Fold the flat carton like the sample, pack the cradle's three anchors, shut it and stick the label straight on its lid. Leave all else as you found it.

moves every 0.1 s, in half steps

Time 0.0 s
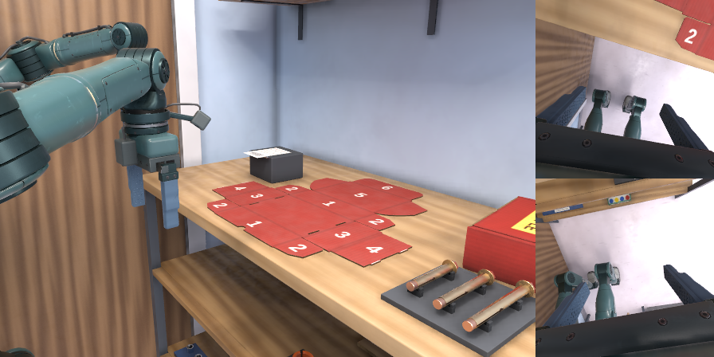C517 R458566406500600500562500422110e444522332 L428550495500600500562500422110e358508521

hold
B501499500
B503495499
B506490499
B508485498
B511480498
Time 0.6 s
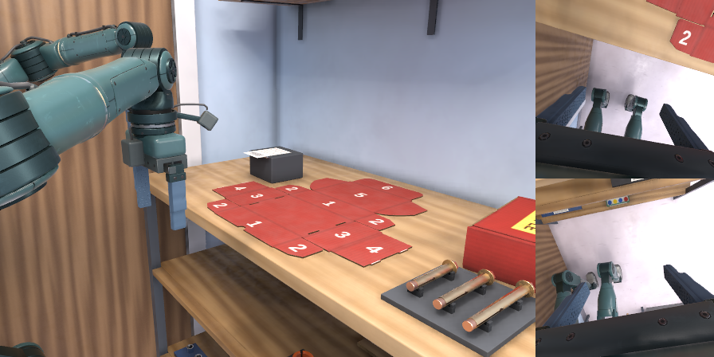C517 R462565404500600500562500421110e448522331 L432550494500600500562500422110e363508520

B514475497
B516472497
B518469497
B519466496
B520464496
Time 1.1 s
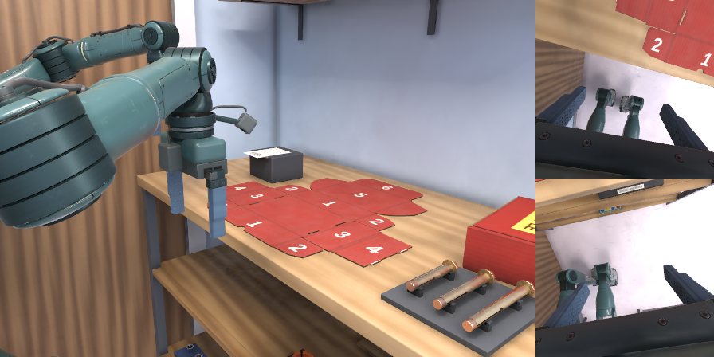C517 R478565396500600500561500421110e463522323 L449550486500600500561500421110e380508513

B521463496
B521463496
B521463496
B521463496
B520464496
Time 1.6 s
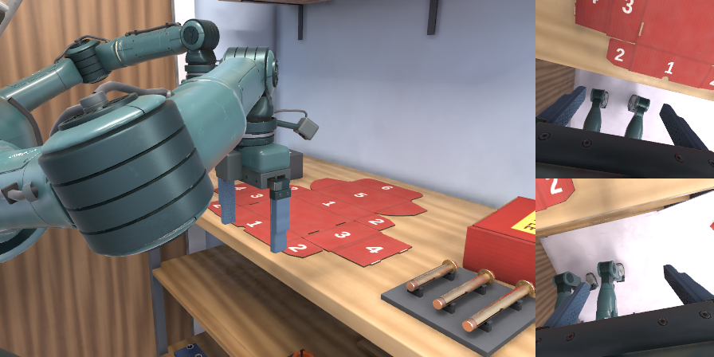C517 R499565385500600500560500420110e483522312 L471550475500600500560500420110e403508503

B519467496
B517470496
B515474497
B513477498
B510482498
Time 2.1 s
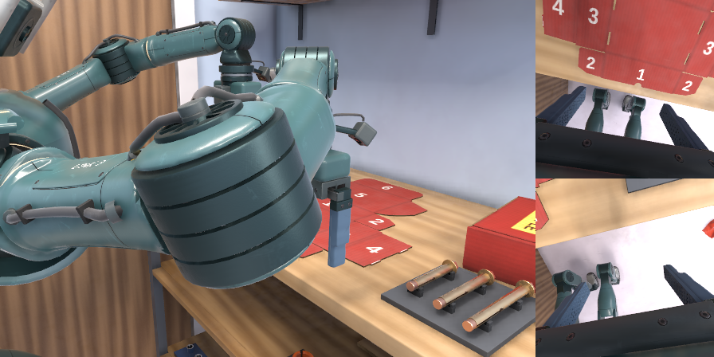C517 R515566376500600500559500419110e498522303 L489550467500600500559500419110e421508496

B508486498
B505491499
hold
hold
hold
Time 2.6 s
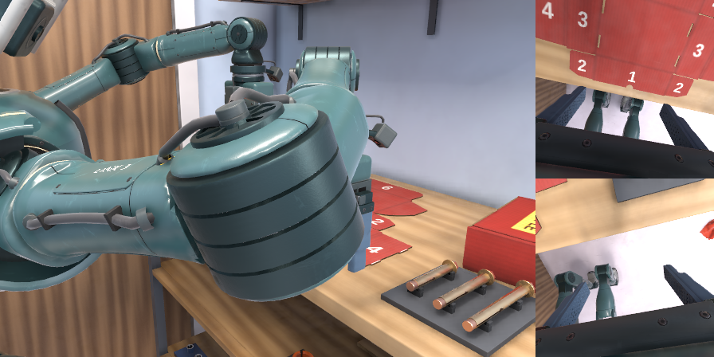C517 R520565373500600500559500419110e502522301 L493550465500600500559500419110e425508494

hold
hold
E507503
E528514
E555528
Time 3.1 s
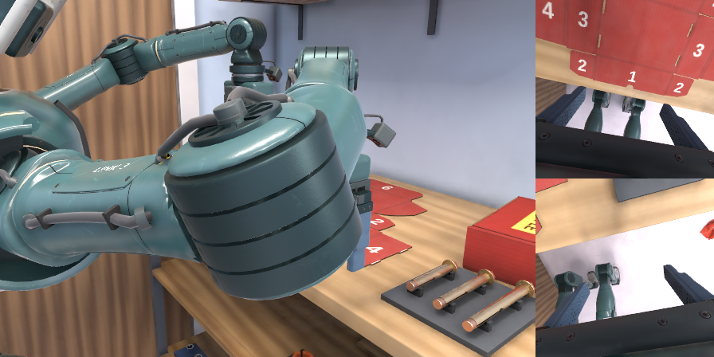C517 R519566373500600500559500419110e502522301 L493550465500600500559500419110e425508494

E573537
E570536
E547524
hold
hold
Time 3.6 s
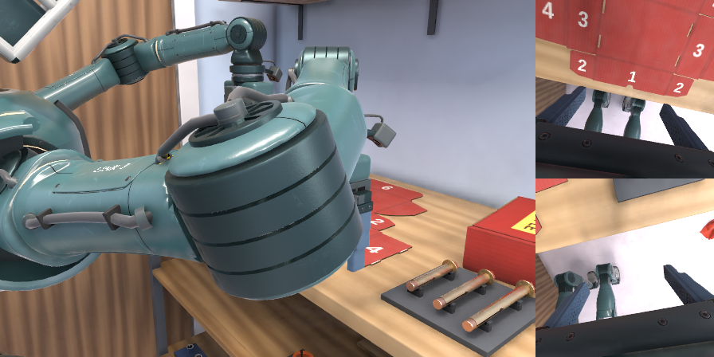C517 R519565373500600500559500419110e502522301 L493550465500600500559500419110e425508494

hold
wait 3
R500498500 L500498500
R500488500e500488500 L500488500e500488500
R500472500e500472500 L500472500e500472500
R500456500e500460500 L500456500e500458500
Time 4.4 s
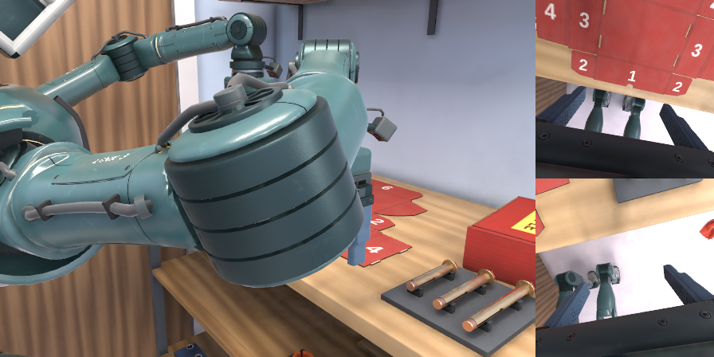C517 R520564373500600500559500419110e502519301 L493548465500600500559500419110e425506494

R500450500e500454500 L500450500e501454498
R500452500e500454500 L500450500e501454498
R500460500e500458500 L500460500e500458500
R500474500e501466498 L500474500e500466503
hold
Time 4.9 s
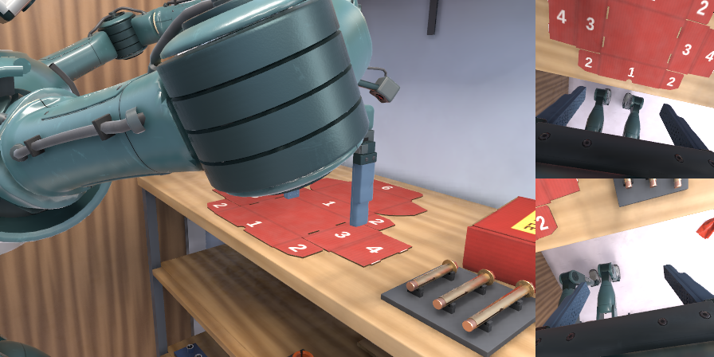C517 R520551373500600500559500419110e502508301 L493536465500600500559500419110e425494494

hold
hold
hold
hold
hold
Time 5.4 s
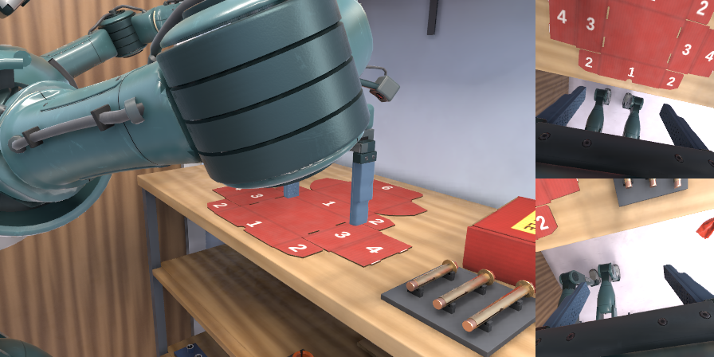C517 R519551373500600500559500419110e502508301 L493536465500600500559500419110e425494494

L503500500501502498500
L506504502502504497500
L512506504504508495500
L518510506504512491500
L525510506505516489500
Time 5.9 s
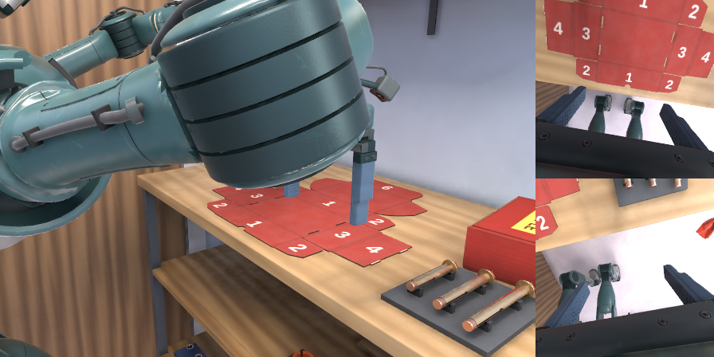C517 R520551373500600500559500419110e502508301 L496537466505600503553499415110e425494494

L529512508508522486500e504518505
L536512508510526483500e505524506
L539514511514528481500e505522506
L545512510515532479500e506520505
L550510509518536476500e505522506
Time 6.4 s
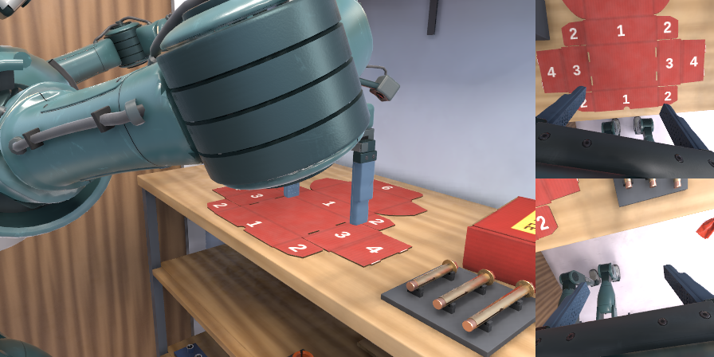C517 R520551373500600500559500419110e502508301 L507540468524597510529503404110e427500495

L556506508521540474500e508528506
L559502508525544471500e508530506
L561498504530548472500e505532506
L564492504534550470500e505534506
L564486500539550466500e504538508
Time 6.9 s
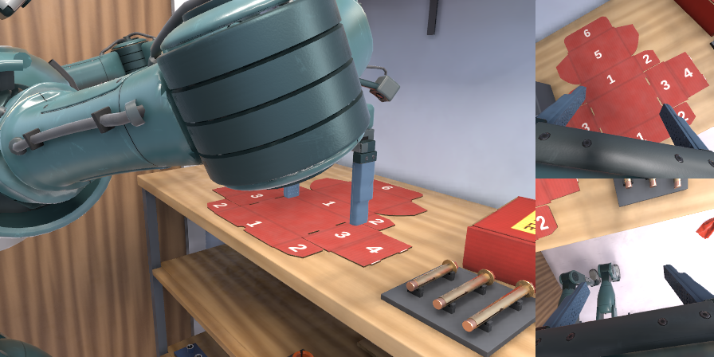C517 R520551373500600500559500419110e502508301 L523540470554582518491527404110e429508496

L565478495543552464500e505540506
L562468493548552463500e506540505
L558460488556552464500e504542505
L553452481562552461500e505548504
L545446476566550459500e502548504
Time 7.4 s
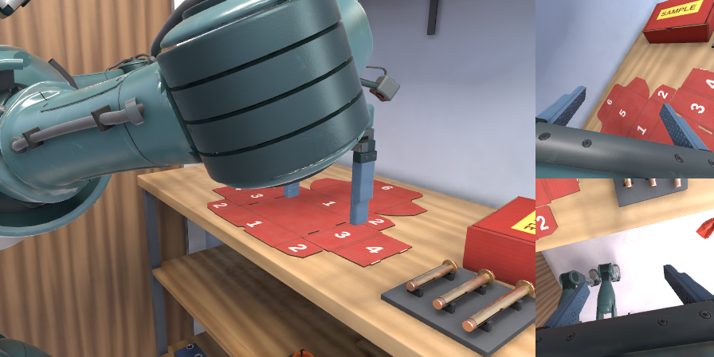C517 R520551373500600500559500419110e502508301 L539530467585549518469575442110e431519497

L536438474572546458500e499548504
Re500500500 L527430470577540454500e498548503
Re500500500 L516424467582536451500e496548502
L506416467589532448500e491546506
L498412476590530447500e483530513
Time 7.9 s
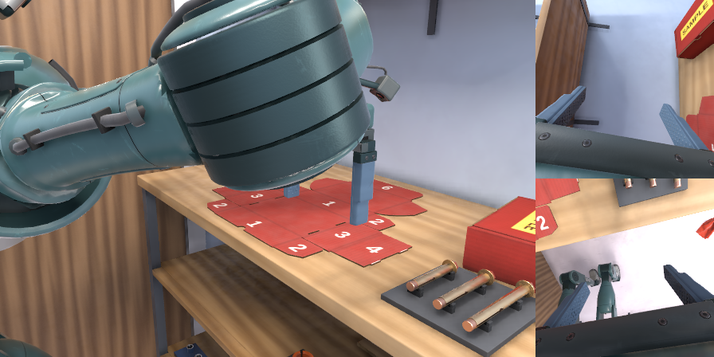C517 R520551373500600500559500419110e502508301 L543510458600500503500598520110e430531498

L494422484585528450500e480506518
L489438487580528457500e478490521
L485456487577528464500
L479474485577526469500
L473494483578526474500
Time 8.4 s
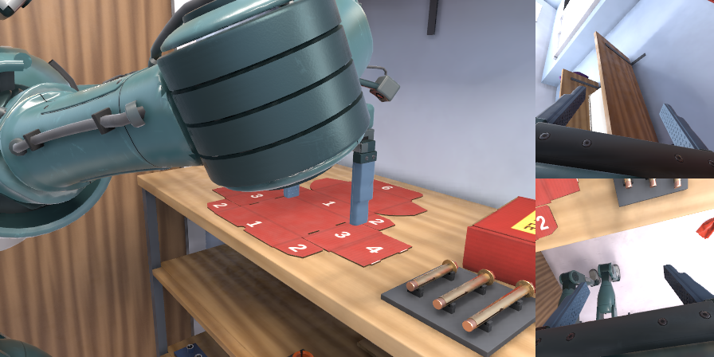C517 R520551373500600500559500419110e502508301 L540498455591476467541553574110e424528504

L468514487580528478500
L465528494580528481500
L460546504579528486500
L457558511579528490500
L453568518577530492500
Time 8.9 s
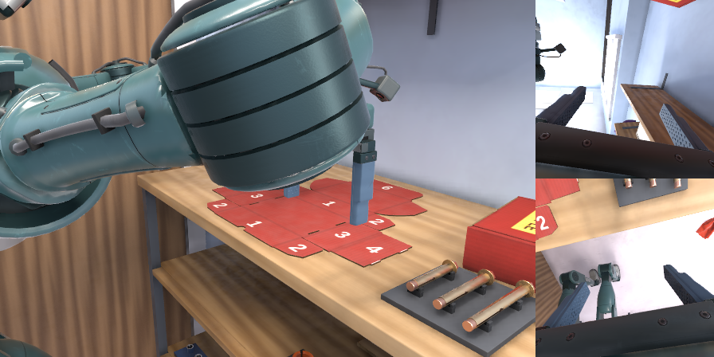C517 R520551373500600500559500419110e502508301 L529508455577502436564487576110e416521509

L448578524580532491500
L443590528585534492500e477488511
L439594533586536490500e477494511
L436598540586540490500e484496508
L438594549583544494500e485502507
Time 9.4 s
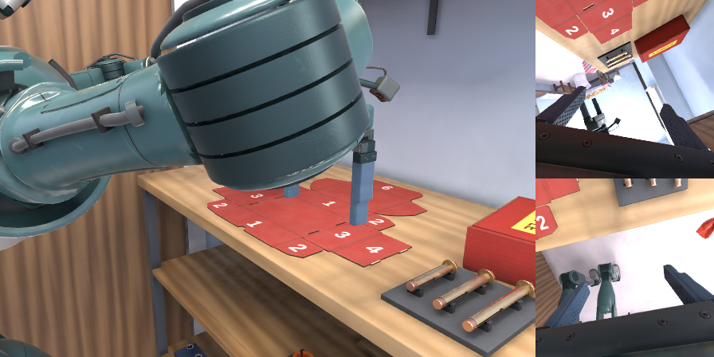C517 R519551373500600500559500419110e502508301 L514533464556550434577440520110e410518512

L438588559580546496500e489500505
L440580566574544499500e489498505
L443570572569542503500e489502505
L445556576561538507500e492500504
L446548575555534510500e492500504
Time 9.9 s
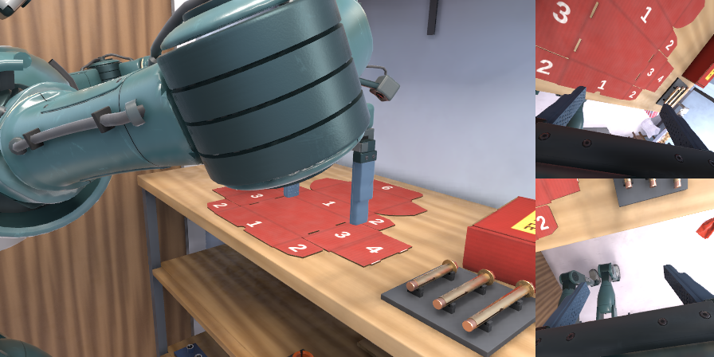C517 R520551373500600500559500419110e502508301 L498551483533586461573450453110e407519513

L449538571551532512500e492504504
L454528568542528513500e493500503
L457520563537524514500e493500503
L462512556532518513500e496502502
L469508547525516513500e496504502
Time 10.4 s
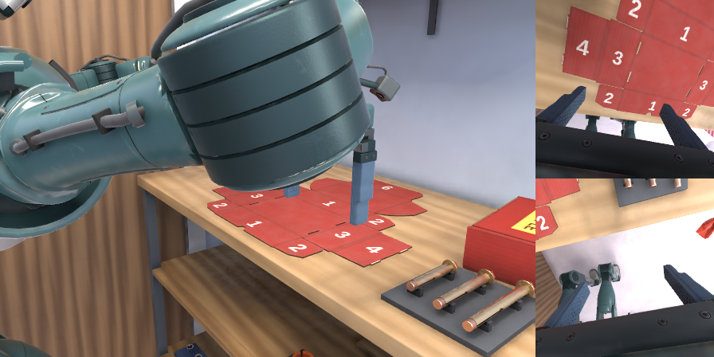C517 R520551373500600500559500419110e502508301 L486558500517598489563481425110e405519514

L473506537519512511500e496502502
L479504529516510509500e497496500
L485504521513506507500e497500500
R500498500 L492500511506504505500
L496498505
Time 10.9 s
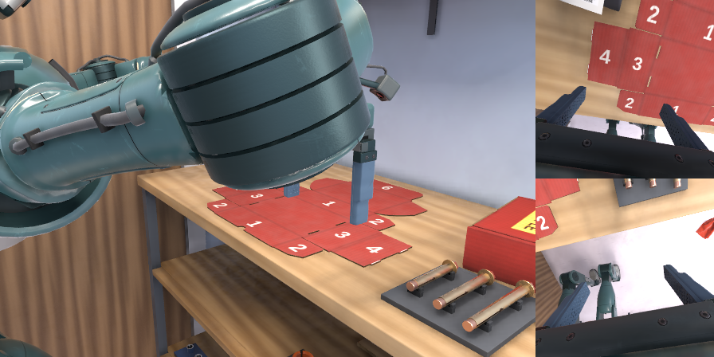C517 R519551373500600500559500419110e502508301 L482558506510600498558493419110e404519514

hold
hold
hold
R525510548507500497460 L547526517514500478480
R552520596513500492460 L593552535525500459500
R564526617514498491460e539458582 L608570541518502468500
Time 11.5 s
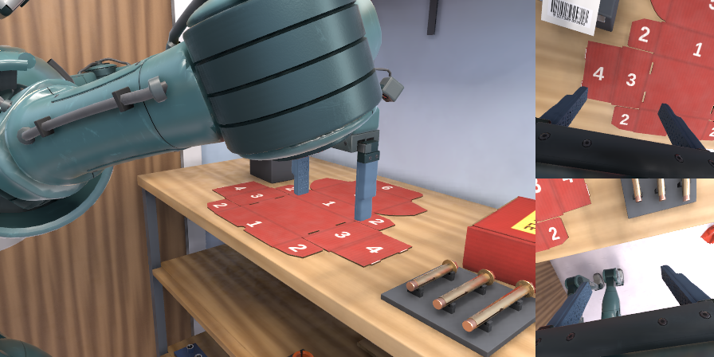C517 R523552380501600503558502419103e506504308 L489561508520598505557492418105e405522514

R562524616517498490460e534464586 L604574538
R561522613517500490461 L600576535502500497500
R562522616517500490500 L594576533
R562522616517498490500 L561550522
R562524616517498490500 L524520508
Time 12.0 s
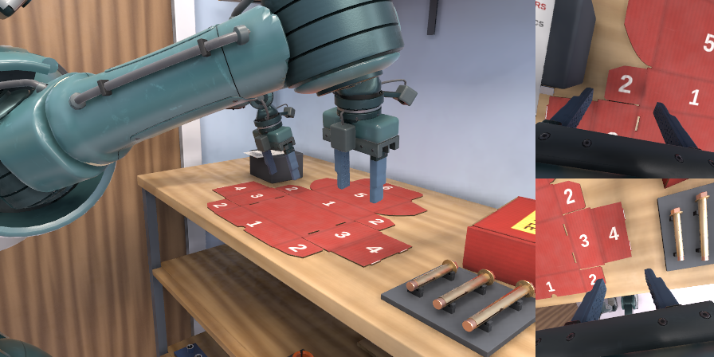C517 R541560414510598518560508420054e515500331 L515581518528595510556492418090e425530503

R559526614517498490500e519512593
R560534612516498492500e515518595
R557550605512500494500
R553568597
R549578592
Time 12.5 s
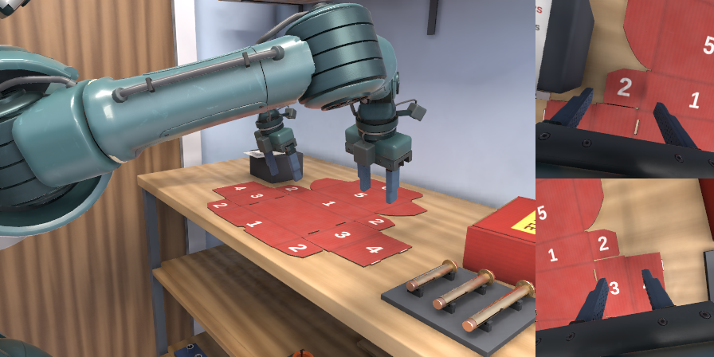C517 R556571442515595528561513422051e519507358 L515581518529595510556492418090e425530503

R544578586
R528552557
R511520523
hold
hold
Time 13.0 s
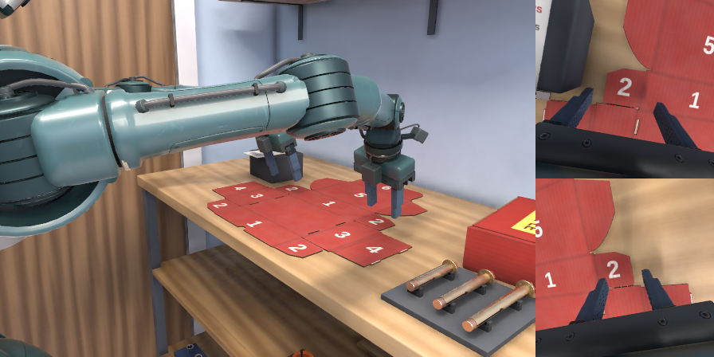C517 R562582454515595528561513422051e517517373 L515581518529595510556492418090e425530503

R500508500 L502512501
R500518500 L502522501
R501522498 L499526502
R500522500 L499526502
R498522499 L499526502
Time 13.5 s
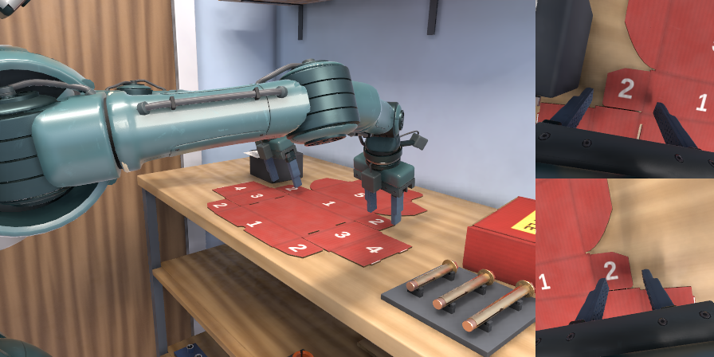C517 R562586454516595529561514422051e517519373 L515586518529595510556492418090e425533502

R500522500 L500524500
R500520500 L500514500
R500518500
R500512500
R500506500
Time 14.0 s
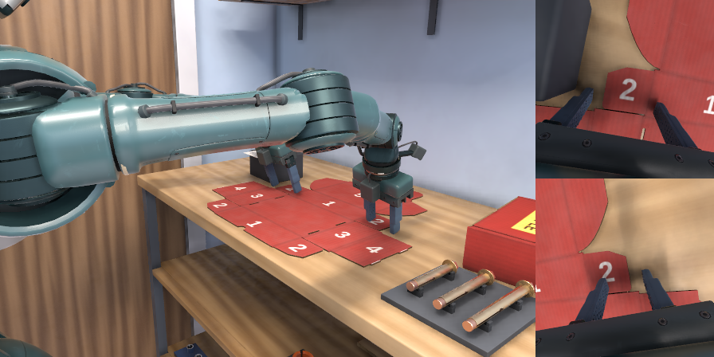C517 R562591453516595529561513422051e517521374 L515589518529595511556492418090e425534502

hold
hold
R490502503 L500502493
R483500507 L502502487
R474500509 L501502481
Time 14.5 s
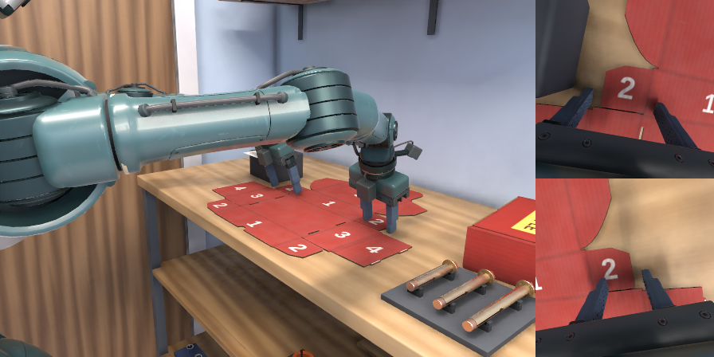C517 R559591454516595528561513422051e517520374 L515589517529595511556492418090e425534502

R473500507499498502500 L498502479
R466500495498498503500 L478502479496500502500
R456500486495500506500 L461502479494498505500
R451500479494502508500e504480478 L451502479494498508500
R451502479494500508500e502480480 L449502478493500510500
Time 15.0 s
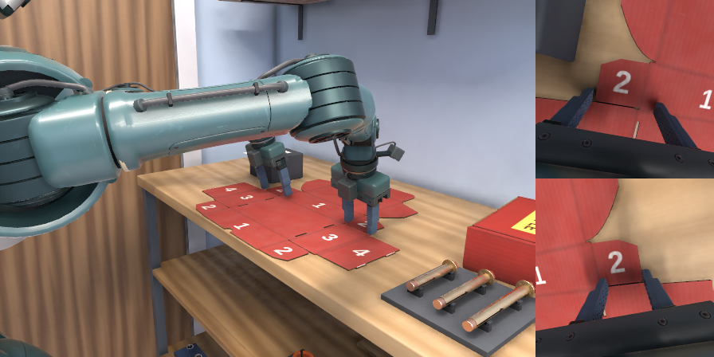C517 R549591452512596525561513422051e518517370 L508589511525596508557492418090e420534506

R454502479494500508500e503484482 L450502481493500510500
R457502481494500508500e502486484 L454502482493500507500
R464502482495500506500 L463502483494500505500
R474502484495500506500 L473502486495500506500
R490502493490500510500 L487500498493498510500
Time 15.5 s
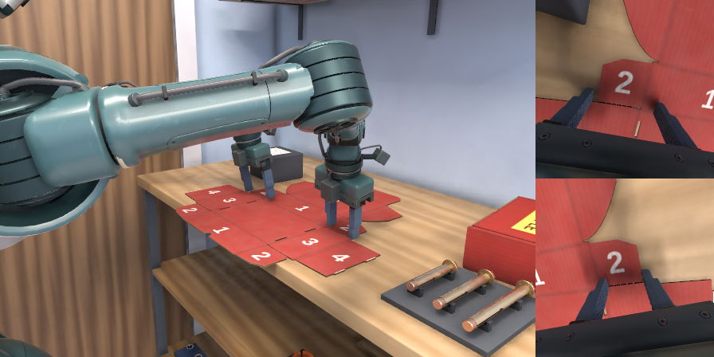C517 R540591447506598521560513421051e518513366 L498589507520598504557492418090e413534510

R503502502483500513500 L497498510491498513486
R509500509481500513500 L500498520491500513500
R509500509481500513500 L498498520492500514473
R505500506489500509500 L496500519493500513500
L498502513493500510478
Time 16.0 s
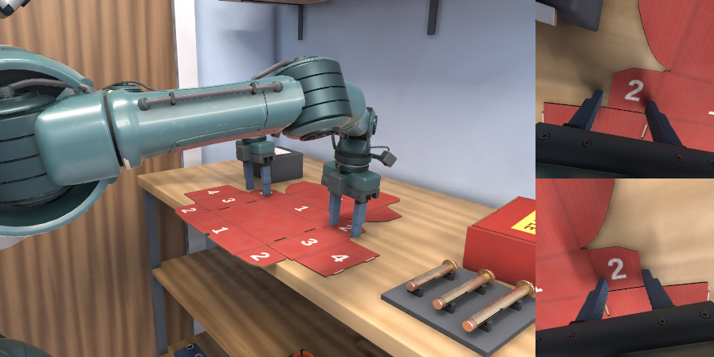C517 R541591449495600507559508420051e516517377 L497589511508600496558492419063e418533507

L497502510495500506500
L498502506
R500502500 L500504500
R498504503 L504506495
R495506506 L506506492
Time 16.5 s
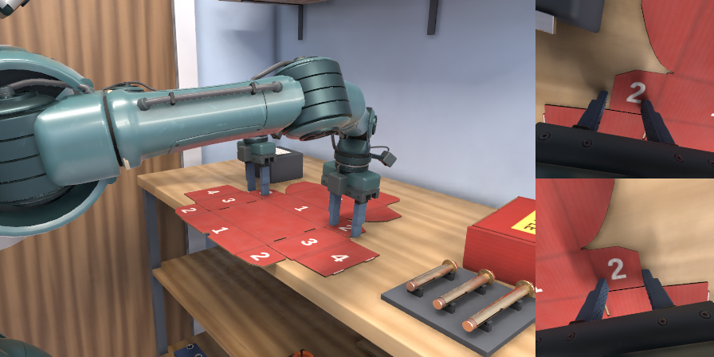C517 R541591449496600507559508420051e515518377 L497590512505600494559492419050e420533506

R494506508 L506504492
R495506506
hold
L504504495
hold
R498506503
R496506505 L505504494
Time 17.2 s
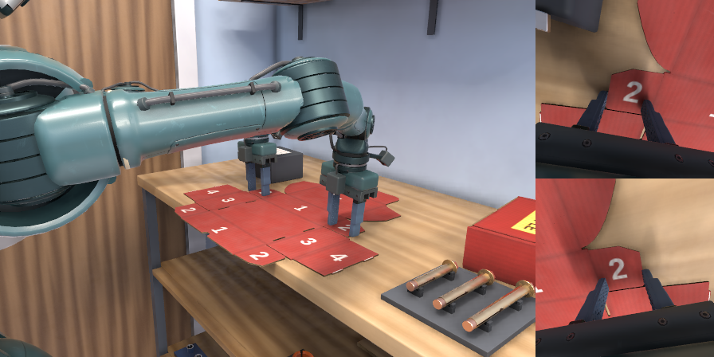C517 R540591450496600506559507419051e515518378 L497590512504600495559493419051e421533506

R495506506 L506504492
hold
L506502492
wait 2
R496500505 L506498492
R495494504 L505492494
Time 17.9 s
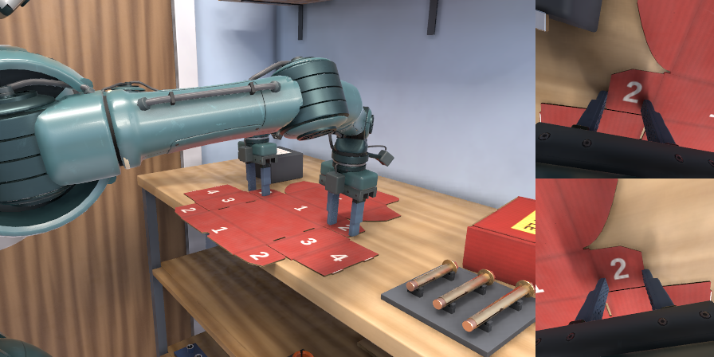C517 R540591450496600506559507419051e515518379 L497590512504600495559494419051e421533505

R496490505 L504486498
R499486502 L500484500
R498484503 L501482498
R498482503 L502482497
R496480505 L504480495497500498500
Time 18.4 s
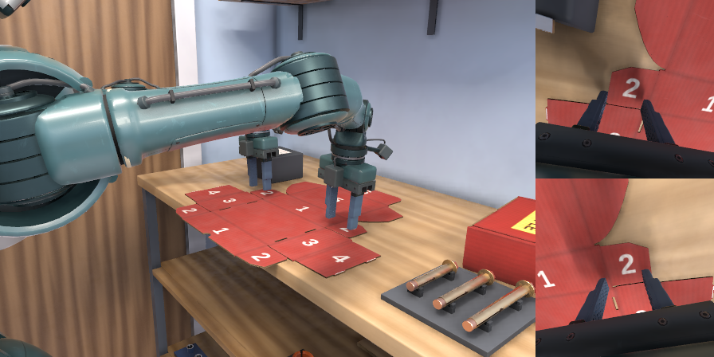C517 R539587451495600507559508420051e515516379 L498586510505600494558492419050e421531506

R495478506503500502500 L506480492495500496500
R493478510508500506500 L508478489490500493500
R491478513513500509500 L512478484484500488500
R487476518516500512500 L514478481481500486500
R484476523519500514500 L518478476479500485500
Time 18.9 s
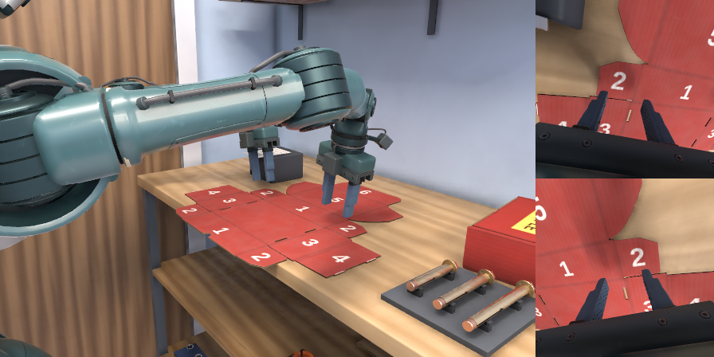C517 R538582454490599514558517420051e515515377 L501581507512598485558481420050e420531507

R480478528521500515500 L521480471481500486500
R478482531519500514500 L522484469484500488500
R473488535516500512500 L525490466487500491500
R472492536513500509500 L527494463487500491500
R472498539515500511500 L527500463484500488500
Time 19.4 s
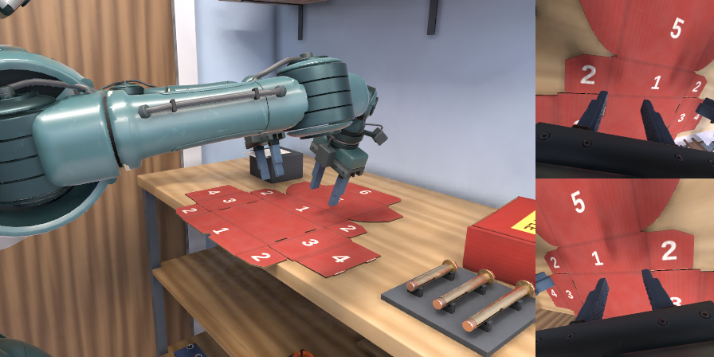C517 R531577463478593531555538425051e516517376 L507576498523592469554461425050e420533506

R475506539518500513500e499516509 L526508464482500487500
R475516534519500514500 L522518469482500487500
R479524529518500513500 L520524472484500488500
R485530521513500509500 L515530479487500491500
R491532516510500507500 L511532485492500494500
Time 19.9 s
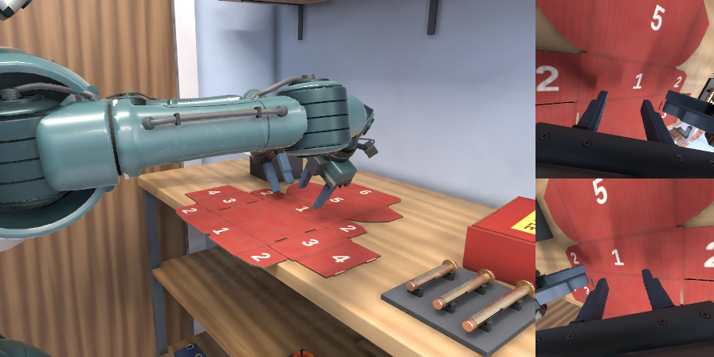C517 R525581470469585543550553432051e516524377 L513580491532584457549446432050e421540504

R492530511506500505500 L507528490495500496500
R493524507 L505522494497500498500
R498512503502500501500 L502514497
hold
hold
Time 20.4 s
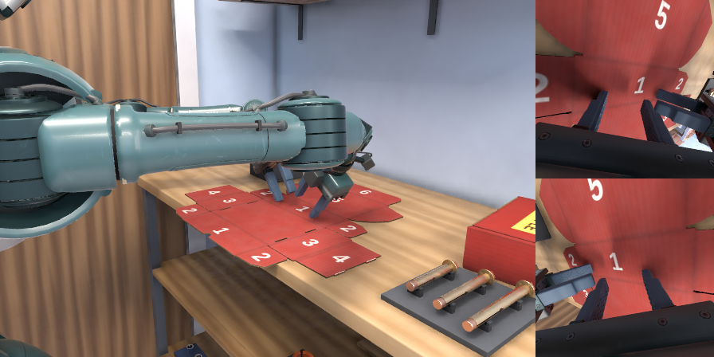C517 R523587473466582547548558434051e516528378 L514585489534582454548442434050e421543504

hold
R519490477489500492500 L487494518513500509500
R538482451476502482500 L476484537524500518500
R546484439471502479500 L465484551529500521500
R544498438471500479500 L459494557529500521500
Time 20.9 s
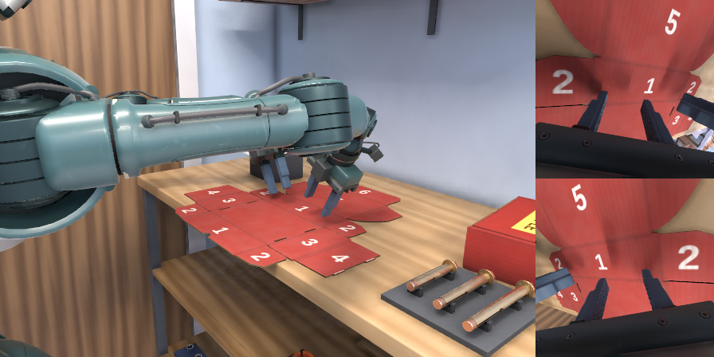C517 R530584464475590535553543427051e516522376 L510583495525591466553457427050e421537505

R544506438471500479500 L457504560529500521500
R543510440471500479500 L457508560529500521500
R540514445472500480500 L460512555526500519500
R534520453477500484500e498486506 L468518548523500516500
R525522466484500488500 L477522535516500512500
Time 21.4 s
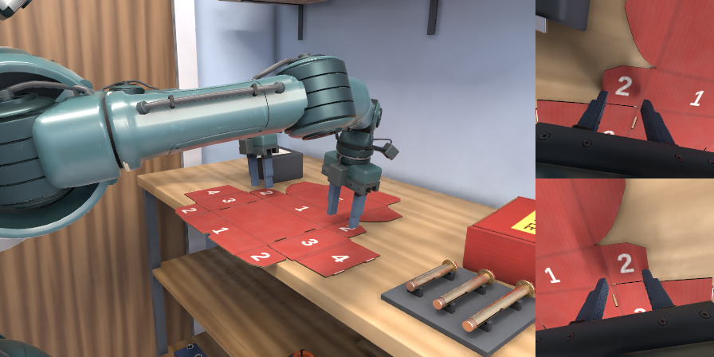C517 R541587449492599511558514420051e516516375 L499586510508599489558487420050e420532506

R515522479490500493500 L485522521510500507500
R508522489494500498500 L493522510
R502518497 L499518502
R496512505 L501512498
R493504510
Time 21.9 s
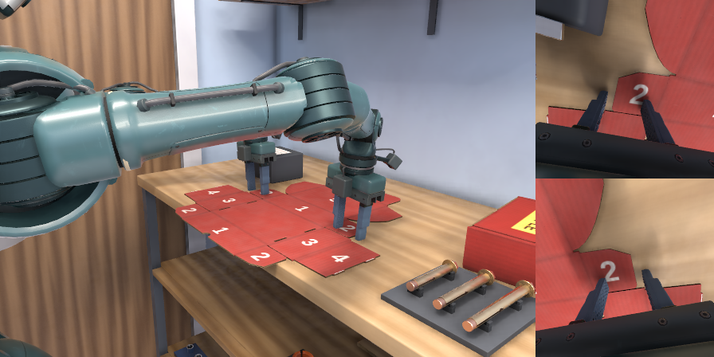C517 R543592446495600506558508419051e516518376 L497590513505600494558492419050e420534506

R491502513
R489502515500500500500 L502504497
R489502515 L506504492
R491502513 L508504489
R494502508
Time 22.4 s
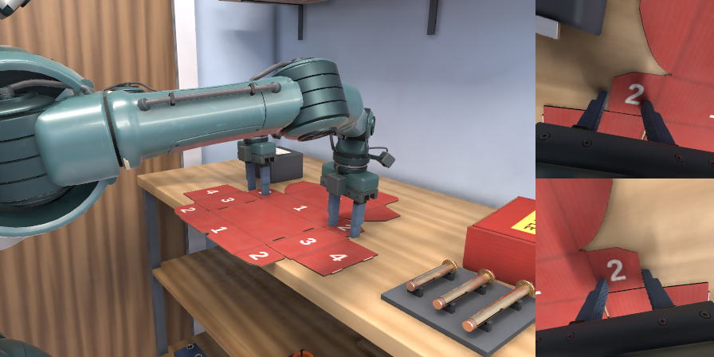C517 R541592449496600506558507419051e515518379 L497590513505600494559493419051e420533506

L504504491
hold
hold
R496496505 L505498494
R496490505 L505492494
R494486505 L506486495
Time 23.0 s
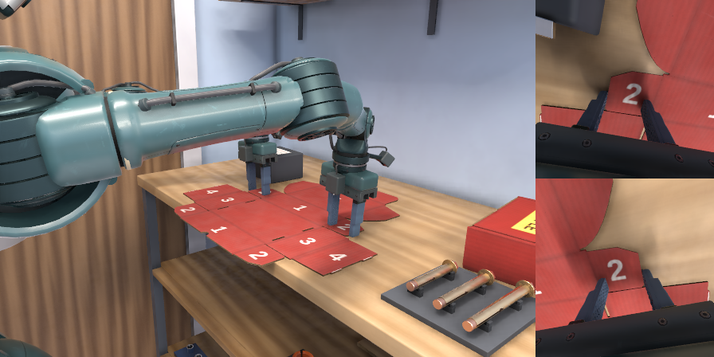C517 R540591450496600505558507419051e515518379 L498590512504600495559493419051e421533506

R494484505 L505482494
R493482507 L506480492
R494480508 L507480490
R492478511503500502500 L509478487497502498500
R491478513506500505500 L511478485494502495500
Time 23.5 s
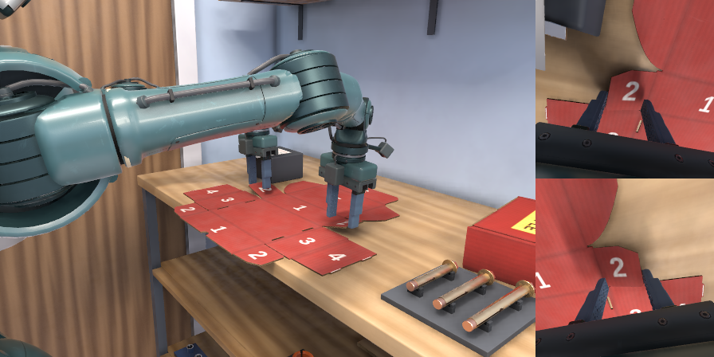C517 R540586450496600506558507419052e515515379 L498585512505600494559493419051e421531506

R486476517513498509500 L514476481487500491500
R482476522518498513500 L518476476482500487500
R479478526521498515500 L522478469477502484500
R477482532523498516500 L525480466476502482500
R481480530521500515500 L521480471479500485500
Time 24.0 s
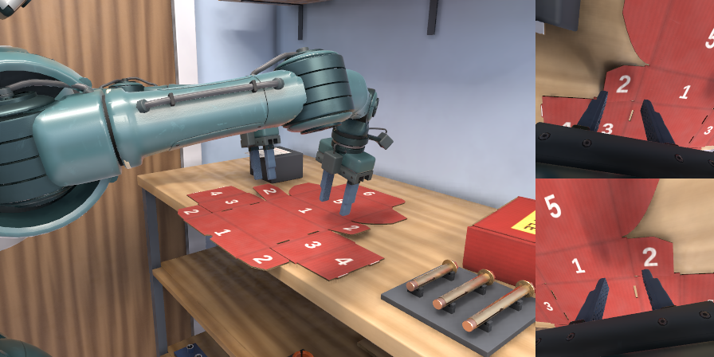C517 R536581456485597520557524422051e516516376 L502579507515597480556475421050e420531506

R478480531519500514500 L522482466482500487500
R475488534515500511500 L526488464485500489500
R473494537513500509500 L527494463487500491500
R472500539515500511500 L527500463485500489500
R474506536518500513500e499514502 L526508464482500487500
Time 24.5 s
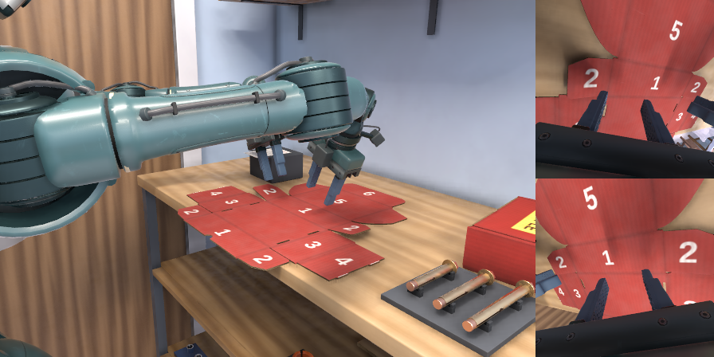C517 R530578464477592532554540426051e516519377 L508576498524592468553460425050e421534505

R478516531519500514500e503524500 L523518468481500486500
R481524526516500512500 L519524474484500488500
R486532519513500509500 L514528481487500491500
R488532516510500507500 L511530485492500494500
R493528510 L507528490495500496500
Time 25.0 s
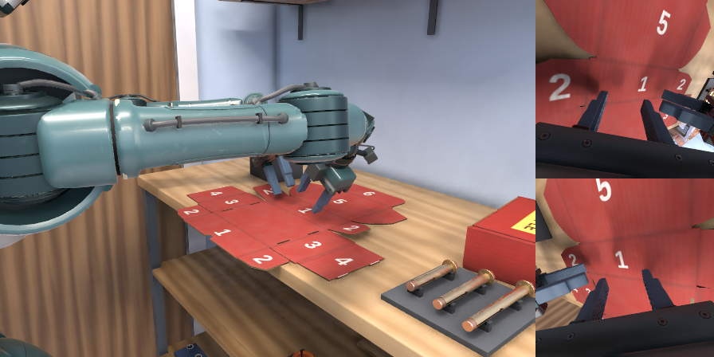C517 R524584472467583545548556433051e516526377 L513583491533583455548444433050e421541504

R495522506502500501500 L505522494497500498500
R499514504 L502514497
hold
hold
R516490477499500494500 L482486519512500501500
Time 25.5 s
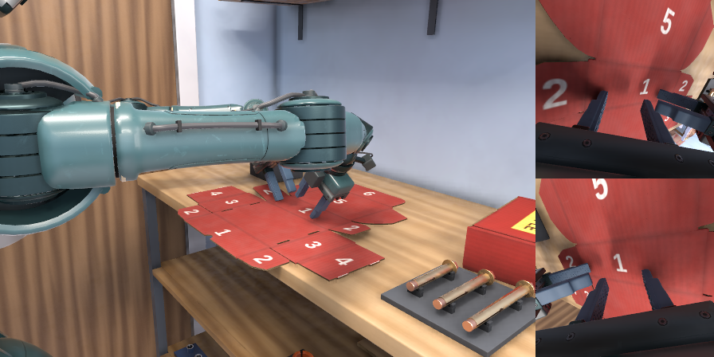C517 R524587472466582546548557433051e516528378 L514585490534582454548443433050e421542503

R534476453498500489500 L462470542523500499500
R544470436497502483500 L449470564527498497500
R545478431497502480500 L444484571527498497500
R550490427496502478500e514468436 L449502571524498498500
R551498429495502476500e507468439 L456510562518498498500
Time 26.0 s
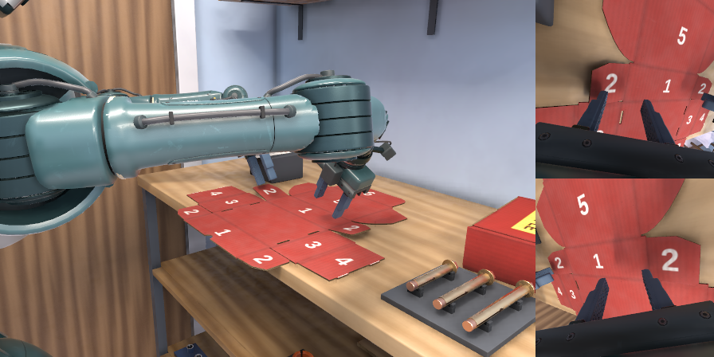C517 R535582456480587544555547431051e520521362 L502581505536589474548458423050e407538512

R547506435494502481500 L467518545512498501500
R540512445493502485500 L479524529506500502500
R528520461494500491500 L491526513503500502500
R516524477495500496500 L496526505
R506526492 L500516500
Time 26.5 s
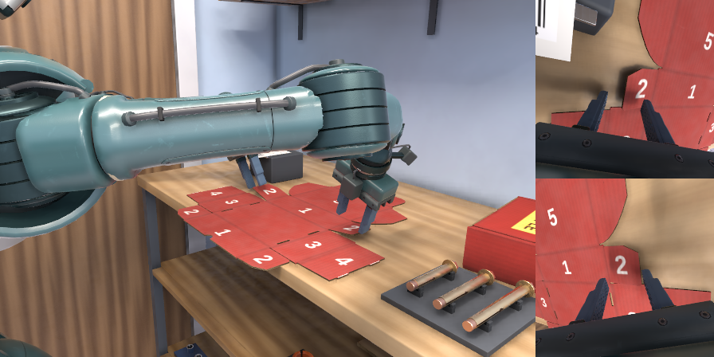C517 R544585444491591540560537429051e521519353 L497587512535591479549463421050e403539514

R501522498
R494514508 L502500497
R489506515 L504500495
R487500518
R487500518
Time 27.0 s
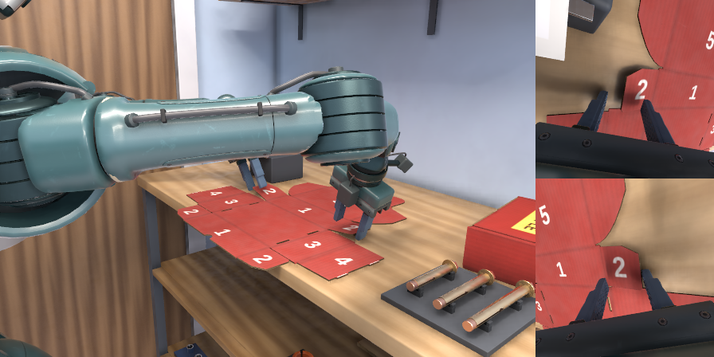C517 R542589446491591540559537428051e521520356 L497587512535591480549463421050e403540514

R486500519
R487500518
R489498515 L504498495
R491494513 L506496492
R492490511 L507490490
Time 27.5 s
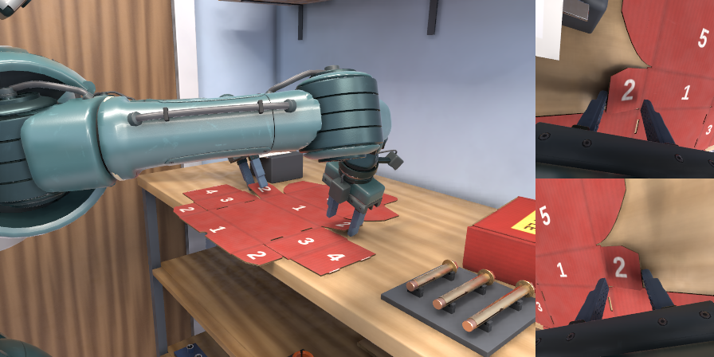C517 R540588450491591539559537428051e520520359 L497587511535591480549463421050e403540514

R492486511 L508486489
R492484511 L509484487
R492482511 L508484489
R494488508 L506488492
hold
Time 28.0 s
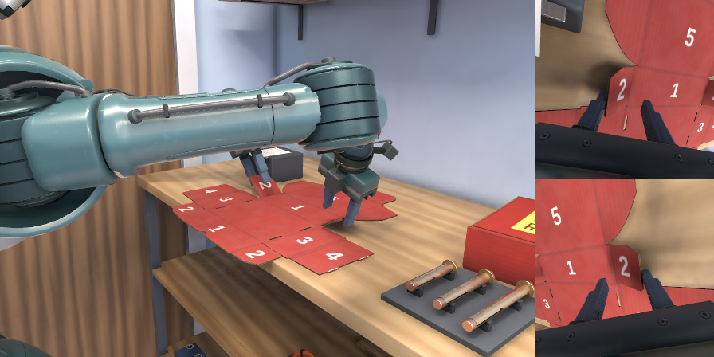C517 R538584452491591540559537428051e520518360 L499583509535591480549463421050e405538513

hold
hold
R493496507499500502500 L504492495496500505500
R488490513496500505500 L507482490493500510500
R486486519495500506500 L511478485493500510500
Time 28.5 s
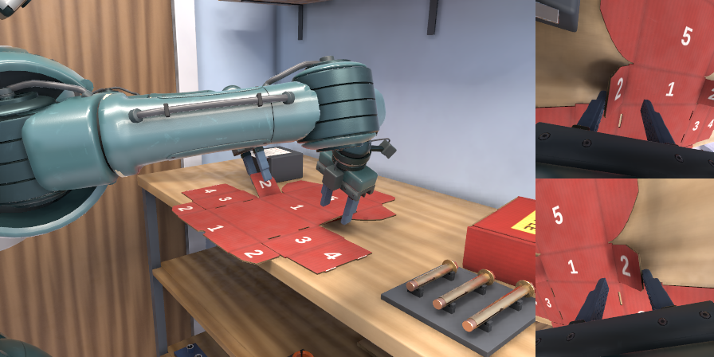C517 R536583454490592538559537428051e520518362 L500581508532592477550463422050e408537512

R486486519495500506500 L513480482494500508500
R485484521495500506500 L518482476493500510500
R485482521496500509500 L520484472493500510500
R482482524495500511500 L522488469490500507500
R479486529493500510500e487496542 L525492466488500503500
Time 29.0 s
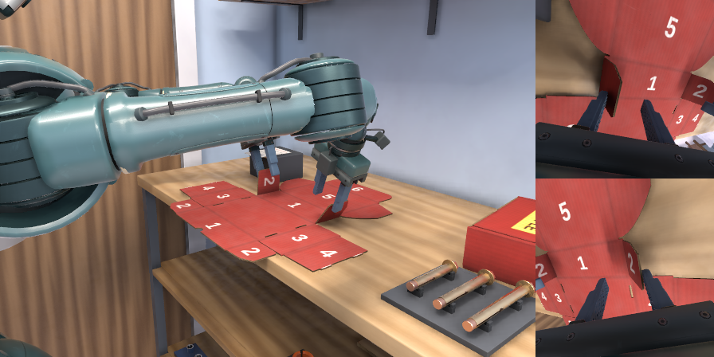C517 R533579459483592534556538426051e518517370 L505577501525592471553462424050e417534508

R478492534497500510500e487498542 L527500465485502497500
R477496535503498512500 L526508464483500490500
R478504534511500513500 L522520469482500487500
R477510532515500513500 L519526474484500488500
R479518529516500512500 L514530481487500491500
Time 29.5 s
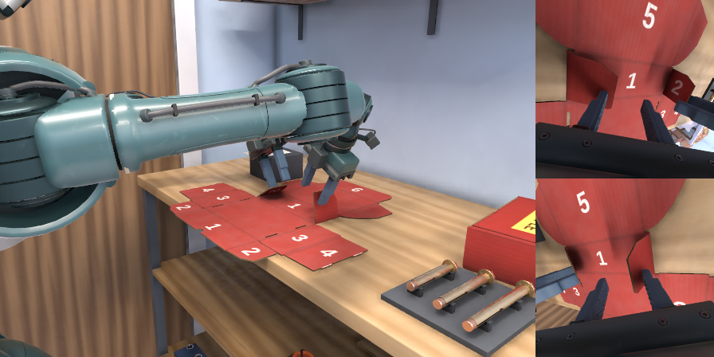C517 R526578468473588538551547428051e516520377 L511580493531585458549448431050e420539505

R482526524515500511500 L509530487492500494500
R486530519513500509500 L506528492495500496500
R491532513508500506500 L505522494497500498500
R494528508505500504500 L504520495
R498526506
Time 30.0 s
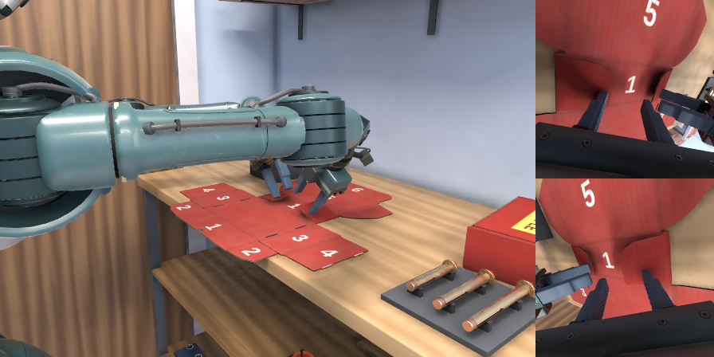C517 R523585473467582546548557433051e516527378 L512584491534582454547443433050e420543504

R499516504
hold
hold
R505488494497500498500 L496494505502500504500
R512466484492500494500 L491470516507500507500
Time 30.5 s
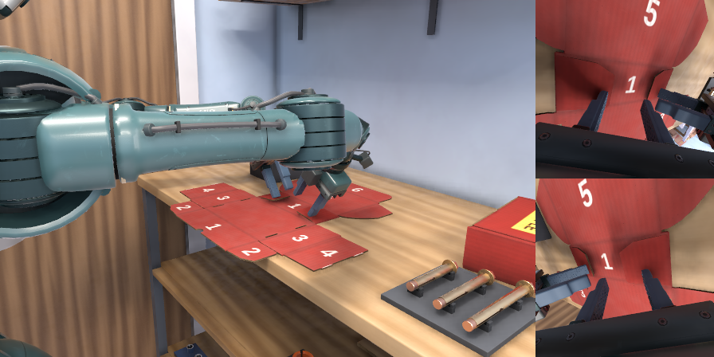C517 R523586473467582546548557433050e516527378 L512584491533583455548444433050e420542504

R521452471487500491500 L481456530513500509500
R522456462484500488500 L472456536517500510500
R522474456484500488500 L463476535516500512500
R512488452487500491500 L455490524513500509500e469478522
R487496456492500494500 L447498499
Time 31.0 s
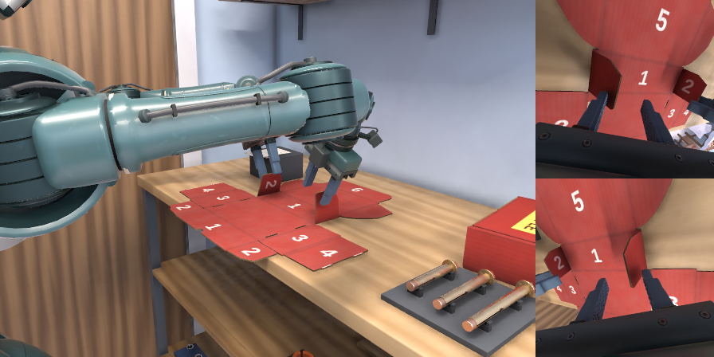C517 R528577463476591534553542426051e517517373 L504576499525591466553458426050e416534508

R465502467497500498460e508478461 L438502470504500501460
R451510489502500497460 L427508450510500500460
R449518513506500495460 L423512440517498497460
R446522530507500493462 L420516433521498495460
R446524537506500492500 L420516430521498495500
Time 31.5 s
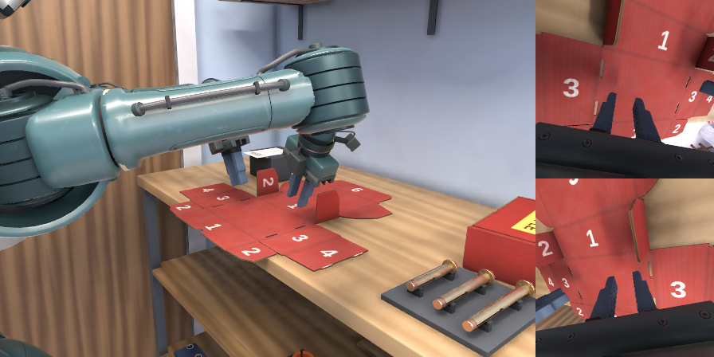C517 R518579461479591536554541427025e518514368 L487577488526593476553465423026e398535516

R445524542506500492500 L420514430522500496500
R446524540507500493500 L420514430522500496500
R455526534506500495500 L423518432520500497500
R463530528504500495500e489500529 L426524435515498496500
R475532521502500497500e490504527 L432532441511498498500
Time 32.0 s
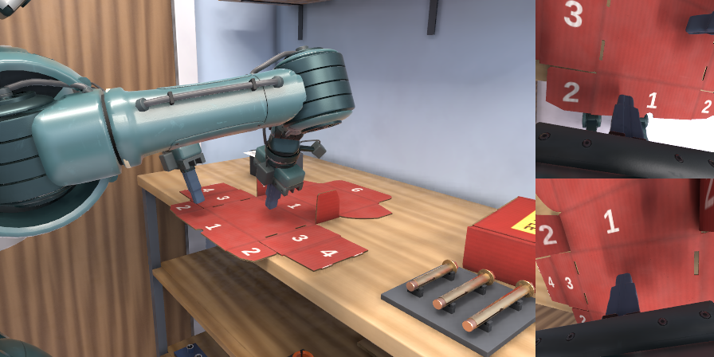C517 R503587471485590541557542429000e515515377 L464582468531595497553480418000e390535518

R487534511e496512516 L440538450507500500500
R496532502e500518507 L462546468504500501500
R500528497e500512503 L484552484
R498526496 L504548501
L516538512500500500500
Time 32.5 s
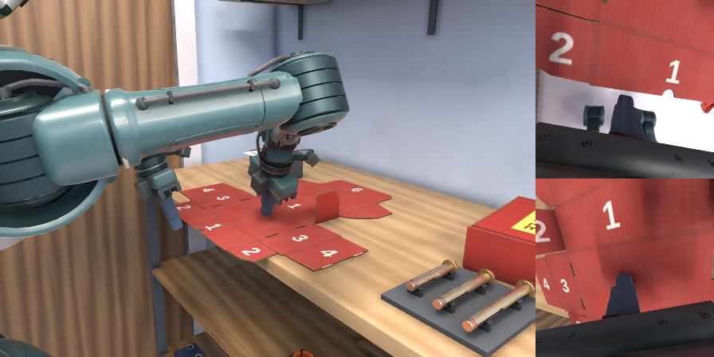C517 R501591473486589543557543430000e515516378 L456594461531595501554483417000e390541517

L515522511
L506508505
hold
hold
L499500509
L494498515
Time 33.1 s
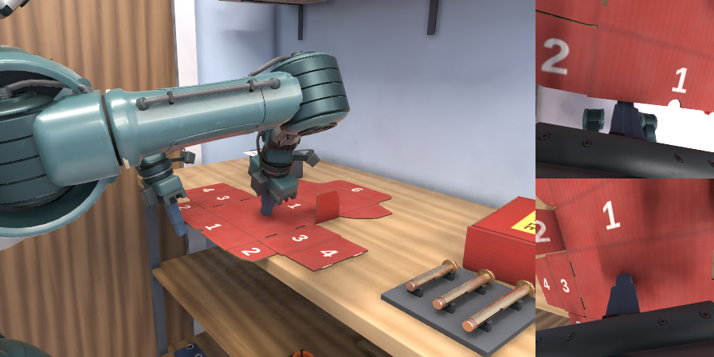C517 R501591473486589543557543430000e515516378 L457597462531595501554483417000e389542517

L493494517
L497490515
L500482510
L504474508
L510468510498500499500
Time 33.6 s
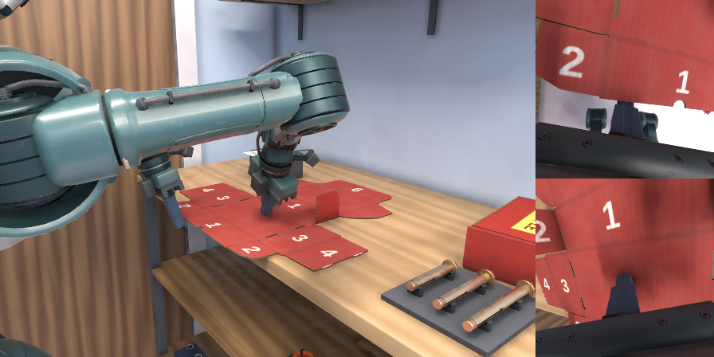C517 R501591473486589543557543430000e515516378 L456593465531595500553483417000e386540518

L515464513
L522460518
L528460520500500497500
R496526495 L534462522e508474503
L539468525498500496500
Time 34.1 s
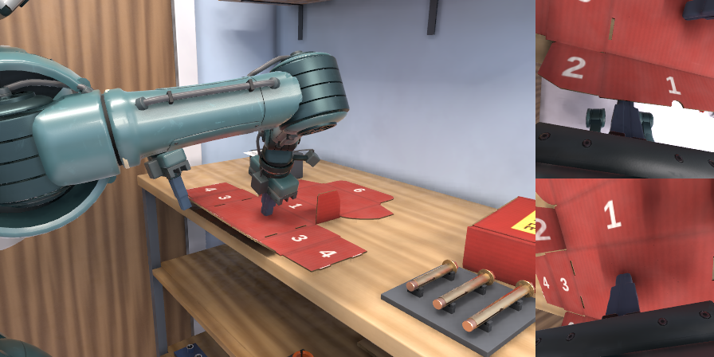C517 R502591473487589543557543430000e515516378 L460583468532595499553481417000e386535519

L541474529496500495500
L541480529494502495500
L542486530490502493500
L542494530487504491500
L541504532484504488500
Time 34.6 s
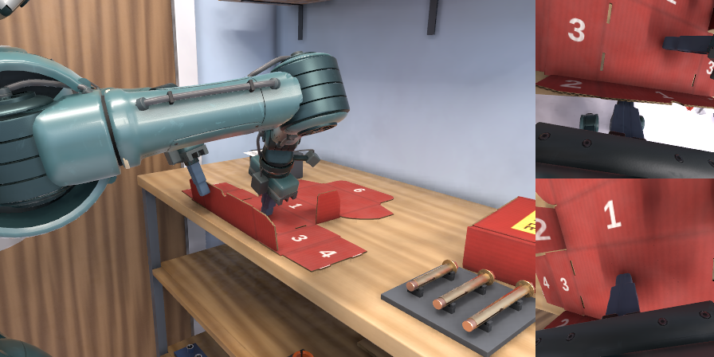C517 R502591473486589544557543430000e515516378 L470579475537593491550472418000e386534519

L541510529485504487500
L537518527487504488500
L532522523488504489500
L523526519489502492500
L518526516494502495500
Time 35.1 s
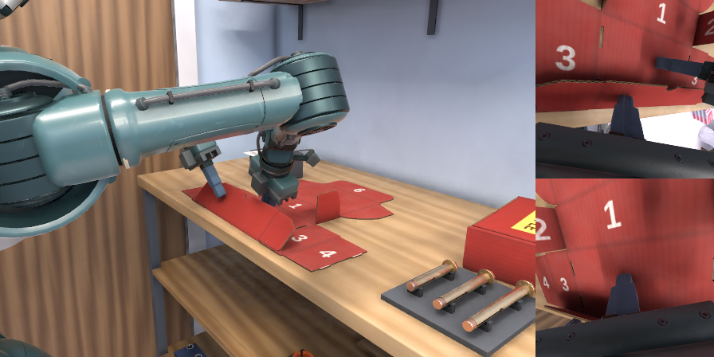C517 R502591473486589543557543430000e515516378 L478582480545587478543458420000e383538518

L512520511497500498500
hold
hold
hold
hold
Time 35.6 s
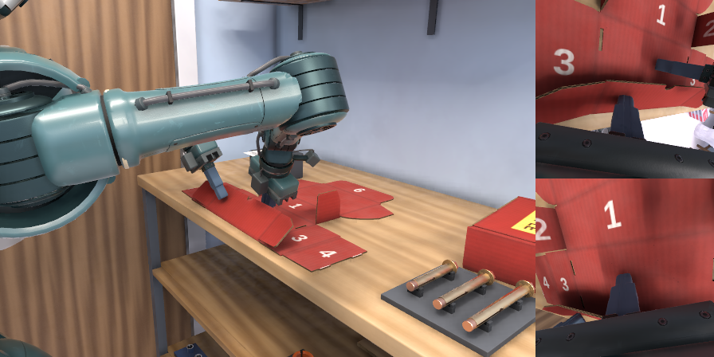C517 R502591473487589544557543430000e515516378 L478583481546586476542456421000e382539518

hold
hold
hold
hold
hold
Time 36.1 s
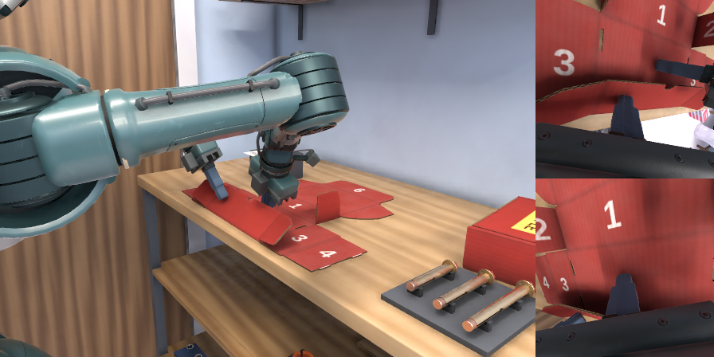C517 R502591473486589544557543430000e515516378 L478583481546586476542456421000e382539518

hold
L492494497510498507500
L479478488518498513500
L464478482521496515500
L454486482519494514500
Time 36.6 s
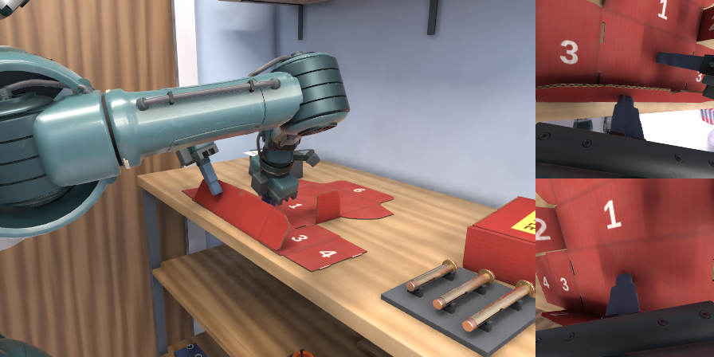C517 R502591473486589544557543430000e515516378 L475580479541590484545465418000e385535519

L442504498510496510500
L437520519499500504500
L438534539490502503500
L449538547487502501500
L471532553487502498500
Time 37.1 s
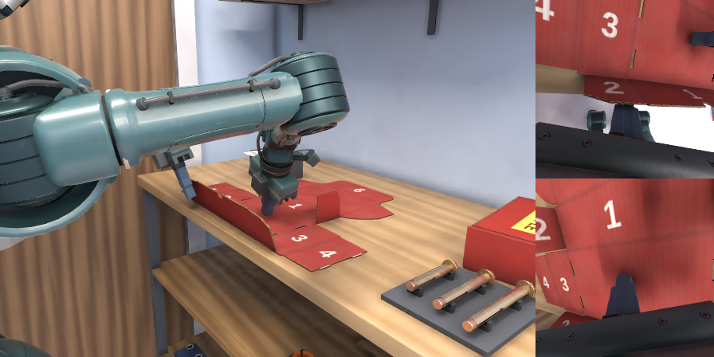C517 R502591473486589543557543430000e515516378 L460583483536592487548470418000e369535519

L494524553488504496500
L519514546
L538506537497500500500e532502503
L550502526498500503500e550498506
L556500515e558500505
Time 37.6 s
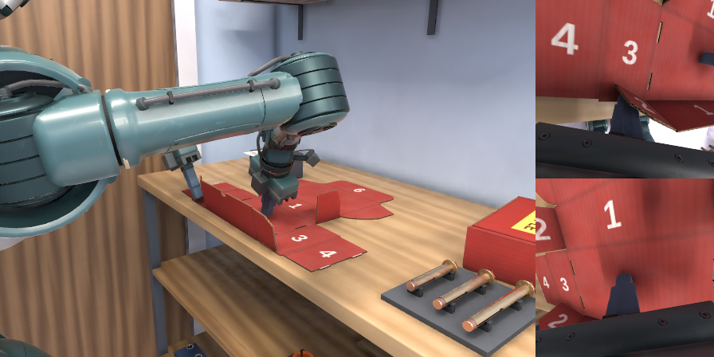C517 R502591473486589543557543430000e515516378 L463587494537591479546463419000e370535519

L557496499499500504500e560508502
L555492485498498506500e564504500
L547492472495498506500
L540492462494500508500
L529492457494500508500
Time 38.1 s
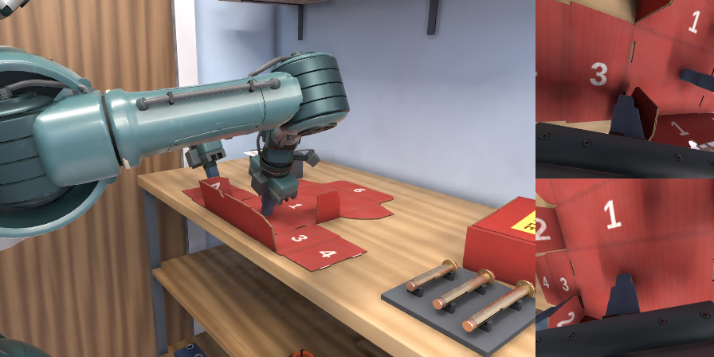C517 R502591473486589543557543430000e515516378 L476585490531592476548463421000e386536518

L517494453494500508500
L504498456495500506500
L496502460496500505500
L488504465
L484506471
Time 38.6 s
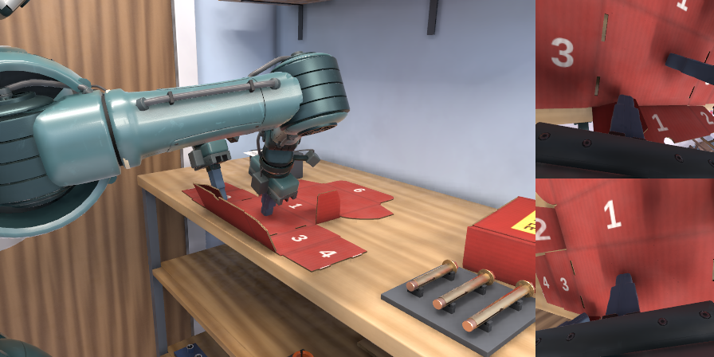C517 R502591473486589543557543430000e515516378 L478585479527593473550463422000e392536517

L489504485
L498502499
L512502521
L521500540
L514502552505500504500
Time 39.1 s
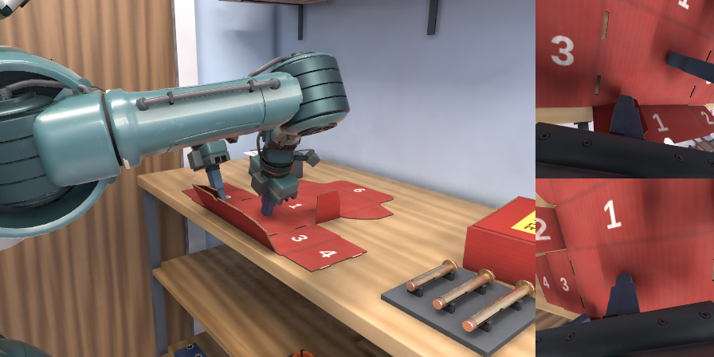C517 R502591473486589543557543430000e515516378 L478585480527593473550463422000e392537517

L505502558511500508500
L505502558516498512500
L513500554517498514530
L528498547517498517500
L541496542517500517500
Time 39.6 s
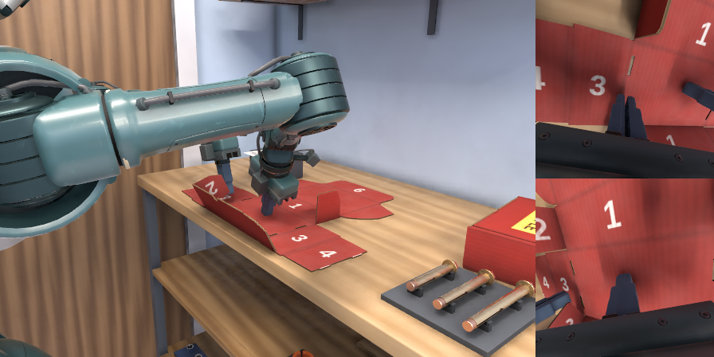C517 R502591473486589543557543430000e515516378 L481585494516598486554479419007e398533516

L550492533517500517500
L552488527516498516500
L553486526514498515500
L553488526512500514500
L555494527509500509500
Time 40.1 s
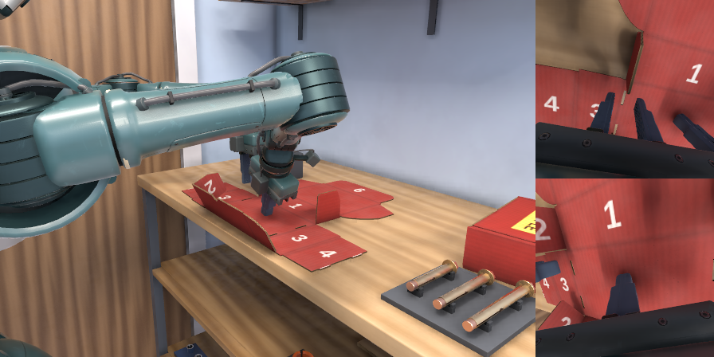C517 R502591473486589543557543430000e515516378 L493581501503600498557497418030e419528507

L554498531
L553500536
L551502535
L532502521
L513502509
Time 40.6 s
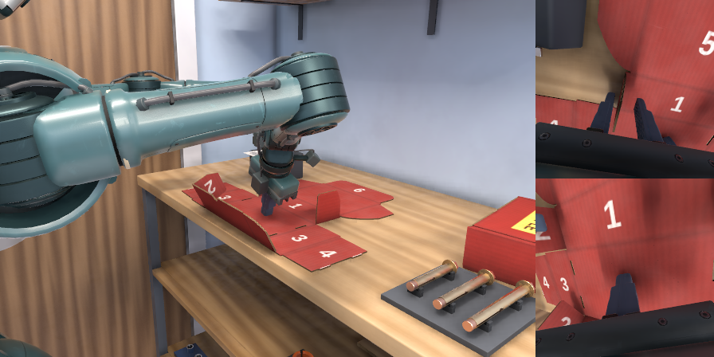C517 R502591473486589543557543430000e515516378 L506581509500600500557500418030e432527496

hold
hold
hold
hold
L500504503
L500506503
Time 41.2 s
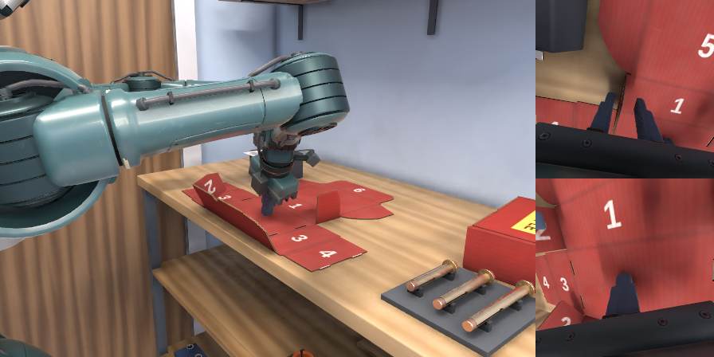C517 R502591473486589543557543430000e515516378 L506581510500600501557500418030e432527496

hold
hold
hold
R496528495 L497502508
R496532495 L493502513500500500495
L495502511
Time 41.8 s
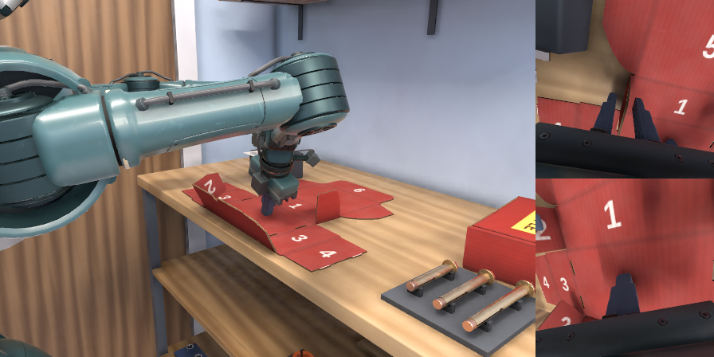C517 R502591473486589544557543430000e515516378 L505581511501600501557500418025e432527497

L501502506500500500495
hold
L502502501499500502495
hold
L502504501500500500495
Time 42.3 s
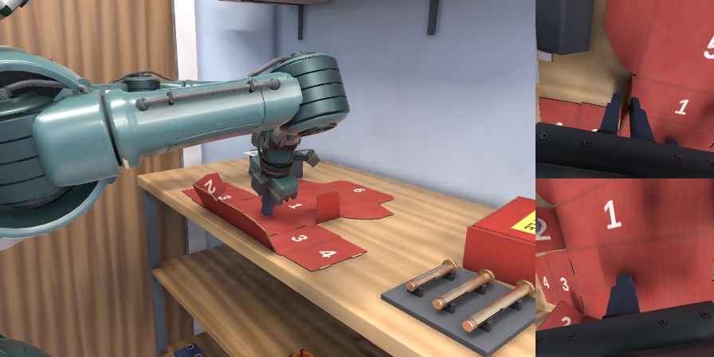C517 R502591473486589544557543430000e515516378 L505581511500600500557500418011e432527497

hold
L500504503500500500497
hold
L500502503499500502497
hold
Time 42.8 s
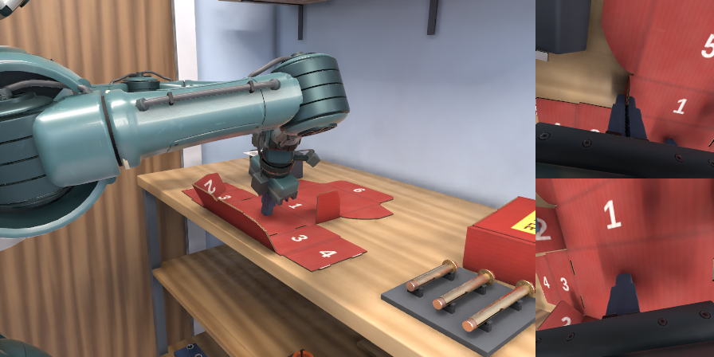C517 R502591473486589544557543430000e515516378 L505581511501600500556500417002e432527497

L498502506500500500500
L492496501503500500500
L484490496505500496500
L475486487505500496505
L470482481504502495500
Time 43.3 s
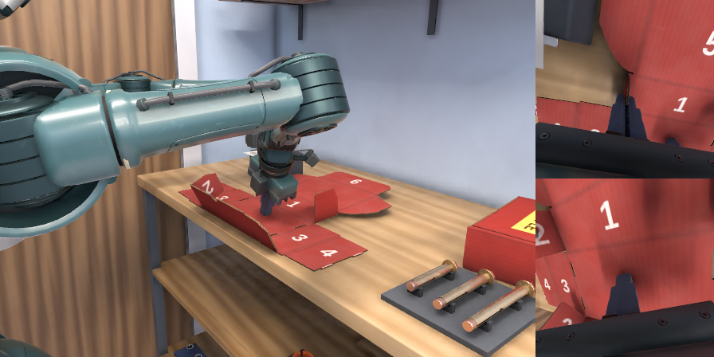C517 R501591473485589543557543430000e515517378 L502579510506600504558500418003e425527503

L469484475504504495500
L465490473504504495505
L463496469502504497500
L462504468502504497500
L462514468502504497500
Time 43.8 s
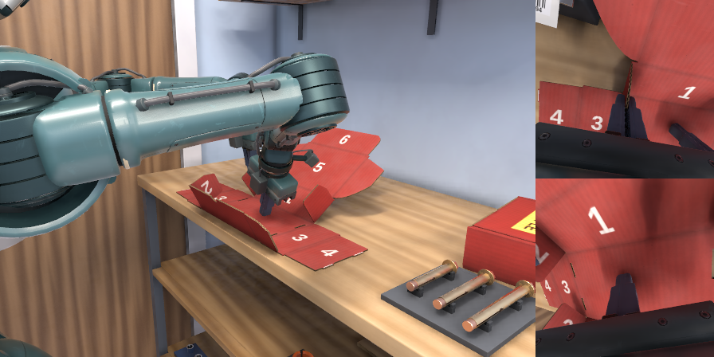C517 R501591473485589543557543430000e515517378 L494577504515598511558500419003e413526511

L462524470502504497500
L465532473502504497500
L470538476503504500500e472506512
L477544481502504501500
L485548487
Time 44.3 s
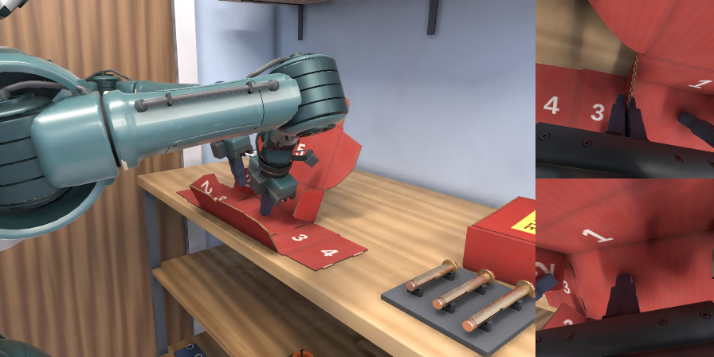C517 R501591473486589543557543431000e515517378 L487581499522596515558499419003e404527514

L493552493499504504500
L500554497
L503554500
L504550501
L504550501
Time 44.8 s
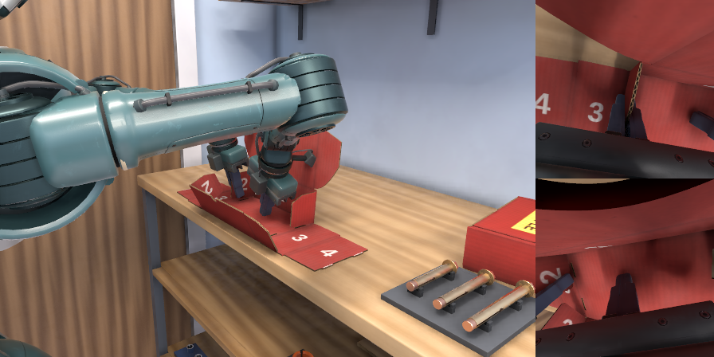C517 R501591473486589544557543430000e515517378 L486588498522596515557500418003e404530515

L503548500
hold
L504532501
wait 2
R501494496496498492500 L504538501
R500456497499498484500 L504542501
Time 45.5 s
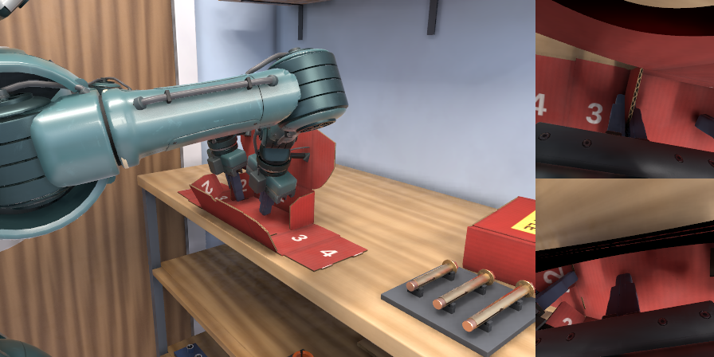C517 R500589472489590543559540430000e515515378 L486590498522596515557500418002e404531515

R500424500502500480500 L503542502
R506406502505502476500
R516404499505502472500e478412482
R525402496506504467500
R533410502507506470500
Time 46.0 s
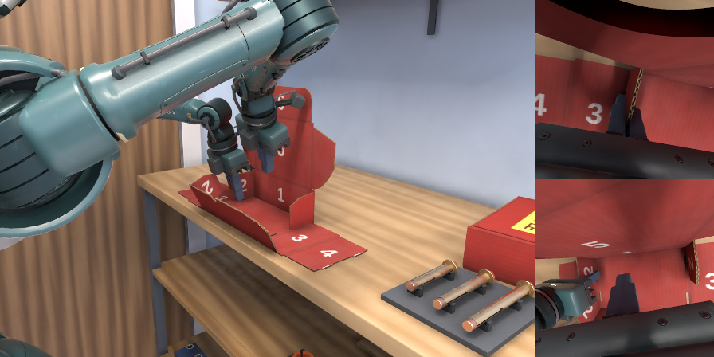C517 R503565471510587548566530431000e510495375 L486590498522596515557500418002e404531515

R541424512506504475500
R551448525503502482500
R556472535501502491500
R557500541
R555516540
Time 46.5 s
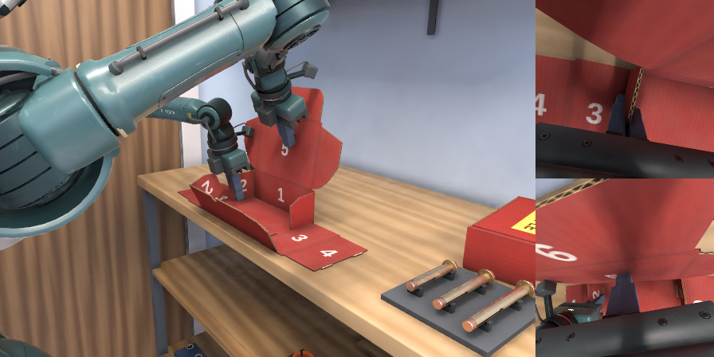C517 R516553478523583550568523430000e507491377 L486590498522596515557500418002e404531515

R550528536
R545534533
R531524522
hold
hold
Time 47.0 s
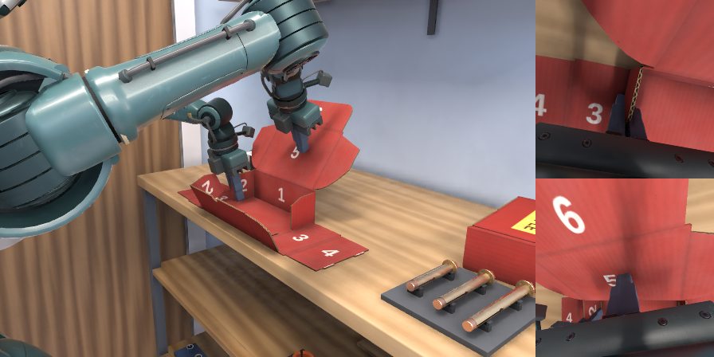C517 R523557483523583550568523430000e508498382 L486590498522596515557500418002e404531515

hold
R480492483e496472482
R453480459
R441486438493502503500
R445500426487502508500
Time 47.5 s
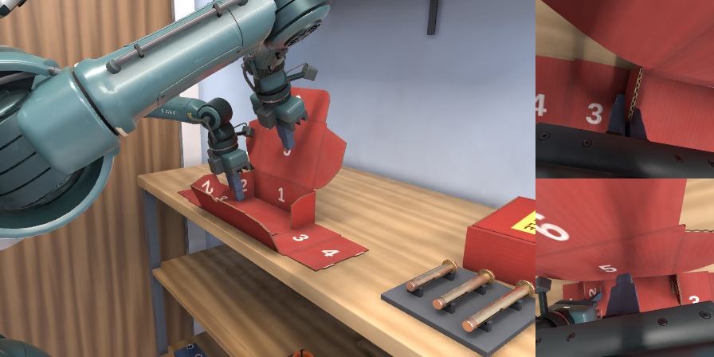C517 R514553475524584549568522430000e508490375 L486590498522596515557500418002e404531515

R446514417485502511500
R449524409486502512500e504478444
R453534407486502512500
R456538407485502514500
R456540407483502513500
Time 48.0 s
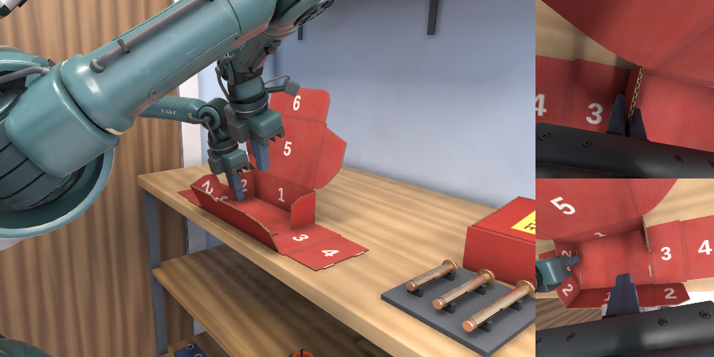C517 R499560448515592537564520426000e509486360 L486590498522596515557500418002e404531515

R458540408485502511500
R460544412486500512500e505502452
R464550420486500512500
R472562440489500509500
R484574461
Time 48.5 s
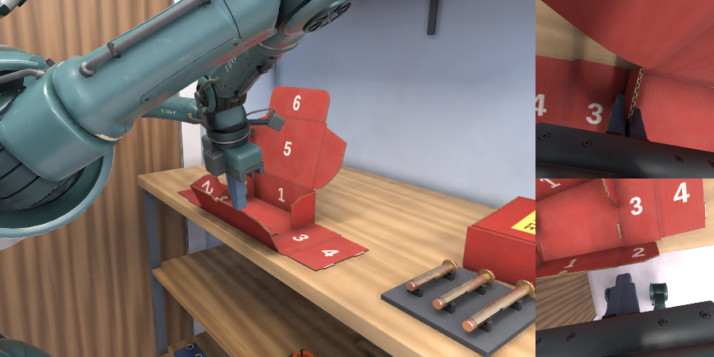C517 R489573427507596527562517423000e511487349 L486590498522596515557500418002e404531515

R495578476498500503500
R507572487
R526558499499500502500e522546496
R544542507e519548494
R552526513
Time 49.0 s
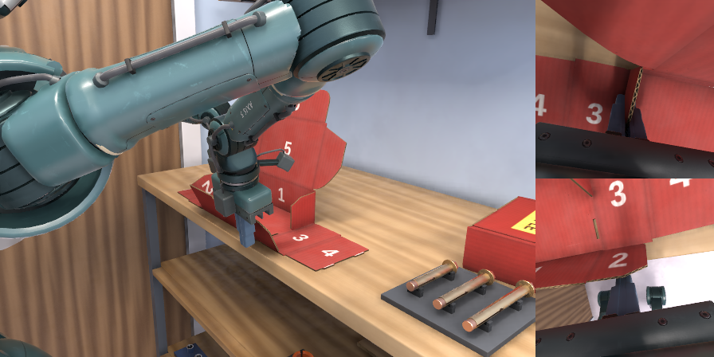C517 R495587425506596527562517423000e516498349 L486590498522596515557500418002e404531515

R556516518499500502500e510528490
R555510523e510532493
R552504530498500503500e508526506
R541500542
R531500552498500503500
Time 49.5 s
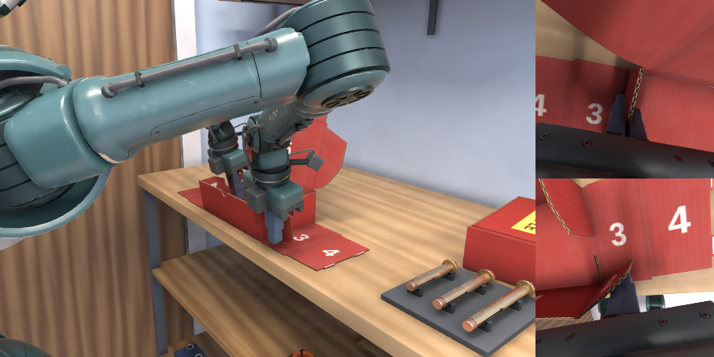C517 R506588432505597525562517423000e518504350 L486590498522596515558500418003e404531515

R518498557498502503500
R505496558496502505500
R489494556494500508500
R478492551493500510520
R470492542494500508500
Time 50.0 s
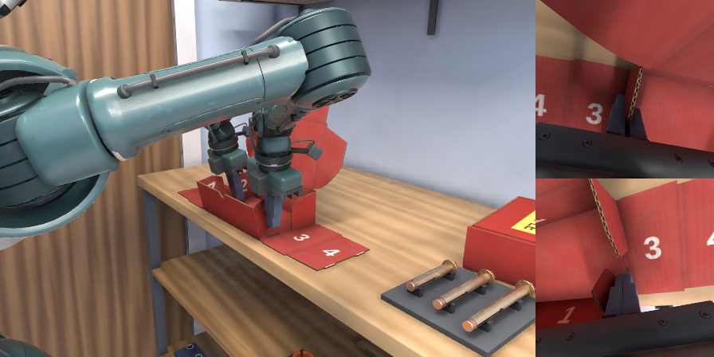C517 R504586446499598521560517422004e517506364 L486590498522596515558500418003e404531515

R467496533495500506500
R469500527496500505500
R472502522498500503500e490494527
R473504517498500503500e491492523
R473502513499500502520
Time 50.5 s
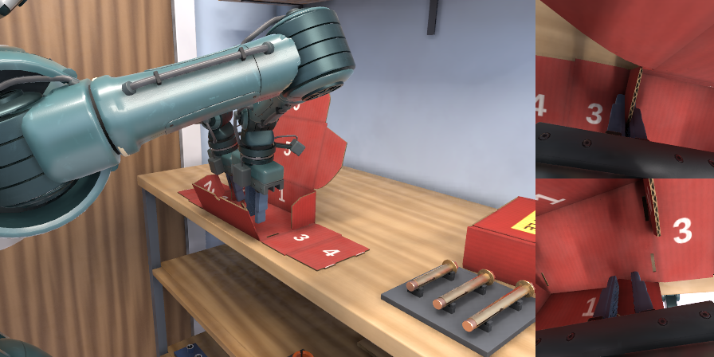C517 R495585451496598518560517422020e515505372 L486590498522596515558500418003e404531515

R473504510
R475504507499500502531
R477504508
R480502510
R489504509
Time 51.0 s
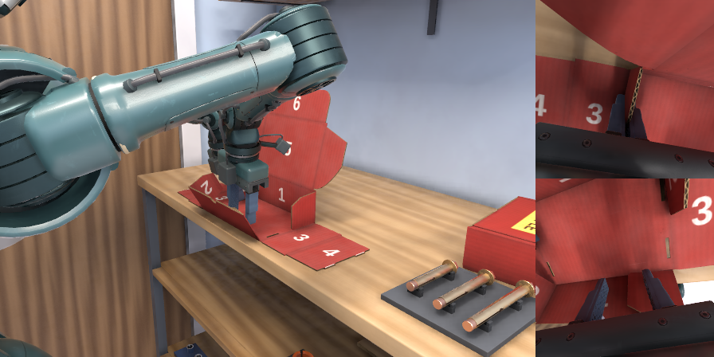C517 R489585453496598518560517422052e513504376 L486590498522596515557500418003e404531515

R501504506
R521504508498500499500
R540504509497500498500
R546504504498500496500
R546504494499500494500
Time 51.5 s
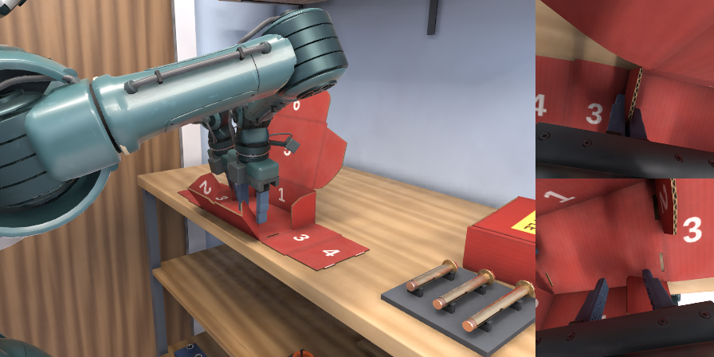C517 R496585454498599517560515422052e513505376 L486590498522596515557500418003e404531515

R543504484503500492500
R540502479505502489500
R537502480507502483500
R536502484506502475500e493470485
R535502488507504470500
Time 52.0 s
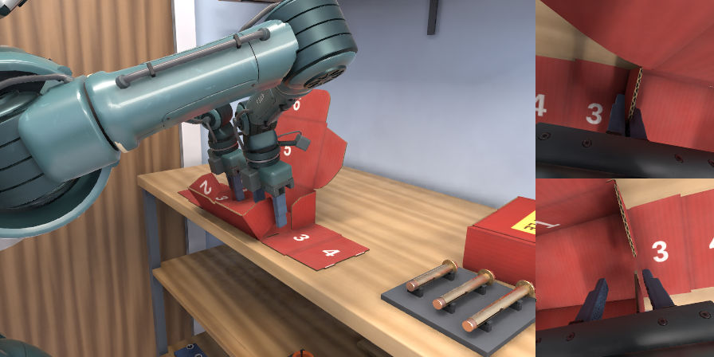C517 R504585449512597522561510422052e514501370 L486590498522596515557500418003e404531515

R533500495506504467500
R536502501508504469500
R536502508508504471500
R524502508504504484500
R511504505502502494500
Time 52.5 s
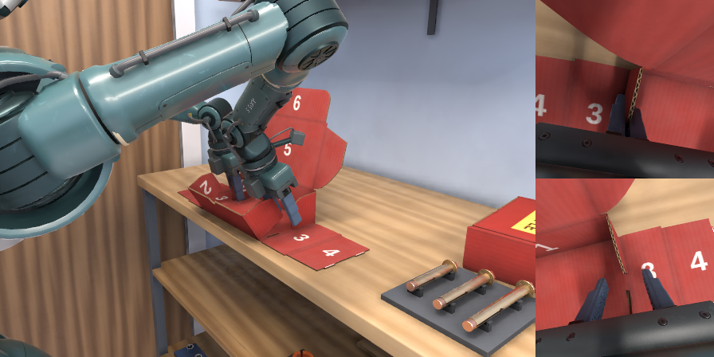C517 R512584448537589527559500420052e512497372 L486590498522596515557500418003e404531515

hold
hold
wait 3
R505506506
hold
R504506505
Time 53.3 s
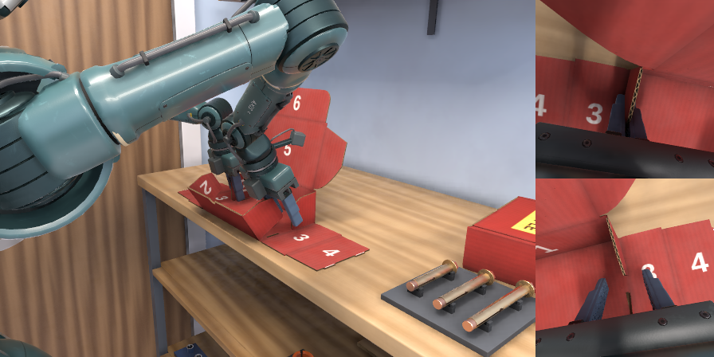C517 R512585449537589528559500420052e512497372 L486590498522596515557500418003e404531515

hold
hold
R496510495504500495500
R488518486508498489500
R483520483511498485500
R483520486511498485500e506516502
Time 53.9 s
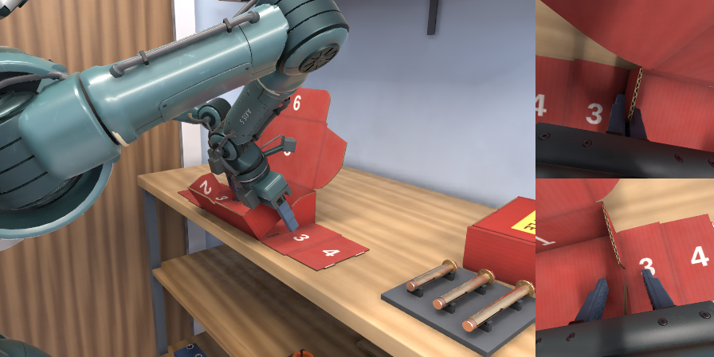C517 R510587446543584532560500420052e512497372 L486590498522596515557500418003e404531515

R490524493e512528501
R500524500e512534501
R515518511
R528516520
R536514526
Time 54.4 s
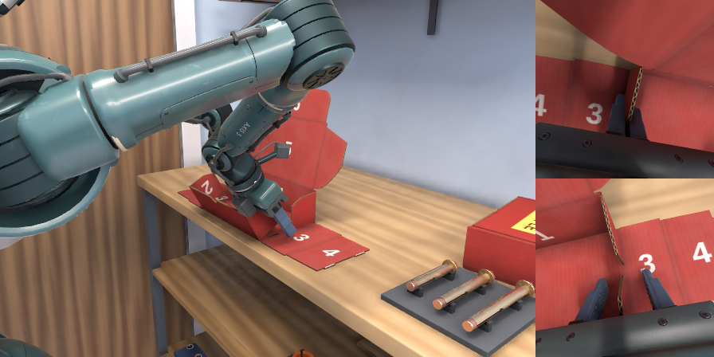C517 R509589446545582535561501421052e514502371 L486590498522596515557500418003e404531514

R536516526500502497496
R534520525
R528522523501500498496
hold
R502518501500500497496
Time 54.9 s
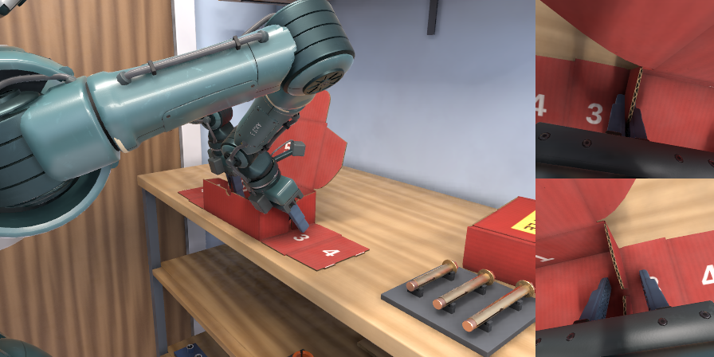C517 R517589451545582535561501421044e514503372 L486590498522596515557500418003e404531515

R497516498
R498516499500500497496
hold
R502518501501500498496
hold
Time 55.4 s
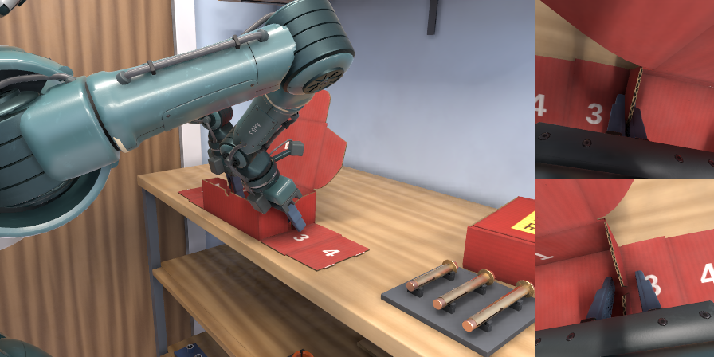C517 R516589451545582535561501421032e514503372 L486590498522596515557500418003e404531515

R502518501500500497496
hold
R502516501500500497496
hold
R503518502501500498496
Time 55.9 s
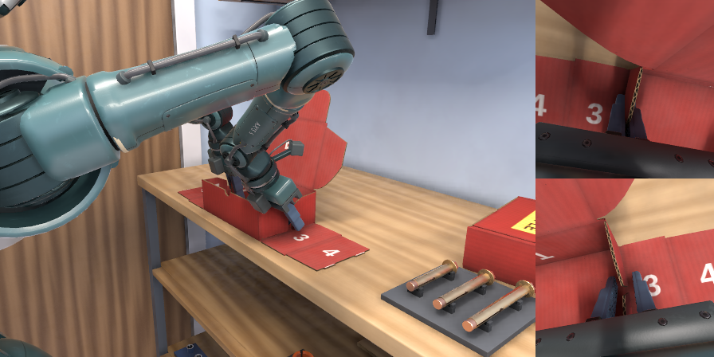C517 R516589451545582535561500421024e514503372 L486590498522596515557500418003e404531515

hold
R502518501500502497496
hold
R500516503500500497496
hold
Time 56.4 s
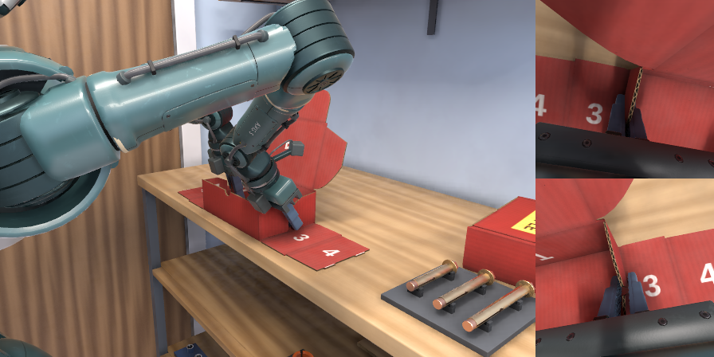C517 R516589451545582535561500420012e514503372 L486590498522596515557500418003e404531515

R500516503501500498497
hold
R502518501500500497497
hold
hold
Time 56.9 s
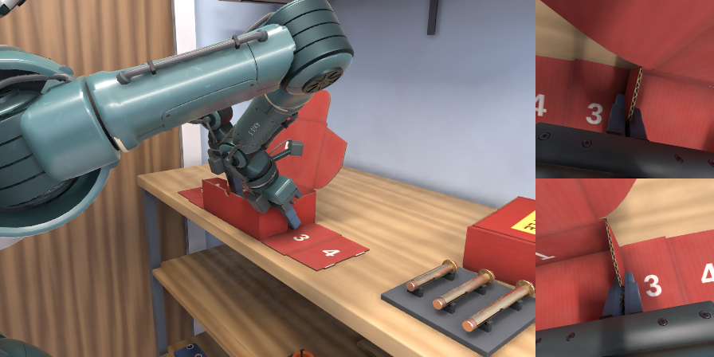C517 R516589451545582535561500421004e514503373 L486590498522596515557500418003e404531514

hold
hold
hold
L503504502499500502500
hold
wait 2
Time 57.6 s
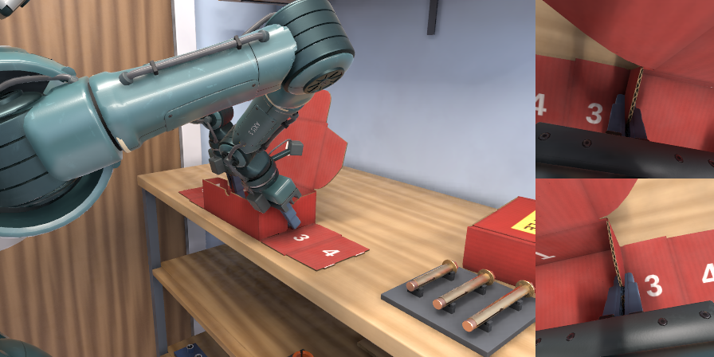C517 R516589451545582534561500420003e514503373 L486590498521597515558500418002e404531514

hold
L502502501500500500500
hold
hold
hold
L502502501500500500519
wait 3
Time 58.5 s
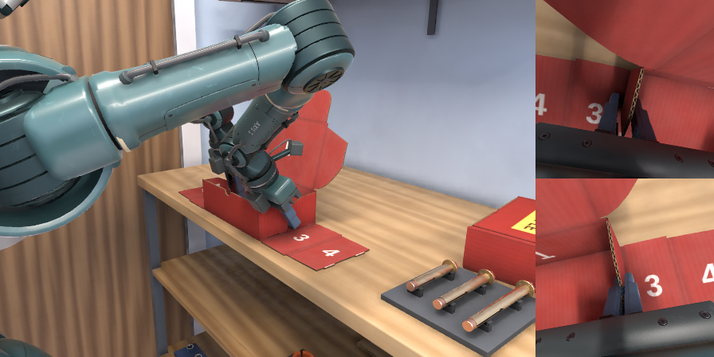C517 R516589451545582534561500420003e514503373 L486589498521597515558500418018e404531514

R503516500
R502510501 L498494499499500502500
R502502504 L496482499
L496458499501496498500
L494436498
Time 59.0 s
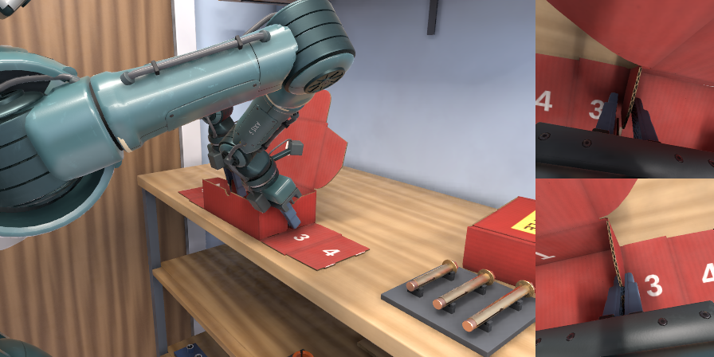C517 R516589451545582534561500421003e514503373 L486585498521597515559500419021e403529515

L491422496495498494500
L484418498485502489478
R502502501503500500500 L468444524477506488500
R503502500505500504500 L453474552471508489500
R503502500508500506500 L445492569465508490500
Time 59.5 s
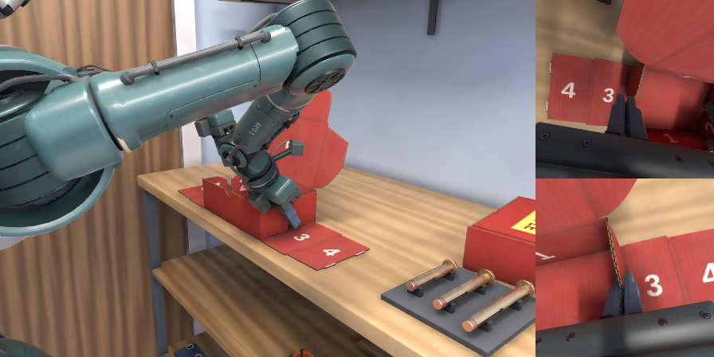C517 R516589451544582536561502421003e514503372 L479568502530595500556482419000e390525519

R501500498513500507500 L444494571465508490500
R501500498513500507500 L445500569465506490500
R500502500511500508500 L447508567465506490500
R500502500510500507500 L450522565465504490500
R500502500509500504500 L455532559467504491500
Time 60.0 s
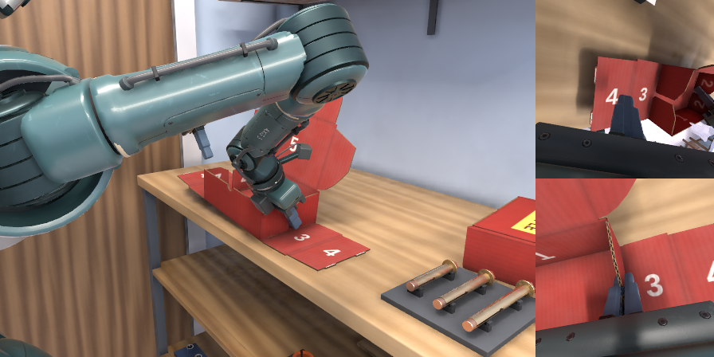C517 R516589451539582542560512421003e517505366 L465569519537588471549455425000e371531519

L463540548467504491500
R502502501 L473544535469504492500e501538496
L492552511473502493500e516568492
L508556489476502495500e526588484
L522550469484500498500e523572485
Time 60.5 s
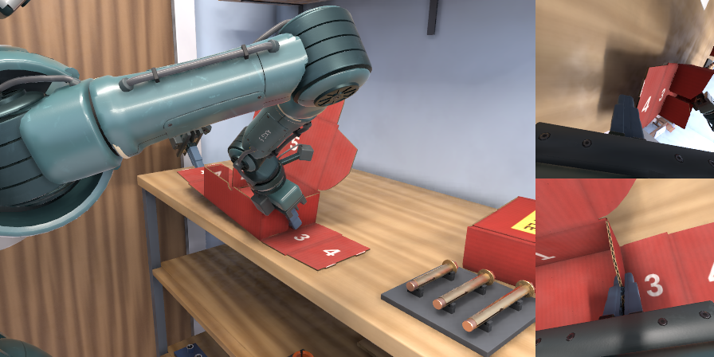C517 R516589451538581544560515421003e517505365 L459580528542573447542432440000e372545517

L531534461e514536491
R502502501500500497500 L526512467e508514496
R500502503496500495500 L515492479
R500502503491500491500 L508476489
R499500502488500489500 L507462490
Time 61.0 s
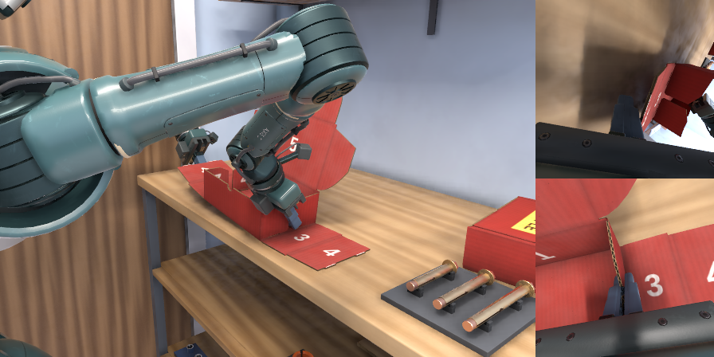C517 R516589451540582541560511421003e516505367 L464584520543571443542429443000e375549516

R499500502488500489500 L508458489
R499500502488500489500 L511456485
L516456477503500500500
R502502501 L525452469506500499500
L530454462508500499500
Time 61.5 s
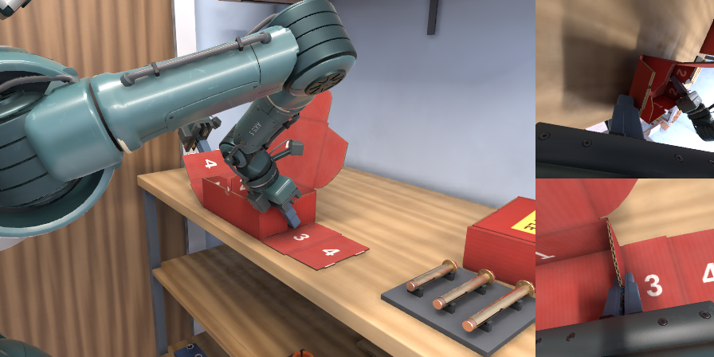C517 R516589451545582535561501421003e514503372 L467573516543571445542430442000e376546517

L532456459508500499500
L533462455506500499500
L534468453506500499500
L535474451508500499500
L538480451510500497500
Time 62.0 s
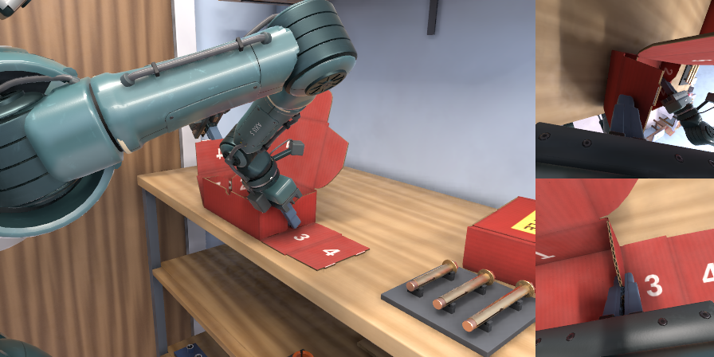C517 R516589451545582535561501421003e514503372 L476563504543575450542434438000e383544517

L527488465507500497500
hold
L501500498
R500502500500500497500
hold
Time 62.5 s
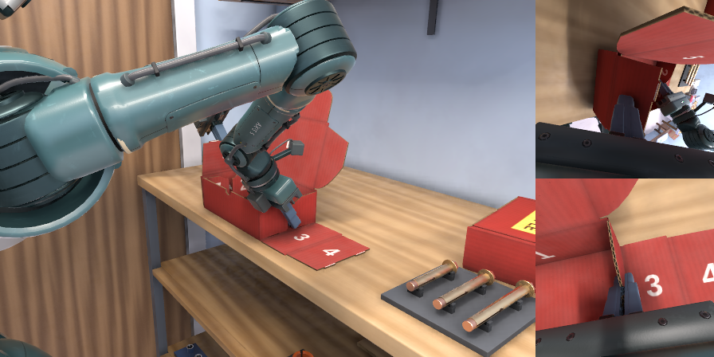C517 R516589451545582535561501421003e514503372 L481561498544576453541436435000e386543517

hold
hold
hold
L501498498
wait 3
L516502482513498499512
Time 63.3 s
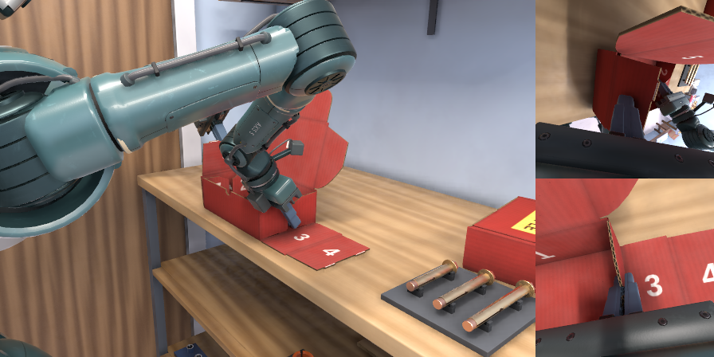C517 R516589451545582535561501421003e514503372 L481561498544577453541436435000e386543517

L529506467523498499529
L528510471526498499500
L518510486521498498529
R499502502 L510512493518498496500
L508514496516496494523
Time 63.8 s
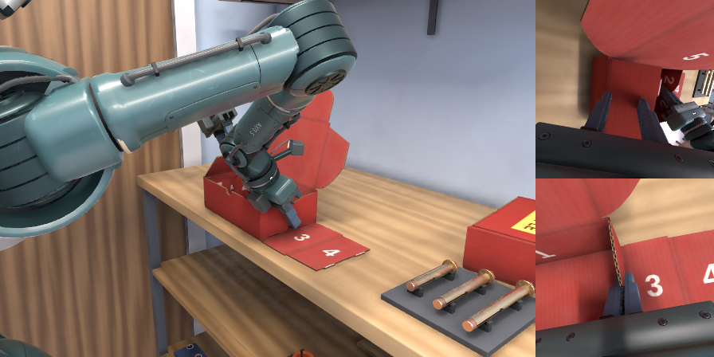C517 R516589451545582535561501420003e514503372 L486563493547583471541450424043e390542517

L506516499514496495500
L506516499514498495516
L506520502516498494500
L507522500517496493508
L506526505519494494500
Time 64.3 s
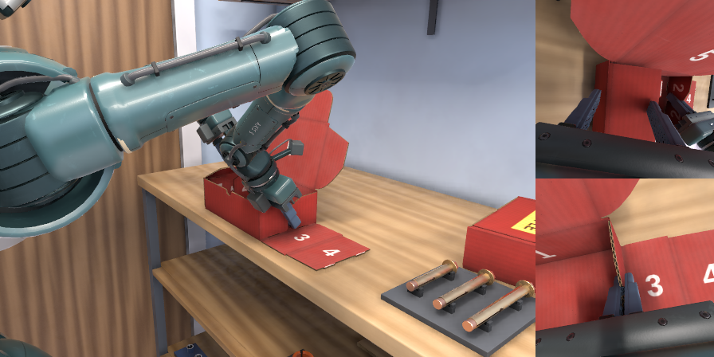C517 R516589451545582534560500420003e514503372 L488568493552584485541460418069e389543517

L508528503520494497500
L509532501524492505500
L510534500527488510496
L509534501528486513500
L503538502526484516491
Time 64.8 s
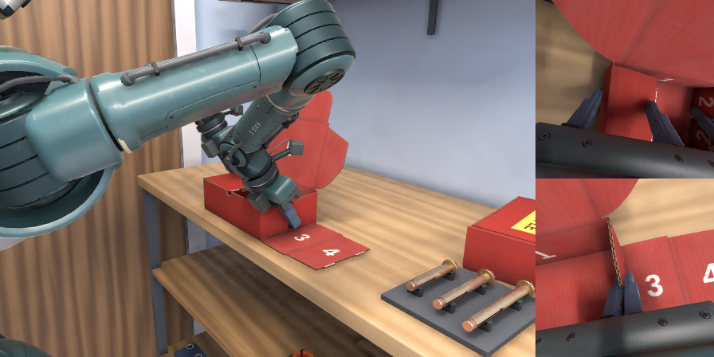C517 R516589451545582534560500420003e514503373 L490575493548587507550479416065e395544515

L498540506526484519500
L496540509525484520481
L492542511524484522500
L491538513522486521487
L494526508513492512500
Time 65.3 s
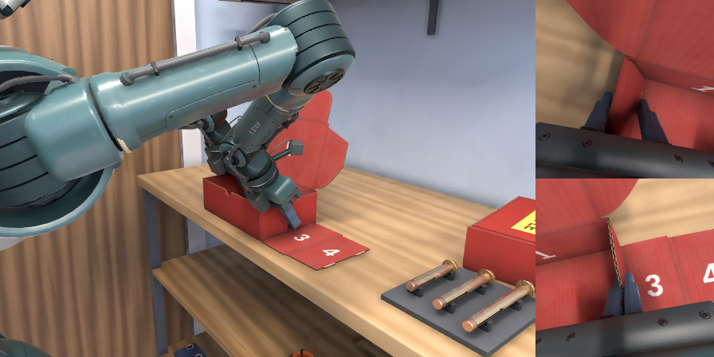C517 R516589451545582534560500420003e514503373 L488585496528590534563509423039e406544512

L498518503506496505490
L498510503
L496508505500500503490
L495508506500500503490
L494506505499500502490
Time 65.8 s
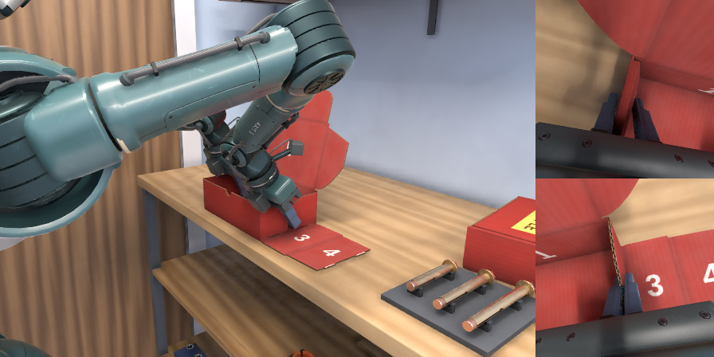C517 R516589451545582534560500420003e514503372 L487586497529590533563508423022e405544512

L494506505497502500490
L496504505494504498490
L499504502492504497492
L500502500494504495500
L502502501501502491504
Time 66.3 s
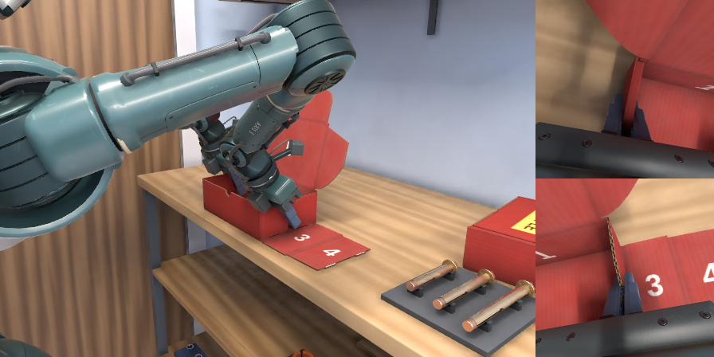C517 R516589451545582534561500420003e514503372 L487586498535590526560500420009e400544514

L503504502509500487500
L503504502508500489500
hold
hold
hold
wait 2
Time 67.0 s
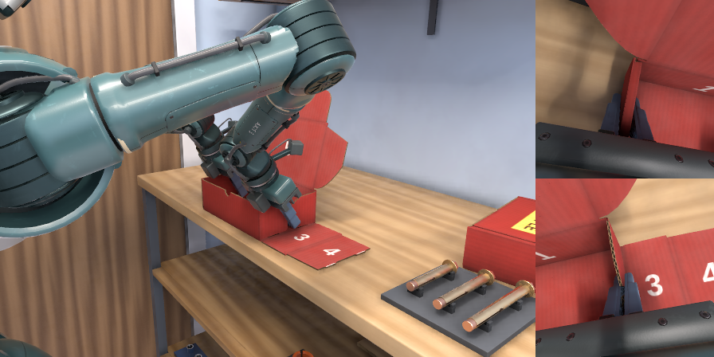C517 R516589451545582535561500421003e514503372 L487586498541586530560500420014e398545514

L500500500500500500497
hold
L500500500500500500497
hold
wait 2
L501504498
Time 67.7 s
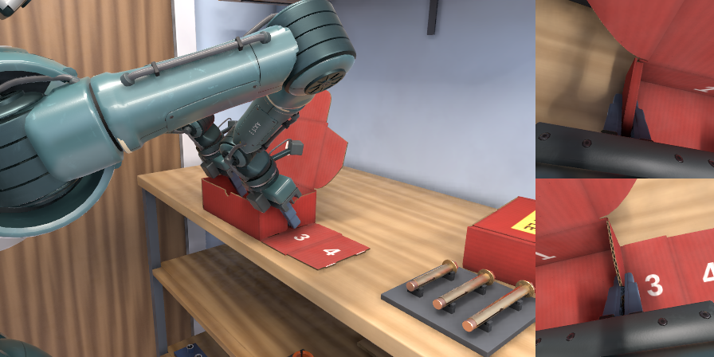C517 R516589451545582535561500421003e514503372 L487586498540586530560500420009e397545514

L500514497500500500496
L500522497
L500532497
L498540496500500500509
L497548498
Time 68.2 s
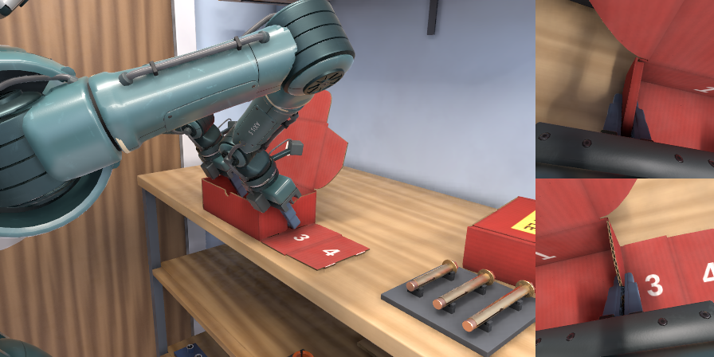C517 R516589451545582534561500420003e514503373 L487588498540586531560500420010e398546514

L497552498
hold
hold
hold
hold
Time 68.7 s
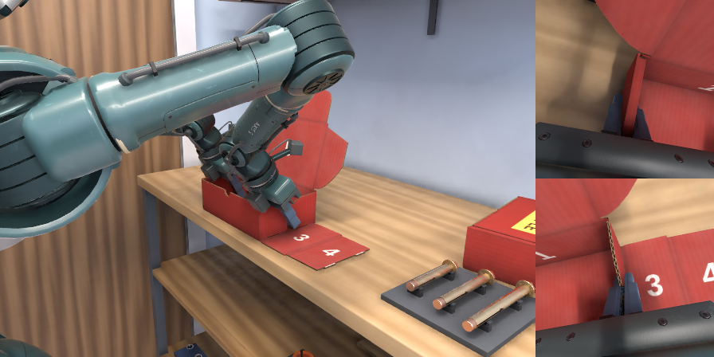C517 R515589451545582534561500420003e514503373 L487588498539587530560500420009e398546514

hold
R503502502501500498519 L500538500501500498490
hold
hold
hold
hold
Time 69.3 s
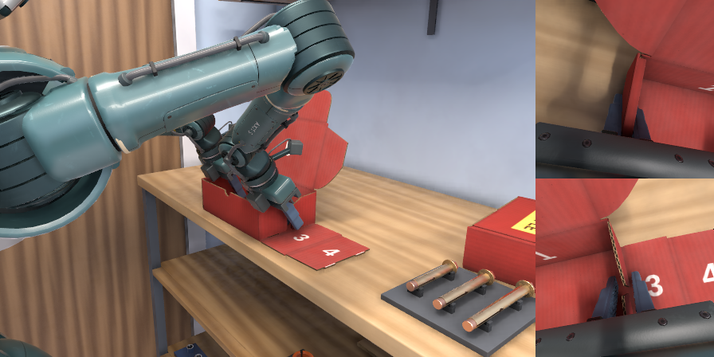C517 R516588451545582535561500420022e514503373 L487588498539587529560500420009e398546514

hold
R502490501496500505500 L502530501
R501466498488502513500 L502518501
R501446498485500521500 L502512501
R501442498487498528500 L503510500
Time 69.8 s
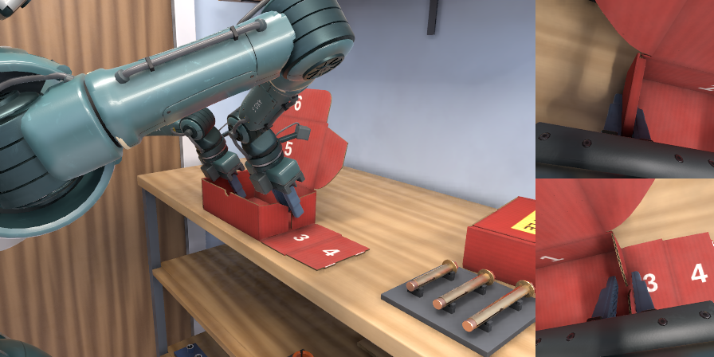C517 R515582451538588529560500420022e513499370 L487588498539587529560500420009e398546514

R504446498491496530500
R506448499492496531500
R514458483498494530478 L502510501501500496500
R533478455508492530500 L502510501499500494500
R548490433517492532500e524536392 L502510501496500492500
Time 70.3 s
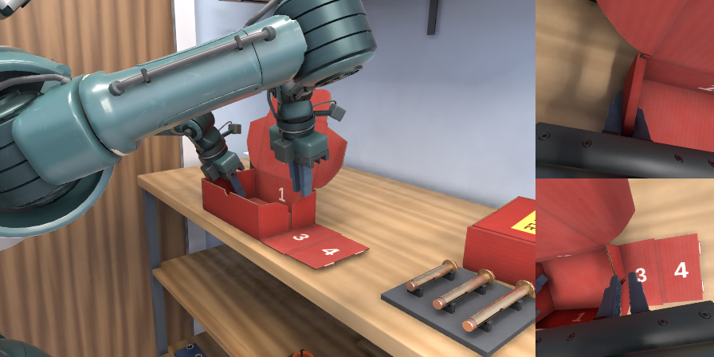C517 R521570444508595529562518424009e516500357 L487588498540587528560498420009e397546514

R551494426519492531500e516542386 L500510503493498490500
R550496430521492530500e508548400 L500510503491498489500
R550506430518492530500 L500510503491498489500
R549516432518494530500 L502510501491498489500
R546528437519496531500 L502510501494500491500
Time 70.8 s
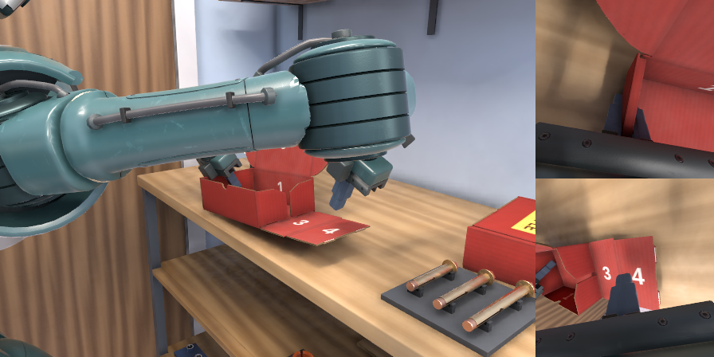C517 R534571425480587545557548433000e518513332 L487588498546586520559486421009e392547515

R540538445518496530500 L502510501497500493500
R533546457516496529500 L502510501499498494500
R517550480516496526500
R496556505514498522500e505558511 Le496506499
R481552526508500516500e504560518
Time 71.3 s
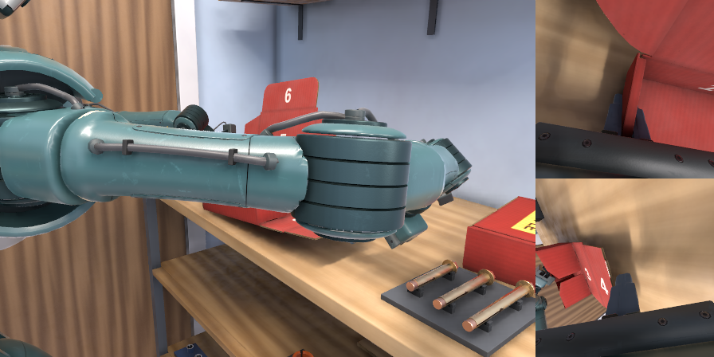C517 R539582418460573556545568442000e518527327 L487588498547586518559485421009e391547515

R472540539504500508500e505540524
R473520537e505518521 L502510501504498498500
R481498526 L502510501507498500500
R491480513 L502512501510498503500
R493466510 L502512501514498505500
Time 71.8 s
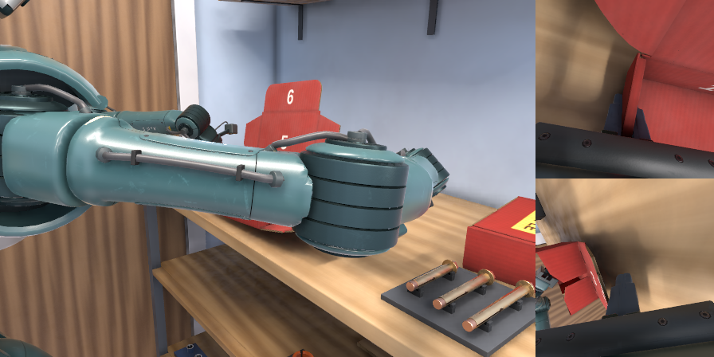C517 R533585426458570557542571444000e519532331 L487588498545587522559490420009e393546515

R492460511 L502512501515498506500
R491458513 L502510501517500507500
R486456519498500499500 L502510501514500505500
R479454529498500496500
R473454537499500494500
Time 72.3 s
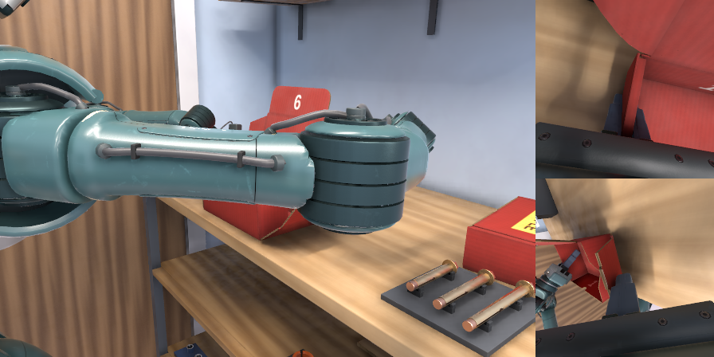C517 R529573431459572556544570443000e519528332 L487588497540587528559499419009e397546514

R470456542500500493500 L500510503504498498500
R468460544499500492500e504470525
R466466547499500492500e503470527
R462472549499500492500e504476535
R461480551499500492500e503478537
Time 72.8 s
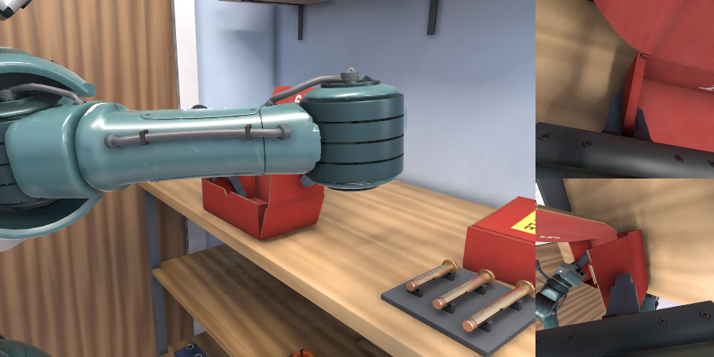C517 R520563444465575556549565442000e520521339 L487588497540587529559499419009e398546514

R471486541500500493500
R486496519
R498500503500500500500
hold
R502500501
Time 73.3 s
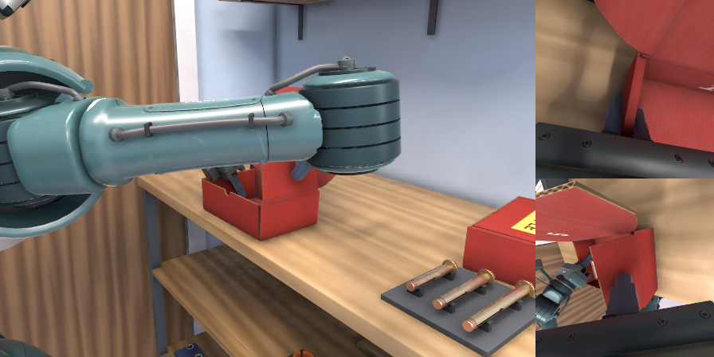C517 R517562447467576556550564442000e521518343 L487588497540587529559500420009e398546514

R500500503500500500512
R493504517497500490500
R480506535495502479529 L500510503
R479508536495504476500
R487510525496504478523
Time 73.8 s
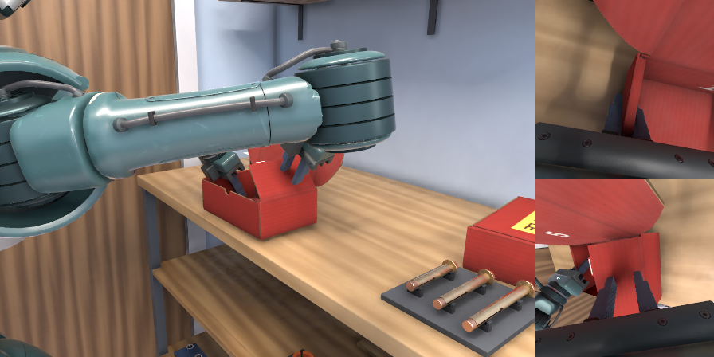C517 R514563453479582553558555439032e520515348 L487588498540587528560499420009e397546514

R497514515498502482500
R500514510500502483517
R503516507499502484500
R501514506501502486514
R503518507502504484500
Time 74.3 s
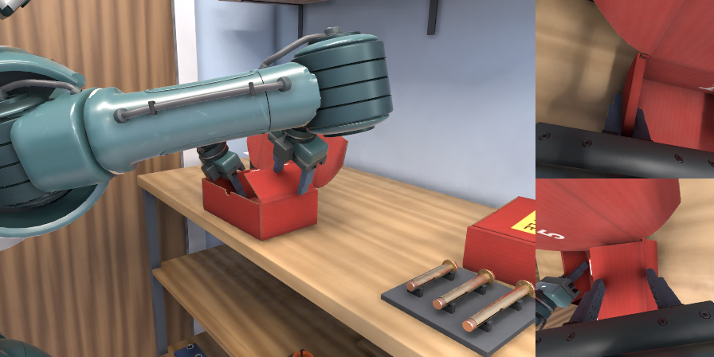C517 R514567455492584554564545438064e520511351 L487588498539587529560500420009e398546514

R503522507501504481507
R505526506500504480500e496484512
R507528507500506480500e496482516
R506532509491508479500
R506534509482512477497
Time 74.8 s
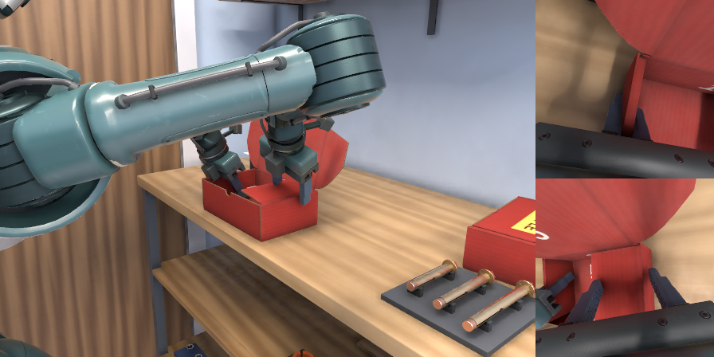C517 R514573457509585552568533435069e519508356 L487588498539587529560500420009e398546514

R504534508479514478500
R505536504478516479494
R506540499475516480500
R506540495474516481481
R507542490473516483500
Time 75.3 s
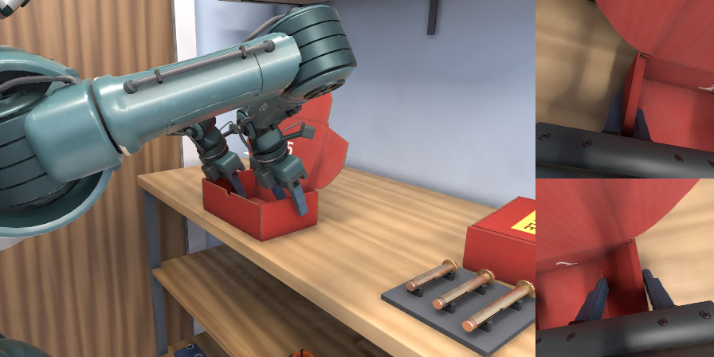C517 R516583457534590528561502420047e515504372 L487588498539587529560500420009e398546514

R509544487473514486486
R506536492481510492500
R500522497491504496490
R498512499
R500510497497500500490
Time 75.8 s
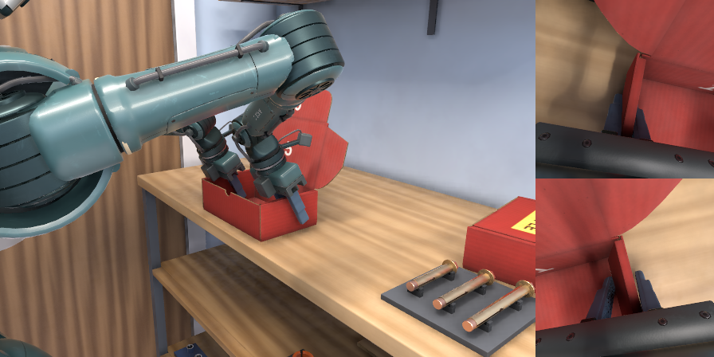C517 R518587454541590517556491418032e512505379 L487588498539587529560500420009e398546514

R501510496497502500490
R501508496497500500490
R501508496500498503490
R500506497504496505490
R498506499504496508492
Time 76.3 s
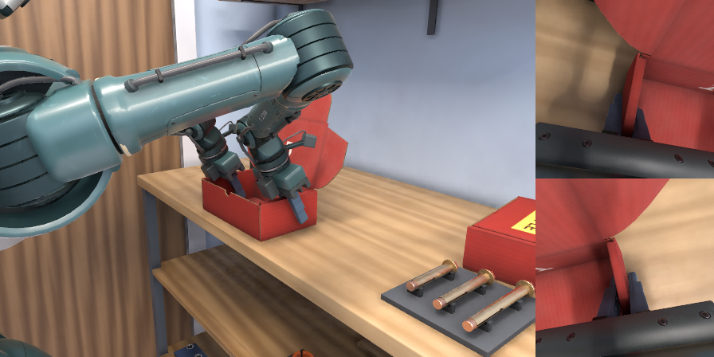C517 R519587453537590523559497419011e514505374 L487588498539587529560500420009e398546514

R499504502505496506500
R499506502507498497504
R500506503510500490500
R500506503507500490500
hold
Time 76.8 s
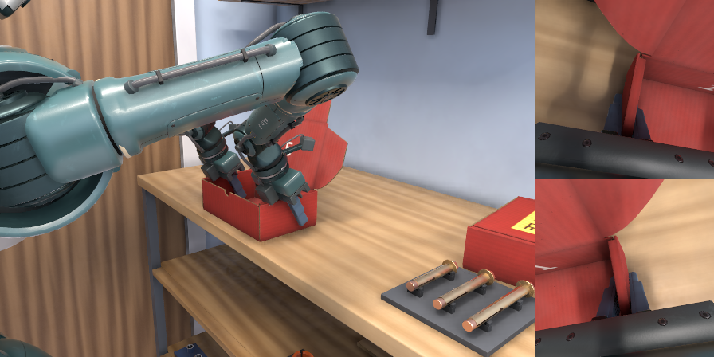C517 R519588454540587530560500420014e515506372 L487588498539587529559500420009e398546514

R502500501501500498500
hold
R500500500
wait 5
R501498498
hold
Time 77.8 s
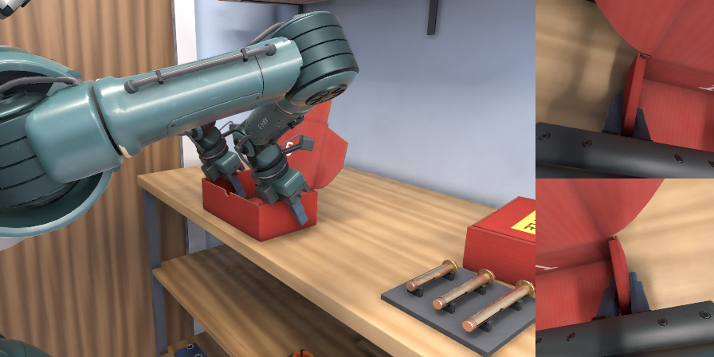C517 R519588454540586530560500420014e515506372 L487588498539587529559500420009e398546514

R501500498
hold
hold
R500500500500500500497
R500500500500500500496
hold
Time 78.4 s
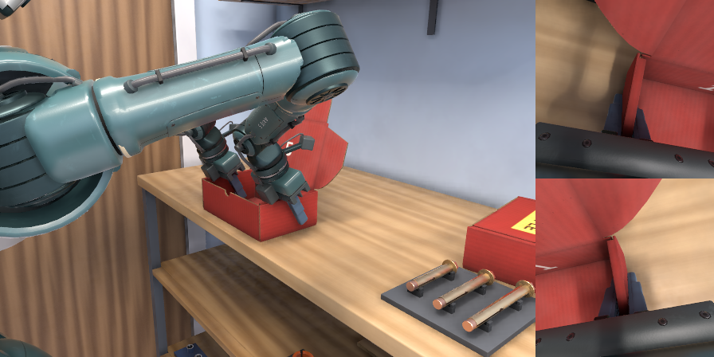C517 R519587453540586530560500420011e515506371 L487588498539587529559500420009e398546514

R500502500500500500497
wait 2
R499504502
R499510502
R499520502
R497528500
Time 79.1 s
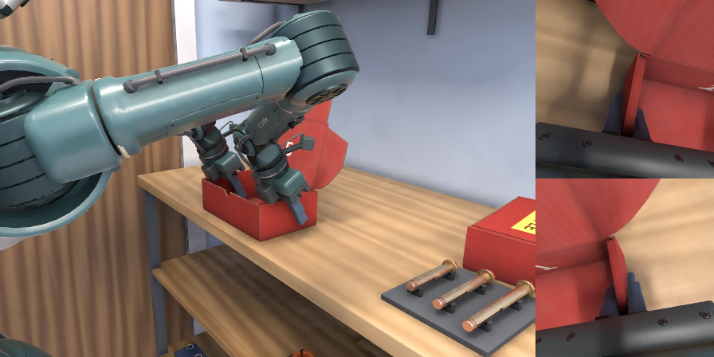C517 R519587453541586530560500420010e515506372 L487588498539587529560500420009e398546514

R498538499
R498546499
R498546499
R497544498
hold
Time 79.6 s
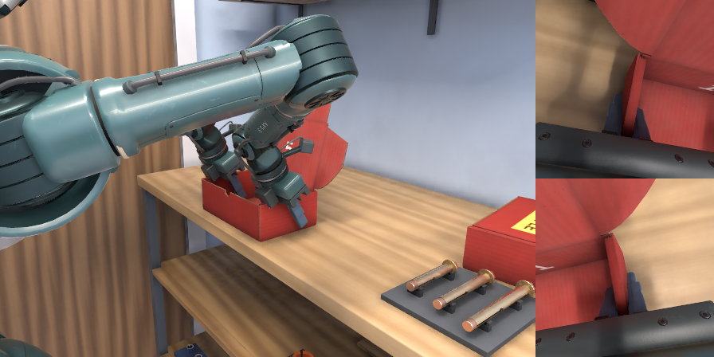C517 R519589453541586530560500420010e515507372 L487588498539587529560500420009e398546514

R498542499
hold
hold
R498526499e499506509
R500514497 L504510498
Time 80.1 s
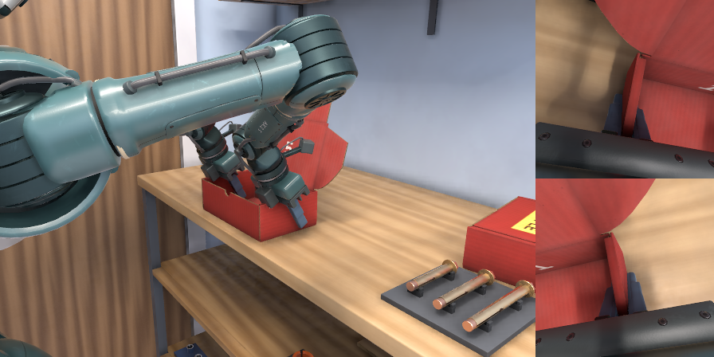C517 R519589453540587530560500420010e515507372 L487588498539587529560500420009e398546514

R507512483 L512510484
R516510464 L521510468
R523510455 L526510457
R522510459 L526510460
R516510474 L518510476
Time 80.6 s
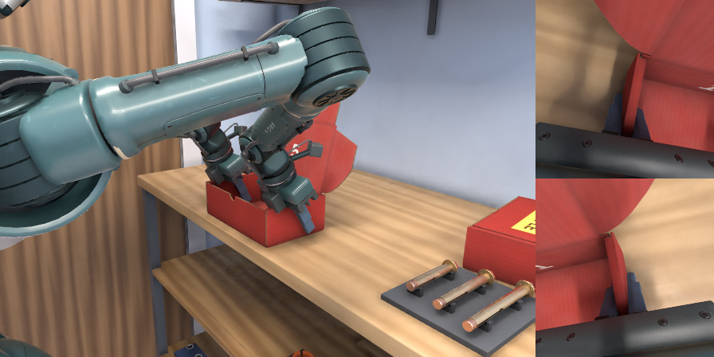C517 R522589445540587530559500419009e517506364 L491588490539587529559500419009e405547511

hold
L504510498
hold
R502502501500500500500 L502502501500500500500
hold
hold
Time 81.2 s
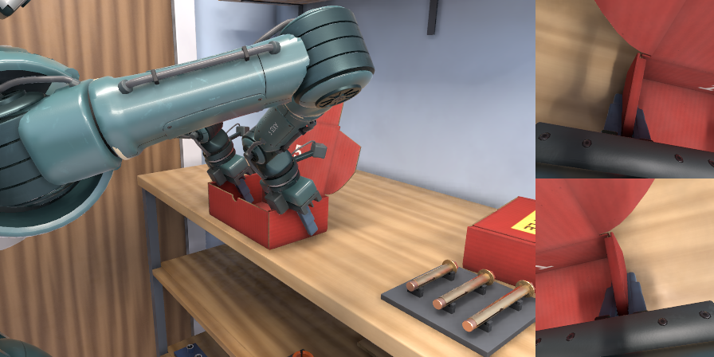C517 R523589444540587530559500419010e517506363 L492588489539587529559500419009e405547511

hold
R500502500500500500519 L500502500500500500519
hold
L500502500
hold
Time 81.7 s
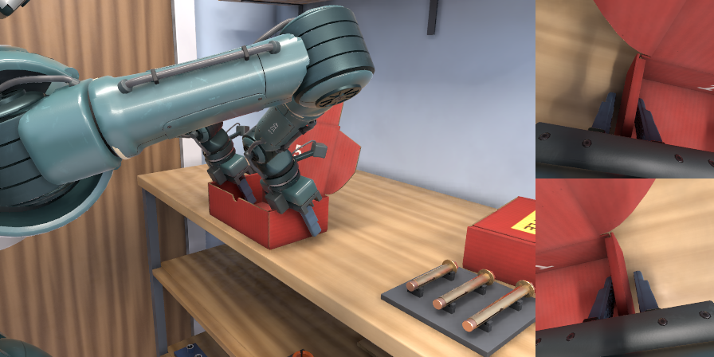C517 R523589444539587529559500419029e517505363 L491588489539587528559500419028e405546511

R500502500 L500502500
R497482498499498502500 L498482496500498500500
R495456494494498505500 L493454493496498505500
R493432493490500510500 L491430491493500510500
R491422491489502515500 L490420493489500515500
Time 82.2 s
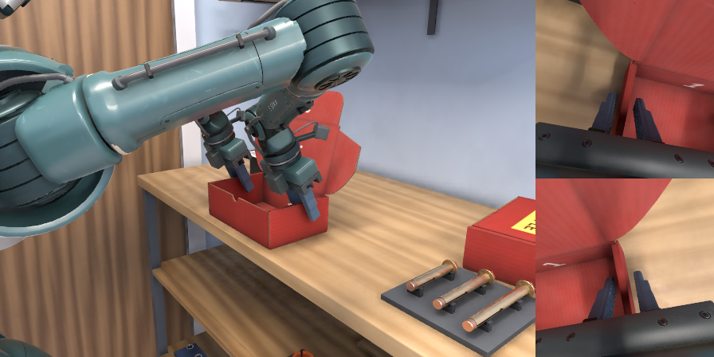C517 R522578443534590525560500420029e516501361 L490577487535590525559500420028e407542512

R500424483487502518500 L488420496483498517500
R512434469485500521508 L486426499477494518517
R535460449482500524500 L483444510468484517500
R560482427481500526500 L483458517458476514500
R575498413481500526500e509518447 L479466522452470512500
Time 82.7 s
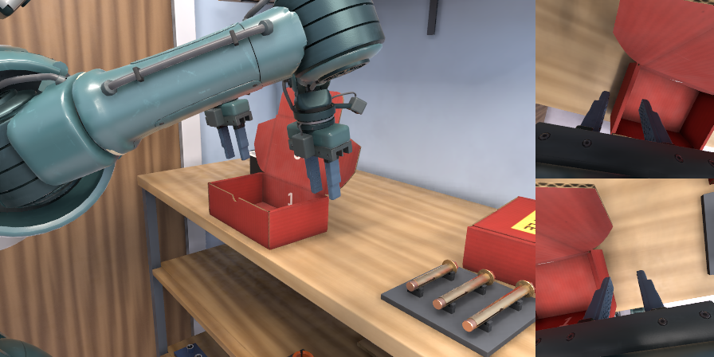C517 R531566430515598511559500419037e516498351 L486561489520598500570486430045e409534512

R580502410484500523500e507518453 L479468522452470512500e479486512
R580506412488500516500e504520456 L481468523452470512500e480484510
R585510413493500510500e503520458 L482466522452470512500
R585512416494500505500 L486464519452470512500
R587514417495500504500 L489464519451470514500e489490505
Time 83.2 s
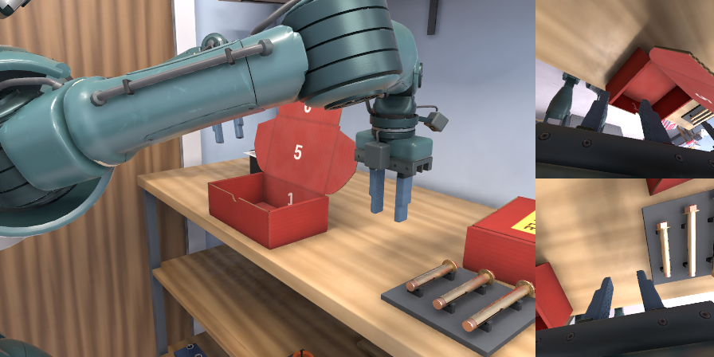C517 R553568407503600503559500419037e517503339 L481552495514591461588470463045e405532514

R582528421496500505500 L497462518451470514500e490486503
R574544428496500505500 L503458517452470512500
R549536452 L508458516452472512500
R520516482 L510458517452472512500
R503500500498500499500 L508458516453470511500
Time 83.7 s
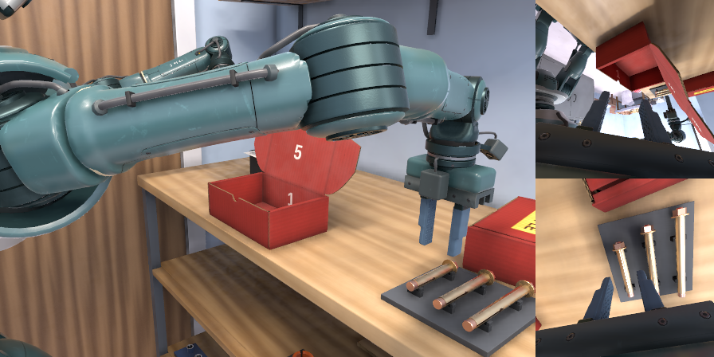C517 R566575394500600501559501419037e518509336 L482541499519570431596472498045e405530514

R499500502 L509456519452470512500
L516460519452470512500
L526468516452470512500
L536478516452470512500
L546486515452470512500
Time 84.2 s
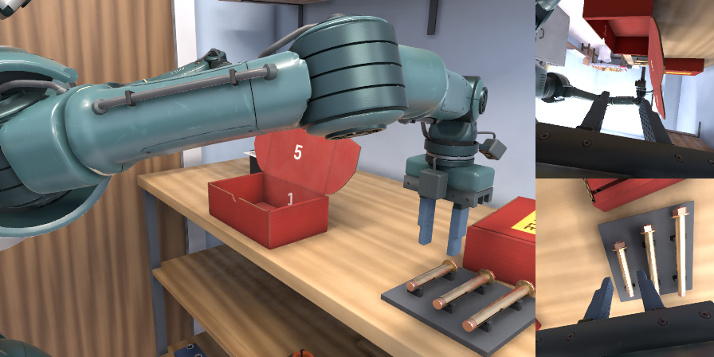C517 R566575394500600500559500419037e518509336 L489532505537534414593493537045e407533513

L553490516452470512500
L554490517452470512500
L553492519452470512500
L550494519453470511500
L535496513468480507500
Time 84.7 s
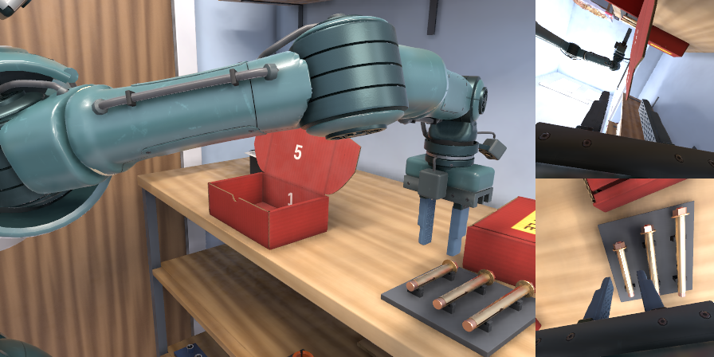C517 R566575394500600500559500419037e518509336 L501530509556504418580521556045e411541510

L514498505486492502500
hold
hold
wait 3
R497500500
hold
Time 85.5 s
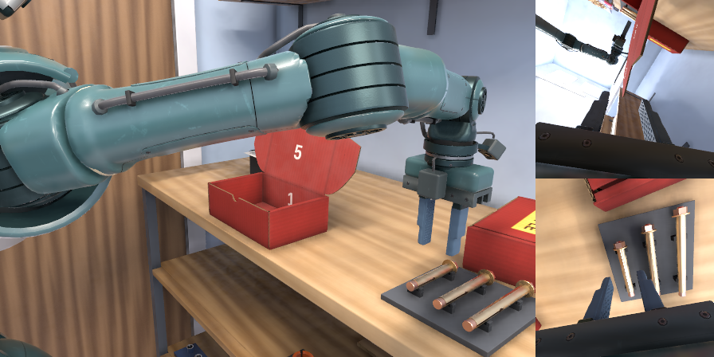C517 R566575394500600500559500419037e518509336 L503529510559500419578525557045e411542510

hold
hold
R502528501
R502556501
R502562501
R500548500
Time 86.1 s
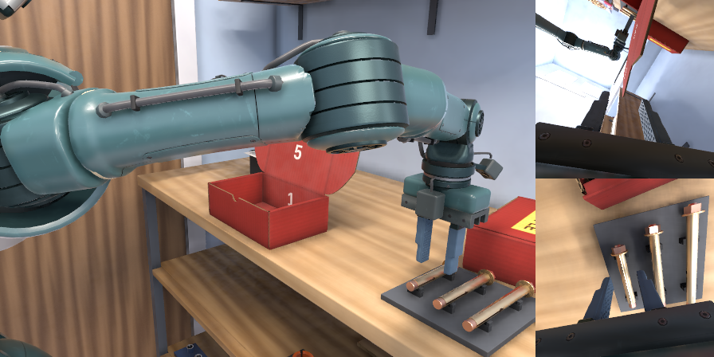C517 R566584394500600500559500419037e519513337 L503529510559500419578525557045e411542510

R499526502
hold
hold
R500500500500500500464
hold
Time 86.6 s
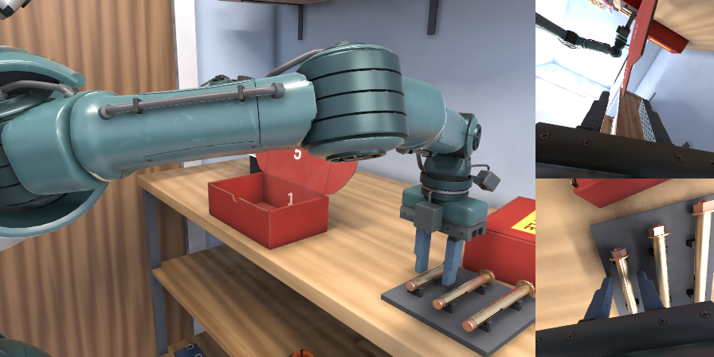C517 R566588394500600500559500419031e520515337 L503529510559500419578525557045e411542510

hold
hold
hold
hold
R499498502
R499484502
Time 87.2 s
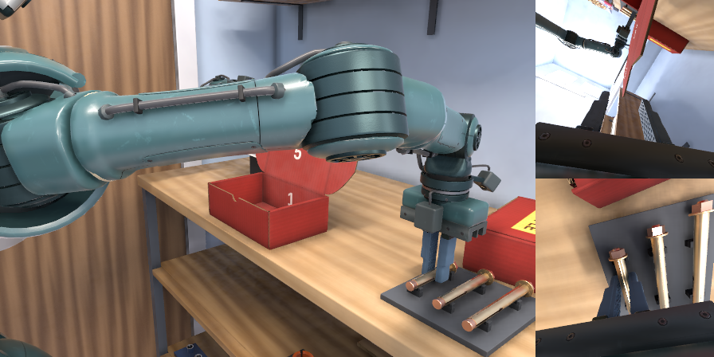C517 R566588394500600500559500419013e520515337 L503529510559500419578525557045e411542510

R499470502
R500462500
R500464497
R501476498
R500490500
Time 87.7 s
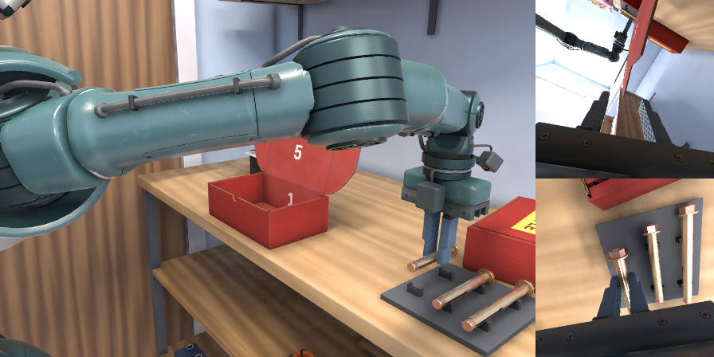C517 R566580394500600500559500419013e519512336 L503529510559500419578525557045e411542510

Re499492502
hold
L500500500
R495498504500502500500
R469476529502520497500
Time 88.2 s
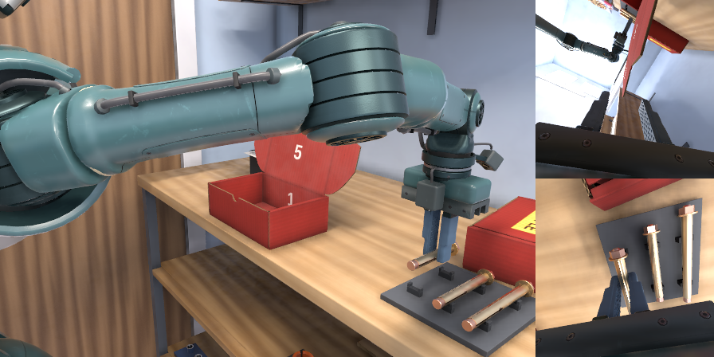C517 R566579395500600500558500419013e519511337 L503529510559500419578525557045e411542510

R442452557505540494500
R423450573506550495500
R418466576510554497500e493466520
R418480579510556497500e493468527
R418486579510556497500e494470535
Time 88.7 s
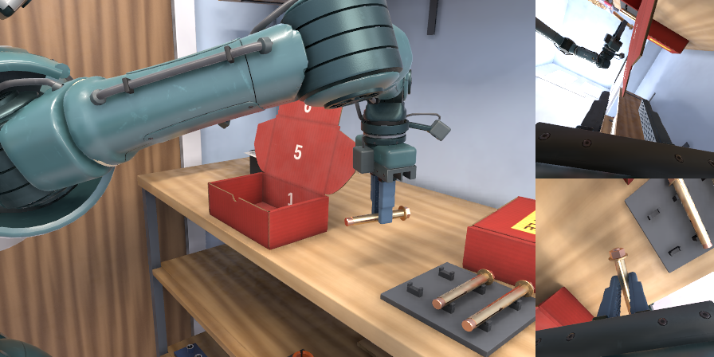C517 R547570413506600505518504402013e517502340 L503529510559500419578525557045e411542510

R418486579512556497500e494470543
R418488579512556497500e491470550
R422490582512556497500e487470562
R427492581512556497500
R435496584514556498500
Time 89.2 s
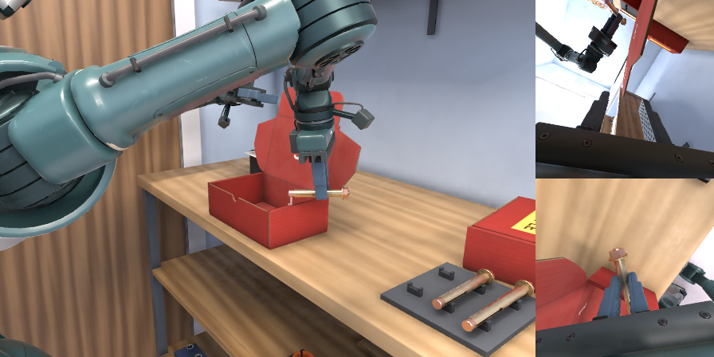C517 R527567432513599510474513404013e514494355 L503529510559500419578525557045e411542510

R440500587516556499500
R443502587517556500500
R445506584517554500500
R452516577514548501500e468494578
R463530569512538501500
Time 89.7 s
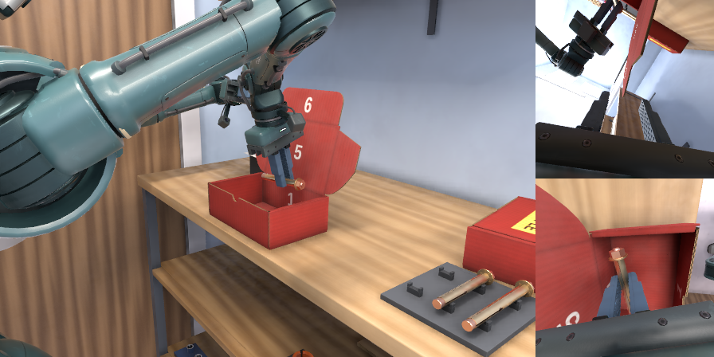C517 R510569457521597515429526435013e507492377 L503529510559500419578525557045e411542510

R480552552507522500500
R493568534
R504570518503502500500
R507562510
R505548506500500500500
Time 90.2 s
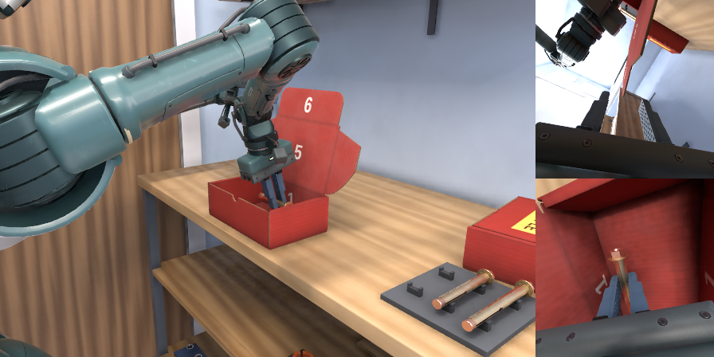C517 R508584465522596517422528443013e506500388 L503529510559500419578525557045e411542510

R503536502500500500513
R502518501
R501506498
hold
hold
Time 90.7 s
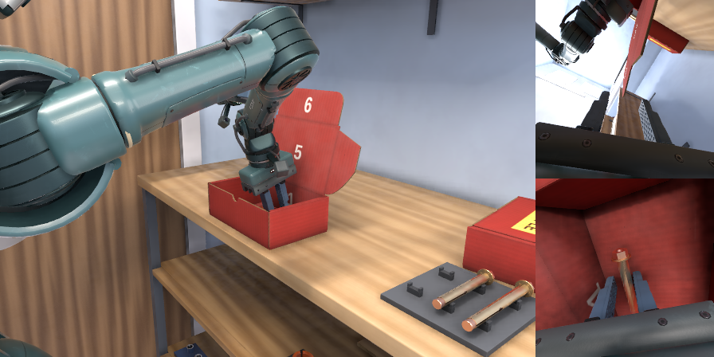C517 R509590466522596517423528443026e506503390 L503529510559500419578525557045e411542510

R500500500
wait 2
R498466489
R499430474499500502510e502452467
R508414454498500503500
R519422440495502506500
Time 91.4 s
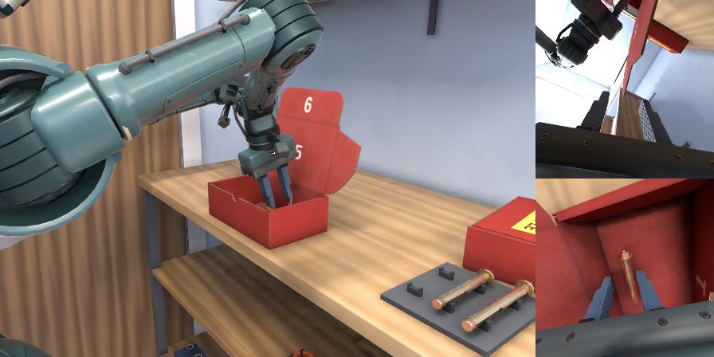C517 R509578461521596516422527443036e507495383 L503529510559500419578525557045e411542510

R537438425495514511500
R550456417495528514500
R562476414497542515500
R570488413499552514500e517498426
R575494413499556514500e513502431
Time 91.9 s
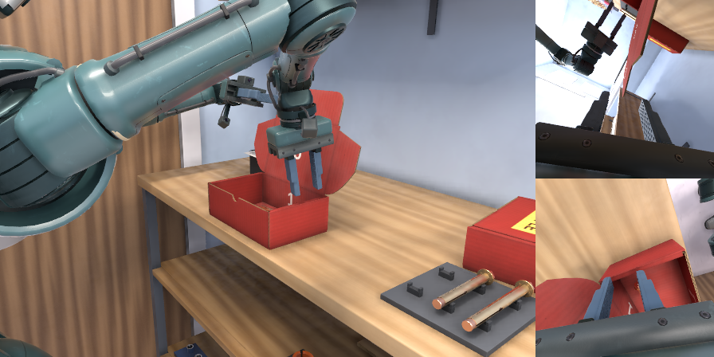C517 R523568439513599509407515468036e512491362 L503529510559500419578525557045e411542510

R575494416499554514500e512508435
R574496418501554513500e515520434
R575500416500556510500e514528436
R578504416499556509500e511530444
R580506417498556506500e510534448
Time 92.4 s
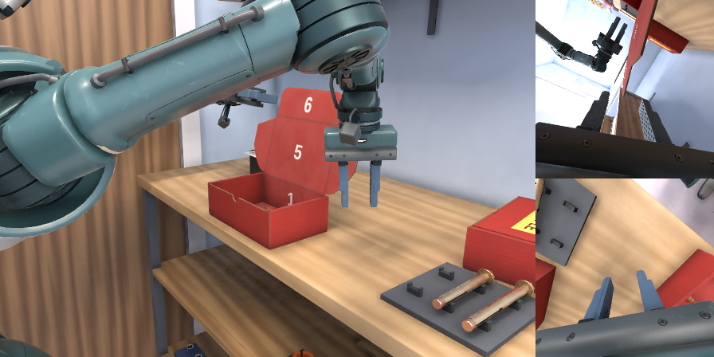C517 R541567419506600505401505513036e516497345 L503529510559500419578525557045e411542510

R580508417499556504500e508530454
R581508415499556504500
R580508417498556506500e504526471
R578514418498556506500e505534476
R577530420498554503500
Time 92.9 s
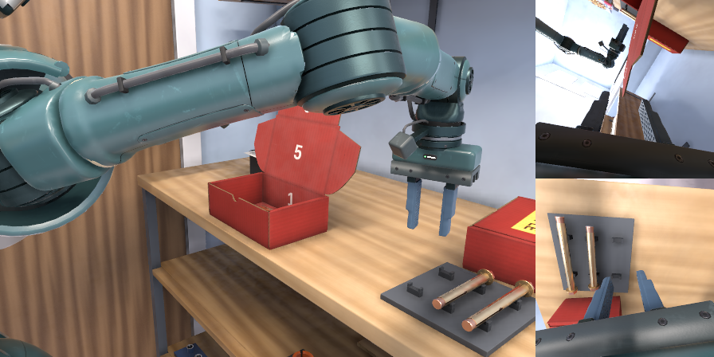C517 R565570394501600501424500565036e517505335 L503529510559500419578525557045e411542510

R569540429498548503500
R542530456499530502500
hold
hold
R500498500
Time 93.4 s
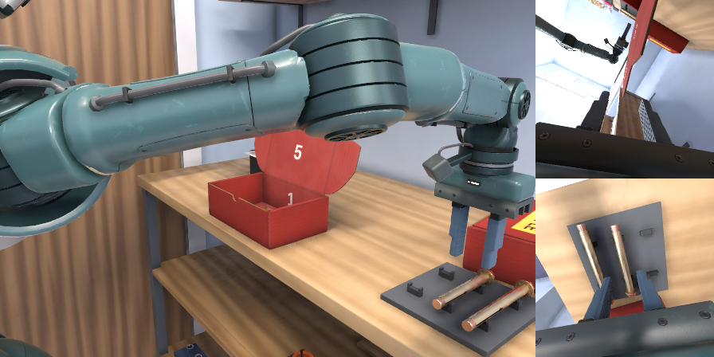C517 R574575384500600500441500581036e518509335 L503529510559500419578525557045e411542510

R500504500
R499530502
R496554502
R499560502
R499548502
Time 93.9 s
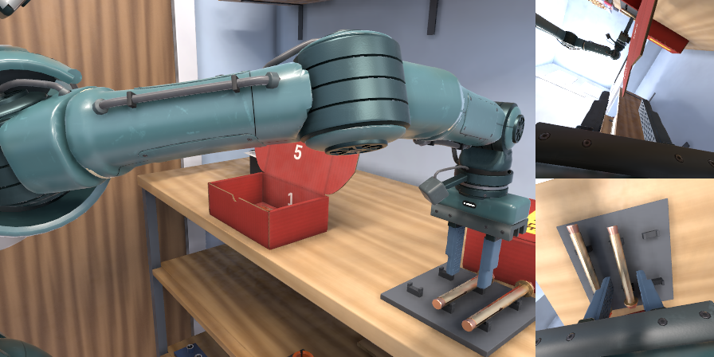C517 R574584384500600500441500581036e519513335 L503529510559500419578525557045e411542510

R499526502
hold
R500500500
R500500500500500500464
hold
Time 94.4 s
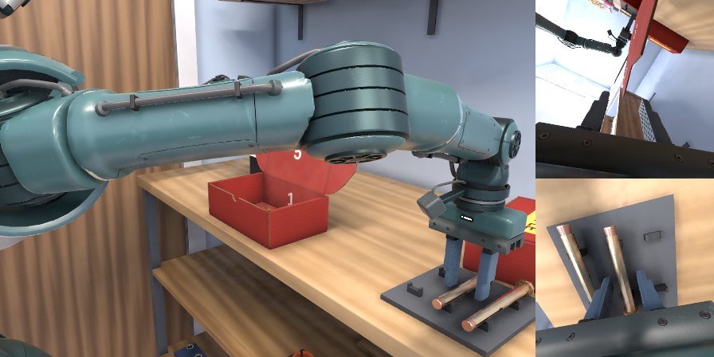C517 R574588385500600500441500581032e519514335 L503529510559500419578525557045e411542510

hold
hold
hold
R500500500
R500498500
R500484500
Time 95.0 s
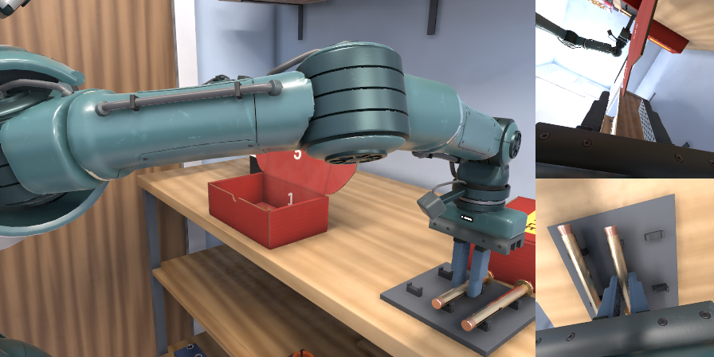C517 R574588384500600500441500581013e519514335 L503529510559500419578525557045e411542510

R500470500
R500460500
R500462500
R500476500
hold
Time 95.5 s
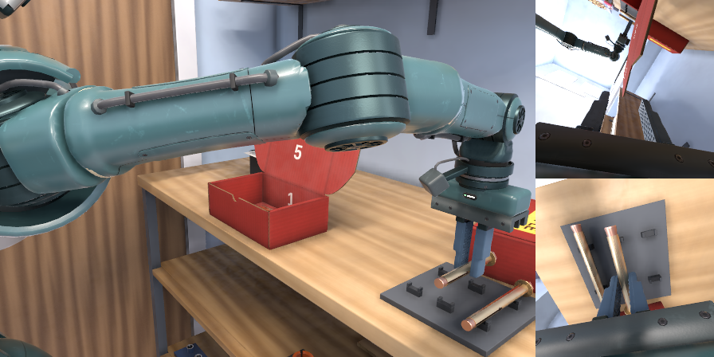C517 R574580385500600500441500581013e519511334 L503529510559500419578525557045e411542510

hold
R463476530501480498500
R425452559502462497500e491464491
R407448574501452496500
R405466574500450497500
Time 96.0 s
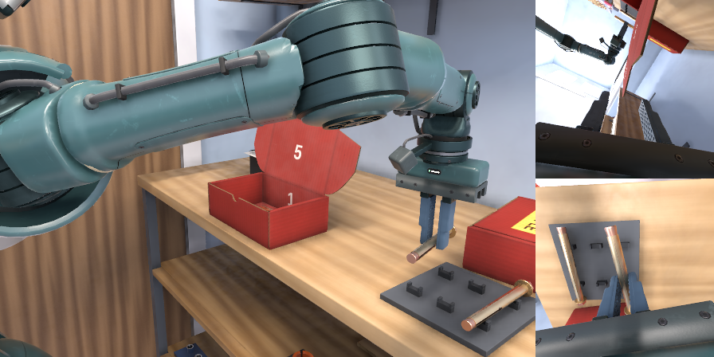C517 R561572395502600501424501565013e517506333 L503529510559500419578525557045e411542510

R404482579501448496500
R402486582501448496500
R401486579501448496500e499476539
R401486579501448496500
R404490582501448496500
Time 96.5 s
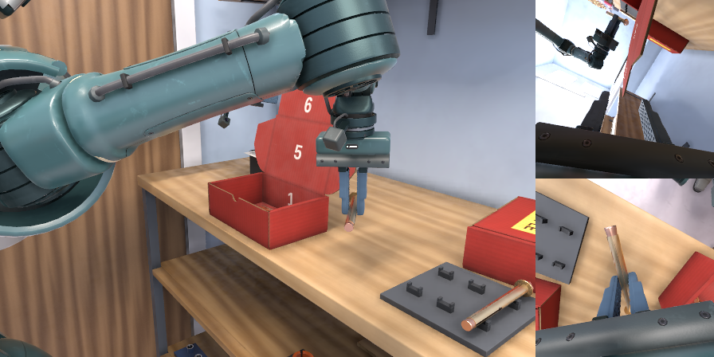C517 R538568414505600503404504527013e517500341 L503529510559500419578525557045e411542510

R406492585501448496500
R412496592499446494500
R420498598497442493500e488486595
R425502604499442492500e481490602
R427504605499442492500e475498603
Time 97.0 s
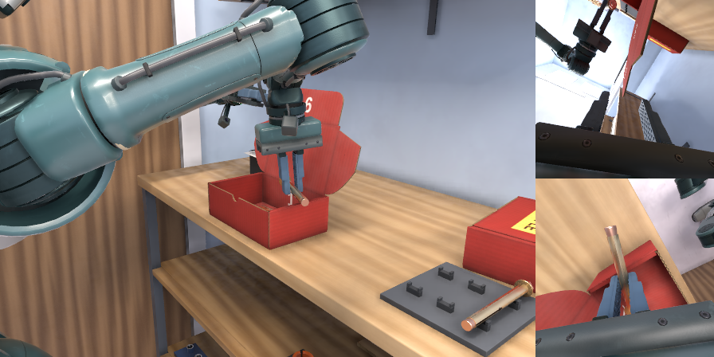C517 R512567441509599506405510471013e514497364 L503529510559500419578525557045e411542510

R433512597497446493500
R444524588499452494500
R465548566501470496500
R486568544
R501574526
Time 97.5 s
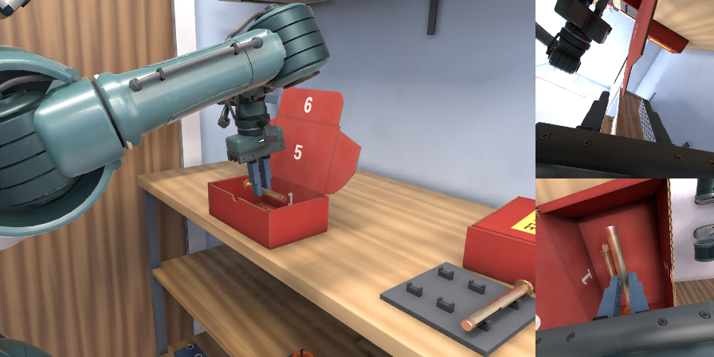C517 R500577461511599508421514441013e509504385 L503529510559500419578525557045e411542510

R508566513
R508552506
R506538502500500500513
R502520501
hold
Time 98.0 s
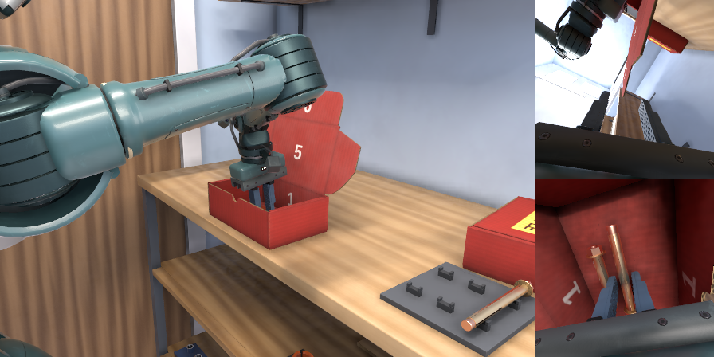C517 R501590463511599508421514441026e509511389 L503529510559500419578525557045e411542510

hold
hold
hold
R501464486
R502428470500500500510
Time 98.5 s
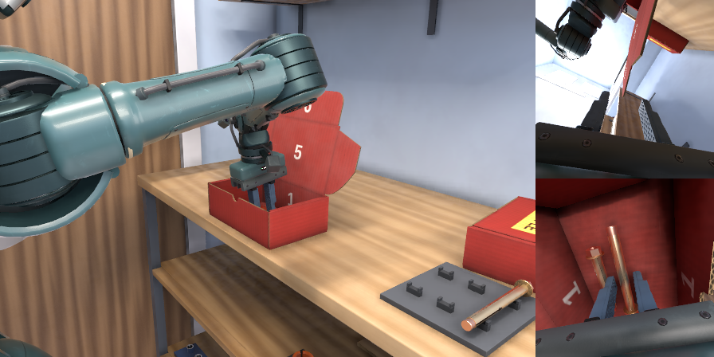C517 R501587462511599508420514441026e509509387 L503529510559500419578525557045e411542510

R513412448499500502500e513442441
R527420428496504505500
R549440415498516506500
R567458407501530506500
R582476406501544506500
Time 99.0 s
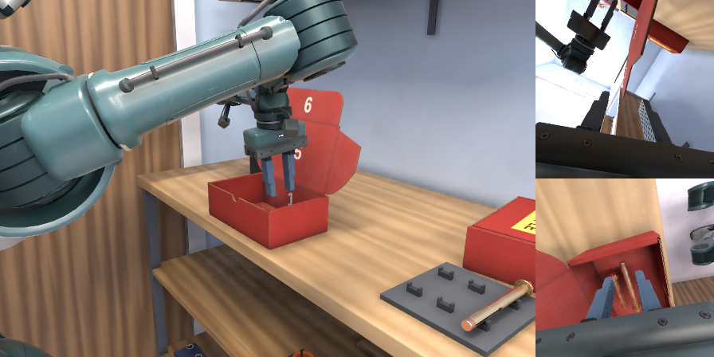C517 R511569443509599507414511450036e514499366 L503529510559500419578525557045e411542510

R588488408501552506500
R592496406501556506500e510504411
R594494407504556505500e504504416
R594496407502556504500e500508424
R593502409501556506500e500514436
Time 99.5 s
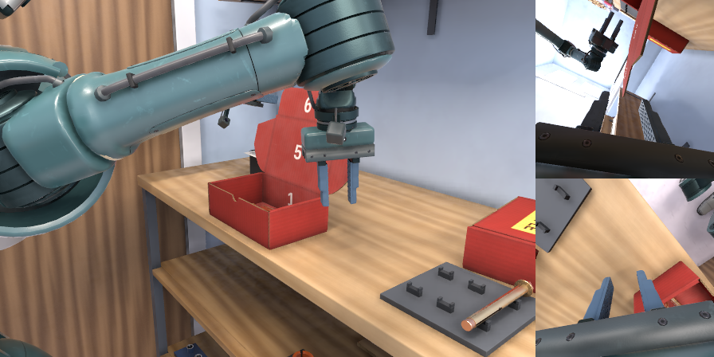C517 R533567421507600506400507493036e517500342 L503529510559500419578525557045e411542510

R594504410498556506500
R594506410498556506500
R594506410499554504500
R594508410499554504500
R593510412499554504500
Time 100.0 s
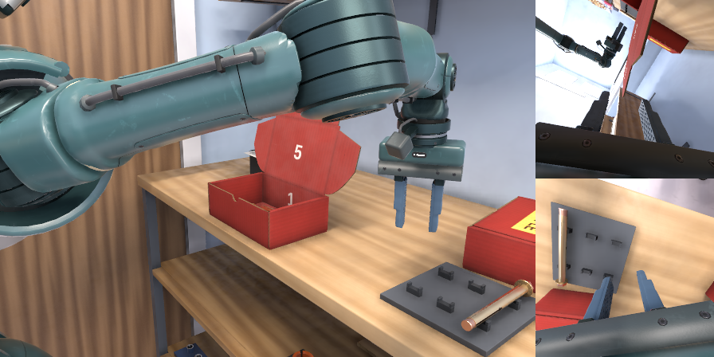C517 R558568397504600502410502543036e517505331 L503529510559500419578525557045e411542510

R593514412499556504500e504512501
R591528415499554504500
R582538424498548503500
R548530453497528500500
R518510486
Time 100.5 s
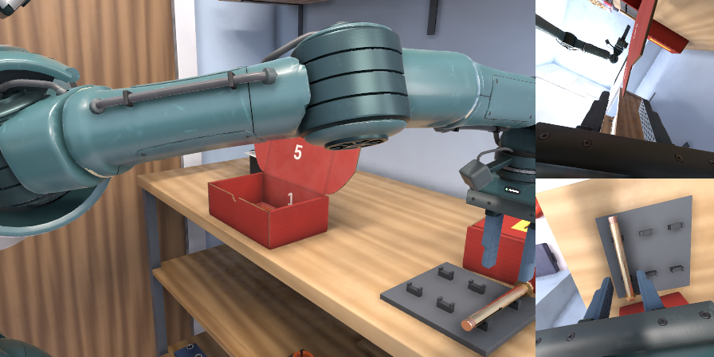C517 R581575375500600500440499580036e518511334 L503529510559500420578525557045e411542510

R502500501
hold
hold
hold
R497528500
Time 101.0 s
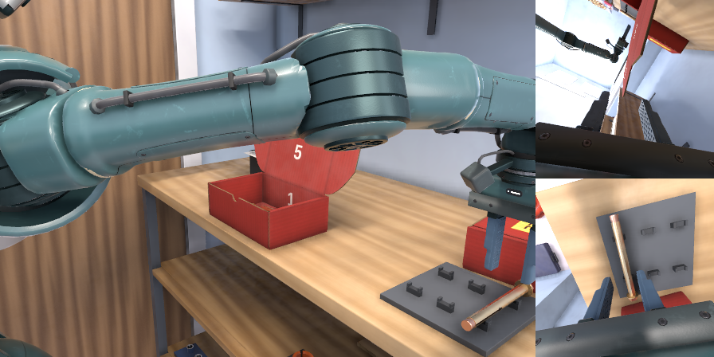C517 R582575374501600500441500580036e518511334 L503529510559500419578525557045e411542510

R496556502
R496562502
R499548502
R499526502
hold
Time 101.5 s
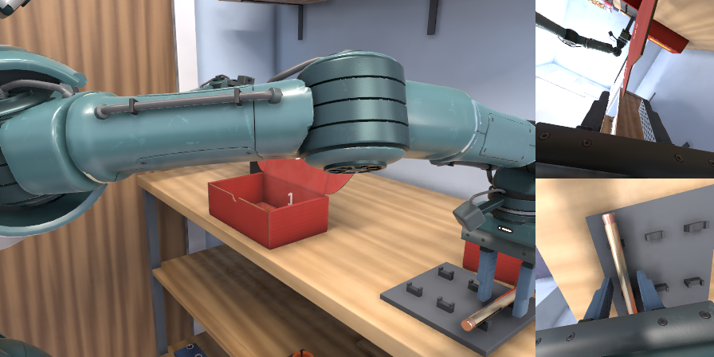C517 R581588374500600500441500580036e519516334 L503529510559500419578525557045e411542510

hold
R500500500500502500464
hold
hold
hold
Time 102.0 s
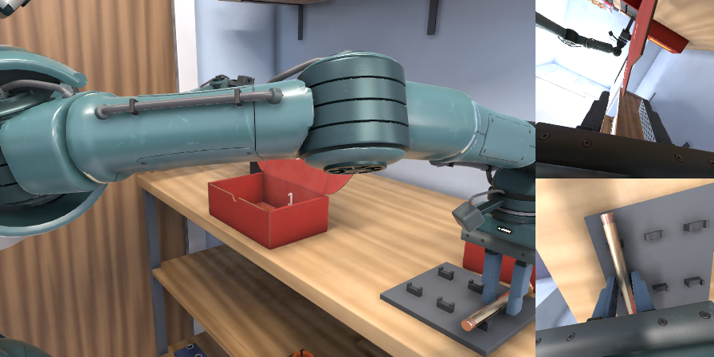C517 R581588374501600500441500581022e519516334 L503529510559500419578525557045e411542510

hold
hold
R500498500
R500484500
R500470500
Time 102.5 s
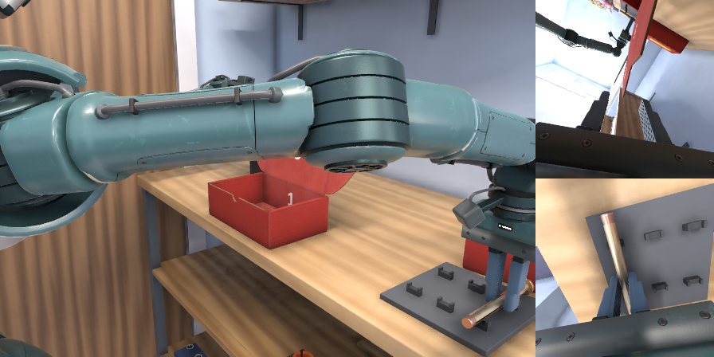C517 R581586374501600500441500581013e519516334 L503529510559500419578525557045e411542510

R500460500
R500462500
R500476500
hold
hold
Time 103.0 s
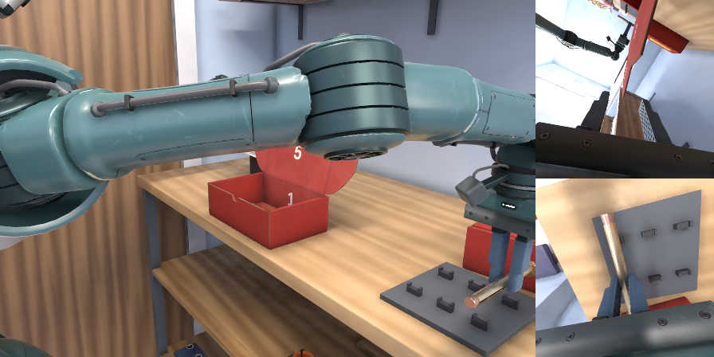C517 R581580374501600500441500581013e519513333 L503529510559500419578525557045e411542510

R460476528500482500500
R420454556500464500500e485464472
R403450570501456498500e484462474
R400468571500456500500e489472487
R397480574500454500500
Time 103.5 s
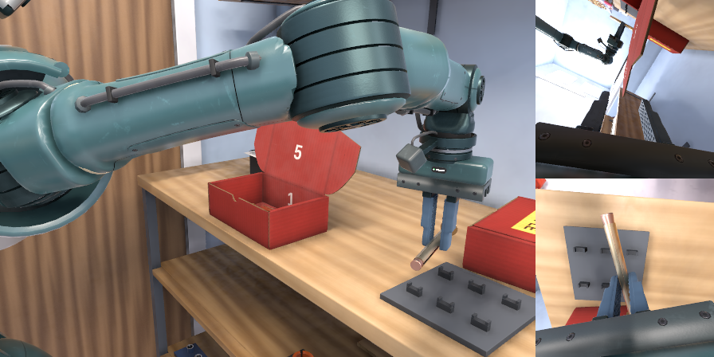C517 R560571390501600500418501557013e516506328 L503529510559500419578525557045e411542510

R396486573500454500500
R395488575501454498500
R393490576501454498500
R395490575498454499500e501474543
R396490576498452499500
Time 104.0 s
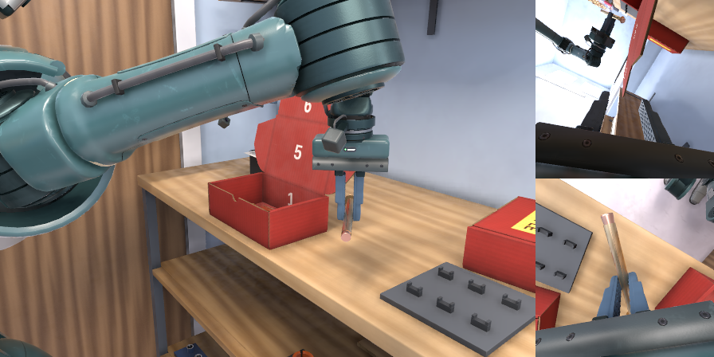C517 R535568407503600501403502523013e516502334 L503529510559500419578525557045e411542510

R400490581500452500500
R406494585500452500500
R416498592500450497500
R422502599500450497500e491488602
R424502603500448497500e485492607
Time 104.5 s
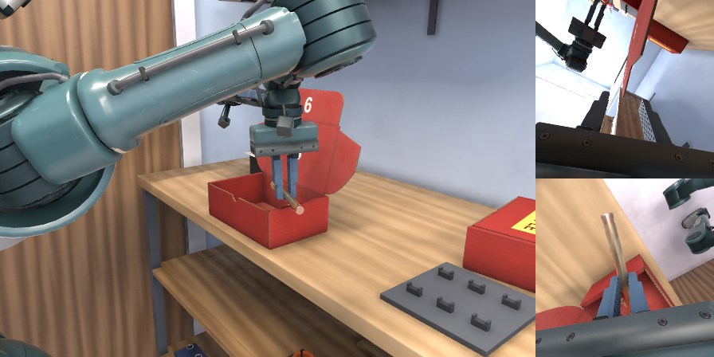C517 R508567434504600502404504472013e516498356 L503529510559500419578525557045e411542510

R424504603500448497500e479500608
R431512596501452498500e476512601
R443524587501458498500e475518590
R465548566500474500500
R486568544500490500500
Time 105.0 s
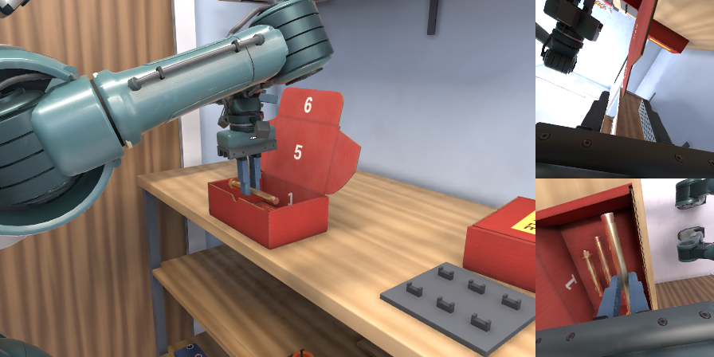C517 R493575456504600503420505441013e510501382 L503529510559500419578525557045e411542510

R502574524
R508566513
R508552506
R505538504501500498513
R502520501
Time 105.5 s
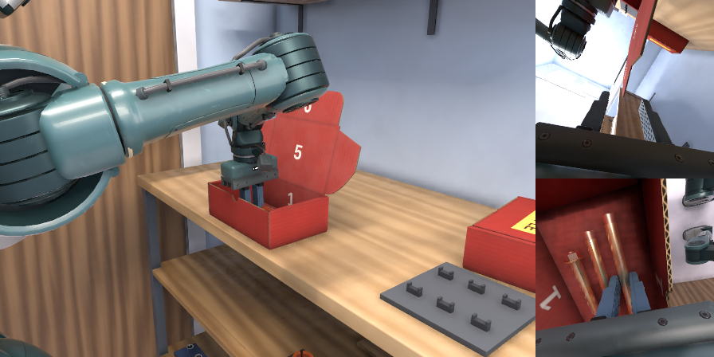C517 R495590459505600503420506440020e509510387 L503529510559500419578525557045e411542510

hold
hold
hold
hold
R504470491 L527500465500500500487
R508442481502500501509 L554498435
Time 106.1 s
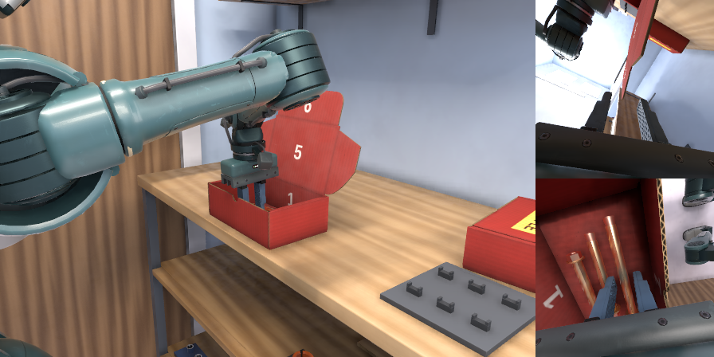C517 R495586458505600503420506440026e510510387 L507529505559500419578525557034e411542509

R517428470505500504500 L556498429
R522430459509500509500 L540500448
R529428452513500512500e525470410 L521502471
R532434449516498512500 L507500490500500500468
R522460466510498507500 L500500500
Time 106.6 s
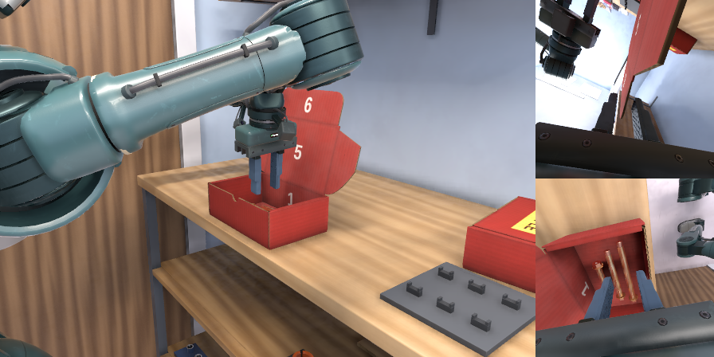C517 R502568446497599514420506441035e515501367 L514529496559500419578525557018e416544506

R509486487
hold
hold
hold
R504496498502500501500 L498500499504500495500
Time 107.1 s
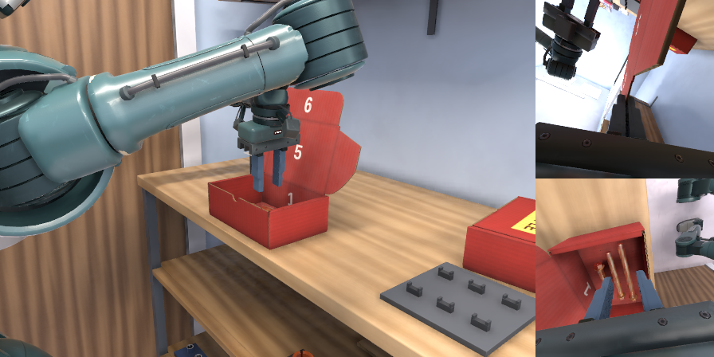C517 R503567446496599514420505440035e516501364 L514529496559500419578525557002e416544506

R529476477507500507500 L490498493515500479500
R557456452513500517500 L482498487528500461500
R570444440516500519500 L477498484535500451500
R571440443514500518525 L477502484537500448500
R570434454514498518500 L479504485537500448500
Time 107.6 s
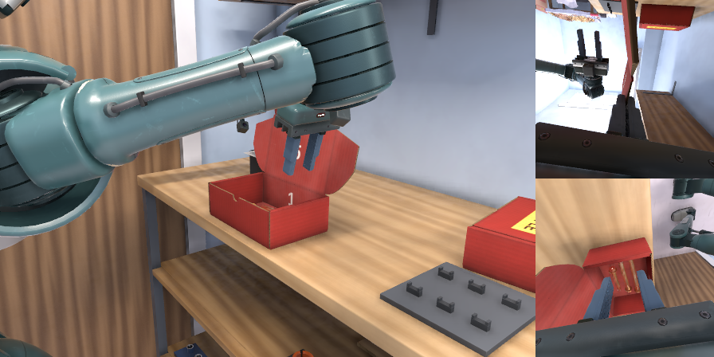C517 R518554433483595526419501441041e518504346 L509529492559500419579479558002e411549508

R569430469516498516500 L481506486537500448500
R570424489517500514500 L481510486537500448500
R569424507516500512500 L481512486537500448500
R569442535511500508500e499486556 L481514486537500448500
R565466554e495484583 L482514487537500448500
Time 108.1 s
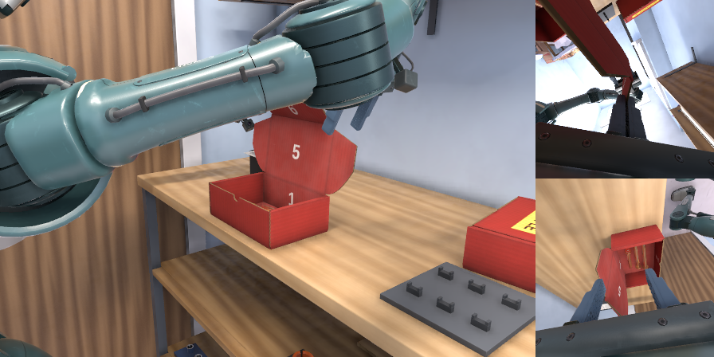C517 R537536435472588538420500440060e518504347 L504531488559500419558430542002e405555508

R541484542502500501500 L485516489537500448500
L487518491536500450500
L485518489536500450500
L487518491537500448500e487520493
L490518493536500450500e490518493
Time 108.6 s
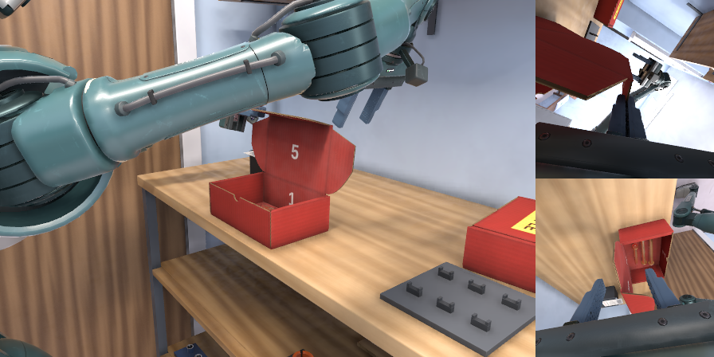C517 R540535439472588538420500440060e518503355 L500535486560501420522404516002e402562506

L492518494536502450500e495520489
L494518495536502450500e498520489
L495516496531500453500
L497502498507500487500
L500486500481500526500
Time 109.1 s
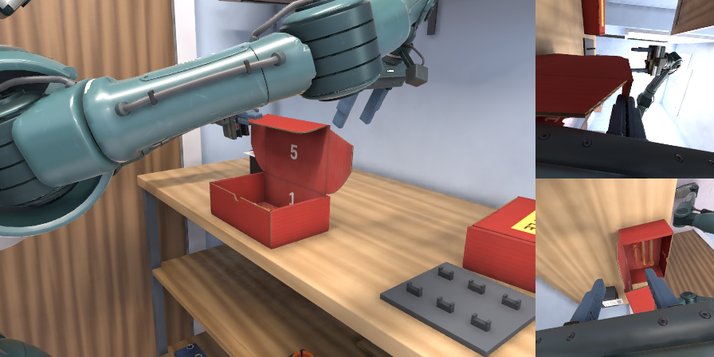C517 R540535439472588538420500440060e518503355 L499539484559500419492401494002e401566504

L502480501468500544500
L503480502466500544500
L506480505466500544500
L510480507466500547500
L510482507465500546500
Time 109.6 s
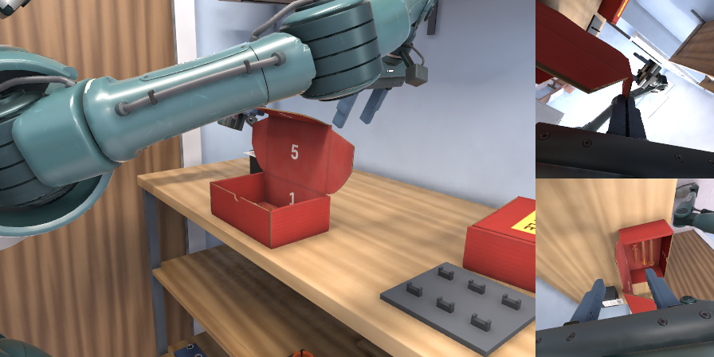C517 R540535439472588538420500440060e518503355 L500534485559500419530407522002e402561507

L510484507468498544530
L506490505480498528500
hold
hold
hold
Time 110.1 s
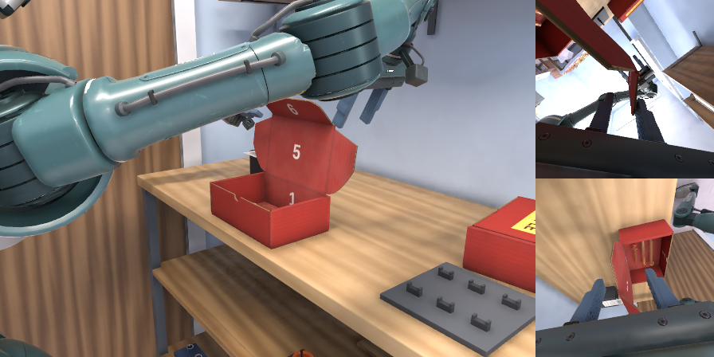C517 R540535439472588538420500440060e518503355 L501532486560500420548420535032e402558508

hold
L496500505500500500503
L478500534498500503500
L458498561496500509500
L460500562503492527500
L474502550511484543500
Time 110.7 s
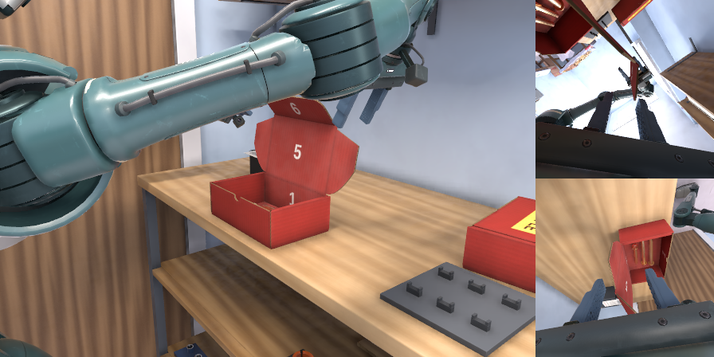C517 R540535439472588538420500440060e518503355 L495532496561505421555425537035e397555511

L484502540517478552500
L486504537516478556500
L484504536518478557500
L487504532516478556525
L492504524516476556500
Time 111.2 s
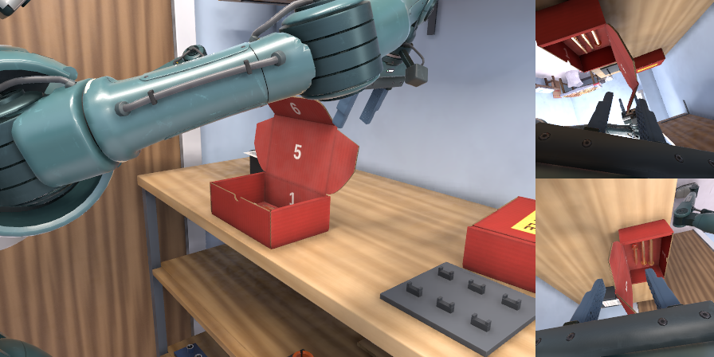C517 R540535439472588538420500440060e518503355 L491532506562548437578453541035e393538517

L497506515516476556500
L504506505516478556500
L507504500515478555500
L507504497514478557500
L505504496514478552500
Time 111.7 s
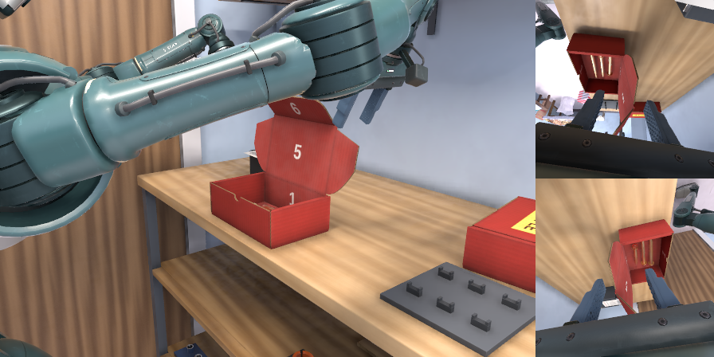C517 R540535439472588538420500440060e518503355 L491534508538582457583490555060e405522514

L504500498511486533500
hold
hold
hold
R496532516500502500511 L515534486500500500511
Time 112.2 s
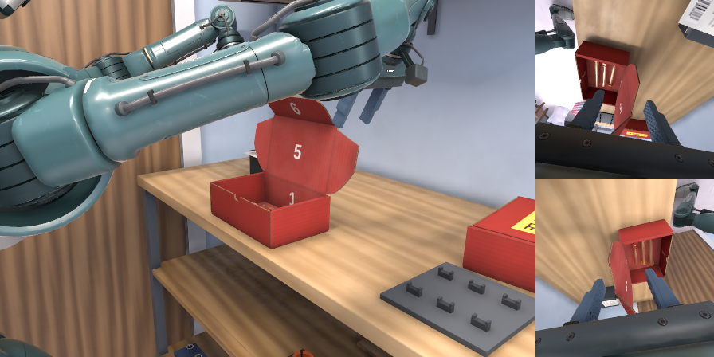C517 R540535439472588538420500440060e518503355 L492534507528588463580499559060e410518511

R491562533 L528564475
R486572537 L530572472
R486558529500500500496 L522558476498500499496
R489532515500500500496 L510532483
R496512505 L504512495500500500496
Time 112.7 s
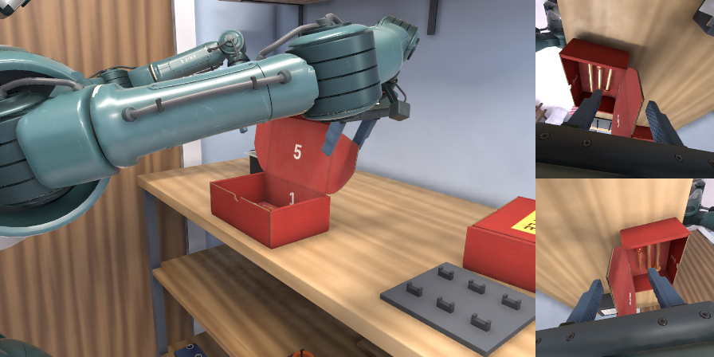C517 R537549446472588538419500441067e519509358 L497548502528588463580499560065e412525511

R500500500500500500496 L500500500500500500496
L500500500500500500496
R500500500500500500496 L500500500500500500496
L500500500500500500496
R500500500500500500496 L500500500500500500496
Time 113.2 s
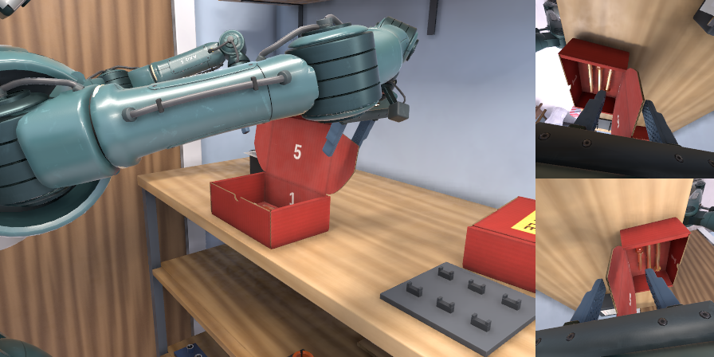C517 R537550446472588538419500441060e519509358 L498548502528588463580499560055e412525511

L500498500500500500496
R500500500500500500496 L500500500500500500496
L500500500500500500496
R500500500500500500496 L500500500500500500496
L500500500500500500496
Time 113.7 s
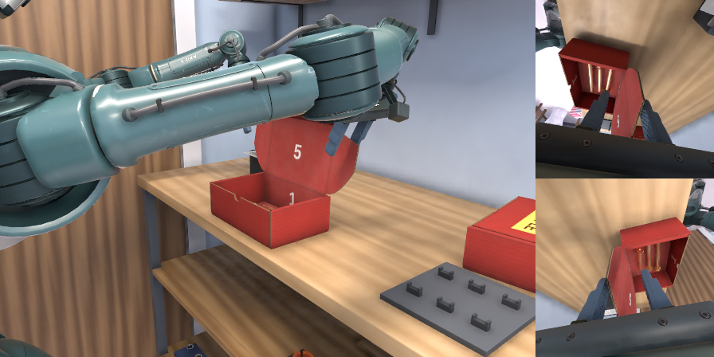C517 R537550446472588538419500441048e519509358 L498548502528588463580499560045e412525511

R500500500500500500496 L500500500500500500496
L500500500500500500496
R500500500500500500496 L500500500500500500496
L500500500500500500496
R500500500500500500496 L500500500500500500496
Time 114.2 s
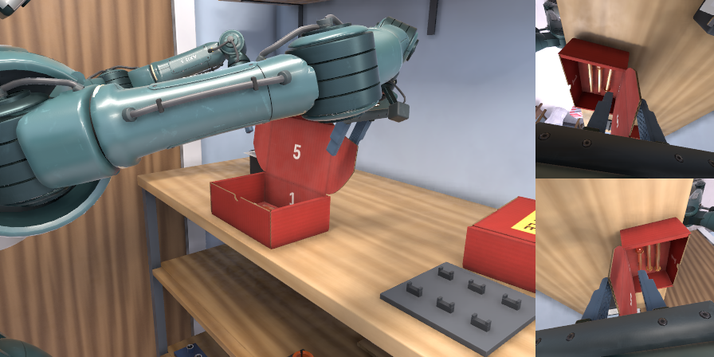C517 R537550446472588538419500441040e519509358 L498548502528588463580499560035e412525511

L500500500500500500496
R500500500500500500496 L500500500500500500496
L500500500500500500496
R500500500500500500496 L500500500500500500496
L500500500500500500496
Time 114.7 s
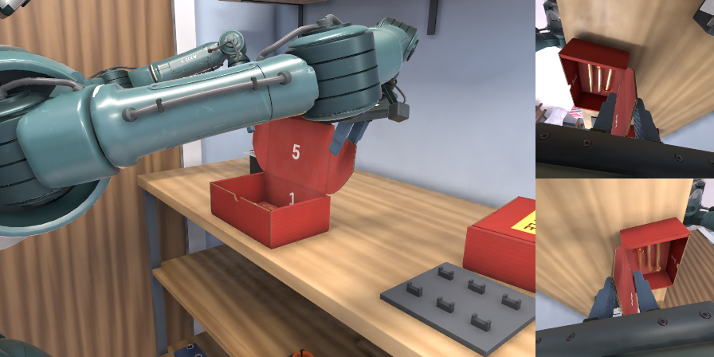C517 R537550446472588538419500441028e519509358 L498548502528588463580499560025e412525511

R500500500500500500496 L500500500500500500496
L500500500500500500496
R500500500500500500496 L500500500500500500496
L500500500500500500496
R500500500500500500496 L500500500500500500496
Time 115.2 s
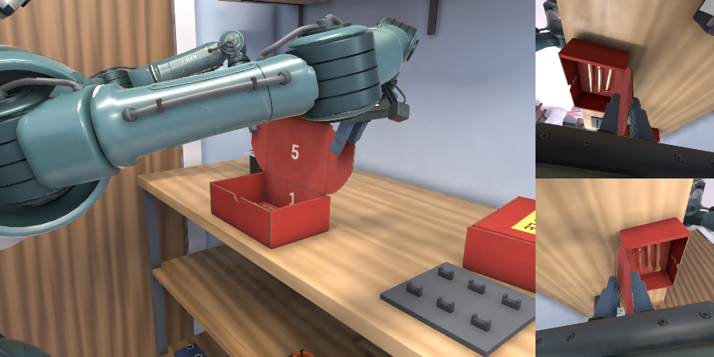C517 R537550446472588538419500441020e519509358 L498548502528588463580499560015e412525511

L500500500500500500496
R500500500500500500496 L498500499500500500496
L498500499500500500497
R500500500500500500497 L500500500500500500497
hold
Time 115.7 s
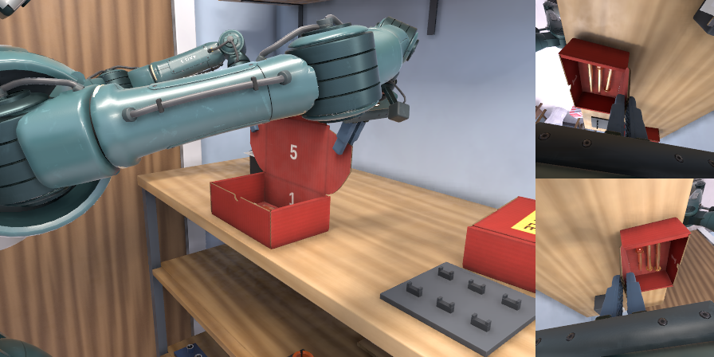C517 R537550446472588538419500441007e519509358 L497548502528588463580499560003e412525511

R500500500500500500497 L500500500500500500497
hold
hold
R500500500500504500500 L500500500500496500500
R492500497501526498497 L496500495501474498500
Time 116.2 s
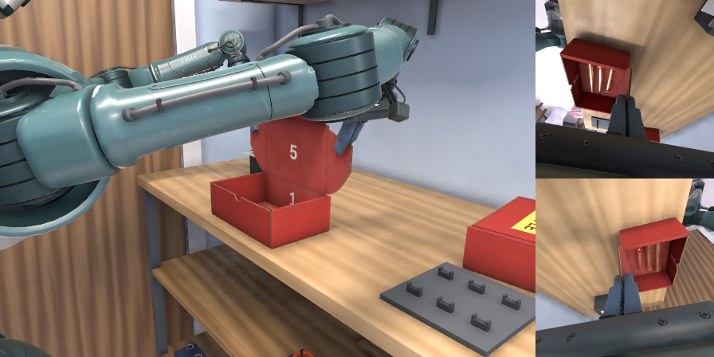C517 R537550446472588538419499442002e519509358 L497548501528588462580500560002e412525511

R486500495501550498500 L491500489501452498505
R480500493501560498500 L487500483501442498500
R481500496501560498505e492470453 L490502483501440498500
R480502498501560498500e488464465 L491502481501438498500
R480502498503562500500 L492502480501438498500
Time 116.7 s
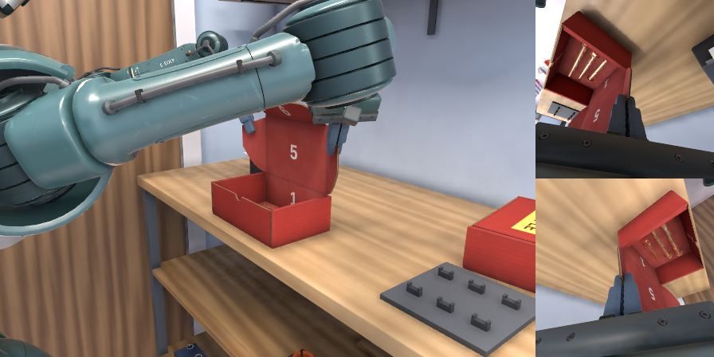C517 R533550444496588548401502489002e518503344 L495548498545588482540498592002e400526516

R480502500503562500500 L494502481500440497500
R480502503503562500500 L497502480500440497500
R479502505503560500500 L498502479500440497500e510482497
R481504506503560500500 L498502479501438496500
R481504506504560498500 L501504478501440496500
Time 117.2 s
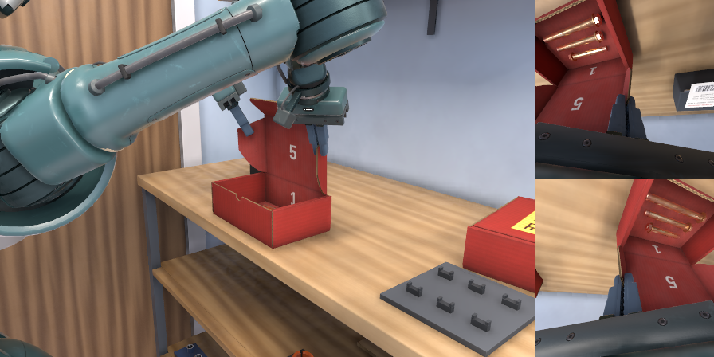C517 R527550445524586545410502544002e514493345 L493548493550586510485498599002e400523516

R481504509504562498500 L502504480499440494500
R483504510506562499500e477460555 L504504481500440493500
R483504510508558499500e476466557 L503504482500442493500
R482508504512546494500e480476545 L500508483504454488500
R482512497515532486500 L493512483508470481500
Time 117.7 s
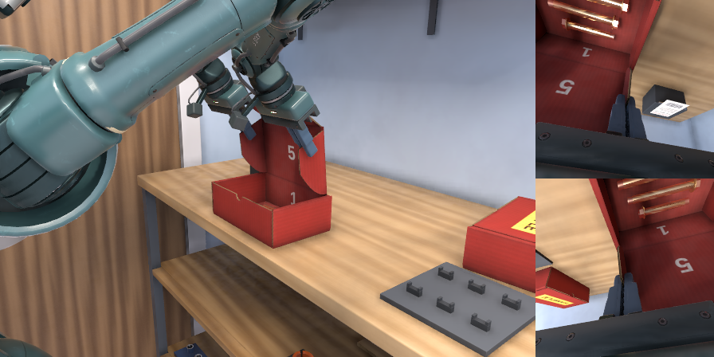C517 R523551447548581533444499583002e509484357 L494549488546581536438501578002e410521512

R481516489518516478500 L484516484515486476500
R481520486519504474500 L479520485520496472500
R480522483520500472500 L479522485521500471500
R480524483521502471500 L481524486521500471500
R482526484521502471500 L479526488521500471500
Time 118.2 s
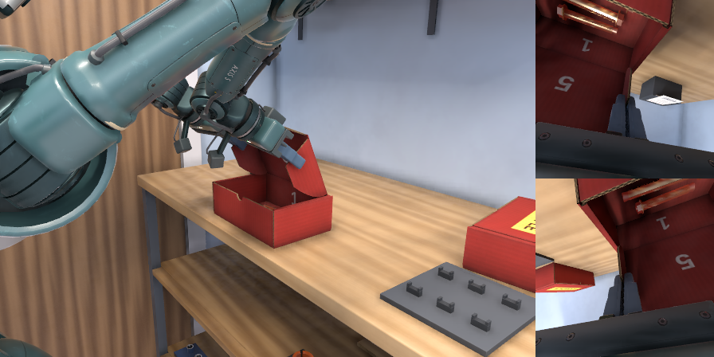C517 R518555443566562542449496586002e508484361 L489554484561562550434504575002e407527513

R484526488521500471500e506524543 L481526489520500472500e497524500
R488522489515500476500e502522541 L486522492518500478500e501506498
R491518491511498481500e502520536 L490516493514502483500e510468497
R493516493510498483500 L491516491512504487500e524414488
R495512494508498486500 L492514494510502490500e535392476
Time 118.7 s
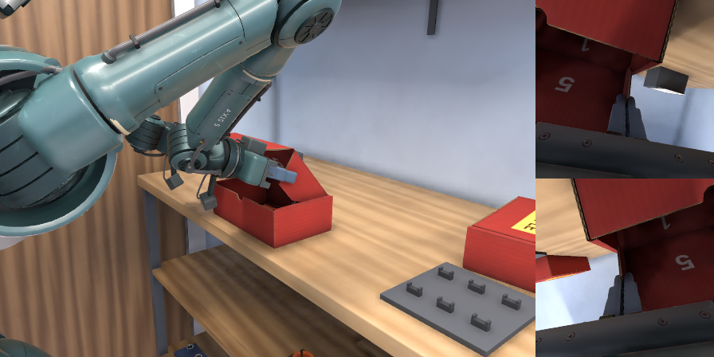C517 R514561440578536552446495584002e509490371 L485560481574535558437506577002e409522512

R497506498 L496506499505502496500e522430479
L497502500e505474494
hold
L499502502500498500500
hold
hold
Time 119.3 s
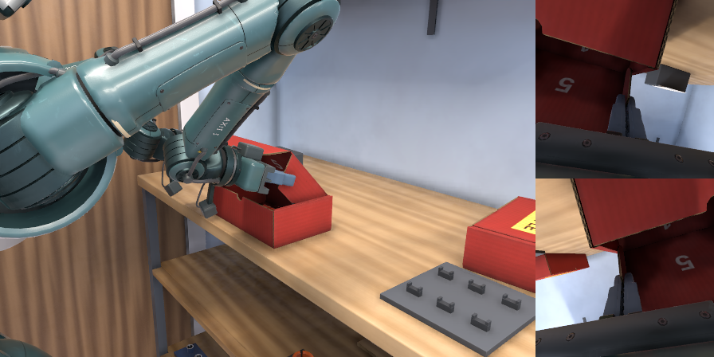C517 R513562440578533553445495584002e509491373 L485561481575532558438505578002e412513510

R500500500500500500516 L499500502500500500490
hold
hold
hold
R495498494498498499500
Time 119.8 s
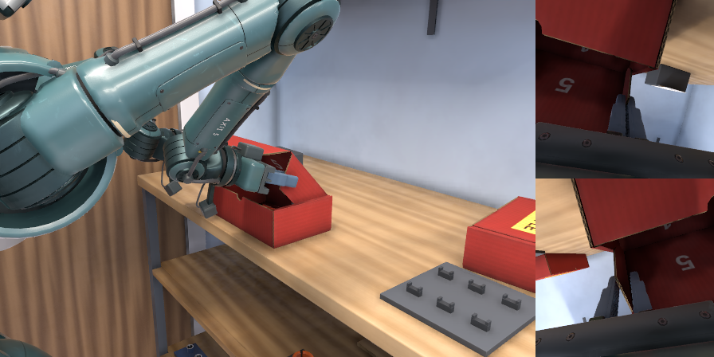C517 R513562440578533553445495584018e509491373 L485561481575532558438504578002e412513510

R485490477491492499500
R485484462479488502512
R502486457461484509500e502460405
R516490457448480517500e509478371
R520488458446478520500e510498367
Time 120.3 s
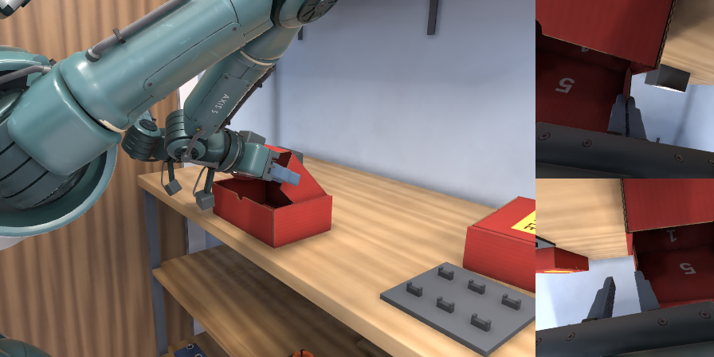C517 R513559431569551551435512575030e509485354 L485561481575532558438504578002e412513510

R517480466448476517523e504510392
R508466481451468507500e494504427
R498454496452462498500e482482460
R491444506455458494500e473464486
R488442513456456493500e472458502
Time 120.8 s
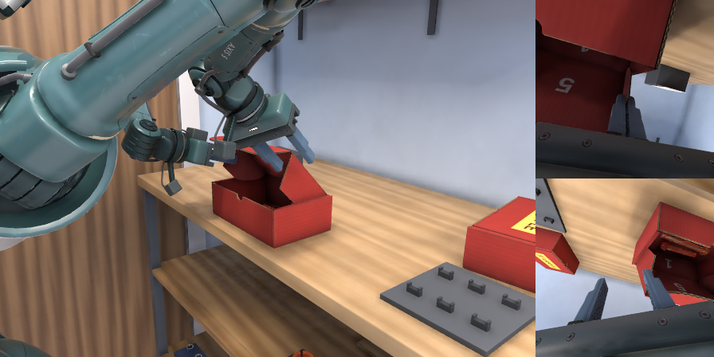C517 R514549427553574541417536542053e507482337 L485561481575532558438504578002e412513510

R485448521457456491500
R476458537457454494500
R464476560460452501500
R453492579462450505500
R449500591464450506500
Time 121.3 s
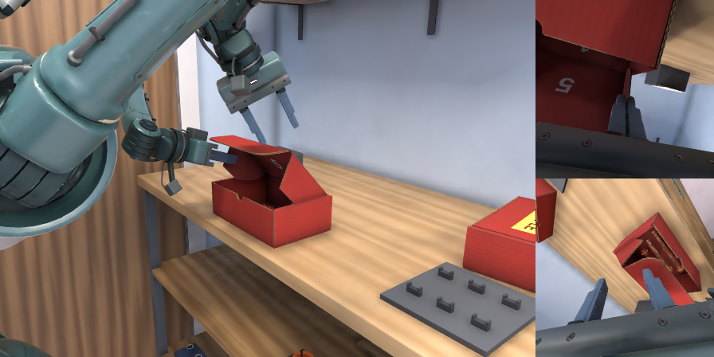C517 R507539440539587531411544489053e503475351 L485561481575532558438504578002e412513510

R448502593465450507500
R449504589465450507500
R455510576468456507500e478518605
R467522555477472508500e483520579
R480534535487488511500e493526551
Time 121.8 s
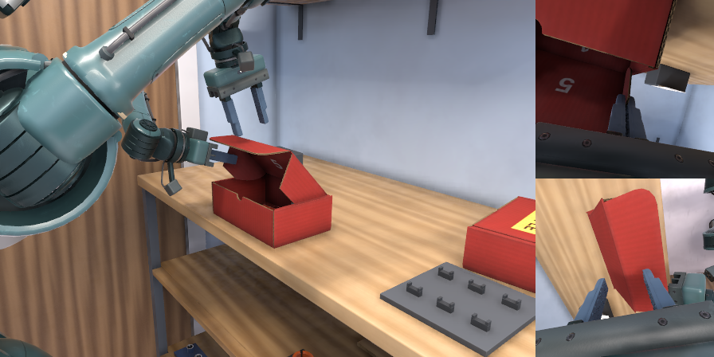C517 R494542461523596516422528444053e499480379 L485561481575532558438504578002e412512510

R489544519493496510500
R495542511494500508500 L500502500498500499516
R496526505
L501500498497498500500
hold
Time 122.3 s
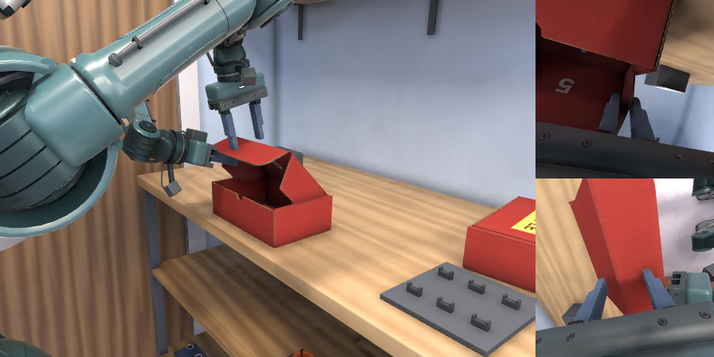C517 R492549464517598512421520442053e499484384 L485561481575532558438505578017e412513510

L494496498500500503500
L472490495503506510500
L454486502505512521500
L449492527502518538500
L449498550500524552500e367446527
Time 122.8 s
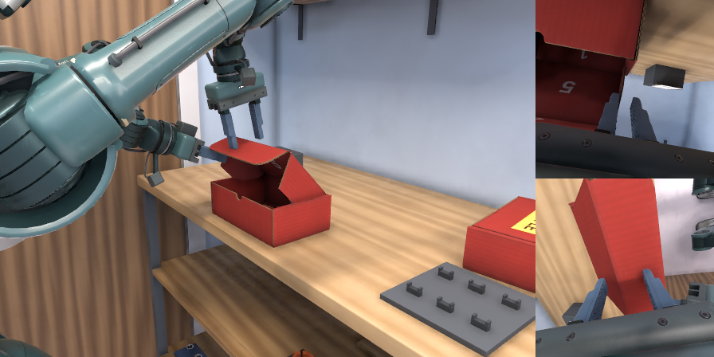C517 R492549464516598513421520442053e499484384 L477559482574542552445493583019e402508513

L448500566499524556500e357450518
L464502558497530552482e378472506
L491504550494540543500
R502500501 L518504543491548530500
L534506539488552523500
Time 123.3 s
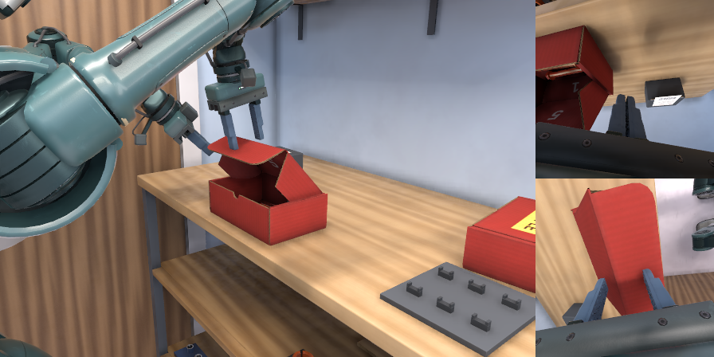C517 R492549464517598512421521442053e499484384 L470559496564570532475479595002e372502516

L539508535486552519500
L541506535487552518500
L541506532488552516500e532528511
L546510525488554513500e548550515
L554520521486558509500
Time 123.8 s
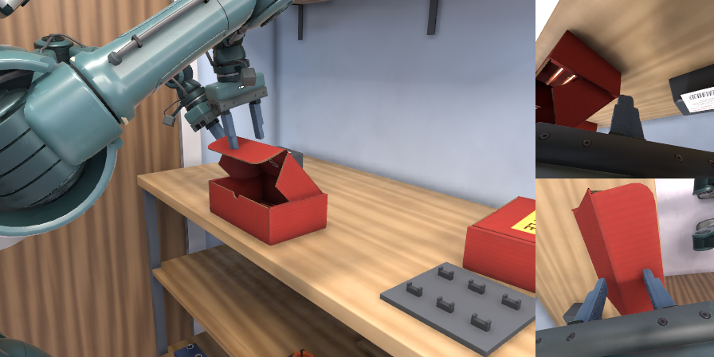C517 R492549464517598512421521442053e499484384 L483561506555583490529492595000e378507517

L569532507484560501500
L580540496485560494500
L578544487484556491500
L572542485485550489500
L562544483488540489500
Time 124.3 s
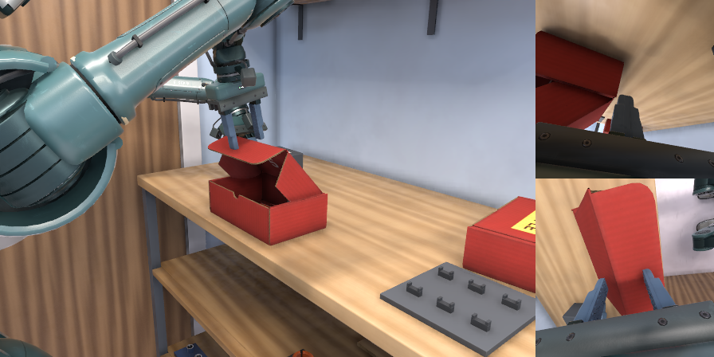C517 R492549464517598512421521442053e499484384 L500570505544578455570502572000e405523514

L549548473493524490500
L536550464496510492500
L528550458499504494500
L521540464501502496500
L511522481
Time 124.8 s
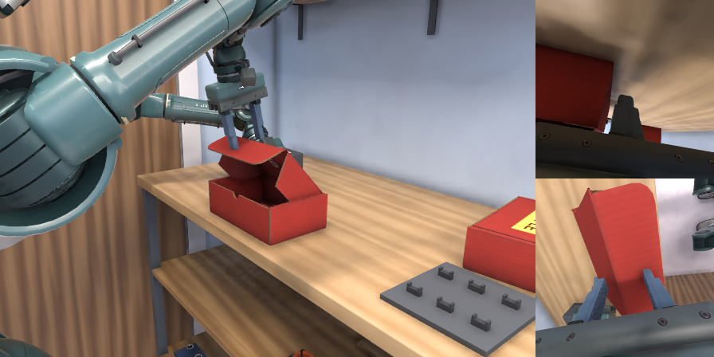C517 R492549464517598512421521442053e499484384 L511584495541572444581500559000e417532508

hold
hold
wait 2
L499500502
hold
L499500502
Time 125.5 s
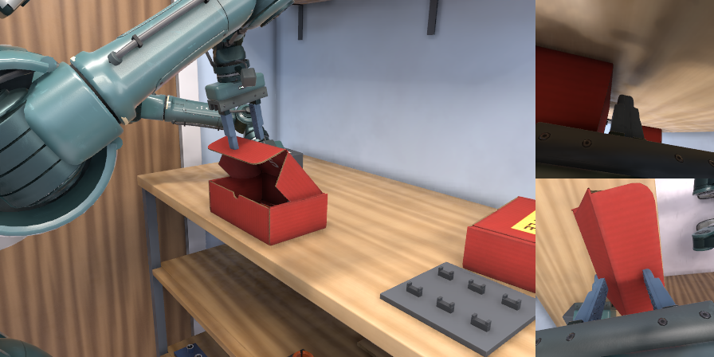C517 R492549464517598512421521442053e499484384 L511584495541572444581500559000e417533508

hold
hold
hold
R502506501505498494500 L488500503498498499500
R503510502509498487500 L476500505
R503516502513498482500 L481500506
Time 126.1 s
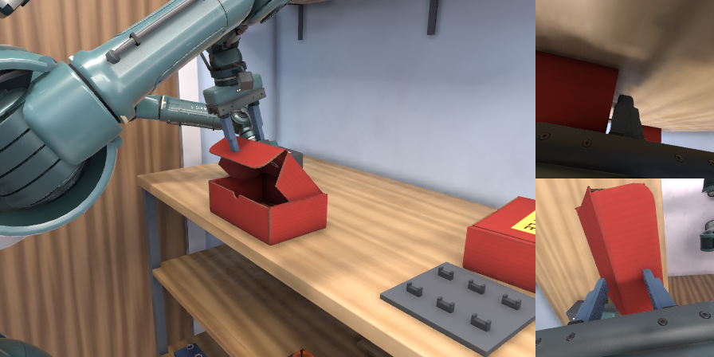C517 R493550464523596517423528443053e499483383 L508584496542572444580499560000e413533510

R502522501513500482500
R502530504512500484500
R504536505508500489500
R507542507
R509548509500500500500
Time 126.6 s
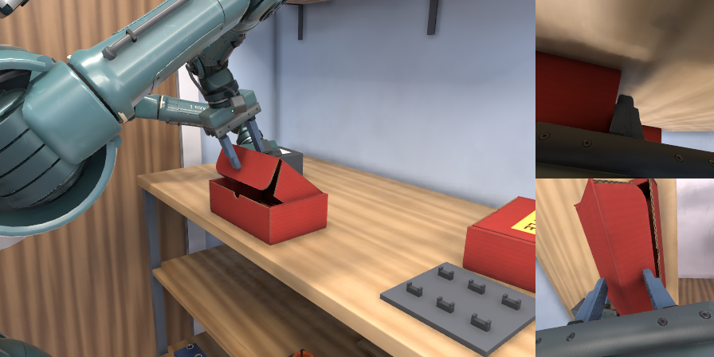C517 R493559465531592524426539445054e498483384 L508584496542572444580499560000e413533510

R509546509499500502500
R507540507498500503500
R502534504
R497528500498500503500
R491522496492500511500
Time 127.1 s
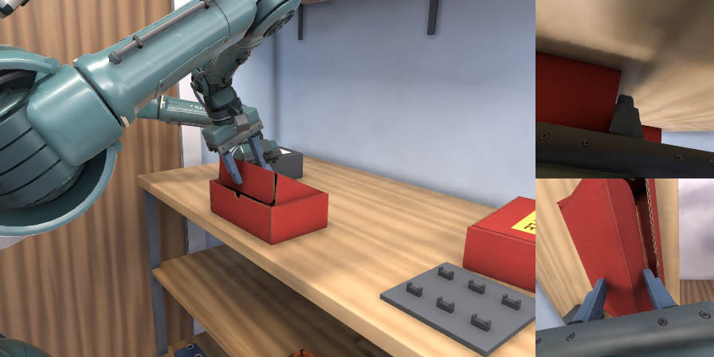C517 R493567465529593522426537444054e500487387 L508584496542572444580499560000e413533510

R487520493485500521516
R487520491485500521500
R485522489489500515529
R484522488490500510500
R484522488490500510500
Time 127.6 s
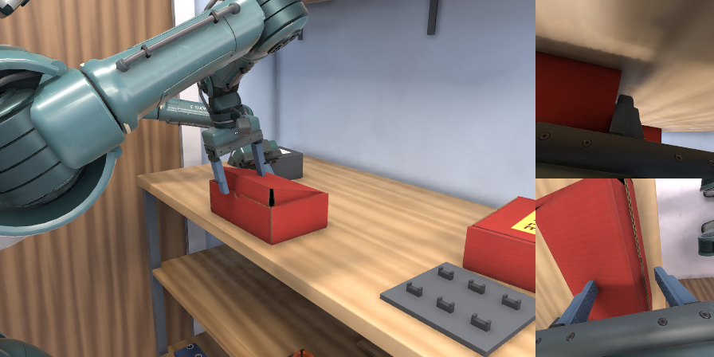C517 R490571463517598512422521441087e502492388 L508584496542572444580500560000e413533510

R490524493494500508500
R495526496
R497524498e499506504
R498524499
R498516499
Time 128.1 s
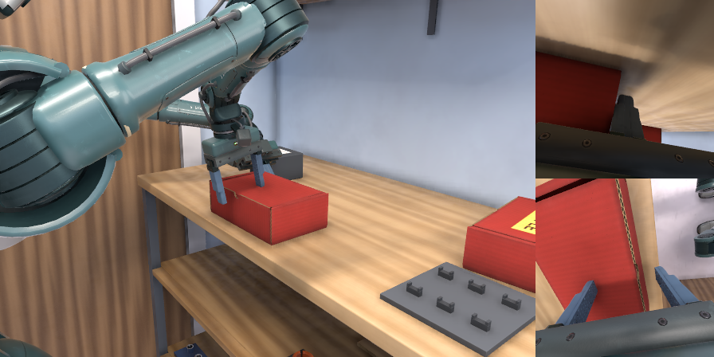C517 R489576462515598512421519441087e502494389 L508584496542572444580500560000e413533510

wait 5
L500502500
hold
hold
R500484497 L492464529
R504460495496500505460 L484430557503498500540
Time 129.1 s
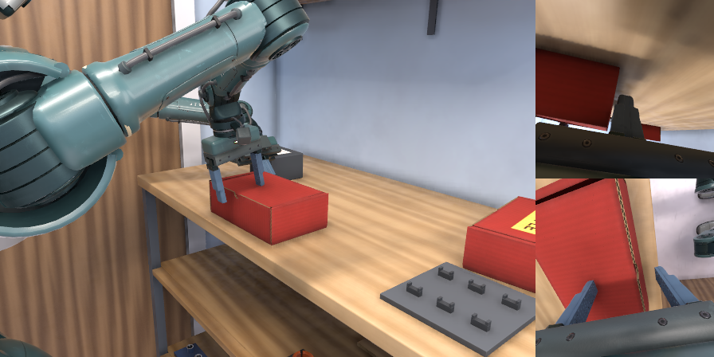C517 R489575462515598511421519441086e502494389 L507582498542572444580500560000e412532511

R521444491502498511460e504492491 L474428567521492491500e454446523
R543446482504498518460e530496445 L468454561542488483500
R565448471510498524460 L462470556551484480500
R580452464511498530466 L459474557552482479500
R586456463511496530500 L459478554552482479500
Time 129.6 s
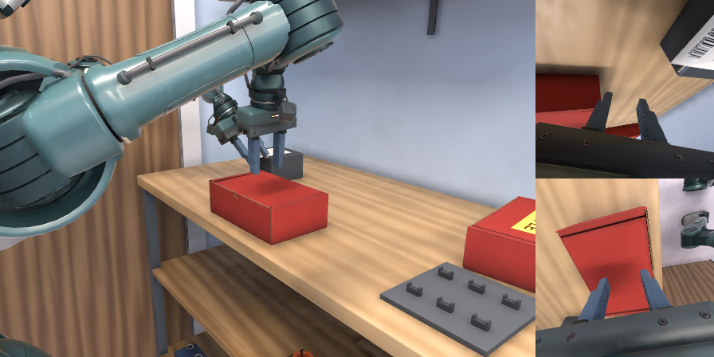C517 R504560455495598517420506441042e510495373 L497568516559579482569463562040e393518517

R582456465510496527500 L460480555552484479500
R551472477506498519500 L467488553552484479500
L471498553551484480500
L475504549548484481500
L480504545546484481500
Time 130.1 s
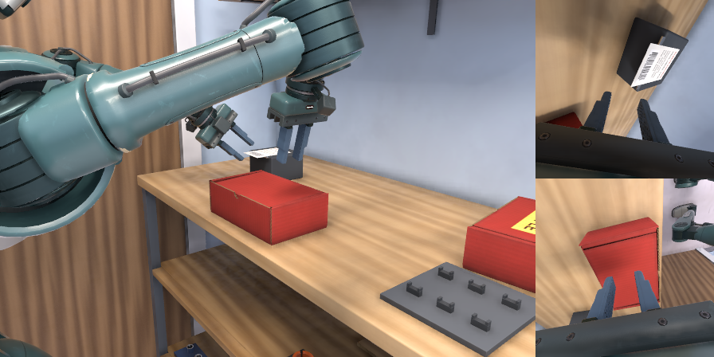C517 R513555452484596521420500440030e515499365 L489567529572564525550426545040e377513519

L481504543547486479500e474552506
L479502549551484480500e474566506
L481500540540486482500e479548502
L492496519520494490500e490520500
hold
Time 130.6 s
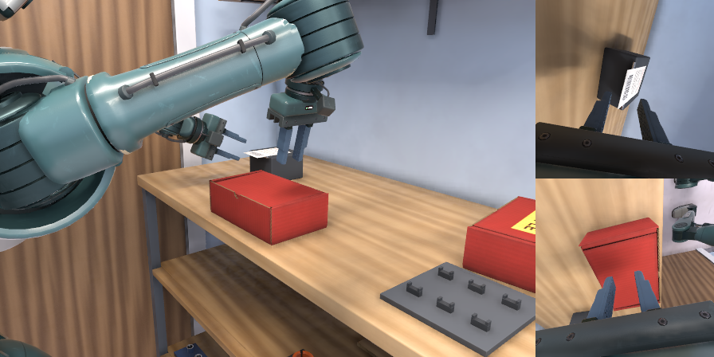C517 R513556452484597521420500440030e515499365 L485567537576544549536410524040e372524519

hold
L503502502
L515504506
L526508511
L530508517
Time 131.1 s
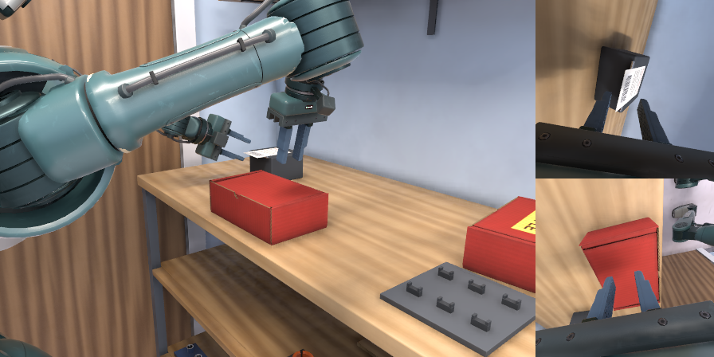C517 R513555452484597521420500440030e515499365 L489568539575543549536410524040e374524520

L528506515
L526504516
L524502515
L515502511
hold
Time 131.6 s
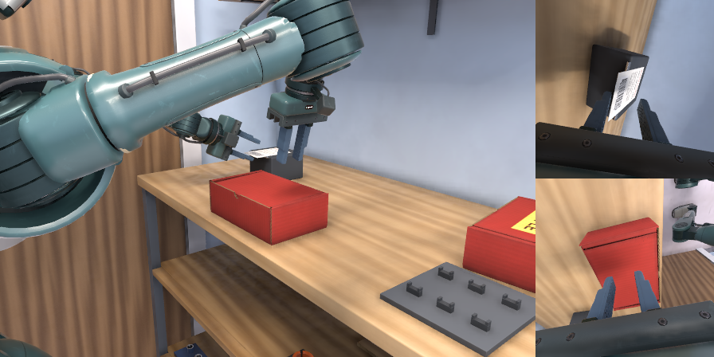C517 R513555452484597521420500440030e515499365 L494569543575544549536410524040e381525520

hold
L500498500500500500460
L500500500
hold
hold
hold
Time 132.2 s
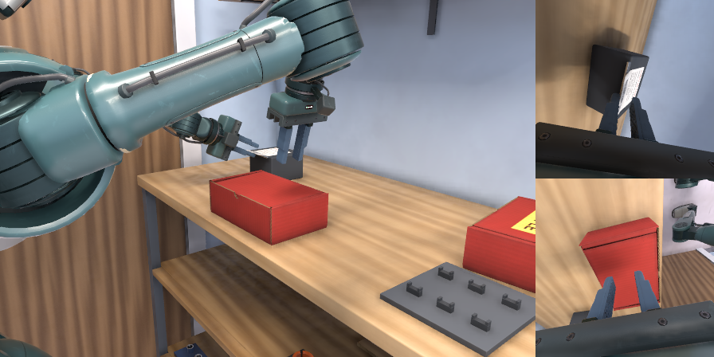C517 R513555452484597521420500440030e515499365 L494569543575543549536410524017e381525520

hold
hold
hold
hold
hold
L500488500
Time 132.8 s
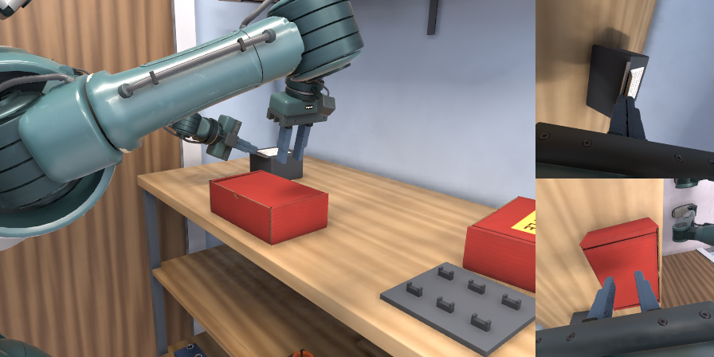C517 R513555452484597521420500440030e515499365 L494569543576543549536410524000e381525520

L500474500
L502462501
L503456502
L504448501e504468498
L503444492500502500500
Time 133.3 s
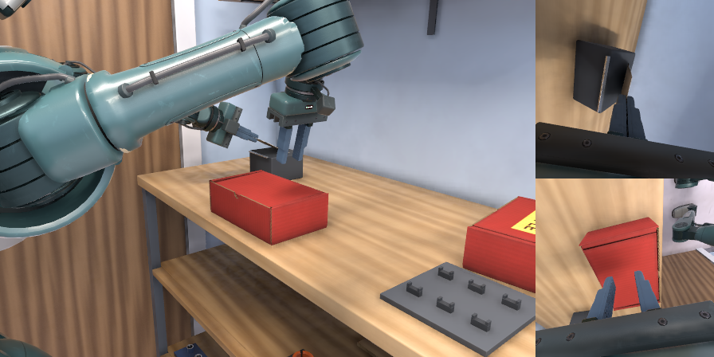C517 R513555452484597521420500440030e515499365 L495559543575543549536410524000e380520519

L505454466500520500500
L509470440501540498500
L510482421500552497500
L510490411500556497500
L506494423500548497500e492466494
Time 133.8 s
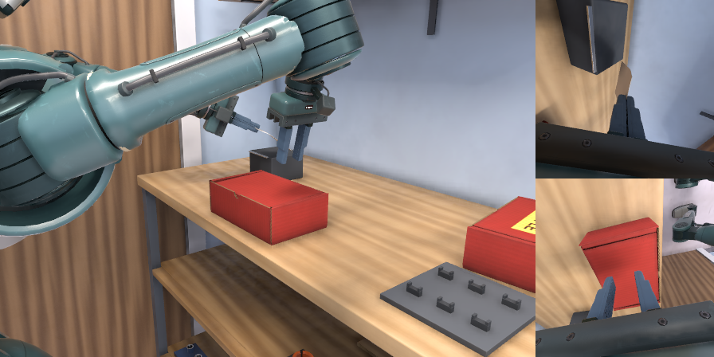C517 R513555452484597521420500440030e515499365 L497551527588542520541409510000e375514519

L505498442498536499500e503458492
L505502449498530499500e517444487
L505502452498528499500
L502500457501528498500e539412469
L501498461501526498500e531444478
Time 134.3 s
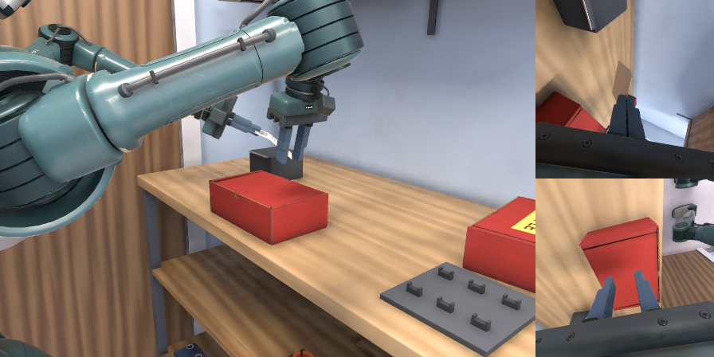C517 R513555452484597521420500440030e515499365 L498550513591540494540408498000e380498514

L500506458500526500500e519480491
L500508458498526499500e517496497
L501508447498532499500e521498498
L502506425498546499500e533496495
L501508410500556497500e547498492
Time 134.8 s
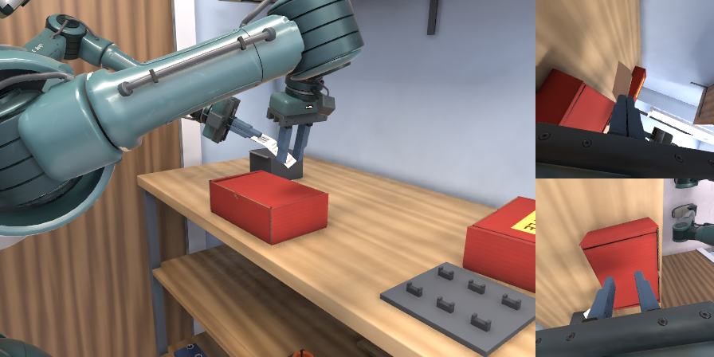C517 R513555452484597521420500440030e515499365 L499552499586539466537408486000e386495513

L499516406500560497500e556504491
L498520407500560497500
L498524407500558497500
L497520426500548497500
L496510460498526499500
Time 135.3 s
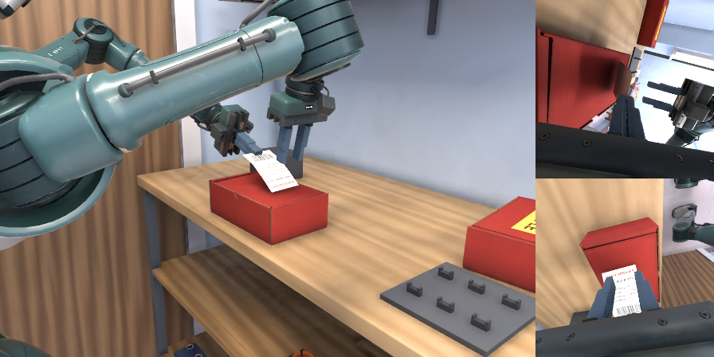C517 R513555452484597521420500440030e515499365 L498557476561538430525407471000e402497510

L498502489
hold
hold
R493516510 L498512503
R485532521 L494522508
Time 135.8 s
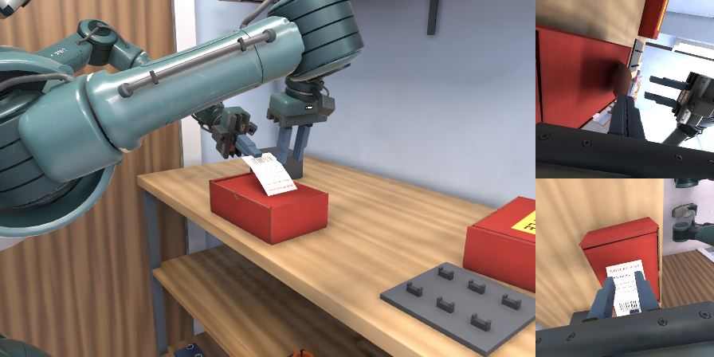C517 R513556452484597521420500440030e515499366 L498558474556537426522407470000e403498510

R481542526 L492528511
R484542526 L493528510
R485542524 L494526508
R485542521 L494524508
R488538516 L495524506
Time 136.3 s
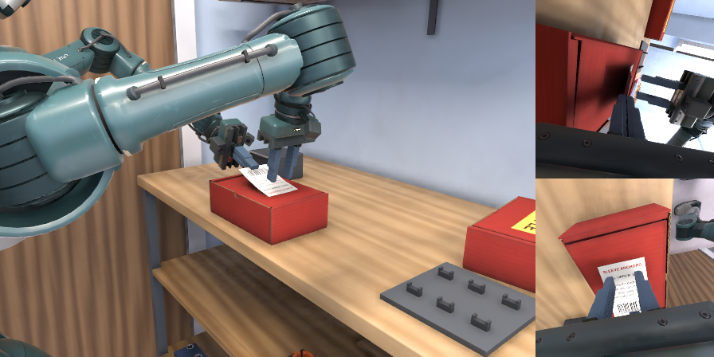C517 R508568459484597521420500440030e514504373 L496565476556537426522407470000e403503511

R493532510 L496522505
R496528505 L499514502
R499522502
R500514500 L500498500
L500496500500500500512
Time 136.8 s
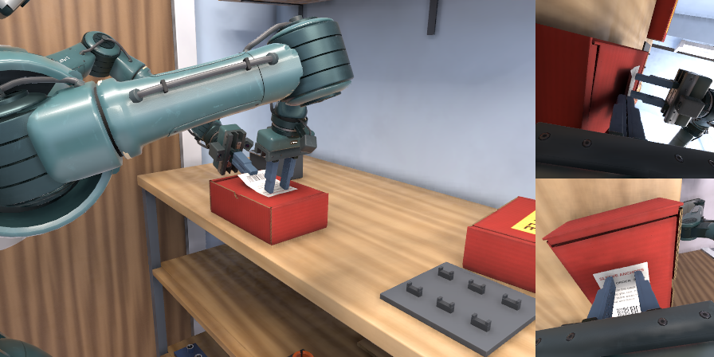C517 R507573460484596521420500440030e515507374 L496568477556537426522407470000e404505512

L500496500
hold
hold
R500508500 L498500506
R500498500 L489490519
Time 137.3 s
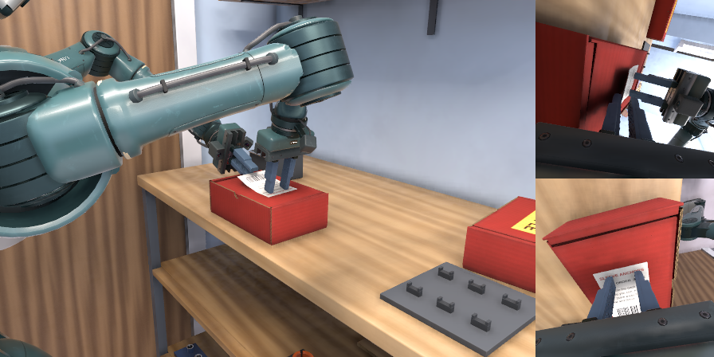C517 R507573460485597521420501440030e515507374 L495567477556537426522407470012e403504512

R500488500 L477480535500500500540
R499486502 L468470548498500499540
R495492504e495488506 L466462557497500498540
R481498523 L465456569494500495534
R468498544 L464450578492500494500
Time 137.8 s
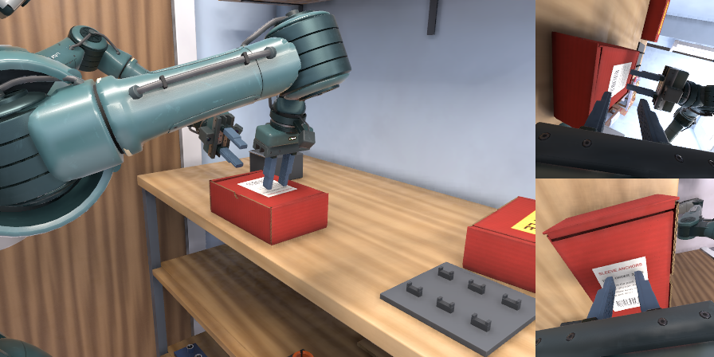C517 R505571462484597521420500440030e513505376 L487559490557534425520406472044e394501514

R473510535 L462450584490500493500
R491522513 L465452576490500493500
R502520501 L479470546
hold
R501498498
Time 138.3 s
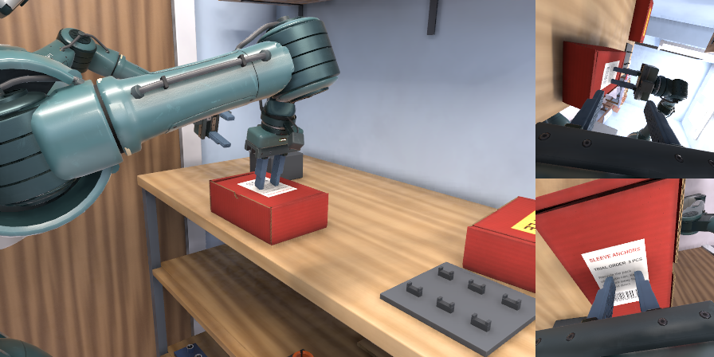C517 R502573467484596521420500440030e512506381 L480549505558528424516404478060e388503515

R499486502 L503502500
R486484519
R472492536
R477512528
R493524510
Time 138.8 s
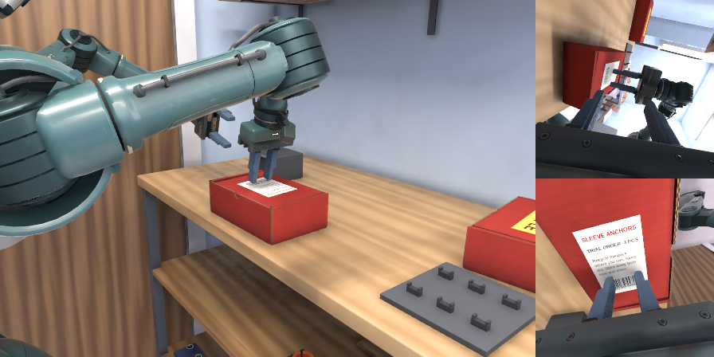C517 R498572472484597521420500440030e509506386 L480550505558528424517404478060e388503515

R503520500
R501508498
R501498498
R499486502
R484484523
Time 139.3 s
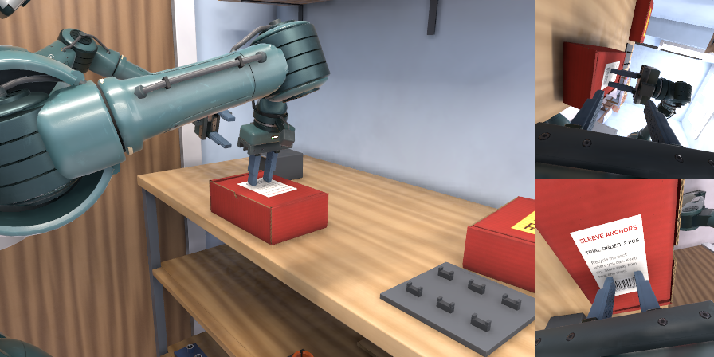C517 R498572472484597521420500440030e509507386 L480550505558528424517404478060e388503515

R469492539
R475512531
R492524511
R502520501
R501508498
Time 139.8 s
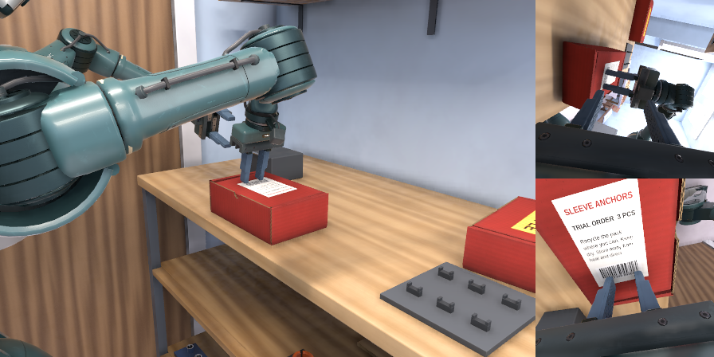C517 R494573478484596521420500440030e506508392 L480549505558528424517404478060e388503515

R501498498
R501486498
hold
R500492500
hold
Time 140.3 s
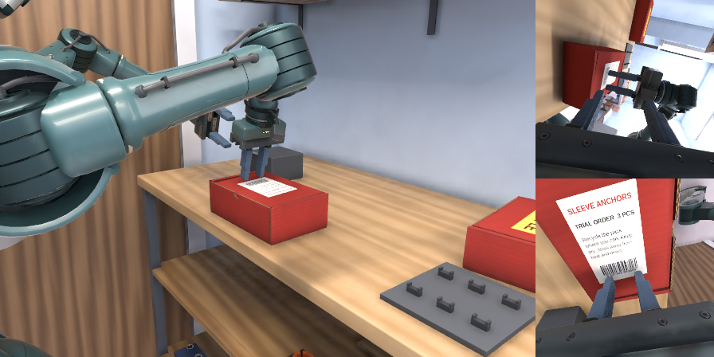C517 R494571478484597521420500440030e506507392 L480550505558528424517404478060e388503515

hold
R509462484500500500520
R520426465501498498540e509454460
R531424443507496497500
R533446427513492499500
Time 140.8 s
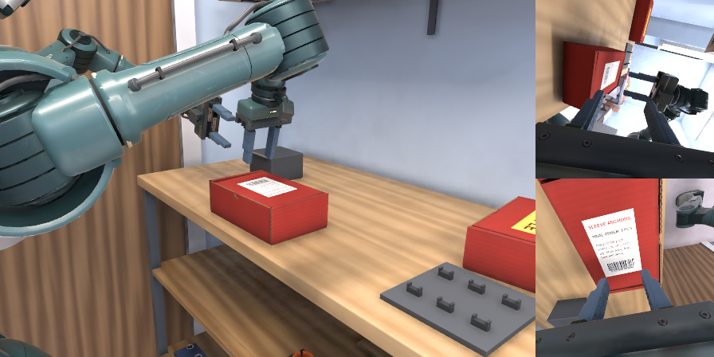C517 R498558469485596524422503438052e508500383 L480550505558528423516404478060e388503515

R538460416517490500500
R539466412518490498500
R538468409517490497500
R539468408517490497500
R539468408518490498500e508512380
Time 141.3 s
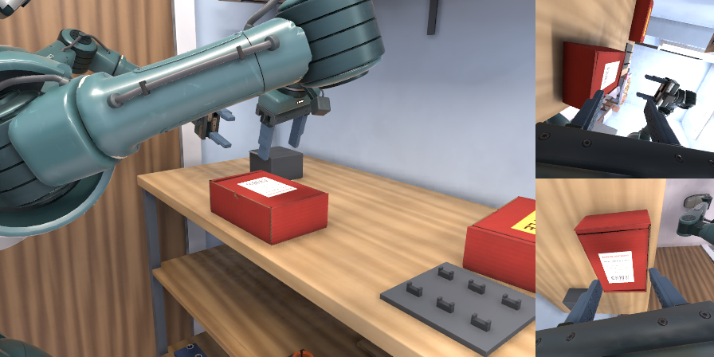C517 R508550448484592537427514433070e517500352 L480550505558528423517404478060e388503515

R539470408518490498500e498516383
R538470409518488498500
R536472415516490499500
R523482448510494500500
R508494481503498500500
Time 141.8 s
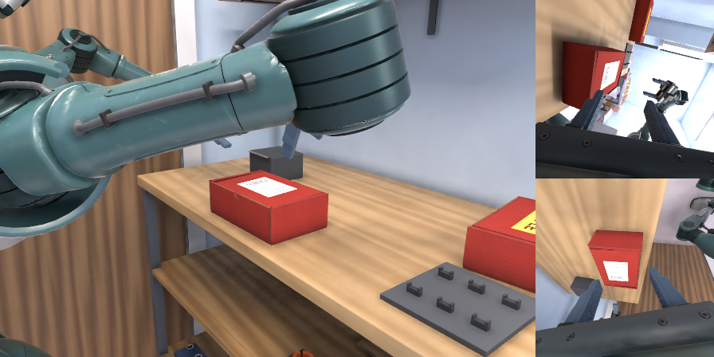C517 R517542426482585550433526430070e515506325 L480550505558528424517404478060e388503515

hold
hold
hold
hold
hold
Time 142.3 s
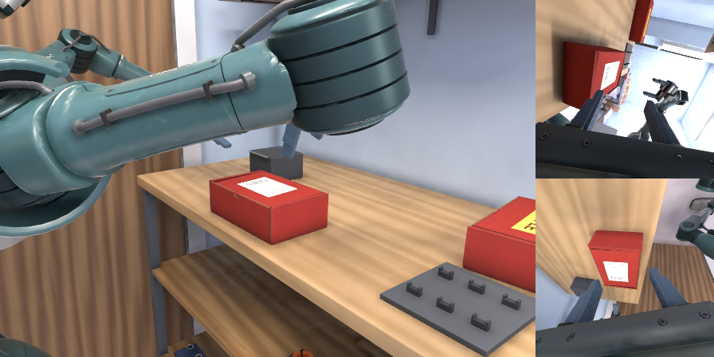C517 R517542426482585549433526430070e515506325 L480550505558528424517404478060e388503515

hold
hold
hold
hold
hold
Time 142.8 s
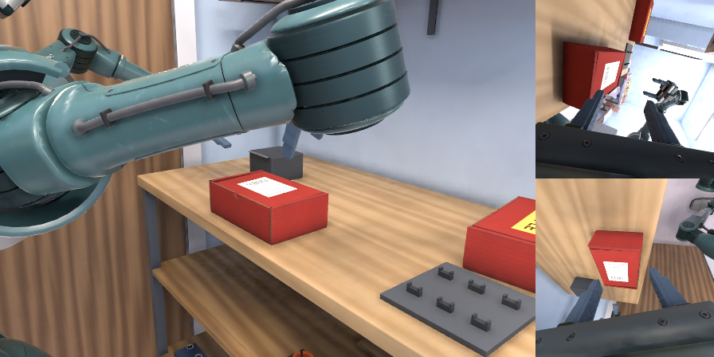C517 R517542426482585549433526430070e515506325 L480550505558528424517404478060e388503515

done
